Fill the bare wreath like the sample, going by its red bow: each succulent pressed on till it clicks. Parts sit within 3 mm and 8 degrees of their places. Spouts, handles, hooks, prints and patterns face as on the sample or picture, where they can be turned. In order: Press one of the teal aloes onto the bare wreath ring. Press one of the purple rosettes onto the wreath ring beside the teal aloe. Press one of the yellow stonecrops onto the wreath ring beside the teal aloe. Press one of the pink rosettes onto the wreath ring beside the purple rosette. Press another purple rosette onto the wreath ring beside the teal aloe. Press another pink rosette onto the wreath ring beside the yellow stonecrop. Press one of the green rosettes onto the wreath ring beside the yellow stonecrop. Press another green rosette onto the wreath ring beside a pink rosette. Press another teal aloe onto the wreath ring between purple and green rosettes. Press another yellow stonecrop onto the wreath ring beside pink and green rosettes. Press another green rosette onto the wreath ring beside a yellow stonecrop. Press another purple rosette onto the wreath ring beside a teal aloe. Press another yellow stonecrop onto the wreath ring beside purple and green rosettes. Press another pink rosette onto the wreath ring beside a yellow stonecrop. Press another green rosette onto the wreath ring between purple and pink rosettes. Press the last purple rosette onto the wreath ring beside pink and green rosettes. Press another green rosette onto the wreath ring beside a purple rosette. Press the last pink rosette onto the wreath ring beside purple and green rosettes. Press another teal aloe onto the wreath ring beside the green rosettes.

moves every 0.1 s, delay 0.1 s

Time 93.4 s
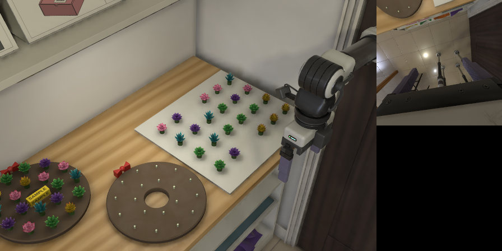C542 R557685417500600499570501571110e624645475

hold
B504501500
B514503500
B529506500
B544508500
B555511500
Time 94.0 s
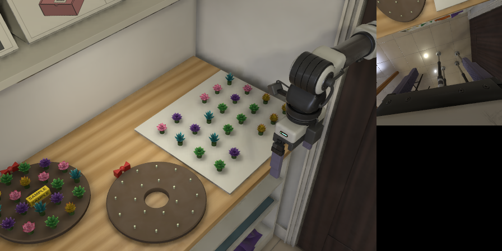C542 R551685421500600500570501571110e619645478

B561512500
B563513500
B561512500
B555511500
B545509500
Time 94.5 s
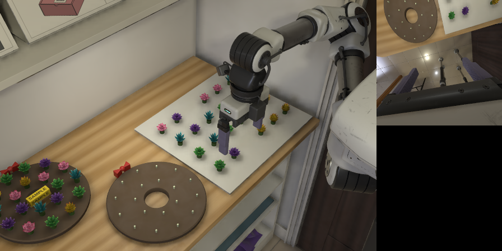C542 R524685439500600499570501571110e594645495

B533506500
B518503500
hold
hold
hold
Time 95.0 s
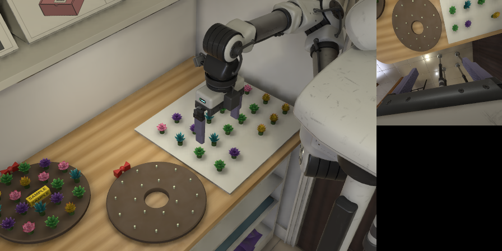C542 R514685446500600499570501571110e581645504

hold
hold
hold
hold
R498505505500501500460
R495511512500502500460
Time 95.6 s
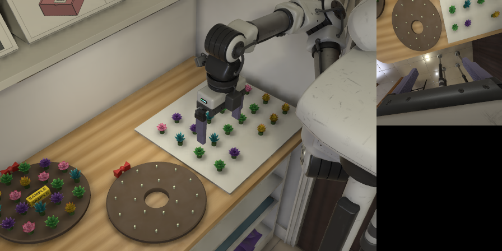C542 R515685445500600499570501571110e581645503

R490520522500504500460
R486528530500505500460
R484534537500506500460
R483536540500506500472
R483537541501507501500
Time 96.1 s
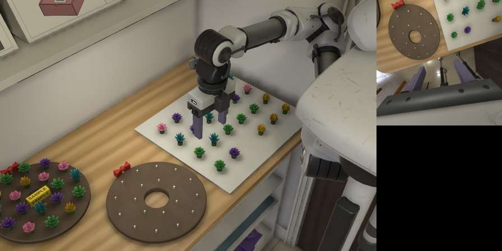C542 R510696457500600499575500566068e584653506

R482537541501507501500e505519505
R482537542501507501500e503518504
R482538542500507500500e499518504
R482538542500507500500e498521505
R482537542501507501500e495520504
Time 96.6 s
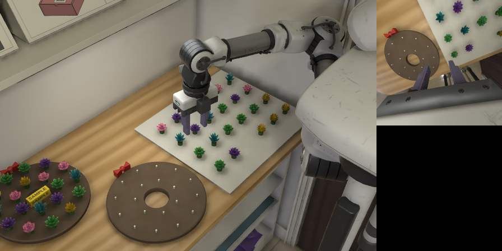C542 R501716478500600499582500557046e585663509

R482537541501507501500
R483536539501506501500
R484531535501504500500
R487525529501502500500
R491518520
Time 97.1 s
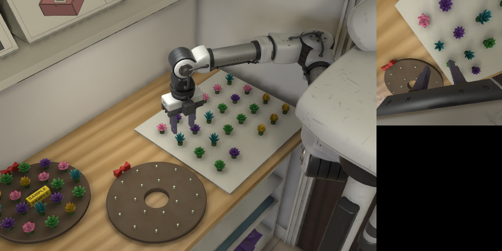C542 R493734498500600500588500548046e582673511

R495512513500501501500
R497505507
hold
hold
hold
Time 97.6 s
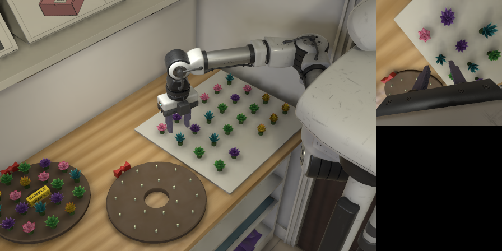C542 R490740504500600500588500547046e580676511

hold
R502507501
R503516501
R503526501
R502531501
R501527501
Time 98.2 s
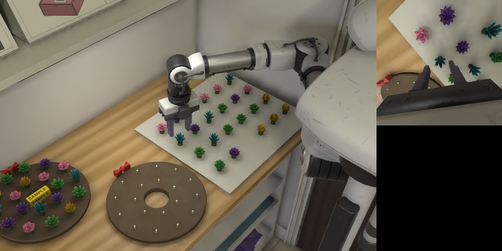C542 R491745504500600500588500547046e580679511

R501518500
R500508500
R500503500
hold
hold
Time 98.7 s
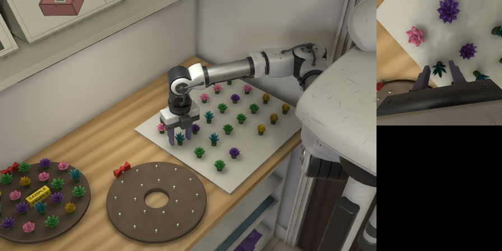C542 R491754505500600500588500547046e580683511

R500500500500500500480
hold
hold
hold
hold
hold
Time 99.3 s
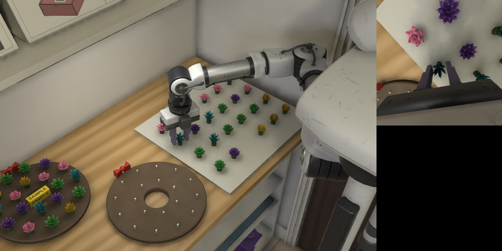C542 R491754505500600500588500547031e580683511

R500498500
R500492500
R500483499
R499469498
R496459494
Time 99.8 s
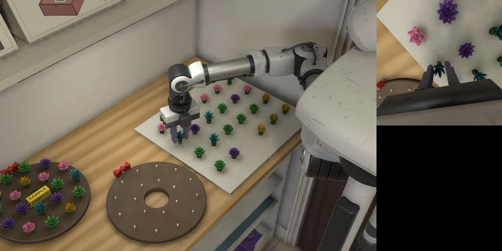C542 R491751505500600500588500547029e581681511

R488462479
R479473463
R474486452
R472494450e458498498
R471499449e457501497
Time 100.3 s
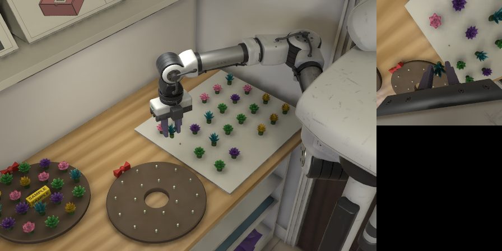C542 R484735492500600500588500547029e572673511

R471500448e454500494
R471500448e452500491
R471500449
R471500449
R471501449
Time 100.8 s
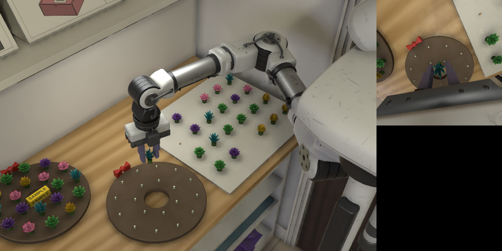C542 R469735466500600500588500547029e548673508

R471501449
R472501451
R476503458
R480506466
R487508477
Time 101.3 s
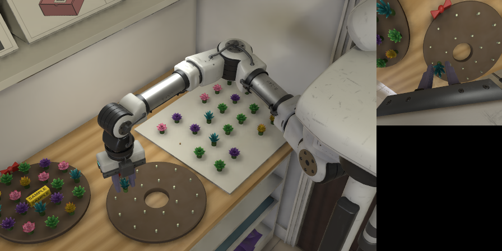C542 R455736441500600500588500547029e525672497

R492508487
R497506495
hold
hold
hold
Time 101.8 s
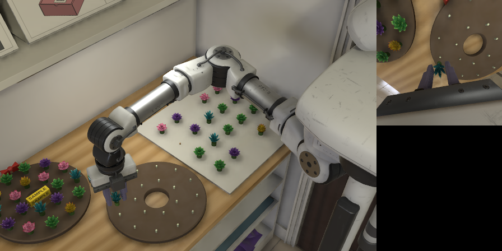C542 R451739434500600500588500547029e519674493

hold
R501504501
R501511501
R502520501
R501527501
R501527501
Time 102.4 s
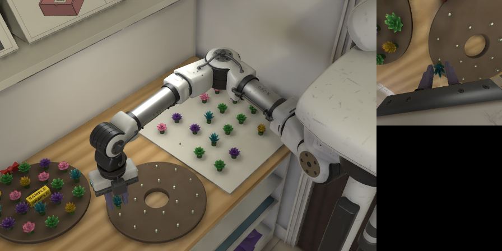C542 R451744434500600500588500547029e519676493

R501523500
R500516500
R500512500500500500506
R500505501
hold
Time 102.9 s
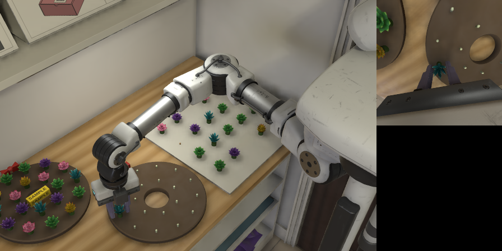C542 R452752435500600500588500547032e519681493

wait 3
R500504500500500500490
hold
hold
R500500500500500500511
R501500500
hold
R501499500
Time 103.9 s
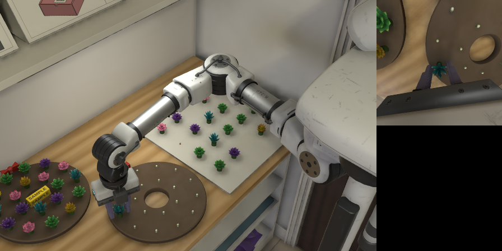C542 R452752435500600500588500547035e519680493

R501493500
R500485501
R502472502
R507462504500499500500
R520465513500497500500
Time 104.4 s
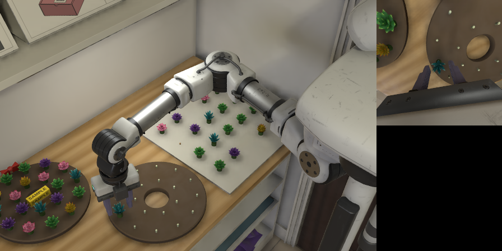C542 R452747435500600500588500547046e520677494

R533475523500495500500
R542487530500494499500
R545494532500494499500
R546499532500494499500
R546501533500494500500
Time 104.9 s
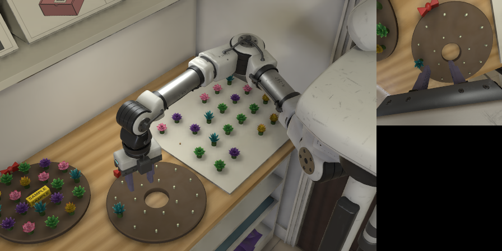C542 R468735446500600500584500554046e537671504

R546501533500494500500
R546501532500494499500
R546500532500494499500
R546500532500493499500
R546500532500493499500e563506499
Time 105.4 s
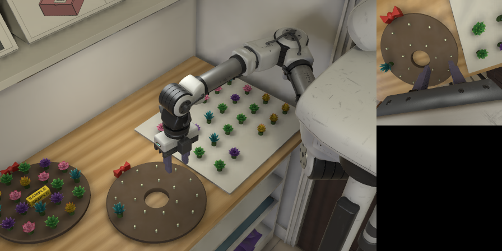C542 R492735463500600500578500563046e568671511

R545501532501494499500
R545501532501494500500
R545500532500494500500
R545501531500494499500
R543503530500495499500
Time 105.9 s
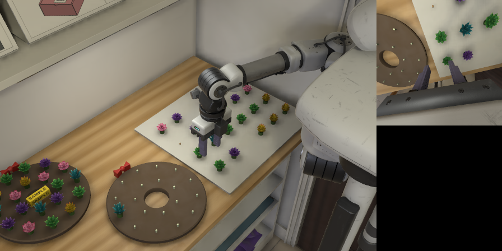C542 R515735479499600500570500571046e601673507

R536506526
R529508520
R518510513
R509511507
R503507502
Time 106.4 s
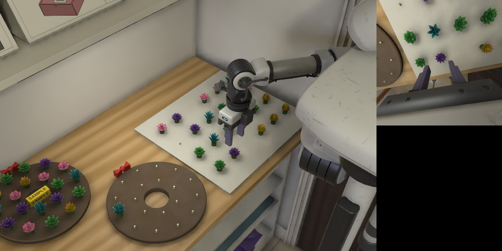C542 R532738491500600500567500574046e622676497

hold
R500500500
hold
hold
hold
R500507499
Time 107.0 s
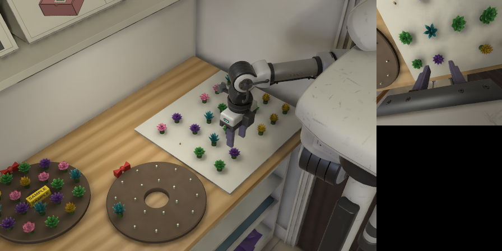C542 R533740491500600500567500574046e623677497

R499516498
R499526498
R499531499
R500526500
R500518500
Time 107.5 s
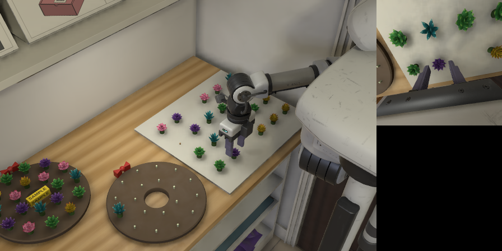C542 R532751491500600500567500574046e622681498

hold
R500503500
hold
hold
R500500500500500500481
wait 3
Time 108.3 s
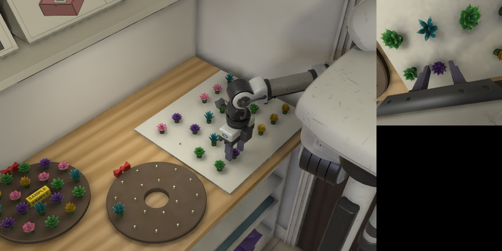C542 R533754491500600500567500574045e622683498

hold
hold
R500498500
R500492500
R500483500e502495500
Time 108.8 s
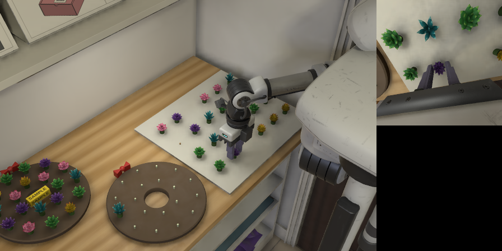C542 R533753491500600500567500574030e622683498

R498468498
R494458494
R481462482
R468474469
R459487461
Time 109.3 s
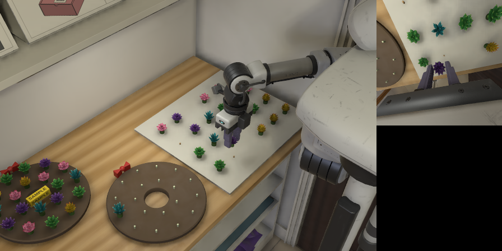C542 R527737486500600500567500574030e619676499

R457495459
R457499459
R457500459
R456500459
R456500458e429501504
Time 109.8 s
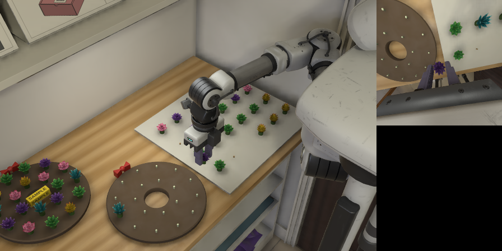C542 R506735465501600500567499574030e587672510

R456500458
R456500459
R456500459
R456500459
R457500459
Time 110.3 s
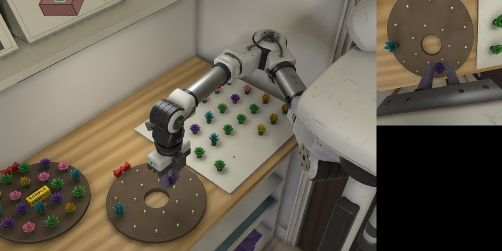C542 R483735444501600500567499574030e550671508

R458501460
R463503465
R470505472
R480508482
R488509489
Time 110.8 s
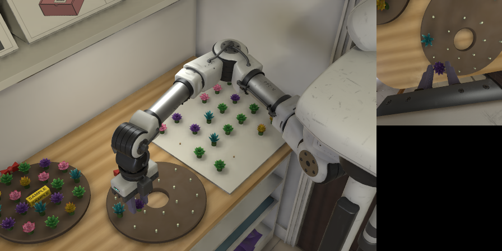C542 R464737427501600501567499574030e523671496

R495506496
R499502499
hold
hold
hold
R500504500
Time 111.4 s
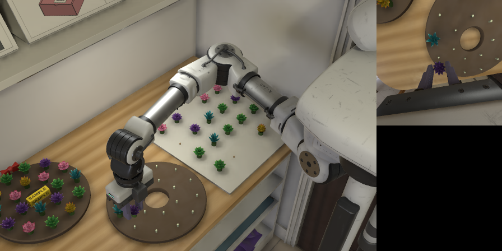C542 R463739425500600500567499574030e520673494

R500511500
R499520500499500501500
R499526500
R500527500
R500522500
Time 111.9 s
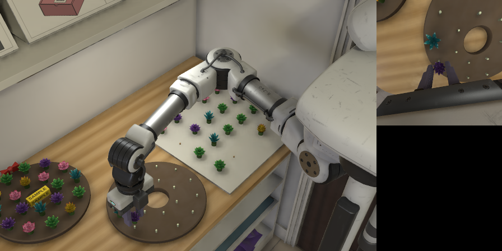C542 R462747425500600500567500574030e520676494

R500516500
R500511500
R500505500
hold
R500503500
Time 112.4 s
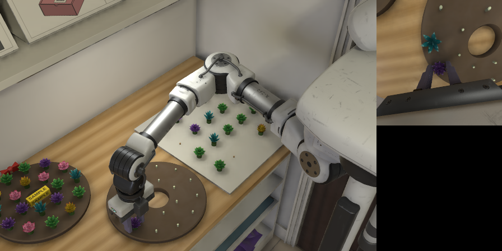C542 R462752425500600500567500574034e519680494

R500503500500500500492
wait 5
R500500500500500500510
hold
hold
R500498500
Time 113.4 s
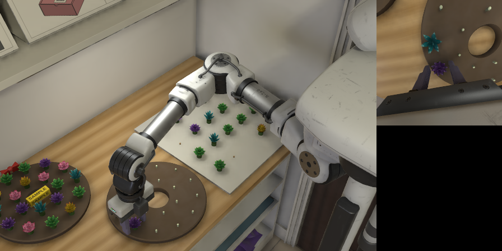C542 R462753425500600500567500574046e519680493

R500491500
R501483501
R504469503
R509460508
R520465520
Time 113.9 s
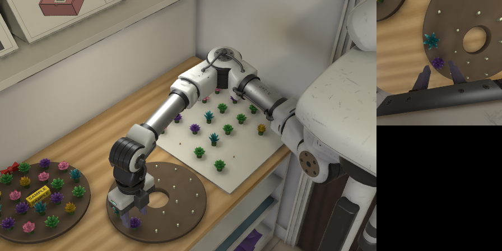C542 R463743426500600500567500574046e520676494

R532478532
R540490540
R542496541
R542500541
R542500541
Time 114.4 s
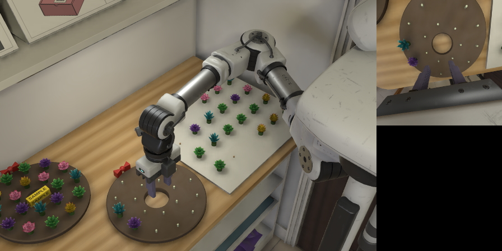C542 R481735443499600500567501574046e542670505

R542501542
R542501542
R542501541
R542500541e567506497
R541500541501500499500
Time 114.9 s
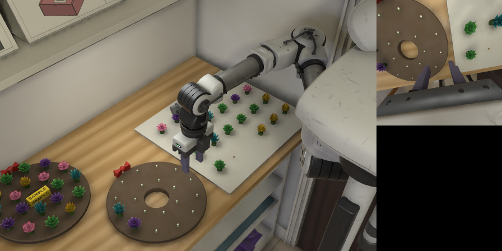C542 R502735464499600499567501574046e576670511

R541500541
R542500542
R542500542
R542500541
R541500541
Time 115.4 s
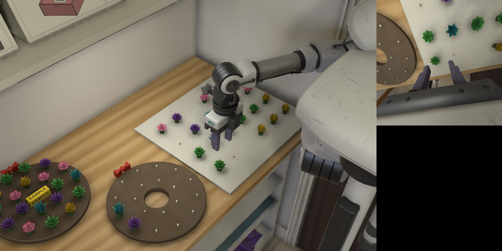C542 R524735485499600500567500574046e610673504

R541500541
R542500542
R542501541
R540502540
R534505534
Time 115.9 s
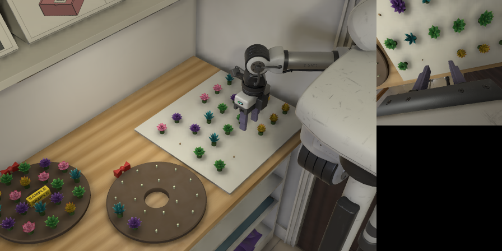C542 R545735506499600500567501574046e632674490

R527508528
R518511518
R510511510
R503507503
R501503501
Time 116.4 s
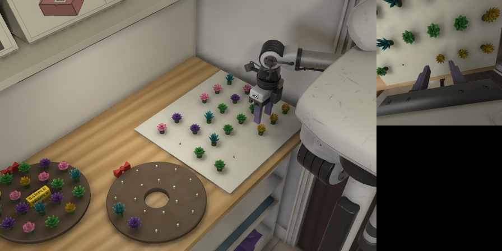C542 R556740516500600500567500574046e639677483

hold
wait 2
R500507500
R501515501
R502525501
R502530501
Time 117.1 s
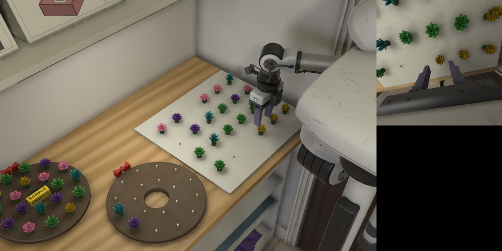C542 R556743516500600500567500574046e640678483

R501527500
R500518500
R500508500e499510500
Re499507500
hold
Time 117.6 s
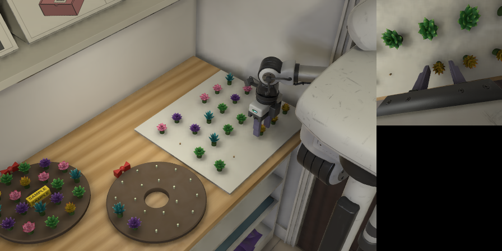C542 R556754516500600500567500574046e640684483

hold
R500500500500500500480
hold
hold
hold
hold
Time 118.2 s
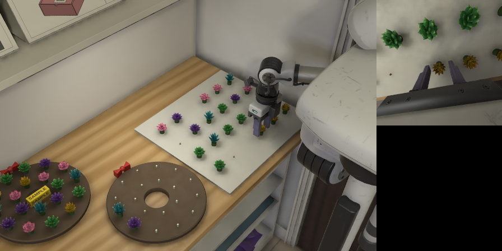C542 R556754517500600500567500574037e640685483

hold
R500499500
R500492500500500500494
R499483499
R498469498
R494459496
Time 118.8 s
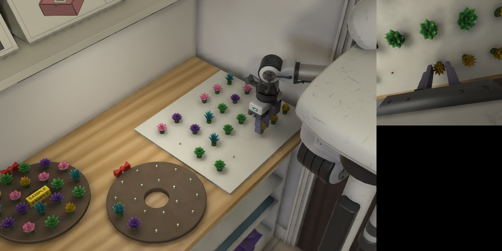C542 R556751516500600500567500574030e640683483

R480462487
R464473478
R454486471
R451494469
R450499468
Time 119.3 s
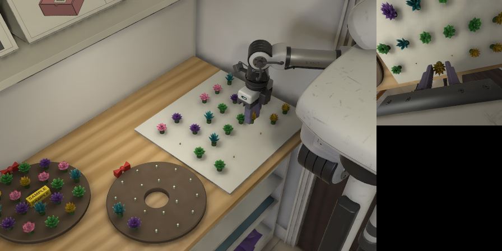C542 R544735509500600500567500574030e632674490

R450500469
R451501469
R451500469
R451500469
R450500469
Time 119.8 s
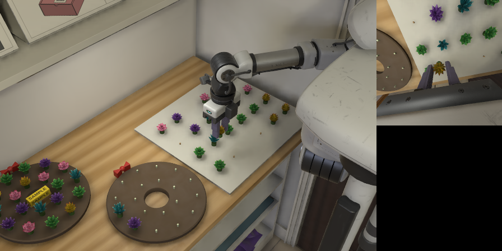C542 R518735493500600500567500574030e607672505

R450500469e439501514
R450500469e438503510
R450499469
R451499469
R451500469
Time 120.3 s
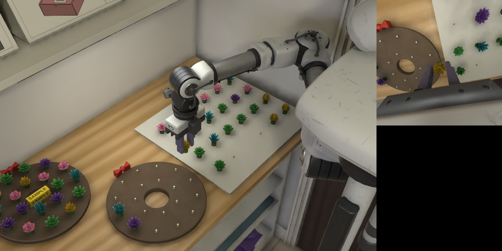C542 R493735477501600500567499574030e576672511

R450500469
R450499469499499501500
R450499469
R451500469
R453501470
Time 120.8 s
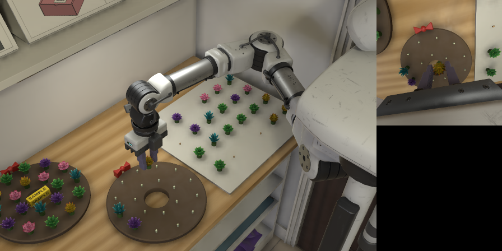C542 R467735461501600500567500575030e545672507

R459503474
R466506479
R477508487
R487509492
R495506497
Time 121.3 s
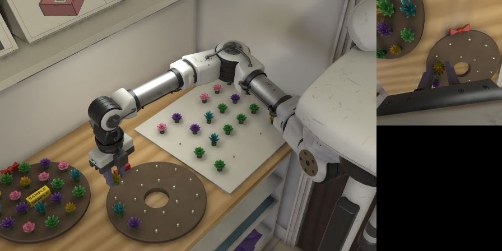C542 R448737449500600500566500575030e524673497

hold
hold
hold
hold
R500504500
R500512500
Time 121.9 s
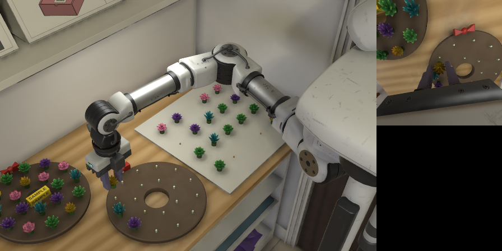C542 R447739448500600500566500575030e523674496

R500521500
R499527501500501500500
R499527500
R500523500
R500516500
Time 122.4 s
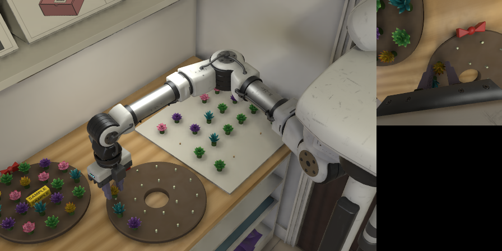C542 R447750448500600500567500574030e523679496

R501513500
R501511500
R502508501
hold
hold
hold
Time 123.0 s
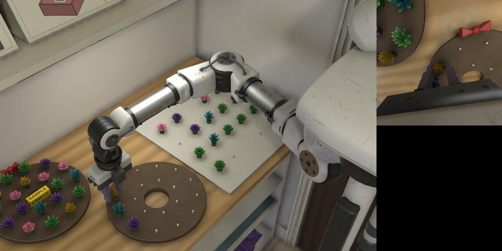C542 R446751448499600499567501574030e522680496

R502506502
R502505501
R501505501
R501504501
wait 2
R501503501
R501503502
R502503502
R503503501
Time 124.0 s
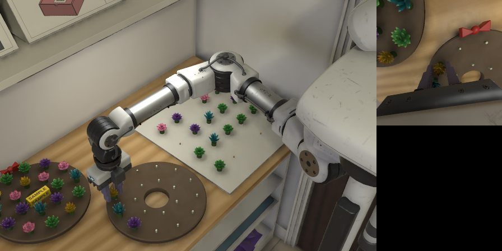C542 R446751448500600500567501574030e522680496

hold
R502504500
R500501500
R500501501
R500502501
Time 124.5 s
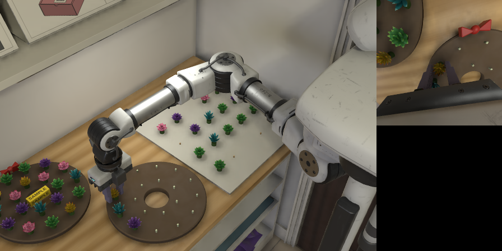C542 R447752448500600500567500574030e522681496

R500504501501500499500
R500506500
R500507500501500499500
R501507501
R501508501501500499500
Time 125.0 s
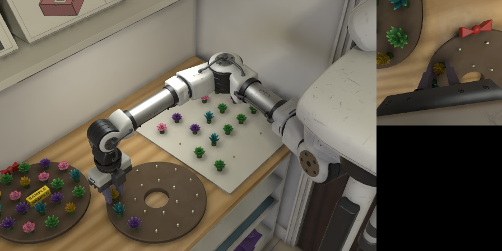C542 R447753448501600501567499574030e522681495

R501509501501500498500
hold
R501508501
hold
R501508501501500498500
R499501500500500500500
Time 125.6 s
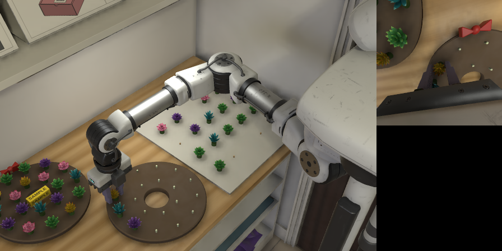C542 R447753448501600501567498574030e521681495

hold
hold
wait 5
R500501500500500500516
hold
R499500500
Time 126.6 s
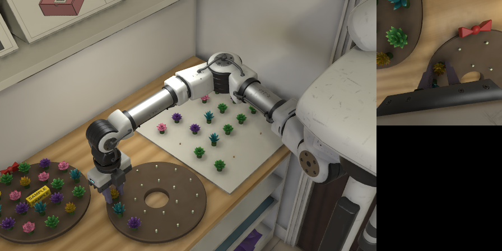C542 R447753448502600501567498574030e521680495

hold
R501498501499500501500
R502497501498500502500
R502497501
hold
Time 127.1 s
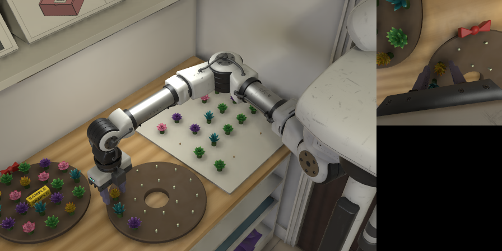C542 R447752448500600500567500574046e522680496

R500500500
hold
hold
R500500500500500500480
R501500499
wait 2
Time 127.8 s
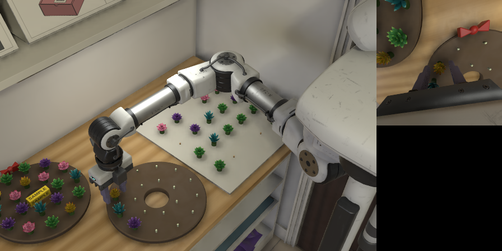C542 R447752448500600500567500574045e523680496

hold
R500502500
R500505500500500500495
R500507500
R500509500
hold
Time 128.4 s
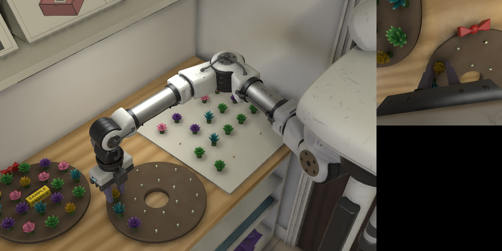C542 R447752448500600500567501574030e523681496

hold
R500507500
hold
hold
R499502500500500500516
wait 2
R499501500
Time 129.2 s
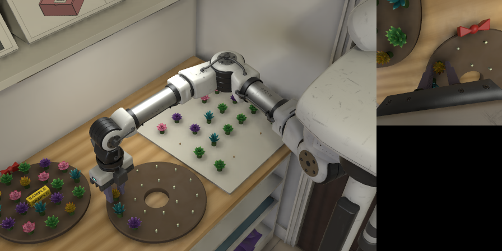C542 R447752448500600500567501574032e523681496

R500494499
R501484500
R503470503
R506462510
R514466524500501500500
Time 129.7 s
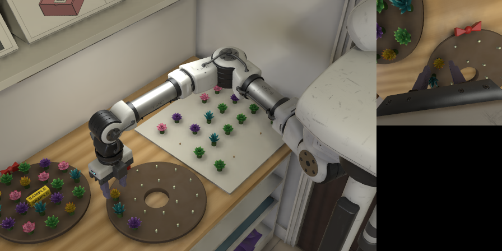C542 R448744449499600500567501574046e524678497

R522477537500502499500
R527489546500503499500
R529496549
R529499550500502500500
R529500549500503500500
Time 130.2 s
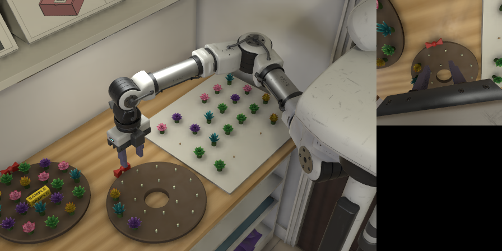C542 R460735469500600499569500572046e540672505

R529500549
R530501549501503500500
R529500550
R529500550500503499500
R529500549500503499500
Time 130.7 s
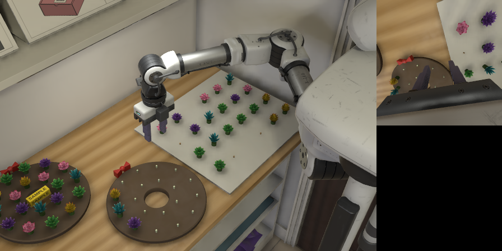C542 R475735495499600500573501569046e562672510

R529501549
R529500549501502500500
R529500550500503500500
R529500549500503500500
R529500550500503500500
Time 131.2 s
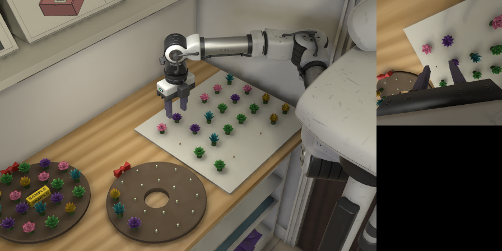C542 R490735520500600499576501565046e578672511

R529500550
R529500549501502500500
R528501548501502500500
R527503547500502500500
R523506541
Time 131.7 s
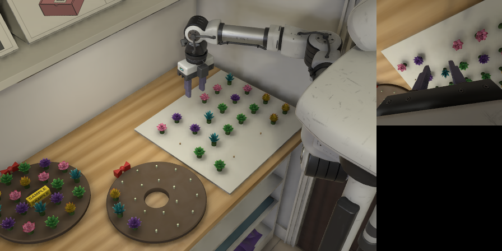C542 R505736545500600500578501562046e588673510

R519509532
R512510520
R506510511
R502507504501500500500
hold
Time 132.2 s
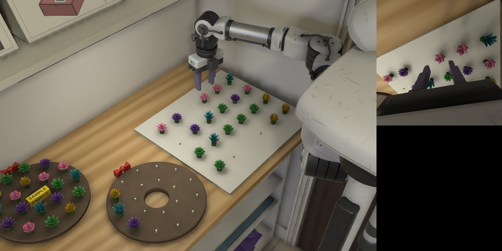C542 R512740557500600499579501562046e589676510

hold
hold
hold
R500507500
R501515500
R501525500
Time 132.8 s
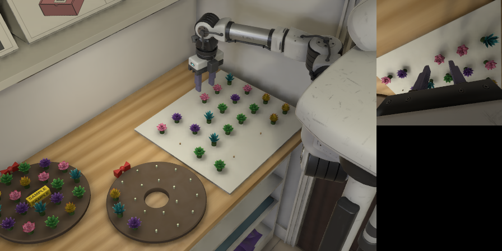C542 R512742557500600500579500562046e589677510

R501530500
R500526500
R500518500
hold
R500502500
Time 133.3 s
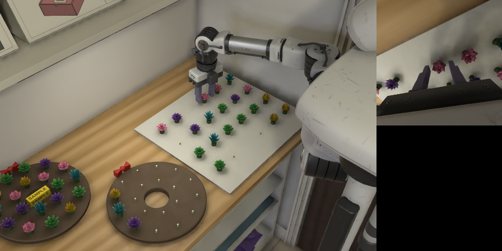C542 R512754557500600500578500562046e589683510

hold
hold
R500500500500501500483
hold
hold
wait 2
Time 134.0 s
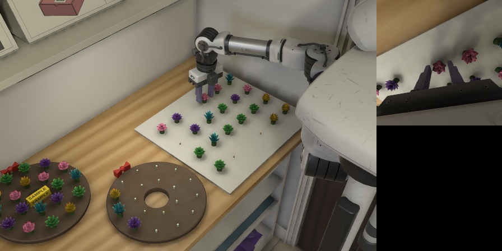C542 R512754557500600500579500561034e589683510

hold
R501496500
R501489500500500500495
R500476499
R499462497
R496459486e503482499
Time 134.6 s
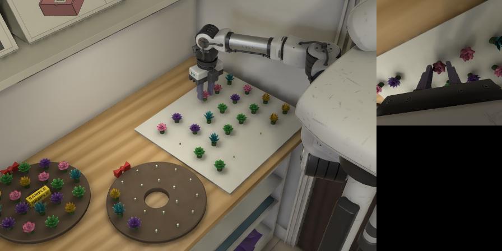C542 R513750556500600500579500561033e590681510

R492467468
R488480453
R486490446
R486497443
R485500443
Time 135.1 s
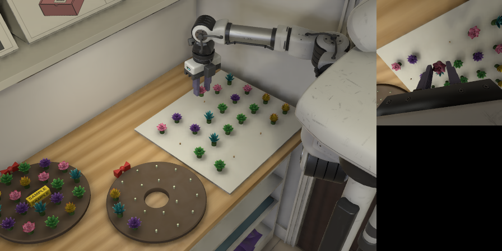C542 R508735540500600501579500561033e593673509

R485500443
R485501443
R486501444
R486501444
R486500444499500499500
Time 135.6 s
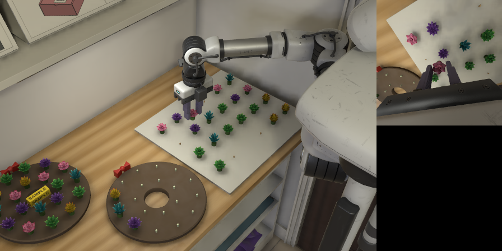C542 R500735511499600500579500561033e591671509

R485500443
R485500444
R486501444e470502503
R486500444
R486500444
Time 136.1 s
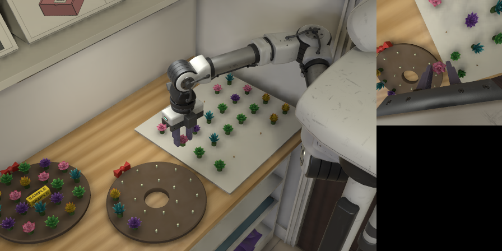C542 R493735482500600500579500561033e578670511

R485500444
R485500444
R485500444
R486500444
R486500444
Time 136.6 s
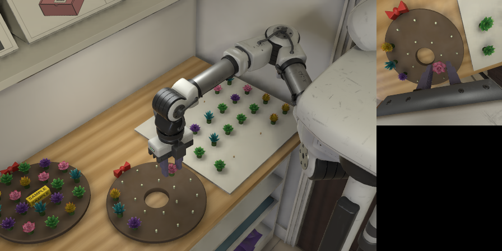C542 R485735454500600500579500561033e556668509

R486501445
R487503450
R488505458
R491507469
R495508480
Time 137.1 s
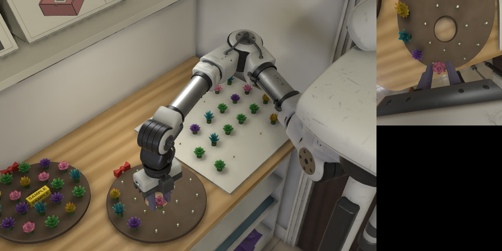C542 R478736428500600500579499561033e531667500

R498507490
R499504497
hold
hold
hold
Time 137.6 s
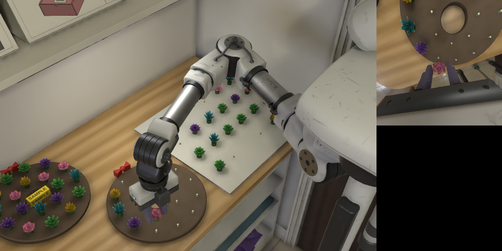C542 R477739422500600500579500561033e526669497

hold
R500504500
R499511499
R498519499
R498526499
R499527499
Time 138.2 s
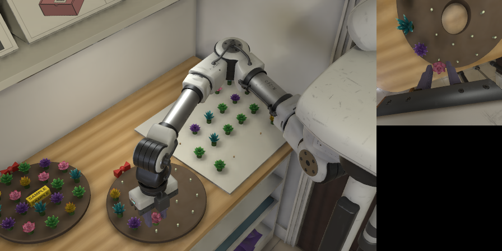C542 R476744422500600500579500561033e525671497

R500522500
R500515500
R500510500
R499508501
hold
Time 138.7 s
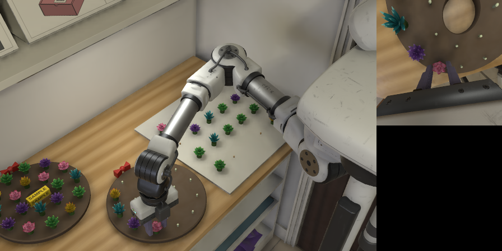C542 R477751421500600500579500561033e523675496

R499507501
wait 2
R499501501500500500513
hold
R499500501
R499499501
R500492500
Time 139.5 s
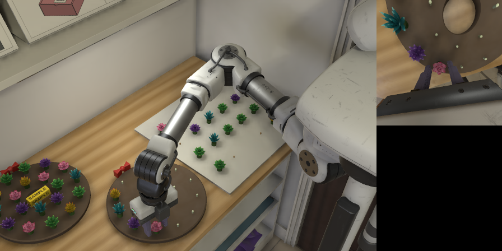C542 R476752422500600500579500561046e524675496

R501484502
R503473510
R506466520
R510472535500501500500
R514484548500503500500
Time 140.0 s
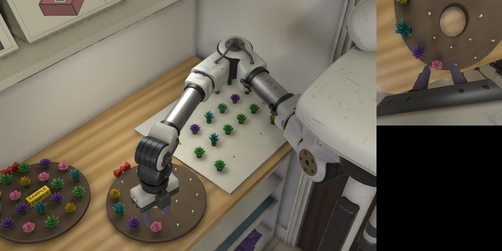C542 R477742426500600500579500561046e528670499

R516494556500504500500
R517499557500503500500
R516500557500503500500
R516501557501503500500
R516500557501504499500
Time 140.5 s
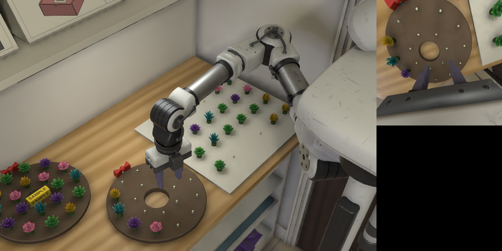C542 R485737452499600499582501557046e555668509

R516500556501504499500
R516500556500504500500
R516500557500503500500
R516500557500503500500
R516500557501504500500
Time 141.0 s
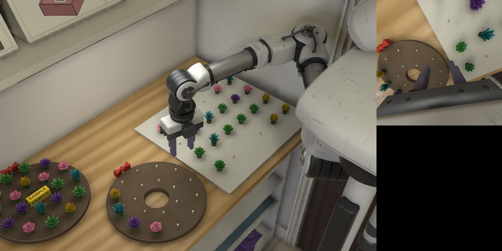C542 R494737481500600499586501552046e579668511

R516501556501504500500
R515501554500503500500
R513502547
R511503539
R507505527501500500500
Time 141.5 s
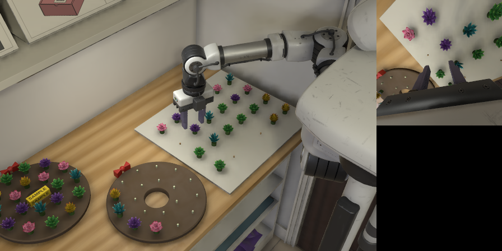C542 R502738509500600499588501547046e592670509

R504506516
R502504507
R501502502
hold
hold
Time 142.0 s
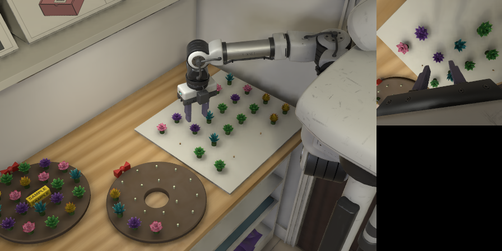C542 R504740517500600500588500547046e594671509

hold
R498507501
R498515502
R498525502
R499530502
R499527501
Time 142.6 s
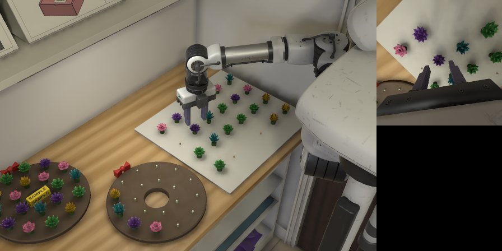C542 R504746517500600500588500547046e593674509

R500518501
R500508500
R500503500
hold
hold
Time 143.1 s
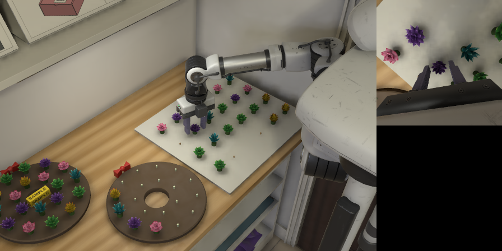C542 R503754518500600500588500547046e592678510

R500500500500500500481
hold
hold
hold
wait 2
R500496500
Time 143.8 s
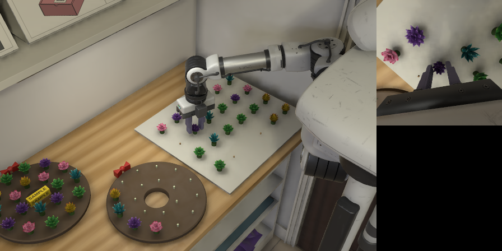C542 R503754518500600500588500547031e592678510

R500489500
R500477499
R500464498500500500497
R495460488e497483499
R488466472
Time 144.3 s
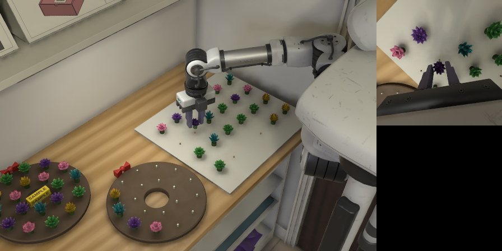C542 R503745517500600500588500547030e592673509

R481478458
R479489451
R478497449
R478500448
R477500448
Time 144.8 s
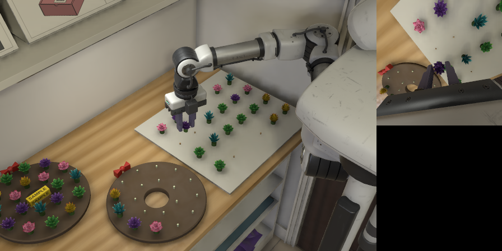C542 R494735497500600500588500547029e583668510

R477500448
R477500448
R477500448
R477500448
R477500448
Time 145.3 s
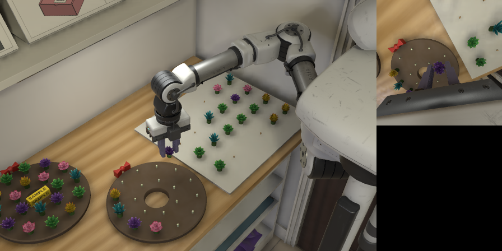C542 R483735471500600500588500547029e563666510

R478501449
R478501450
R480503454
R483505461
R488507472
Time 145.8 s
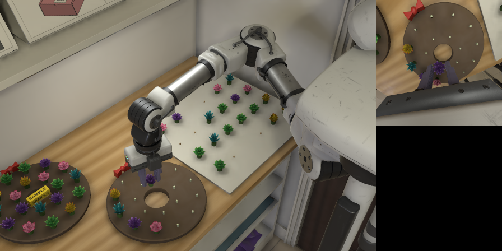C542 R471735445500600500588500547029e539666503

R492508483
R496507492
hold
hold
hold
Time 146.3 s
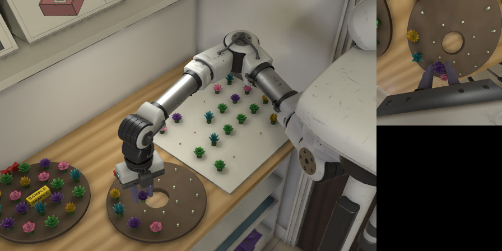C542 R467739437500600500588500547029e531667500

hold
hold
R501504500
R501511500
R501520501
R501527500
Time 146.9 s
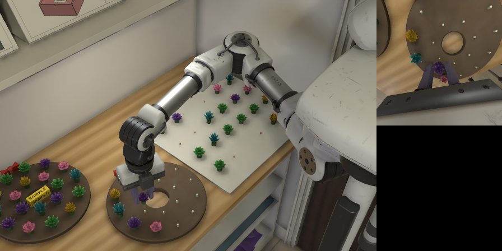C542 R468741437500600500588500547029e531668500

R501527500
R500522500
R500515500
R500511500
R501505500500500499505
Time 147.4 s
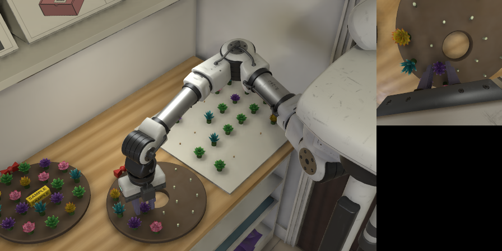C542 R468752437499600500588501547031e530674500

hold
R501503500500500499504
hold
R501503500500500499490
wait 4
R500500500500500499511
R501500500
hold
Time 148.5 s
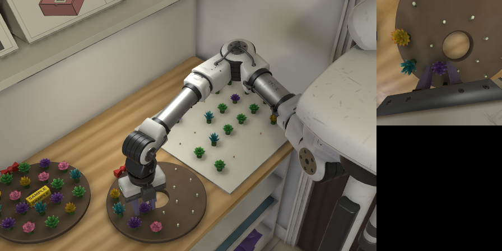C542 R468752437499600500588501547036e530674500

R501499500
R501492500
R500482501
R502469505
R505461512
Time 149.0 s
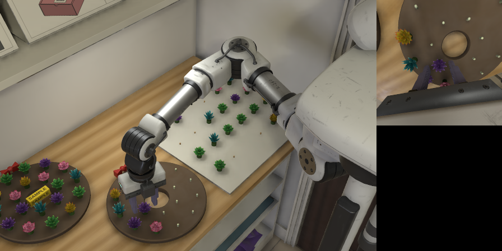C542 R468747437500600500588500547046e530672500

R512466528
R518478543
R522490552
R522496554
R522500555
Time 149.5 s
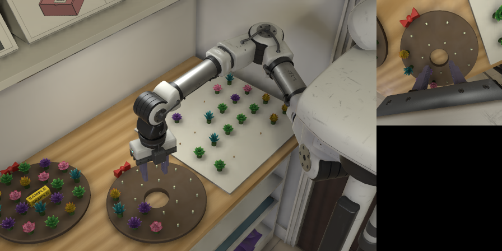C542 R476735455500600499588501547046e547665506

R522500555
R523500555
R523500555
R523500555
R522500555
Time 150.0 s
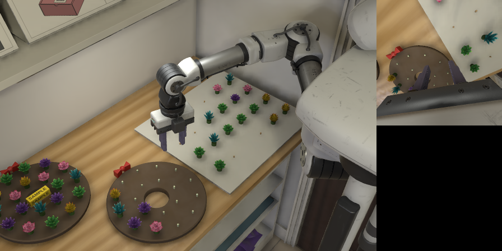C542 R488735483500600499588501547046e571666510

R522500555
R522500555
R522500555
R522500555
R522500555501500500500
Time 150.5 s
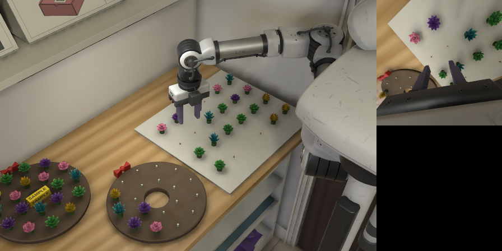C542 R499735512500600499588501547046e588668510

R522500555
R522500555
R522500555
R522499555
R522499555
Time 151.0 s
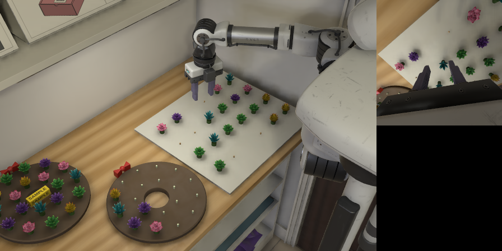C542 R511735540500600499588500547046e595670508

R522500554
R521502552
R519505546
R515509537
R509511524
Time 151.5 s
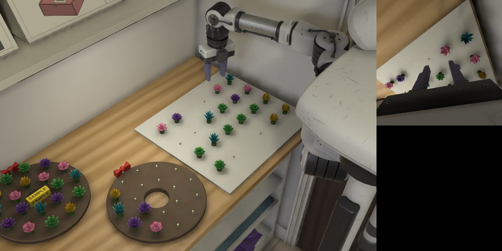C542 R522736565500600499588500547046e593672509

R504511513
R501507505
hold
hold
hold
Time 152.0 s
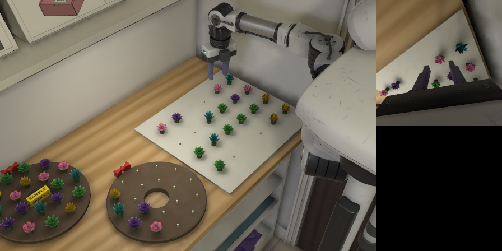C542 R524740570500600500588500547046e590675510

hold
R501507499
R502516498
R502527498
R501531499
R501527500
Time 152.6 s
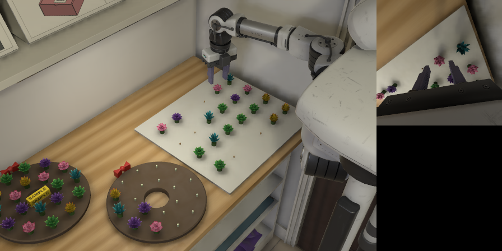C542 R524746570500600500588500547046e591678510

R500518500
R500509500
hold
hold
hold
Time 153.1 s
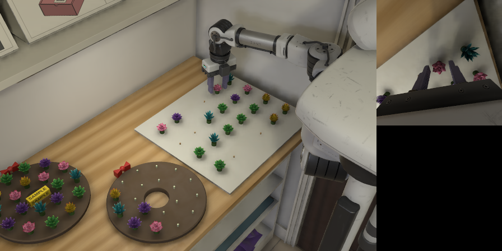C542 R524754569500600500588500547046e591682510

R500499500500501500482
hold
R500500500
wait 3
R500496500
R500489500
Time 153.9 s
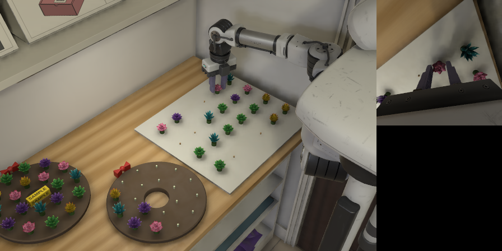C542 R524754569500600500589500546033e591682510

R500476499
R499463497
R494460487
R485466471500499500500
R479479458
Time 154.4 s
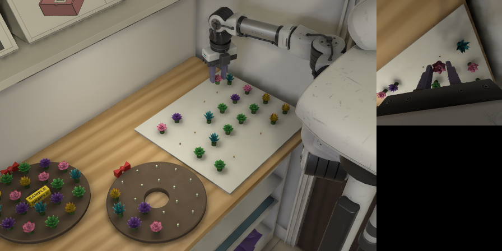C542 R523741568500600500589500546033e592675510

R475490451
R474497449
R474501448
R474501448
R474500449
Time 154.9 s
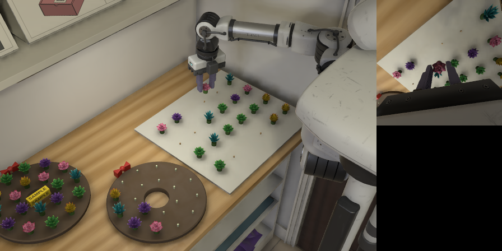C542 R511735544500600501588500547033e594670509

R473500449
R473501449
R474501449
R474500449
R473500449
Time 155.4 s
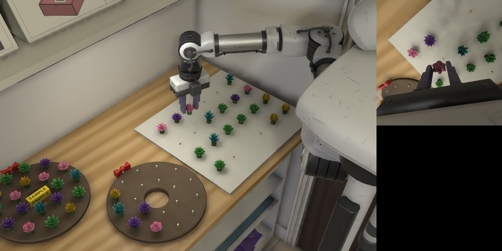C542 R497735518500600500588500547033e587668510

R473500449e471502503
R474500449e469502502
R474500449
R474500449
R473500449
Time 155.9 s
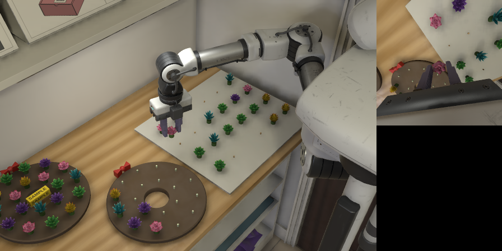C542 R484735492500600500588500547033e572667511

R474501449
R474501449
R474500449
R474500450
R476502455
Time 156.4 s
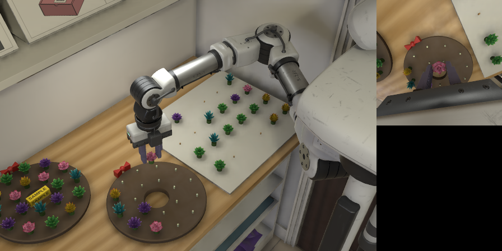C542 R470735466500600500588500547033e549666507

R480505462
R485507471
R491509482
R495507492
R499504498
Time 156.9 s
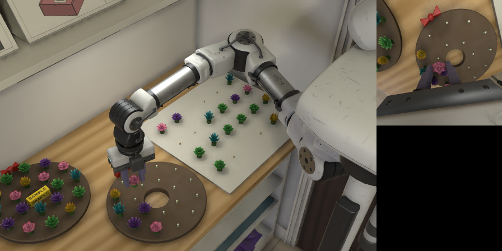C542 R461738448500600500588500547033e533667501

hold
R500500500
hold
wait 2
R500504500
R501512500
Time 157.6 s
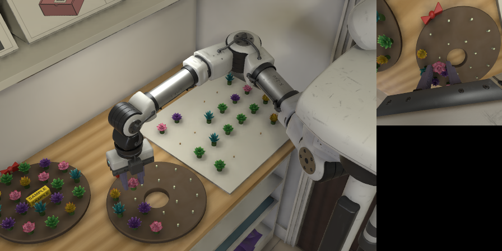C542 R460739448500600500588500547033e532668501

R501520500
R500527500
R500527500
R500522500
R500515500
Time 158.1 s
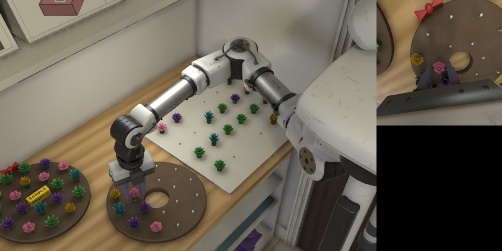C542 R461750447500600500588500547033e531673501

R500510500
R499509500
R499509501499501499500
R500508501
hold
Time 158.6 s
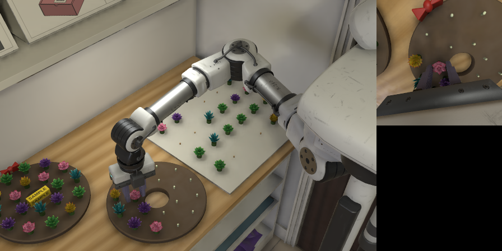C542 R461751447500600500588500547033e531674501

R499508501500500500500
hold
hold
R499501500500500500513
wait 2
R499500501
R500494500
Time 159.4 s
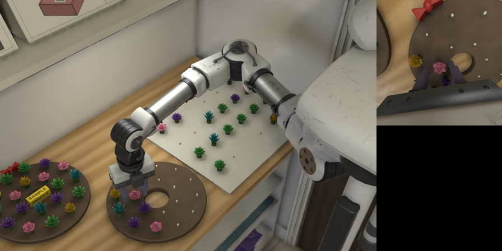C542 R461752447500600500588500547046e531674501

R501485501
R503472502
R507464506
R518467516500496500500
R529476528500493500500
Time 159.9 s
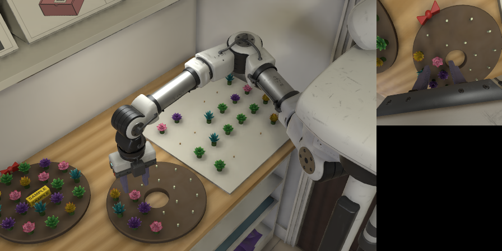C542 R462740449500600500588500547046e534669502

R537487535500491500500
R540495537500490499500
R541500537500490499500
R540501537500490499500
R540500538500490500500
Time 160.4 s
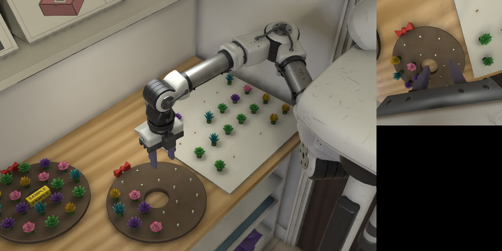C542 R482735467500600500579500561046e558665509

R540500537500490500500
R539501537500491499500
R537503535501492499500
R531507529501494500500
R525509522500497500500
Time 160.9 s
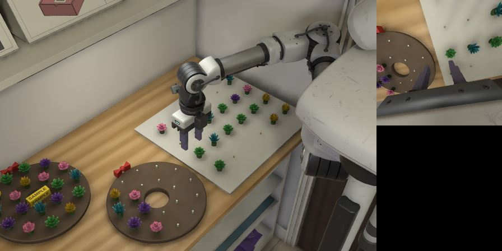C542 R501736485500600500568500573046e585666510

R515511515
R508510508
R503507503
hold
hold
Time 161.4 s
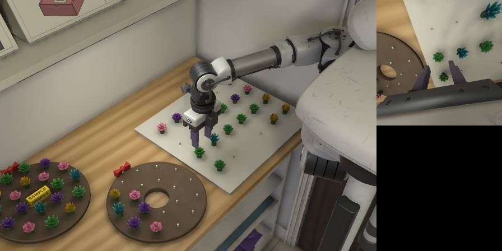C542 R507740491500600500567500574046e595669508

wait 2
R498507501
R496515502
R496526502
R498530501
R500527500
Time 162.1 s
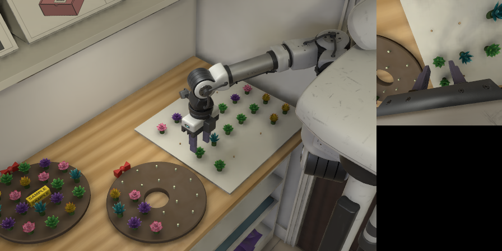C542 R506747491500600500567500574046e593672509

R500518500
R500509500
hold
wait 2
R500499500500500500480
hold
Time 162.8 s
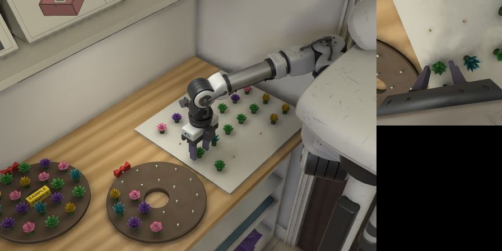C542 R506754491500600500567500574046e592676510

R500500500
hold
hold
hold
R500497500
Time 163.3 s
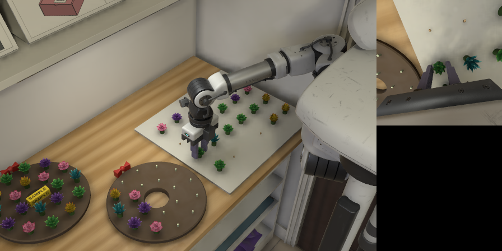C542 R506754491500600500567500574030e592676510

R500490500
R499478500
R499466499500500500496
R490461494
R475465487
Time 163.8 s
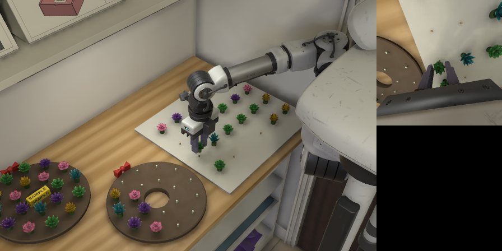C542 R506746491500600500567500574029e593671509

R461476480
R454488476e447499505
R451496475
R450499474
R450500474
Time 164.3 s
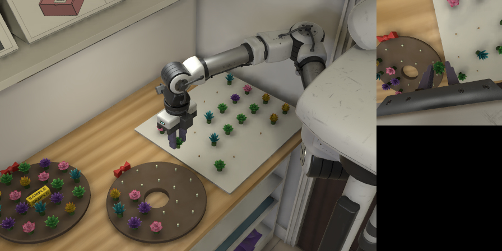C542 R487735482501600500567500574029e572667511

R450500474
R451501475
R452501476
R457502478
R464504481
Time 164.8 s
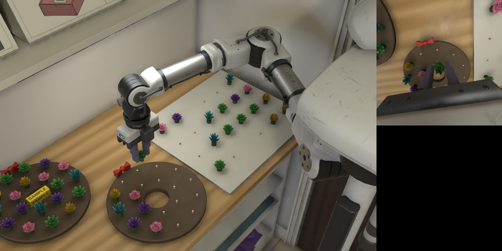C542 R462735469501600500567499574029e543668506

R474507487
R484509493
R493507497
hold
R500501500
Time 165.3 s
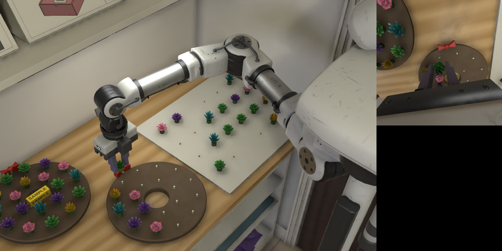C542 R450738463501600500567500574029e531671501

R500500500
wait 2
R500504500
R501512501
R501521501
R501527501
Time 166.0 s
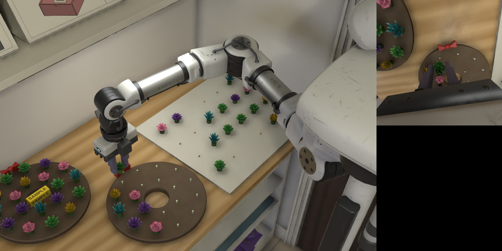C542 R450741463500600500567500574029e531672501

R501527500
R501523500
R500516500
R500511500
R500506500
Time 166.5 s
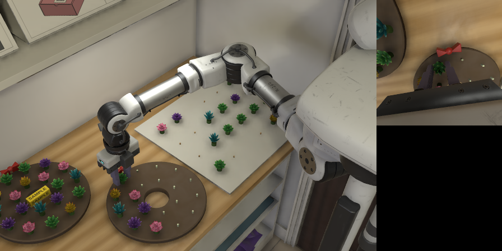C542 R450752463500600500567500574030e531677501

hold
hold
hold
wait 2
R500501500500500500511
hold
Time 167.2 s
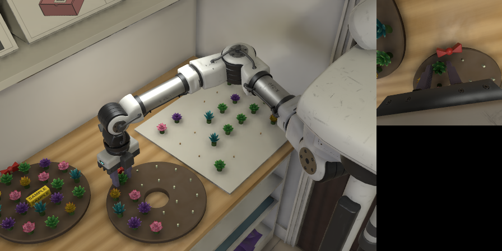C542 R450752463500600500567500574035e531678501

hold
R500500500
R500493500
R501484500
R508472502
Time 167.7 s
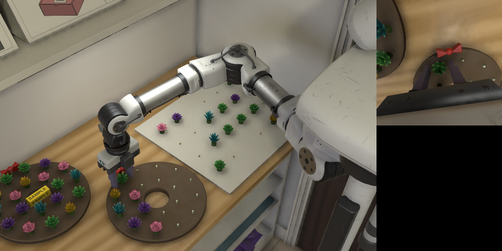C542 R450752463500600500567500574045e531677501

R517465504
R534470507
R548482510
R556493512
R558498512
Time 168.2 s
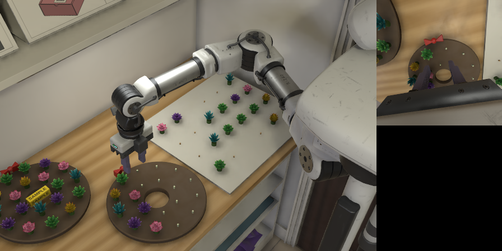C542 R463738465500600500567500574045e543669506

R558501512500499499500
R558501512
R558501512
R558501512
R557501511
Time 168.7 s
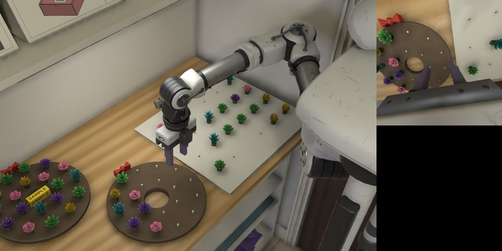C542 R492738471500600500567500575045e573666511

R555501511
R548503510
R539504508
R527506505
R516506503
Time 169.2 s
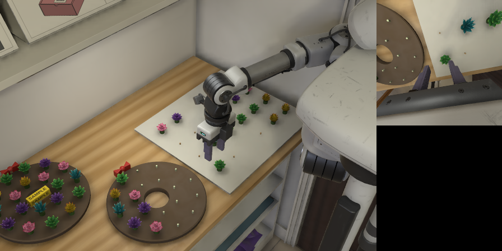C542 R518738476499600500567501575045e602666506

R507505502
R502502501
hold
hold
hold
R498507501
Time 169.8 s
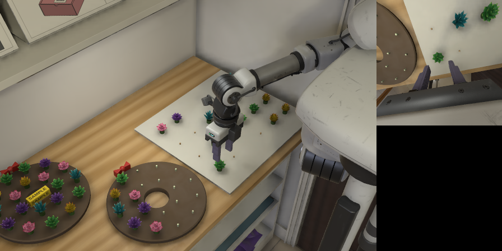C542 R522740477500600500567500575045e607667504

R496515502
R496525502
R497530501
R499526500
R500518500
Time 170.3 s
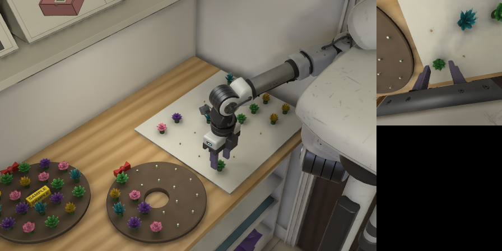C542 R521751478500600500567500575045e604671506

R500509500
hold
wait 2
R500500500500501500480
hold
hold
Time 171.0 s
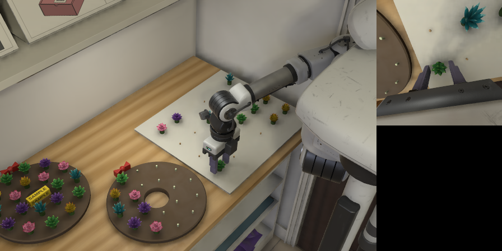C542 R521754478500600500567500574045e604674506

hold
hold
hold
R500495500
R500488500
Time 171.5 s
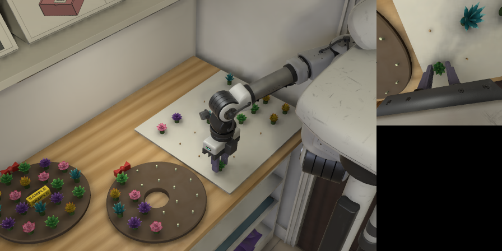C542 R521754478500600500567500574029e604674506

R500475499e501490497
R499462497e501483496
R492459485e490479500
R483467469e469481506
R475481455e450490512
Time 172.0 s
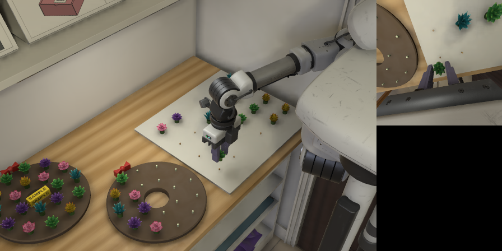C542 R519740476500600500567500574029e604667505

R471492450
R470498448500499500500
R470499447
R470500448
R471501449
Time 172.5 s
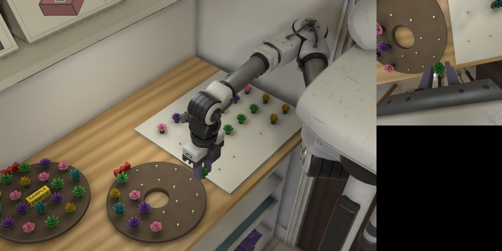C542 R505735451500600501567499575029e572662510

R473503453
R477505459
R483507470
R490508482
R495507492
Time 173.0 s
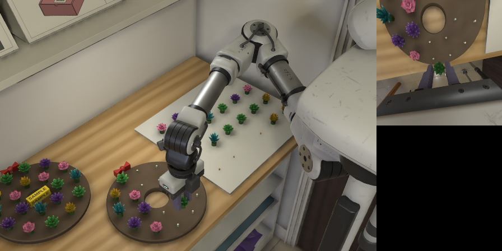C542 R493737429501600501567499575029e540662503

R498504497
hold
hold
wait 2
R499504500
R498511498
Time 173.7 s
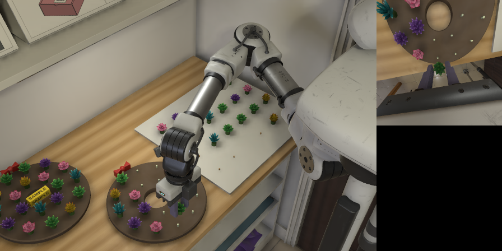C542 R491739427500600500567500575029e537663502

R497519497
R498525498
R499526499
R499521499
R499514500
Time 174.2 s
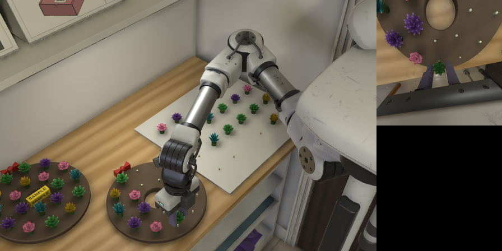C542 R490748426500600500567499575030e534668502

R500509500
R500507500
R500507500499501500492
hold
R500507500500500500500
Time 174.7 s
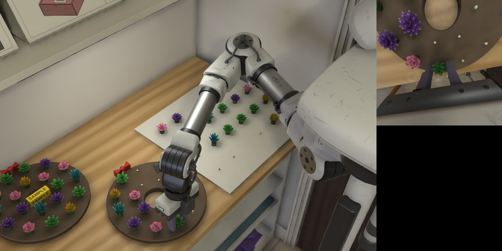C542 R490752426500600500567500574034e533670502

hold
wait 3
R500500500500500500511
hold
hold
R500498499
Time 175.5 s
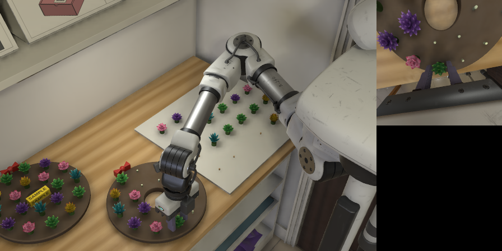C542 R490752426500600500567500574035e534670502

R500492500
R500484501
R502473508
R505466517
R509471533
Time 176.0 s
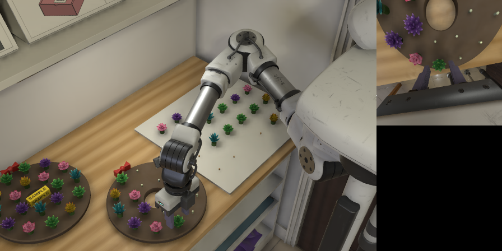C542 R490746427500600500567500574046e536667502

R511482546
R513493554
R513498556
R513500556
R513500556
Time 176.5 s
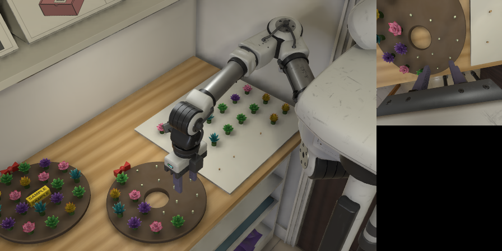C542 R496737449500600500567501574046e562662509

R513500556
R513500556
R513500556
R513500556
R513500556
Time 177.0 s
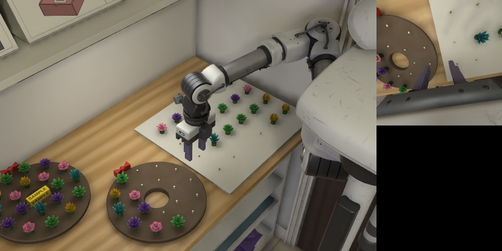C542 R503737478500600499567501574046e587664509

R513500556
R513500556
R513500556
R512500555
R512501553
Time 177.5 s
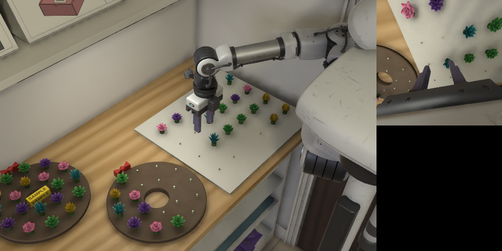C542 R510737507500600499567501574046e599666507

R511502546
R509503538
R506505526
R503506516
R501504507
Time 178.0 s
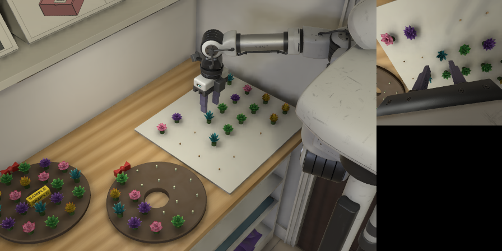C542 R515739528500600499567500574046e602668506

hold
hold
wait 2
R500508501
R499516501
R499527501
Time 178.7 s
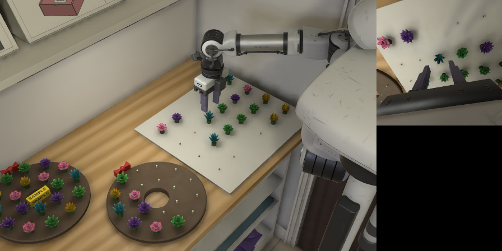C542 R515740530500600500567500574046e602669506

R499531501
R500528501
R500518500
R500509500
hold
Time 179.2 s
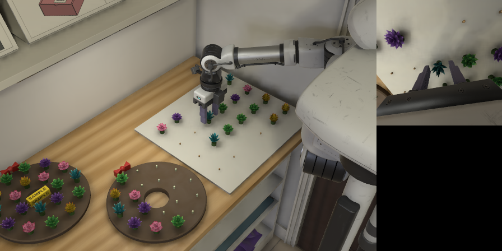C542 R515753531500600500567500574046e600676507

R500500500
hold
R500499500500500500480
R500500500
hold
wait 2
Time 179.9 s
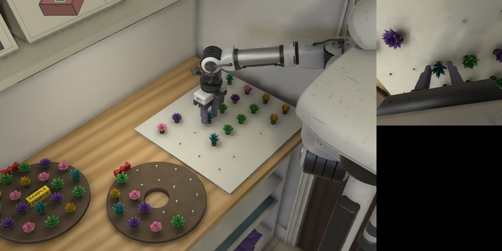C542 R515754530500600500567500574036e600676508

hold
R500499500
R500492500
R500483500
R500470498
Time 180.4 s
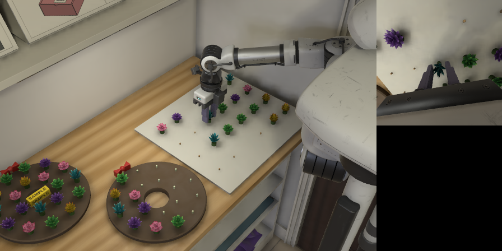C542 R515752530500600500567500574029e600676507

R498461494
R493462479
R487472463
R482485452
R481494448
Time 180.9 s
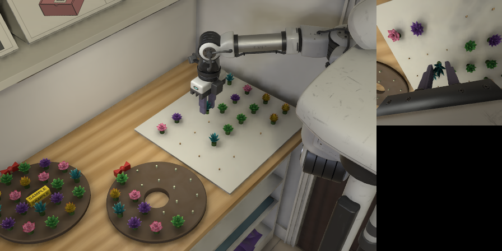C542 R512736520500600500567500574029e601667506

R481499446
R481500446
R481500446
R481500446
R480500446
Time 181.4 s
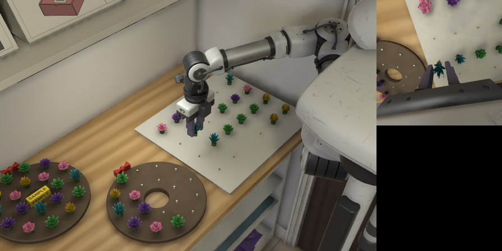C542 R502735493500600500567500574029e591663508

R480500447
R481501447e460501503
R481501446
R481500446
R480500447
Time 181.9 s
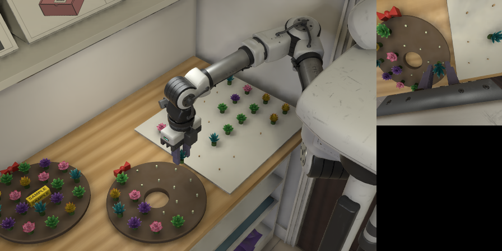C542 R491735465500600500567500574029e571662510

R481501447
R482502449
R484503456
R487505465
R491508477
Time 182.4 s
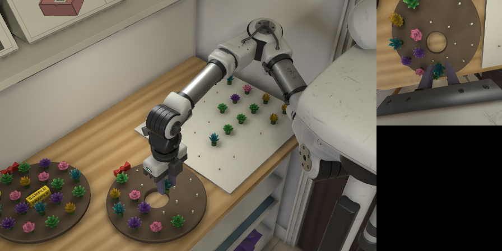C542 R482736441500600500567500574029e546661505

R495509487
R498506495
hold
hold
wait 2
R500504500
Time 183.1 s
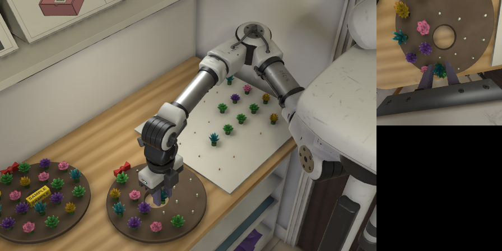C542 R480739436500600500567500574029e538663503

R500511501
R500519501
R501526501
R500526501
R500521501
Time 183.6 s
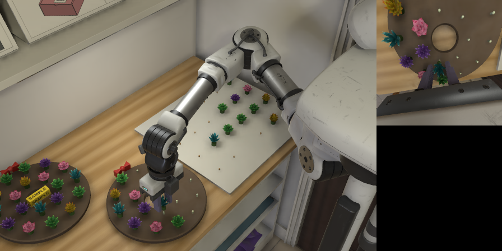C542 R481747436500600500567500574029e537666503

R500515500
R501510500
hold
hold
hold
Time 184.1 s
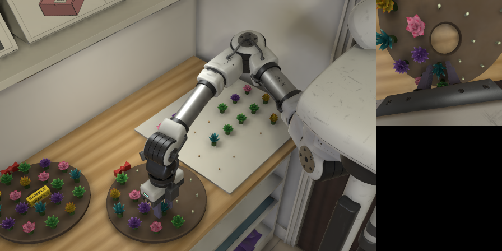C542 R481752436499600500567500574032e537670503

R500503500500500499492
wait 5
R500500500500500500511
hold
R500499500
R500498500
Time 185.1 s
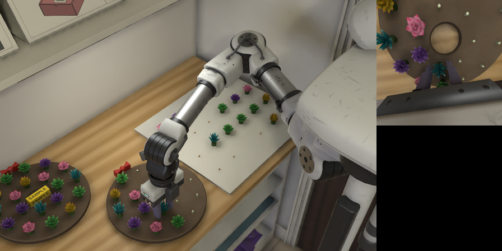C542 R481752436499600500567501574035e537670503

R500492500
R501483501
R503470503
R508462508
R519466520500501499500
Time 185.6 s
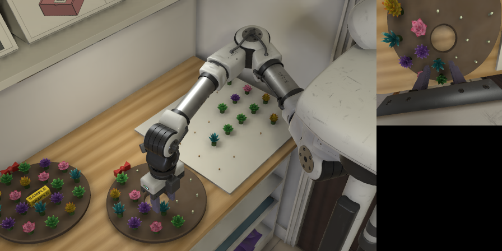C542 R481743437499600500567501574046e538666503

R531477532500502499500
R537489540500503500500
R539496542500503500500
R540500542500503499500
R540501542
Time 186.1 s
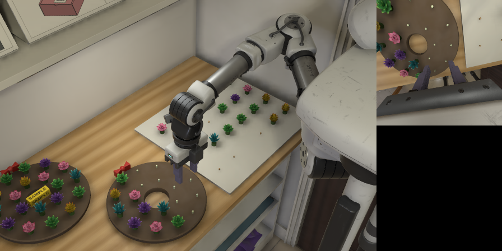C542 R498735454499600500570501572046e565660509

R540500542501502500500
R540500542501503500500
R539500542
R539501542500503499500
R539500542
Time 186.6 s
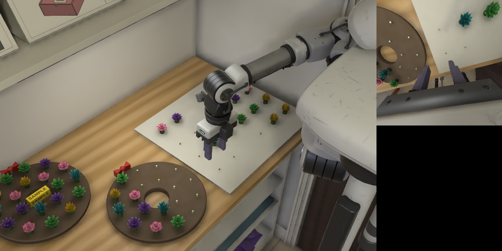C542 R518735476499600500573500569046e599661505

R539500542500503500500
R539500542500503500500
R539500543
R539500543501502499500
R540500542501503499500
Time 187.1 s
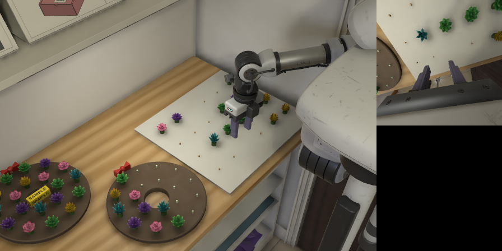C542 R538735497499600499575501566046e626663493

R540500542
R539499542500503500500
R538500542
R537502540501502500500
R532505535
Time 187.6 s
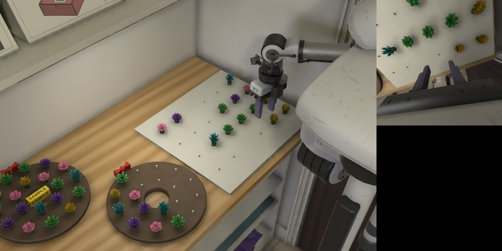C542 R559735519500600500578501562046e639665481

R526508528
R516511518
R508511510
R503507504
hold
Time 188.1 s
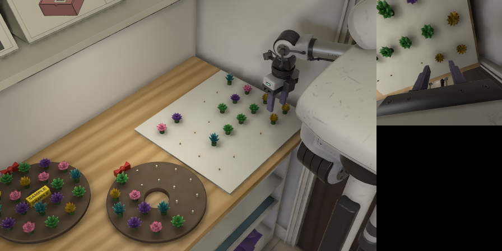C542 R568739529500600500579500562046e642668478

hold
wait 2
R499507500
R499516500
R500527500
R500531501
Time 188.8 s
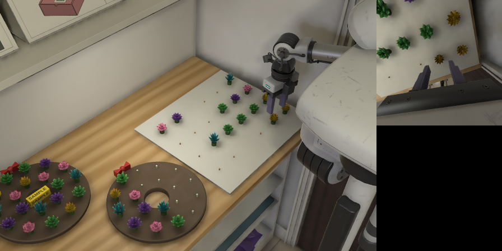C542 R568743529500600500579500562046e642670479

R500527501
R500518500
R501509499
R500503500
hold
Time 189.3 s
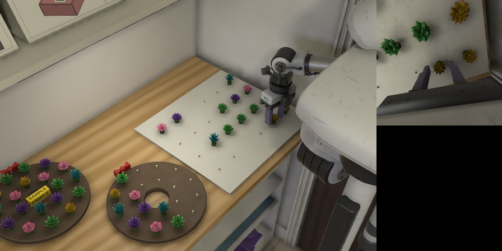C542 R568754529500600500579500562046e642675480

hold
R500499500499500500480
hold
R500500500
hold
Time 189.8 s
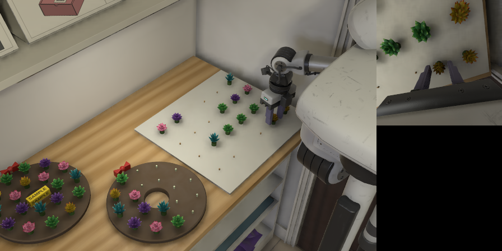C542 R568754529500600500579500562033e642675480

hold
hold
R500496500500500500495
R500489500
R499477499
R498464498
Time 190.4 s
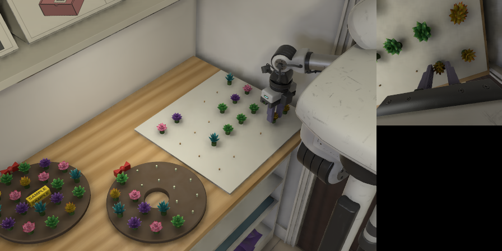C542 R568751529500600500579500562030e642674480

R489460492
R474466482
R461479473
R455490470
R453497469
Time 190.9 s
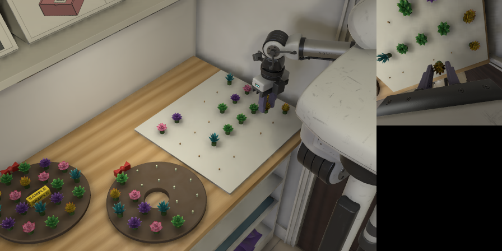C542 R557735521500600500579500562030e639665482

R452500468
R452500468
R452500468
R452500468
R452500468
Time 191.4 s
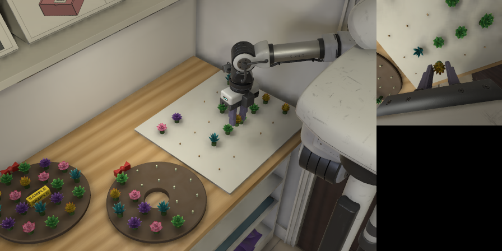C542 R532735505500600500579500562030e623663495

R453500468e453503524
R453500468e450503522
R453501468
R452500468
R452500468
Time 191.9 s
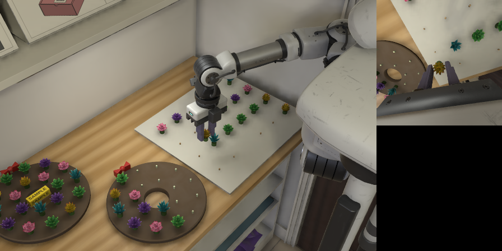C542 R508735489500600500579500562030e598663507

R452500468
R452500468
R452499468
R453500468
R454501469
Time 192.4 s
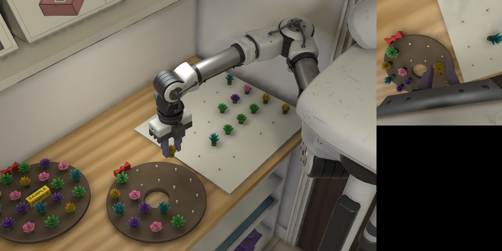C542 R483735473501600500579499562030e567663510

R458502471
R464504476
R473507482
R483509489
R492507495
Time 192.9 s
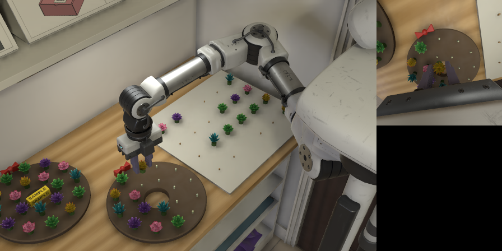C542 R465737460501600500579499562030e543664505

hold
R500501500
hold
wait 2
R501504500
R502511501
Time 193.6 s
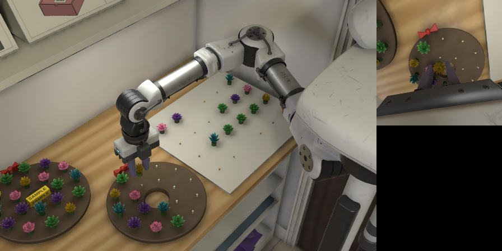C542 R464739460500600500579500562030e541666504

R502520501
R501526501
R501527500
R500522500
R500516500
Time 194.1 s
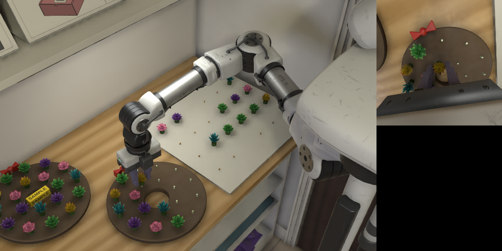C542 R465750460500600500579500562030e540671505

R500511501
R500509501
R500508501
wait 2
R500501501500500500516
hold
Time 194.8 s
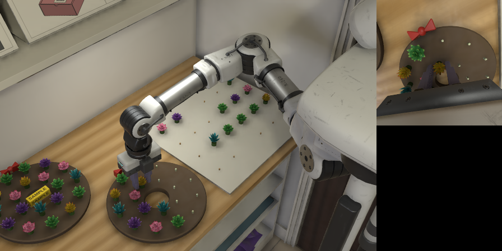C542 R465752460500600500579500562030e540672505

hold
R500499501
R500491500
R501483501
R507472505
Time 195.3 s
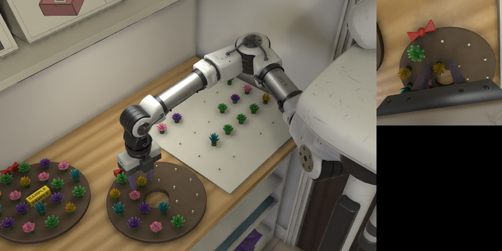C542 R465751460500600500579500562046e540672505

R515466513
R528472524500498500500
R538484533500497499500
R544494538500496499500
R545498539500496500500
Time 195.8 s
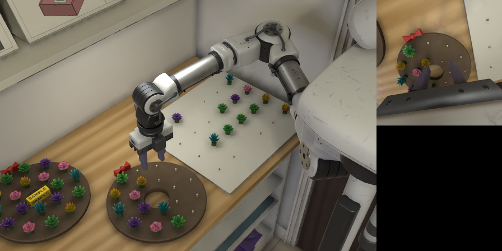C542 R475738469500600500577500563046e555664508

R545500539500496500500
R544500539500496500500
R544500539500496499500
R544500539500496499500
R545500539500496499500
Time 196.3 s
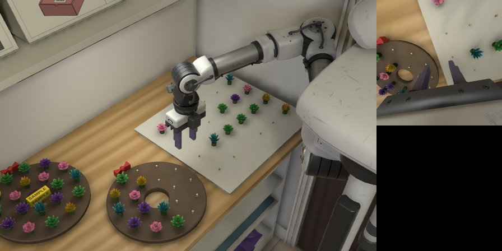C542 R498737489499600500572500569046e584664509

R545501539500496500500
R544501538500496500500
R542501537500497500500
R537502533500498499500
R531504527
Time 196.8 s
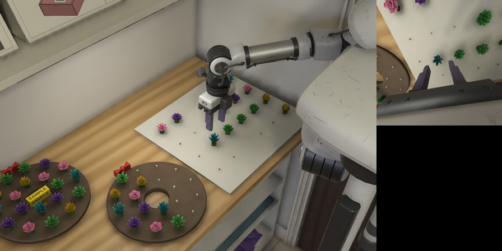C542 R520738508499600499568501574046e610665503

R521506518
R512506511501500500500
R505504505
hold
hold
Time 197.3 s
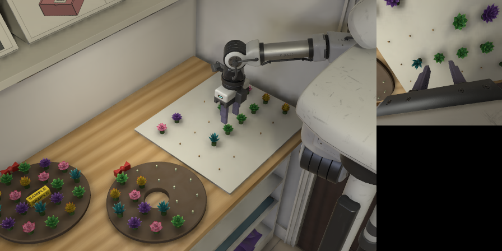C542 R530740517500600500567500574046e618666499

hold
hold
R499507501
R499516501
R499526501
R499530501
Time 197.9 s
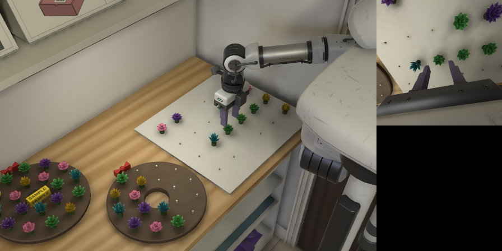C542 R530744517500600500567500574046e617667499

R499526501
R500518500
R500509500
hold
hold
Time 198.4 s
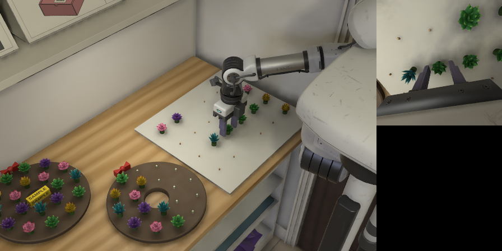C542 R530754517500600500567500574046e616673501

hold
R500499500500500500480
hold
hold
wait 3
R500496500
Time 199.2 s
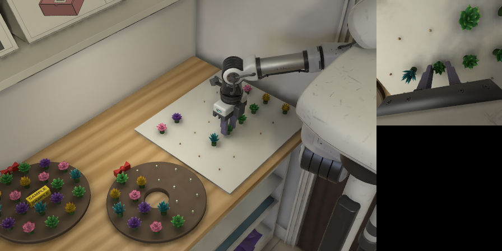C542 R530754517500600500567500574030e616673501

R500489500
R499476500
R498462498
R487459491
R471467481
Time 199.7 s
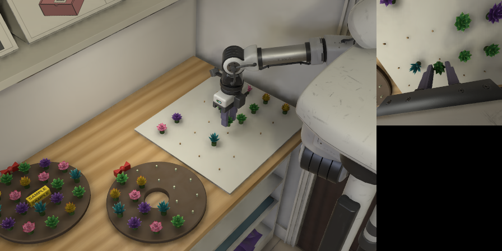C542 R529742517500600500567500574029e616668500

R457480473
R451491469
R450497469
R450500468
R449500468
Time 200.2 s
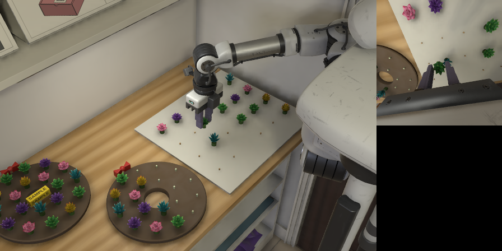C542 R507735503500600500567500574029e598662506

R449500468
R450500469
R450500469
R450500469
R450500469
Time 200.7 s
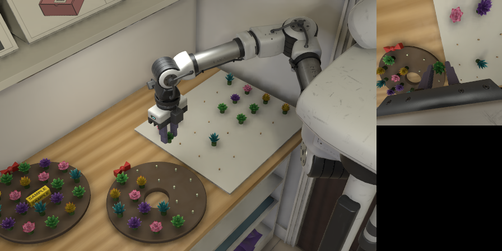C542 R481735487501600500567499574029e570663510

R454502471
R461504475
R472507482
R483509490
R491508495
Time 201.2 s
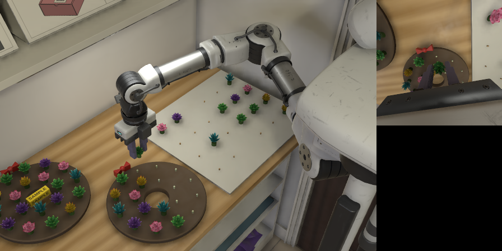C542 R461737475501600500567499574029e546665506

hold
hold
hold
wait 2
R500504500
R501512501
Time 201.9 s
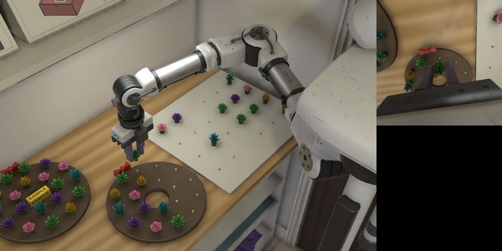C542 R460739474500600500567500574029e543666505

R501521501
R501527501499500500500
R500527500
R500523500
R500516500500500501505
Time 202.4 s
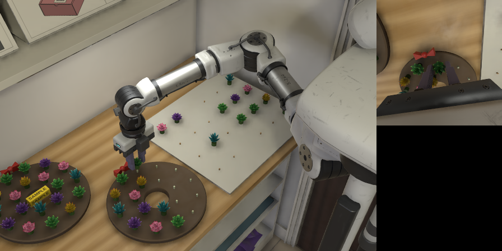C542 R460749474500600500567500574030e543671506

R501511501
R500509501
hold
R500508501500500500490
hold
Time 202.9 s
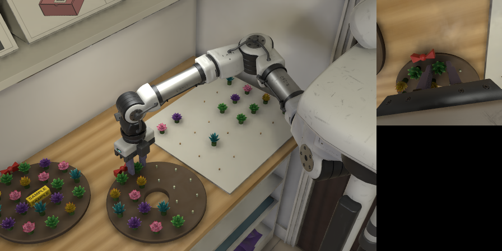C542 R460752474500600500567500574035e542673506

hold
R500501501499500500511
hold
hold
R500500501
R500492500
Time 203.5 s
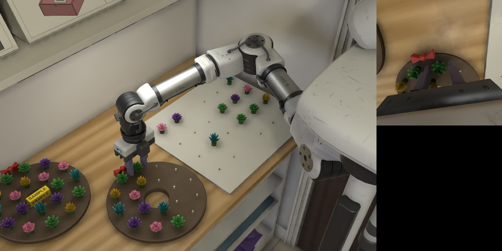C542 R460752474500600500567500574046e542673506

R501482501
R507471507500501500500
R515465516500503500500
R527472528500506500500
R536484537500510500500
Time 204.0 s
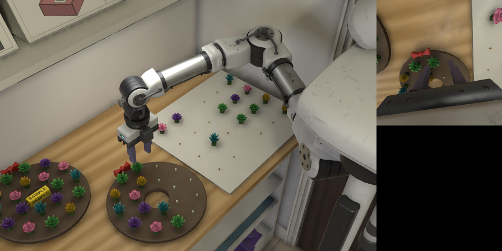C542 R464740478499600500569500573046e547667507

R541494543500512499500
R541498544500512499500
R541500544500512500500
R541501544500512500500
R541501544500512500500
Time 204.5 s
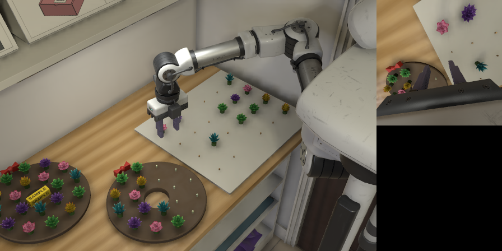C542 R485738500499600500582501557046e571664510

R541500544500512499500
R541500544500512499500
R541500544500512500500
R541500544500513500500
R541500544500513500500
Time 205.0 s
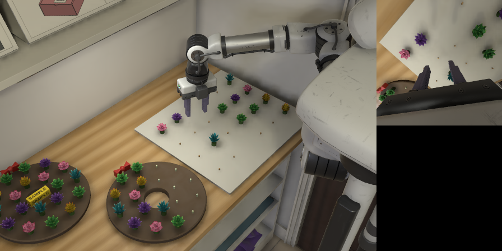C542 R506738522499600499592501538046e592664508

R541500544501512499500
R541501544501512500500
R541500544500511500500
R540501543500510500500
R535502538500507499500
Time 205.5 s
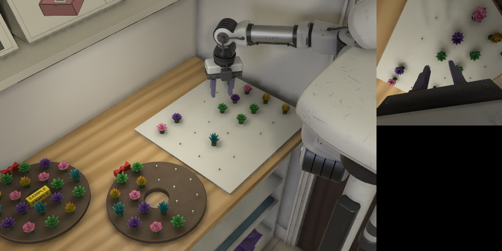C542 R527738545500600499598501518046e606665504

R529504531
R519505521
R512506513
R505504506
R502502502
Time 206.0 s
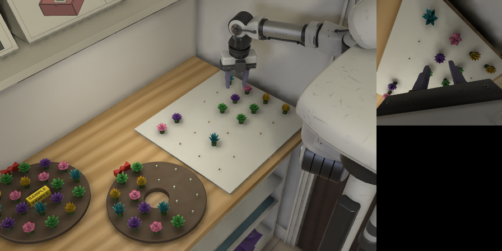C542 R539740557500600499599500514046e610667503

hold
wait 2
R500507499
R501515498
R501526498500500501500
R500530500
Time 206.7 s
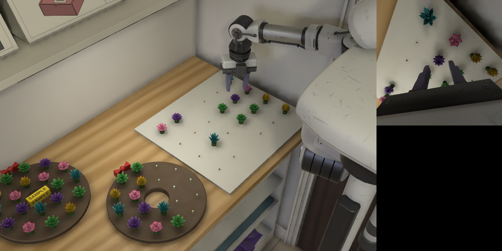C542 R539744556500600499599500514046e610669503

R500526500
R499518500
R500508500
R500503500
hold
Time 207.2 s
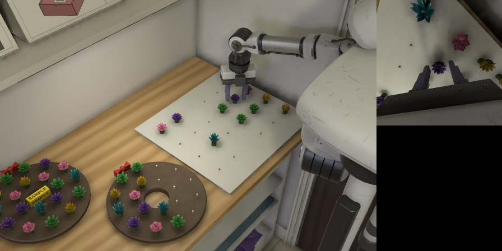C542 R539754556500600500599500514046e610675504

hold
R500500500500500500481
hold
hold
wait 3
R500496500
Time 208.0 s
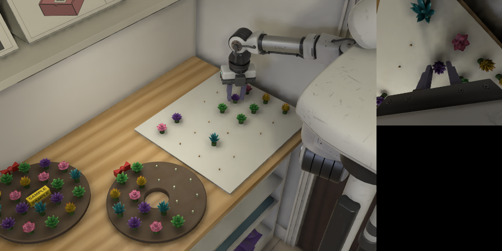C542 R539754556500600500599500514033e610675504

R500488500
R500475498
R499461496500500500497
R493458485
R486467467
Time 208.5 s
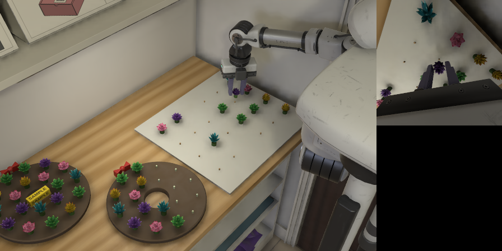C542 R539745556499600500599501513029e611670503

R479481452500499499500
R477491447
R477498445
R476501445
R476501445
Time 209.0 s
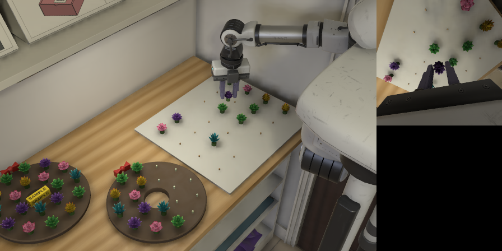C542 R529735534500600500599500514029e612661501

R476500445
R476500444
R476501445
R476501445
R476500445
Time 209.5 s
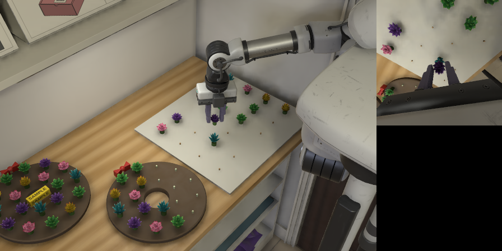C542 R517735505500600501599500514029e605658503

R476500445
R476500446
R476500446
R476500445
R476500445
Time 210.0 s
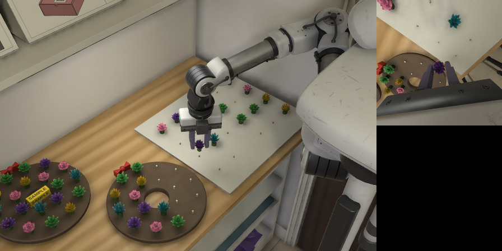C542 R504735478500600500599500514029e587655507

R476501446
R478502451
R481505458
R486507469
R491509480
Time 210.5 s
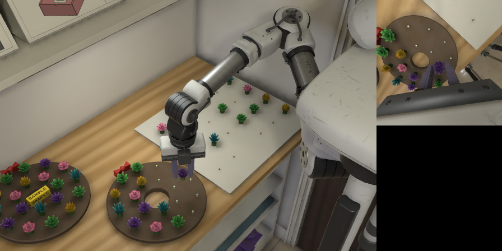C542 R492736452500600501599500514029e560654507

R496507490
hold
hold
hold
hold
hold
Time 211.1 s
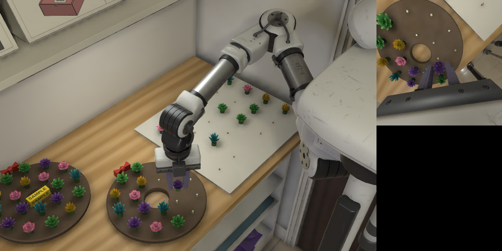C542 R490738446500600500599500514029e553655506

R499504500
R498511499
R497520498
R498526499
R498526499
R499521500
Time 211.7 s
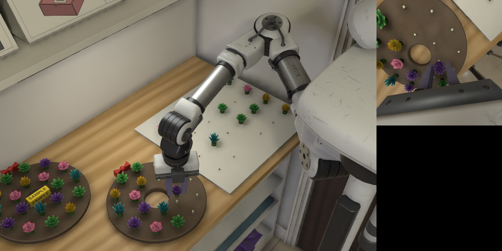C542 R489746446500600500599500514029e550659506

R500515500
R501511500
R501505500
hold
hold
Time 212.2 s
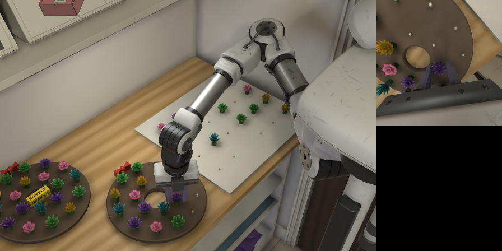C542 R489752446499600500599501514033e549662506

R500502500500501499492
hold
hold
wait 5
R500500500500500500510
R500499500
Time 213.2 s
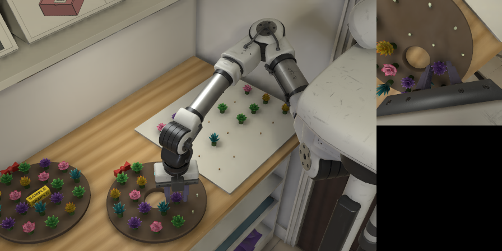C542 R489752446499600500599501514036e549662506

hold
R500498500500500499500
R500492500
R501483501
R504469505
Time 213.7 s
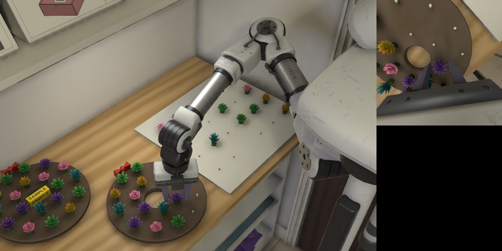C542 R489750446500600500599500514046e549662506

R508460511500499500500
R518466525500497500500
R527479538500496500500
R533491547500495499500
R533497549500495499500
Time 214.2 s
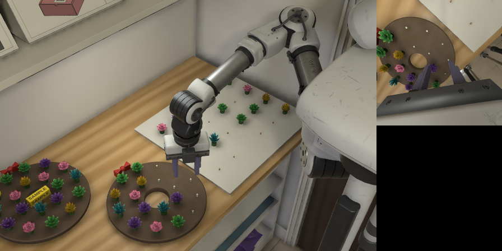C542 R497735457499600500598501518046e566653507

R533500549500495500500
R534500549500495500500
R534500550500495500500
R533500550500495499500
R533500550501495499500
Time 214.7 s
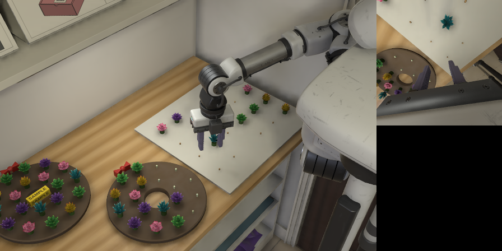C542 R515735483499600499596501526046e598655505

R533500549501495500500
R534500549501495500500
R534500549500495500500
R533500549500495500500
R533500550500495500500
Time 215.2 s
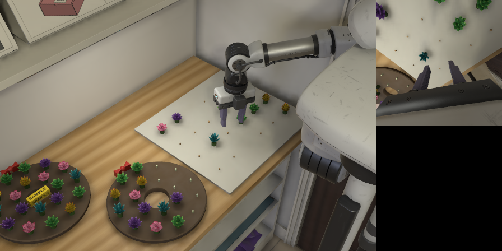C542 R532735508499600499594501535046e619658496

R533500550501495499500
R534500549501495499500
R533500549501495500500
R533500550500495500500
R533500549500495500500
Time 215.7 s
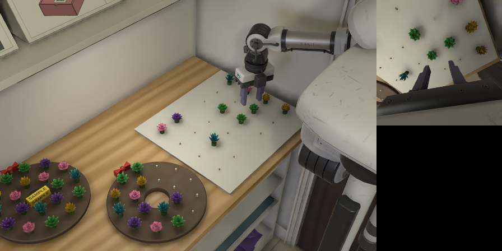C542 R549735533500600500590501543046e628662491

R532501547501496500500
R528505542
R522508534
R514511522
R508511512
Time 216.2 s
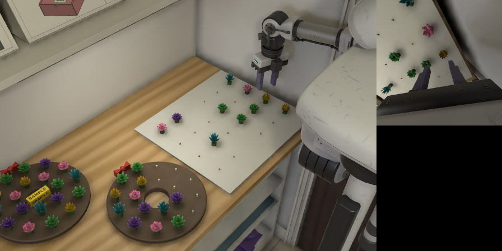C542 R564737554500600500588501547046e629667491

R503507504
R500503501
hold
hold
hold
R501507500
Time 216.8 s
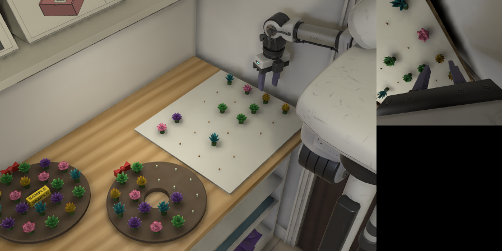C542 R565740555500600500588500547046e628668492

R501516500
R501526500
R500531500
R500527500
R500518500
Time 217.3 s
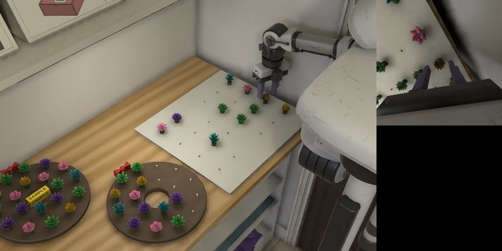C542 R565751555500600500588500547046e628673493

R500508501
R500503500
hold
hold
R500500500500500500480
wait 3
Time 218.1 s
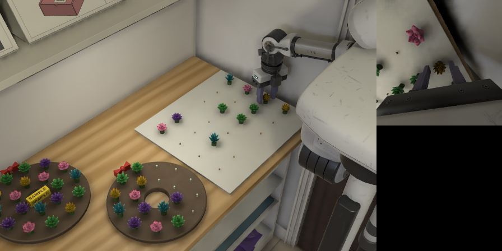C542 R565754555500600500588500547046e628675493

hold
hold
R500498500
R500491500
R500481500500500500495
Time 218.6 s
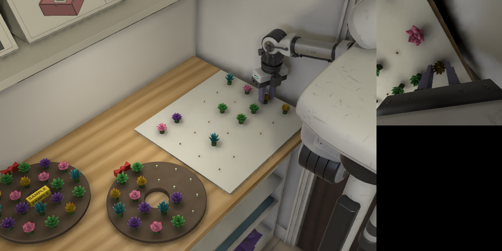C542 R565754555500600500588500547030e628675493

R499467497
R496458491
R487462475
R478475460
R473488450
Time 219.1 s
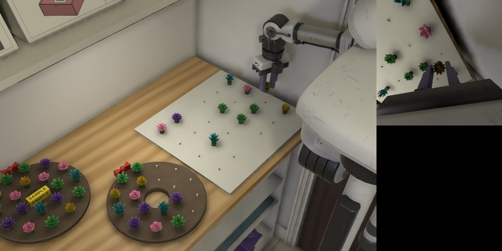C542 R563738551500600501588500547030e629667491

R471496447499500500500
R471500446
R471501446
R471501446
R471501446
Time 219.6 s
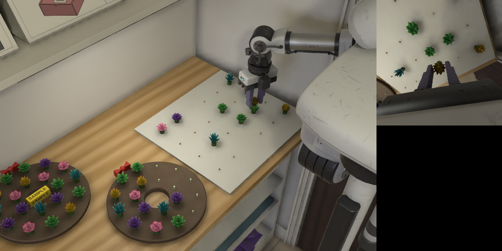C542 R549735525500600501588500547030e630661489

R471500446
R471500446
R471500447
R471501447
R471501447
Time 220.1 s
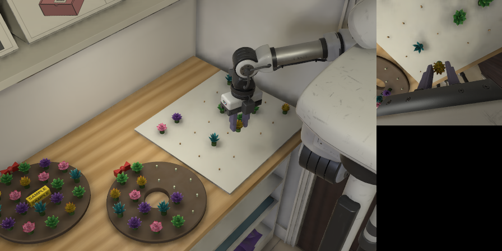C542 R534735498500600501588500547030e622658494

R471500446
R471500447
R471500447
R471500447
R471500447
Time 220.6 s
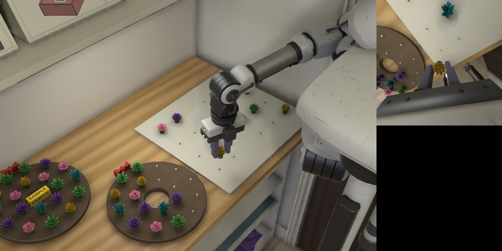C542 R519735470500600500588500547030e600655504

R472500447
R472501449
R475503455
R479506463
R487508475
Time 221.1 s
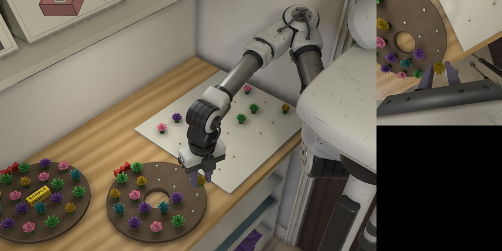C542 R504735444500600500588500547030e565653507

R492509485
R497506494
hold
hold
hold
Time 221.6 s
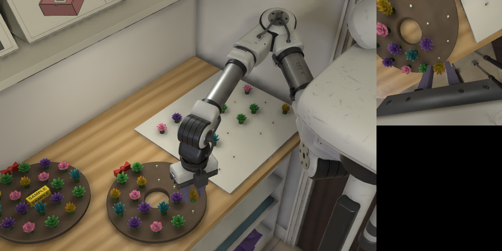C542 R500739437500600500588500547030e553654505

hold
R500504500
R500511500
R499519500
R499526500
R500526500
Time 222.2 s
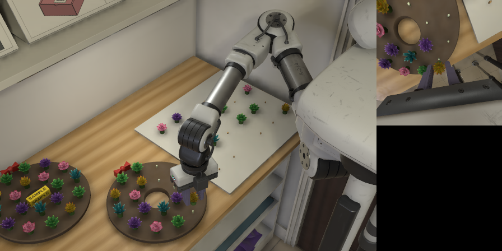C542 R500743437500600500588500547030e552656506

R500521499
R500514500
R500510500
R500507500
hold
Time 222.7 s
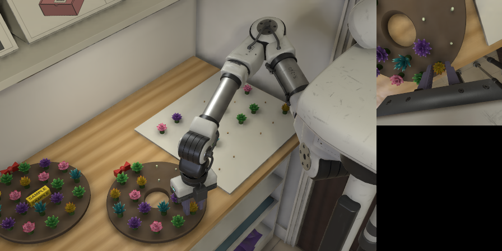C542 R500751437499600500588500547030e549661506

R500506501
hold
hold
R500500501500500500516
R500499501500500499500
hold
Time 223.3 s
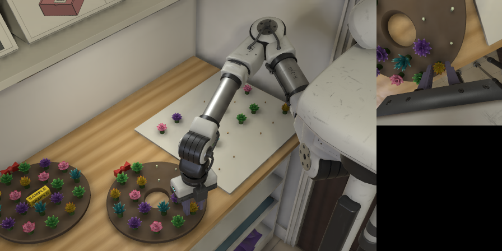C542 R500751437499600500588500547030e549661506

R500498501
R500492500
R499485501
R498474508
R495467518500499500500
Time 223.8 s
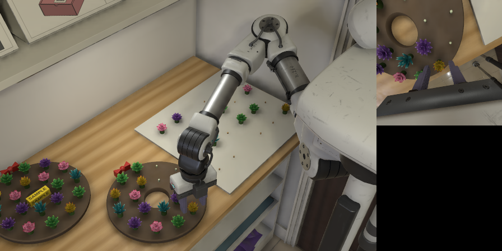C542 R500747437500600500588500547046e550659506

R491472534500495500500
R487483546500490500500
R484493554500488500500
R484498556500488500500
R484500556500488500500
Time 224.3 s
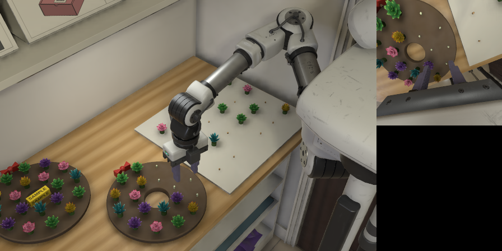C542 R494737458500600500581500558046e565655508

R484500555500488500500
R484500555500488500500
R484500555501488500500
R484500556501488500500
R484500555501488501500
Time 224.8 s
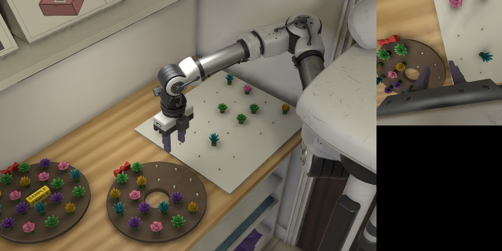C542 R487737486501600499567500574046e572660509

R484500555501488501500
R484500553501488500500
R486502546500492500500
R488504537
R493505525
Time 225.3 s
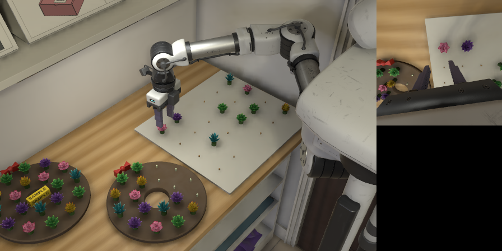C542 R479738512500600499553501585046e569665510

R495506515
hold
hold
R500500500
hold
hold
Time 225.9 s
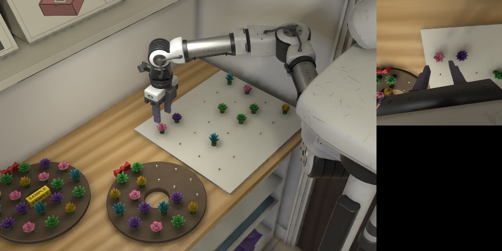C542 R478740518500600500553500585046e567667510

hold
R499507501
R498515502
R497526502
R498531501
R499527500
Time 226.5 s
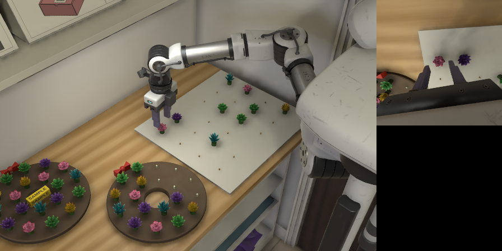C542 R477747518500600499553500585046e565670511

R500518500
R500508500
R500503500
hold
hold
R500500500501500500483
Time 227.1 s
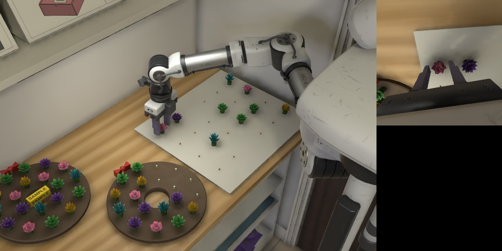C542 R477754518500600500553500585046e564675511

hold
hold
hold
hold
hold
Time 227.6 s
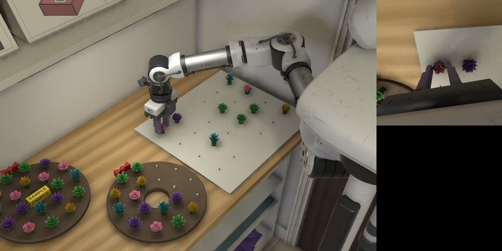C542 R477754518500600500553499585033e564674511

R500499500
R500493500500500500495
R500484499
R500470498
R500460494
R500462479
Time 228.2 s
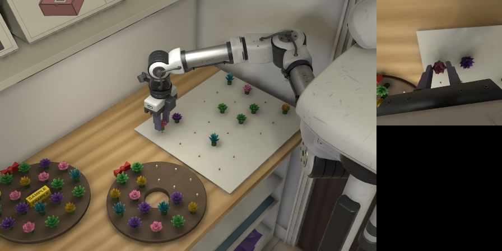C542 R477748518500600501553500585033e565671511

R500471461
R500484449
R500494444
R499499442
R499501442
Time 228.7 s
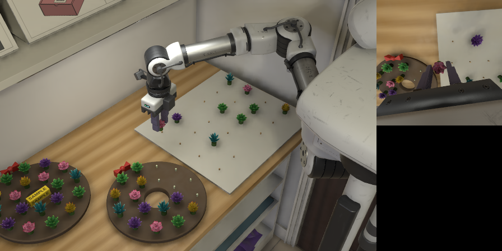C542 R477735499500600501553499585033e565662509

R499501444
R500502447
R500504453
R500507462
R500508476
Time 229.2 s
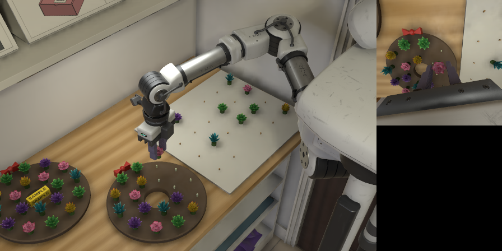C542 R476736471500600501553499585033e557660508

R500508487
R500506494
hold
hold
hold
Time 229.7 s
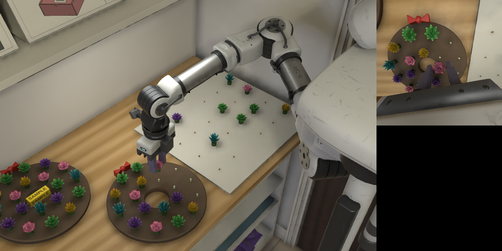C542 R476739464500600500553500585033e553661507

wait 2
R500501501
R500507502
R500515502
R501524502
R501528501499499500500
R500525501
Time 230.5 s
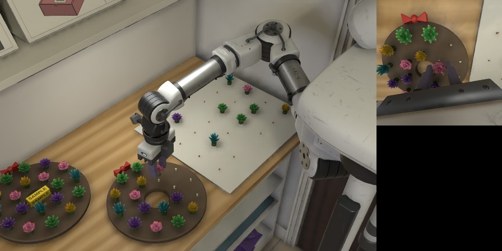C542 R476746465500600500553500585033e553664508

R500518501500500500500
R500512500
R500508500
hold
hold
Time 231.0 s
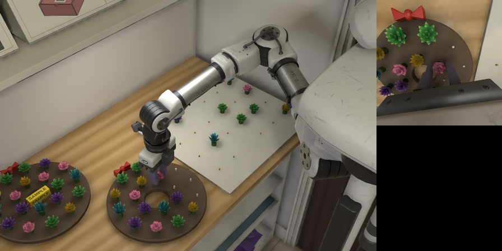C542 R476752465500600500553500585033e551668508

hold
R500501501500500500513
hold
hold
R500499501
R500492500
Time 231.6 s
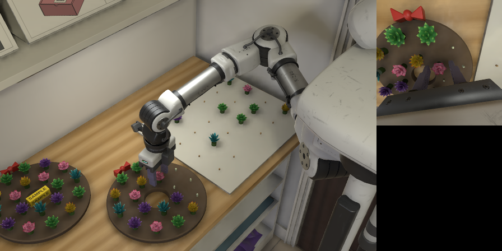C542 R476752465500600500553500585046e552668508

R501484501
R505474505
R512468512
R524472523500502500500
R533482533500503500500
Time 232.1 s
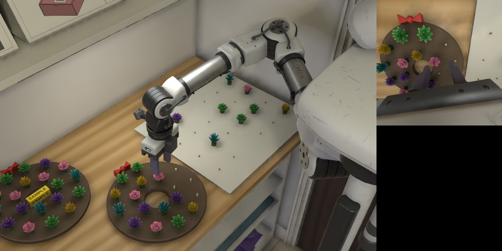C542 R480741468500600500553500585046e556663508

R539493538500503499500
R540498540500503499500
R540500539500504499500
R540500539500504500500
R540501539500504500500
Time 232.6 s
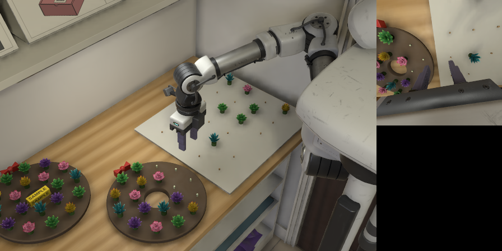C542 R499737488500600500558500581046e582659509

R540501540500503500500
R539500540500503499500
R539500540500504499500
R540500539500504500500
R540500539501504500500
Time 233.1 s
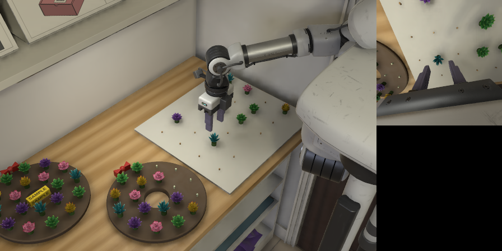C542 R520738508500600499563500577046e606660503

R539500539501503500500
R537501538500503499500
R532502532
R526503526
R517505517501500500500
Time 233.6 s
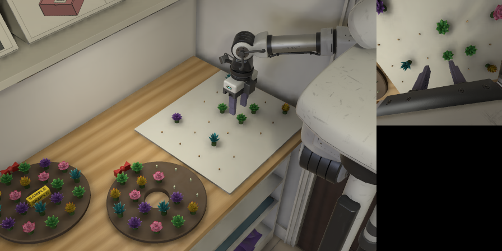C542 R538738526500600499567500575046e621662496

R510506511
R504505505
hold
hold
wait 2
R499507500
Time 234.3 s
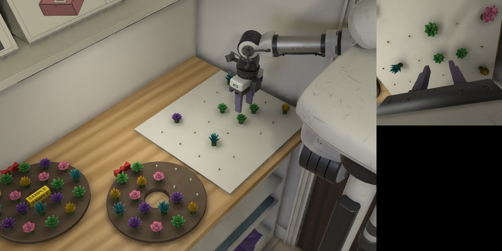C542 R542740530500600500567500574046e623663495

R499515500
R499525501
R499530501
R499527500
R500518500
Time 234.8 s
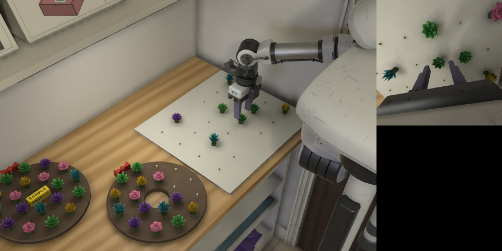C542 R542749530500600500567500575046e622668496

R500508500
R500503500
hold
hold
R500499500500500500480
hold
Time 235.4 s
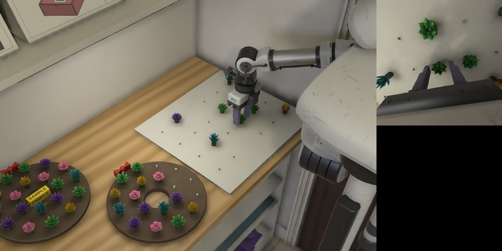C542 R542754530500600500567500575046e622670497

R500500500
hold
R500499500
R500493500
R500484500
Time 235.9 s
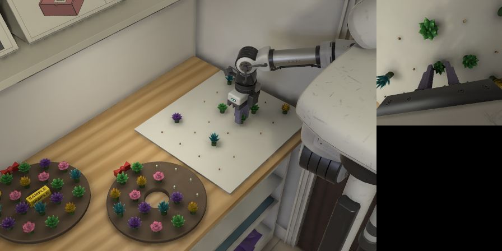C542 R542753530500600500567500575029e622670497

R500470499
R497461495500500500496
R487462482
R476472468
R469485458
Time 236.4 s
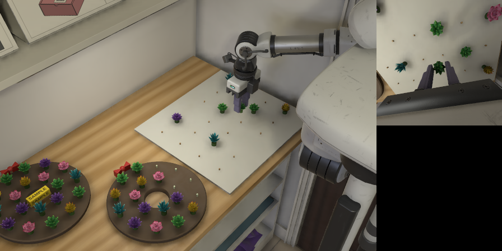C542 R538738525500600500567500574029e622662495

R467494455
R466499454
R465500454
R465500454
R466500455
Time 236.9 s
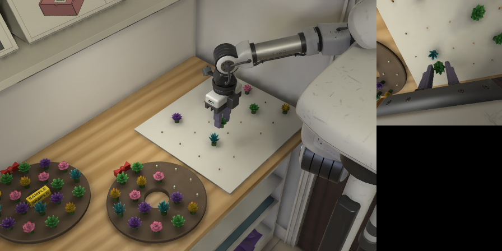C542 R521735503500600501567499574029e611658500

R466500455
R466500454
R466500454
R466500455
R466501456
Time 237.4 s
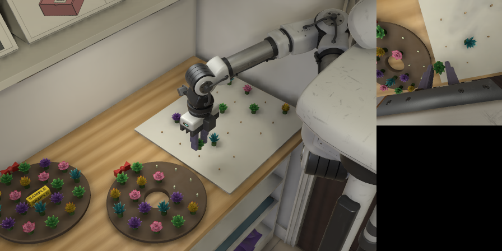C542 R503735479500600501567499574029e589656507

R467502457
R471504462
R477505470
R485507480
R492508489
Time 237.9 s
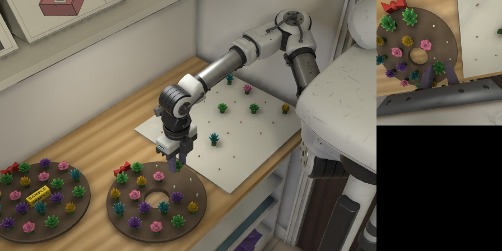C542 R489737461500600501567499574029e564656508

R497506495
hold
hold
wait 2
R500504501
R499511500
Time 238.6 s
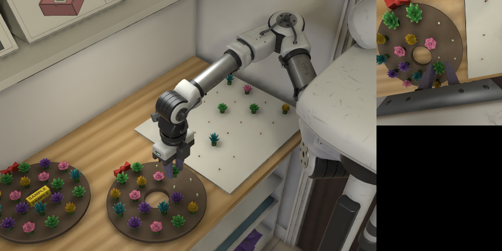C542 R488739459500600500567500574029e560657508

R499520500499500500500
R499526500
R499526500
R500521500
R500515500
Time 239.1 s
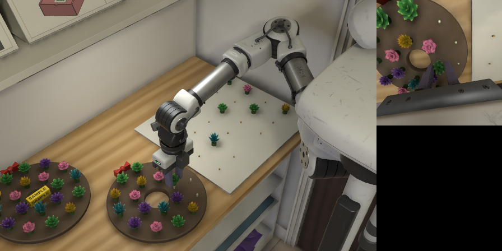C542 R487748459500600500567500575029e558663508

R501511500
hold
hold
hold
R500503501501500500492
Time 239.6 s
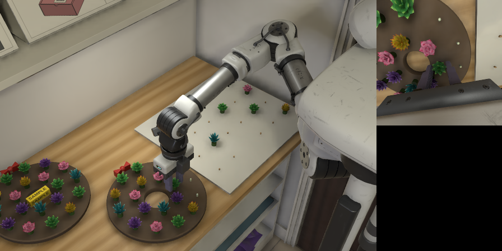C542 R487752458500600499567501575033e557665509

hold
hold
R500503501500500499500
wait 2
R500500500500500500511
R500500501500500499500
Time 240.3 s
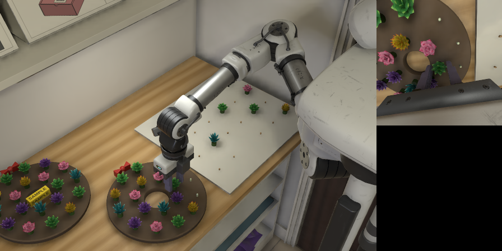C542 R487752458499600500567501575035e557665509

hold
R500498501
R500492500
R500484501
R500473508
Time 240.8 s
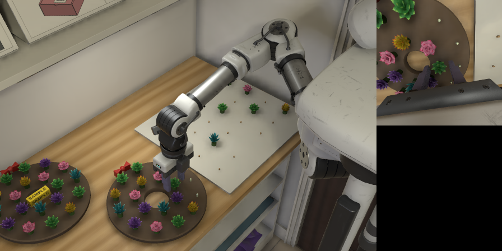C542 R487750459500600500567500575046e557664509

R500466518
R501471534
R501483547
R501493556
R501498558
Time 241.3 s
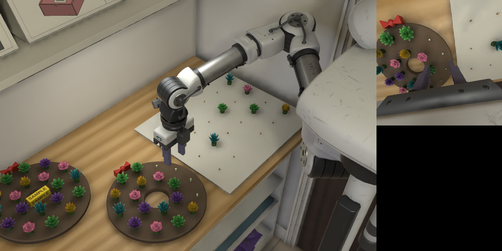C542 R488737474500600499567500575046e567658509

R501500559
R501500558
R501500558
R501500558
R501500557
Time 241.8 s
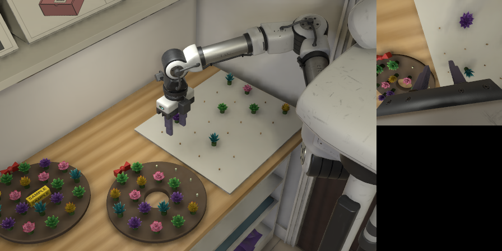C542 R489737504500600499567501575046e576661509

R501501555
R500502548
R500504539501500501500
R500505526
R500506516
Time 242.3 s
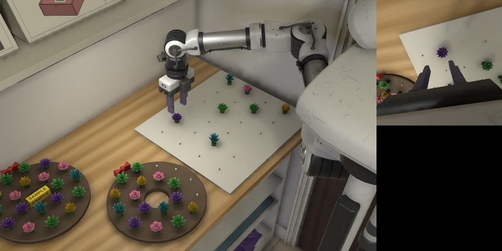C542 R489738528500600499567501575046e577665510

hold
R500502502
hold
hold
hold
R499507500
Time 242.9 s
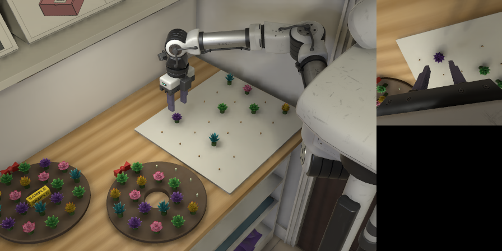C542 R489740531500600500567500575046e576666511

R498515501
R499526501
R499531501
R500527500
R500518501
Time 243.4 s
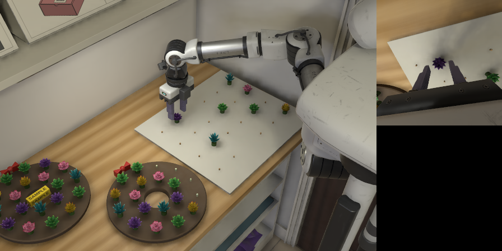C542 R489751531500600500567500575046e575671511

hold
R500503500
hold
hold
R500500500500501500481
hold
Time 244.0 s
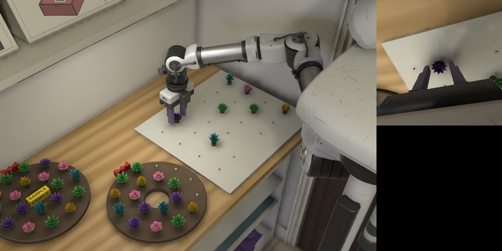C542 R489754531500600500567500575046e574674511

hold
hold
hold
hold
R500498500
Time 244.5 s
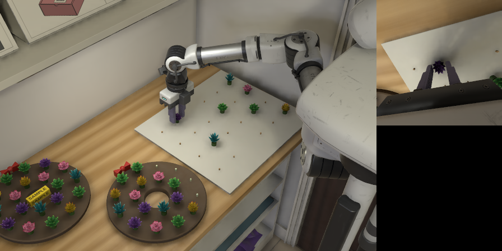C542 R489754531500600500567500574031e574674511

R500492500
R500484500500500500497
R500470499
R499460494
R494462478
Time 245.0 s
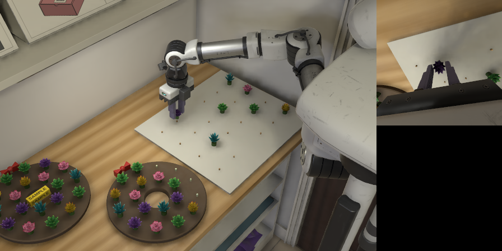C542 R489747531500600500567500574030e575670511

R489472460
R486485449500499499497
R485493446
R485499444
R484500444
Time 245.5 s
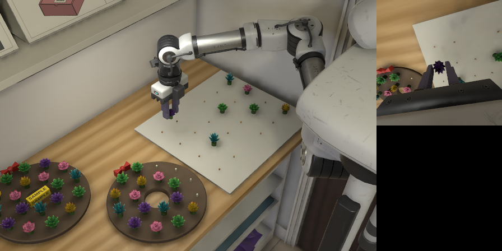C542 R483735512500600500567500574030e572662510

R485501445
R485502447
R487504454
R490506463
R494508476
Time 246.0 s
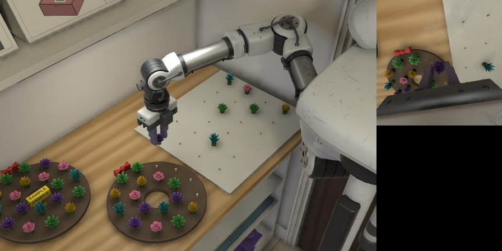C542 R476735485500600500567500574030e561660508

R496509487
R498506495
hold
R500500500
hold
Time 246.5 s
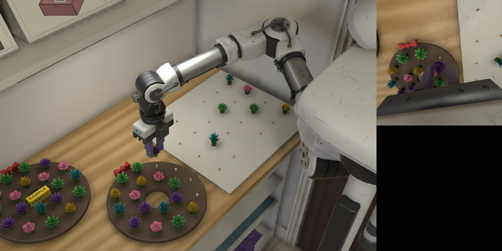C542 R474738478500600500567500574030e557661508

hold
R500504500
R501511500
R502520500
R502527501
R501528500
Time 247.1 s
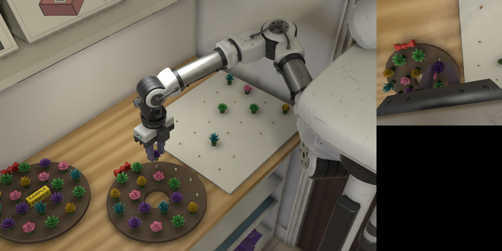C542 R474744478500600500567500574030e556663508

R500522500
R500515500500501501505
R500510501
R500509500500500500500
hold
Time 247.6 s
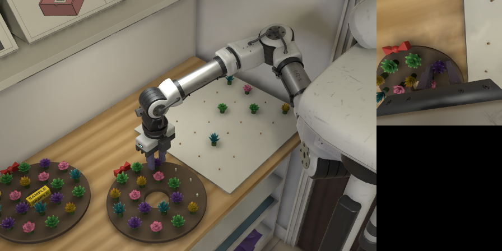C542 R474752478499600500567501574034e556668509

R500508500500500499490
hold
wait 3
R500501500500500500510
hold
hold
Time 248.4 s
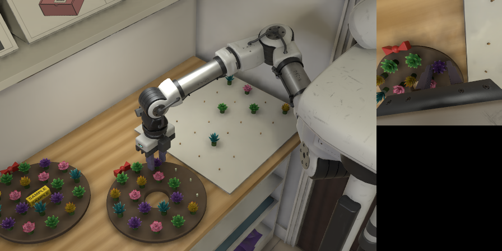C542 R474752478499600500567500574036e556668509

R500500500
R500493500
R501484501
R505472507
R512467514
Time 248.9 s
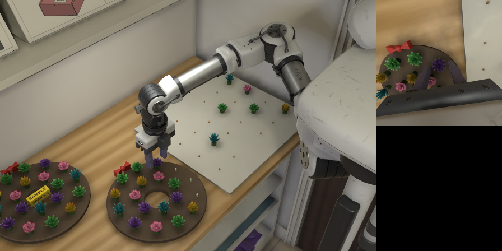C542 R475748478499600500567500574046e556666509

R522472527500501499500
R531483537500502499500
R535493544
R536498545500502500500
R536500545500502500500
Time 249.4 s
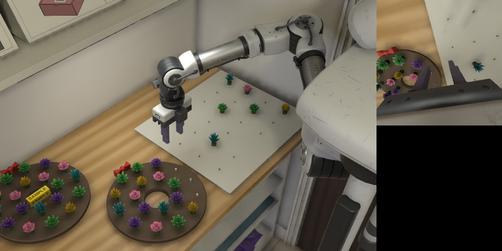C542 R488737495500600500568500573046e573660509

R536500545500502500500
R536501545500502500500
R536501545500502500500
R536500545500502499500
R536500545500502499500
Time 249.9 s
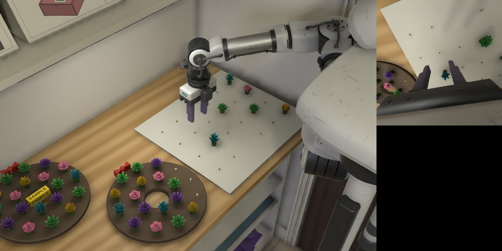C542 R507738518499600500571501570046e593661507

R535500544501502500500
R534501543501502500500
R530502537
R524504530
R516505521
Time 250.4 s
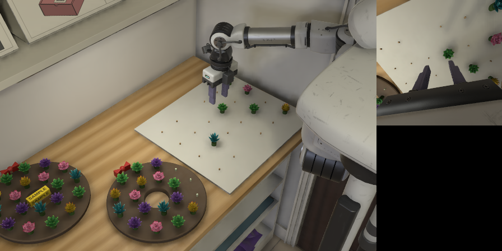C542 R524738538500600500573500568046e605663504

R510506513
hold
hold
R500500500
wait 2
R499508500
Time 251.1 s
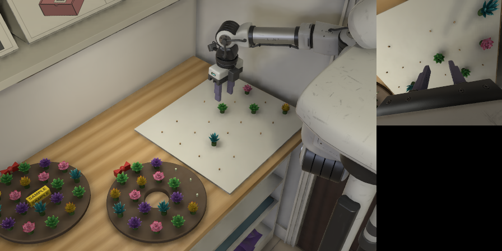C542 R527740543500600500573500568046e607665504

R499516500
R499526501
R499530501
R500527500
R500518500
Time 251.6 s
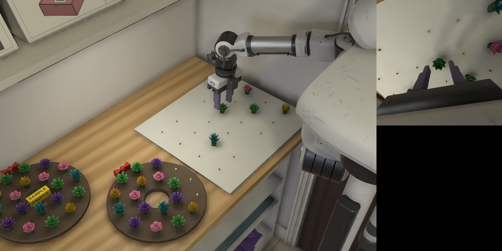C542 R527751543500600500573500568046e606670505

R500508500
hold
R500500500
hold
R500500500500501500480
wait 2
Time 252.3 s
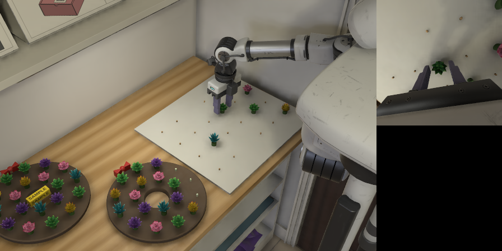C542 R527754543500600500573500568046e606672505

hold
hold
hold
R500499500
R500492500
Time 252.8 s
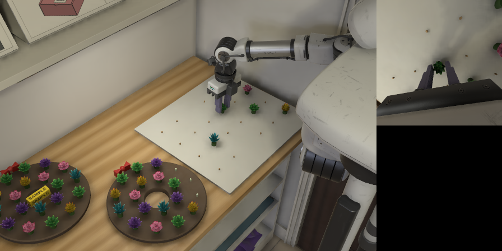C542 R527754543500600500573500568029e606672505

R500482500
R500468498
R498459492
R494462475
R490473458
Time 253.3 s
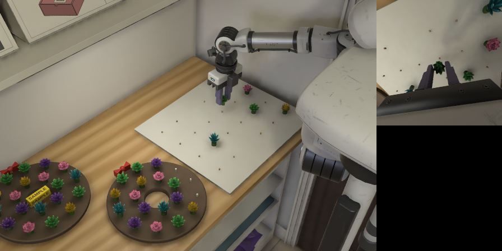C542 R527742542500600500574500568029e607666504

R488487446
R486495443
R486499442
R485500442
R486501442
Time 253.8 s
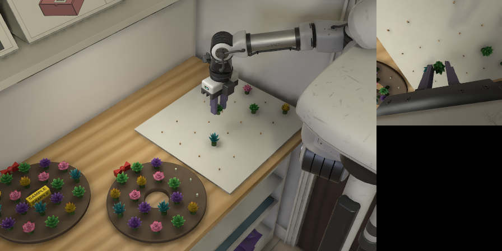C542 R520735517500600501574499568029e608658502

R486501442
R486501442
R486500442
R486500442e470491506
R486500443
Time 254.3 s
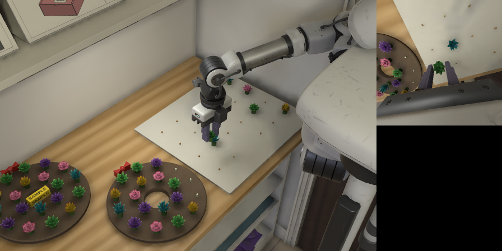C542 R513735487500600501574500568029e599655504

R486501443
R486502445
R488503452
R490505461
R494508474
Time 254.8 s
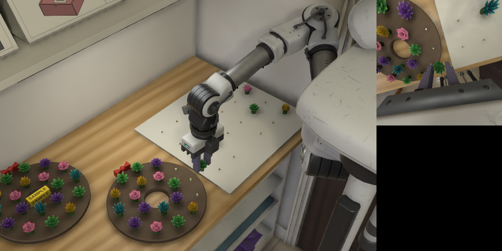C542 R506735459500600501574500568029e578652507

R497509485
R499506494
hold
hold
R500500500
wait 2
R499504500
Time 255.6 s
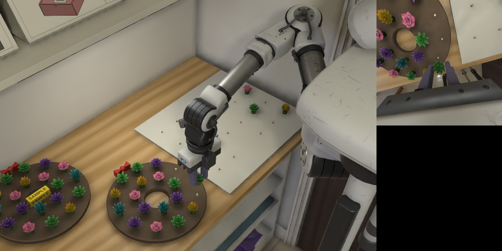C542 R504738452500600500574500568029e570653507

R499511500
R498519499
R498526499
R499526499
R500521500
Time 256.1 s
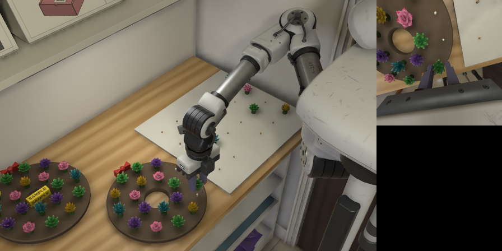C542 R503746451500600500574500568029e567656508

R500514501
R500509500
R500504500
R500504500
R500504501500499499500
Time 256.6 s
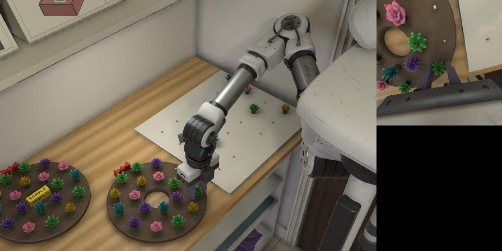C542 R503752451499600500574500568033e565660509

hold
hold
R500500500500500500512
hold
hold
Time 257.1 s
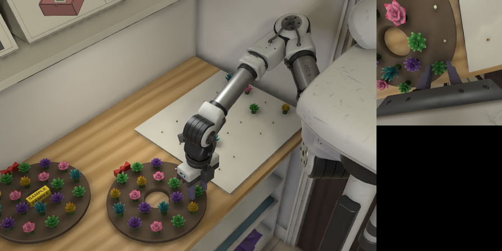C542 R504752451499600500573501568035e565660509

R500498501
R500492501500500499500
R500483502
R504472509
R509465520500501500500
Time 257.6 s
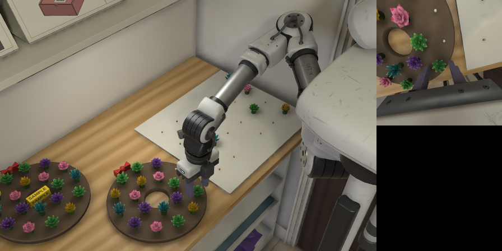C542 R503747452500600500573500568046e566658508

R515472536500502500500
R519485548500503500500
R521495556500504500500
R522498557500505500500
R522500556500505499500
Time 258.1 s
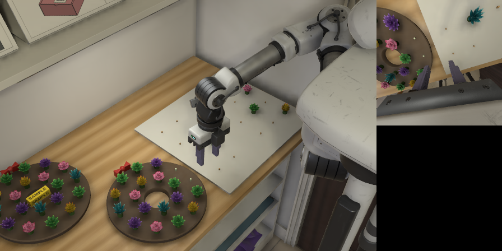C542 R512737473499600499576501565046e590652505

R522500556501504499500
R522500557501504500500
R522500557501504500500
R522500556500504500500
R521500556500504500500
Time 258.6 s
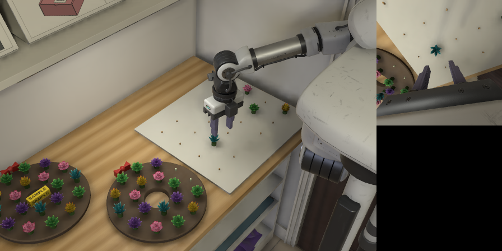C542 R524737502500600500581500559046e610655500

R522500557501504500500
R522500557501504500500
R522500556500504500500
R522500556500504500500
R522500557501504500500
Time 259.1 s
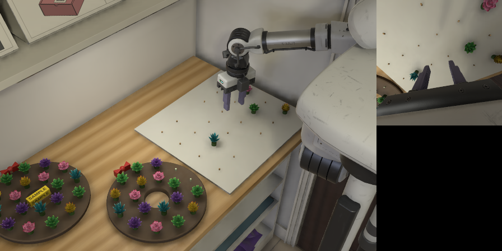C542 R535737531500600499585501553046e617659498

R521500557501504500500
R521500556501504500500
R521500555501504500500
R518502548
R514503540
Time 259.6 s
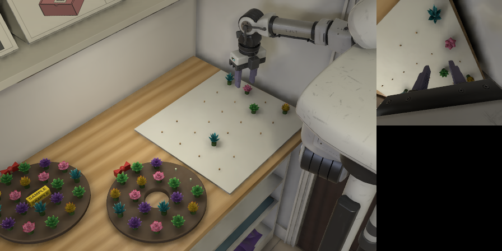C542 R547738559500600499588501547046e614664500

R509505528
R506506517
R502505507
hold
R500500500
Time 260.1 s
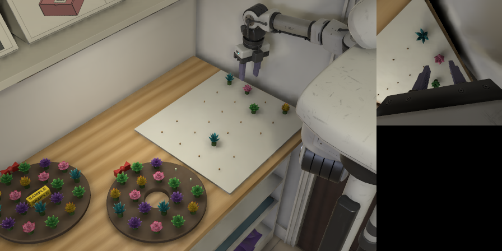C542 R551740569500600500588500547046e610668503

hold
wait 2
R501507500
R501515499
R501526499
R500531499
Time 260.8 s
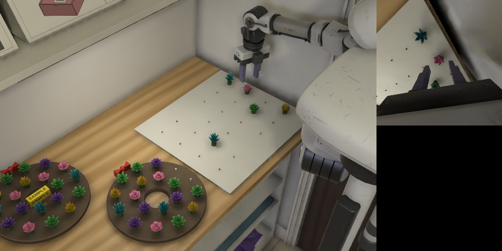C542 R551743569500600500588500547046e610669503

R500527500
R500518500
R500508500
hold
hold
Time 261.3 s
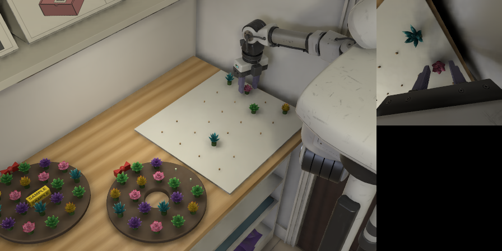C542 R551754569500600500588500547046e610675504

hold
R500500500500500500482
hold
hold
hold
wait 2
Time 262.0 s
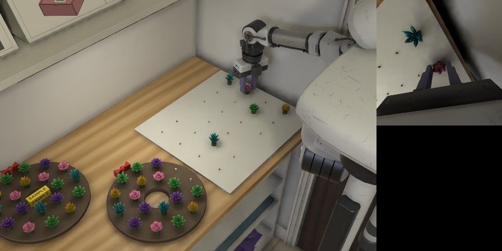C542 R551754569500600500588500547033e610675504

R500496500
R500489500
R500476499
R499463498
R492459489
R483466474
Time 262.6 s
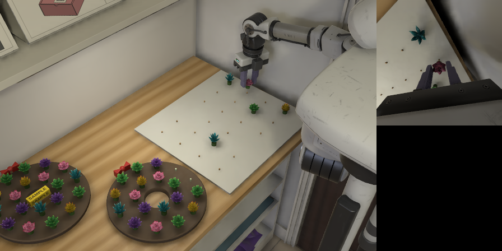C542 R551745569500600500588500547033e611670503

R474479460
R470490454e502482495
R469497452
R468500452
R468501452
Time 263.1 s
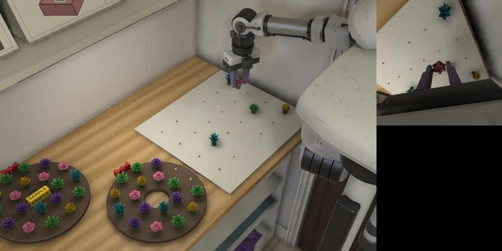C542 R538735550500600501588500547033e612660500

R468501452
R468500452
R468500452
R469500452
R469500452
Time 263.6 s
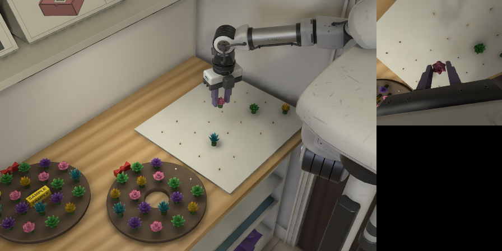C542 R522735526500600501588500547033e607656502

R469500452
R468501452
R468501452
R468500452
R469500453
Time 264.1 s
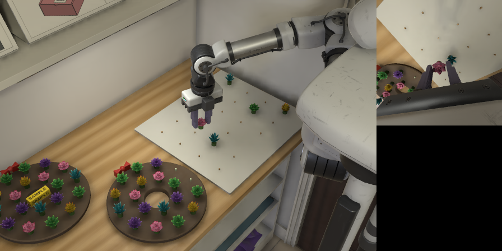C542 R506735502500600500588500547033e593654505

R469501454
R472502458
R476504464
R483507474
R489509484
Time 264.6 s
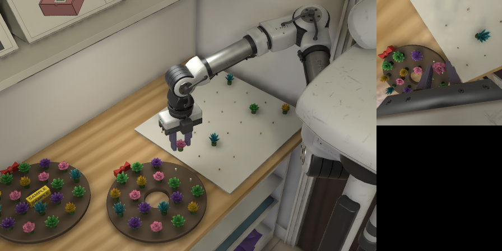C542 R491736479500600500588500547033e573653507

R495508492
hold
hold
hold
hold
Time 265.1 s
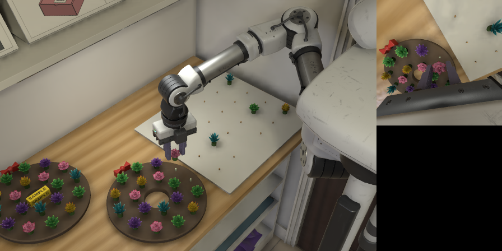C542 R488739475499600500588500547033e568655508

R500500500500500499500
hold
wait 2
R500504501
R501511501
R502520501
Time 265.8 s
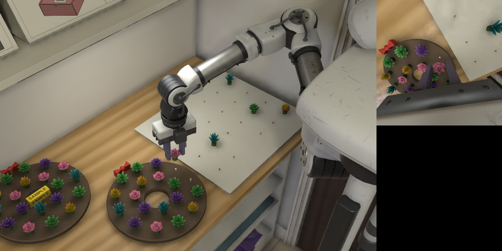C542 R488739475500600500588500547033e568655508

R502526501
R501526500
R500521500
R500515500
R500510501
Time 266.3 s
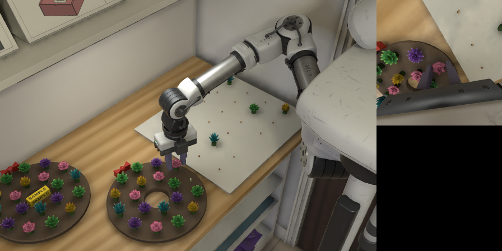C542 R489750475500600500588500547033e566661509

R500508500
hold
R501507501499500500500
hold
hold
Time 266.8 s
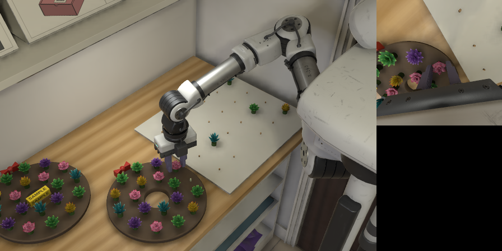C542 R488752475500600500588500547033e566661509

R500501500500500500513
R501500501
hold
R501499501
R500493500
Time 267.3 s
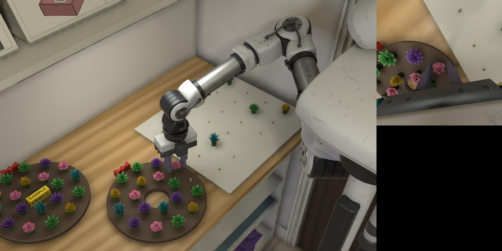C542 R489752475500600500588500547043e566661509

R501486500
R505475504
R510467510500499500500
R517472517500493500500
R523483521500486499500
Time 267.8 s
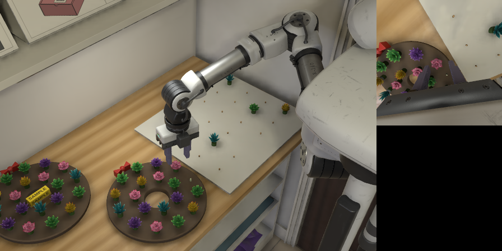C542 R490742477500600500588500547046e571656508

R526493524500481499500
R526496525500481500500
R526499525500481500500
R526500525500481500500
R526501525500481500500
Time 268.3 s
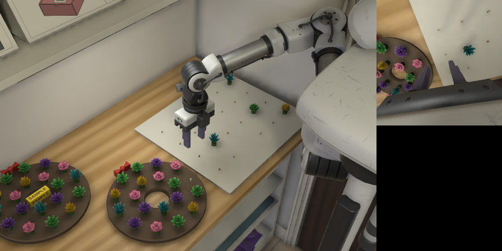C542 R503737489500600500570500571046e589655507

R526501525500481500500
R525502524501484500500
R523504522501488500500
R517506516
R510506510500498499500
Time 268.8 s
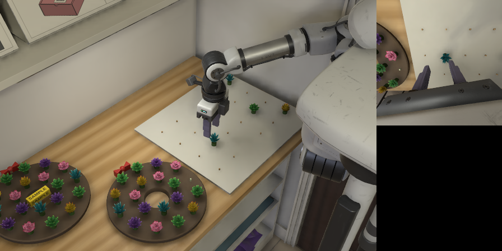C542 R516738501499600500547500588046e604658503

R504504505
hold
hold
hold
hold
R499507500
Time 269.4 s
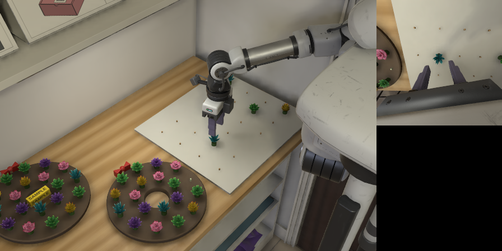C542 R519740504500600500545500589046e606659503

R498516501
R498526502
R499531501
R500526500
R500518500
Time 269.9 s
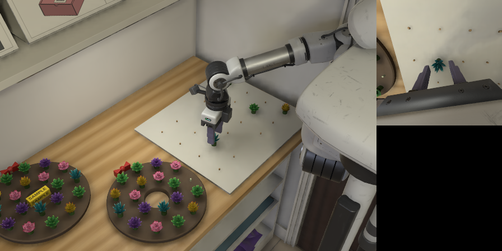C542 R518751504501600500545500589046e604664505

R499508500
hold
R500500500
hold
R500500500500500500480
R500500500
hold
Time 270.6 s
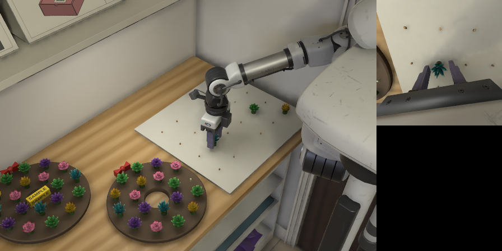C542 R518754504500600500545500589046e603666505

hold
hold
hold
R500499500
R500493500
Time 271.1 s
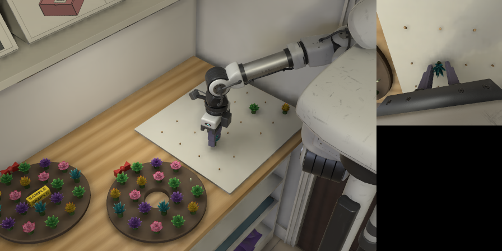C542 R518754504500600500545500589029e603666505

R500484500
R500470499
R498460494
R491462479
R483472464
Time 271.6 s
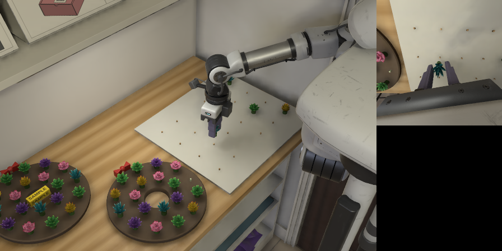C542 R518741503500600500545500589029e605660504

R477485453
R476494449
R476499449
R477501451
R480504457
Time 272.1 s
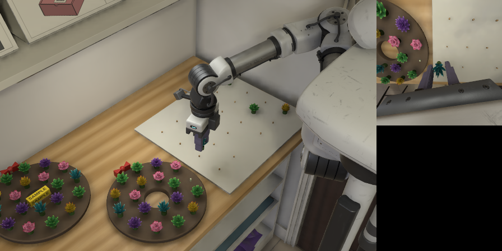C542 R506735479500600500545500589029e591654506

R484506465
R489508477
R493508488
R497506495
hold
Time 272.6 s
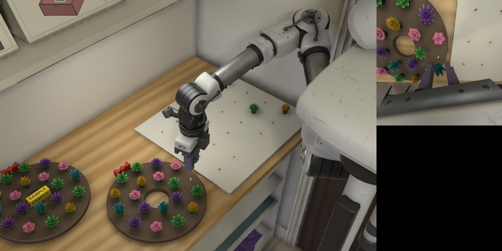C542 R499738466500600500545500589029e575655508

hold
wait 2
R500504500
R500511500
R500519500
R500526500
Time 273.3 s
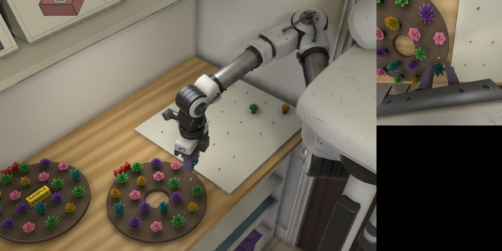C542 R499740465500600500545500589029e574656508

R499526499
R499521499
R500514500
R500510500
R500506500
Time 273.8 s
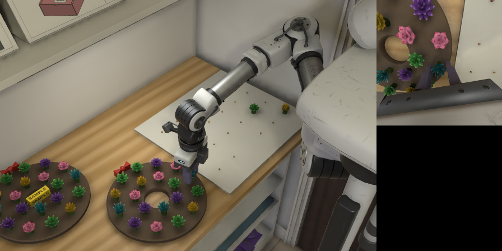C542 R499752465500600500545500589033e571662510

R500506500
R500506500500500500490
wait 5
R500500500500500500511
hold
hold
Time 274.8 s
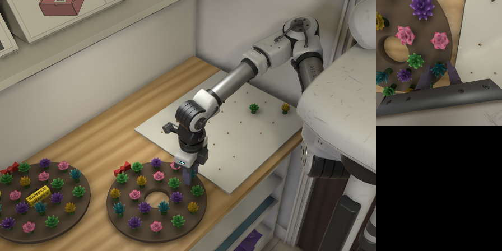C542 R499752465500600500545500589035e571662510

R500499500
R500493500
R501485500
R501472500
R502461498
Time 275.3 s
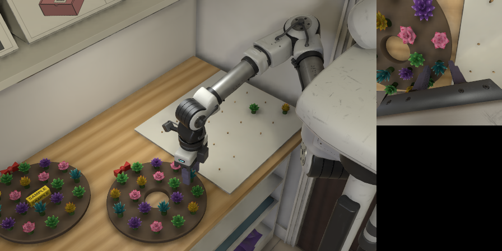C542 R499749465500600500545500589046e572660509

R506454494
R512455489e517486495
R515462487e517500499
R515470487e514502500
R512480490
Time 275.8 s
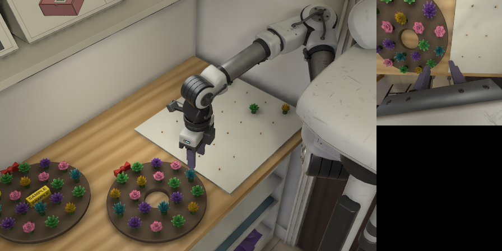C542 R503728462500600500545500589046e580653507

R508488493
R504495497
hold
hold
hold
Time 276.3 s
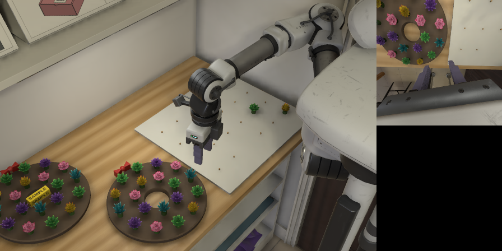C542 R507722459500600500545500589046e582652506

hold
hold
hold
hold
hold
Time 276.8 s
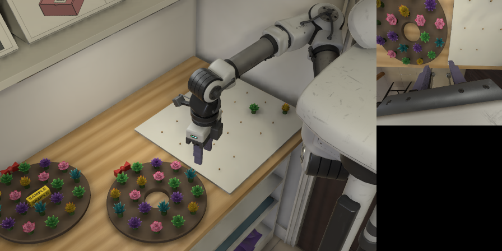C542 R507722459500600500545500589046e582652506

hold
hold
hold
hold
hold
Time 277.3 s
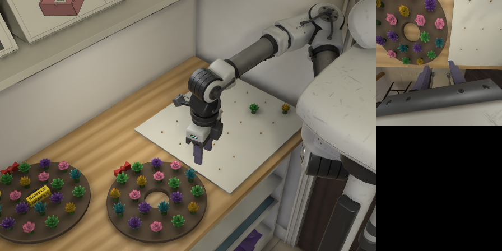C542 R507722459500600500545500589046e582652506

done
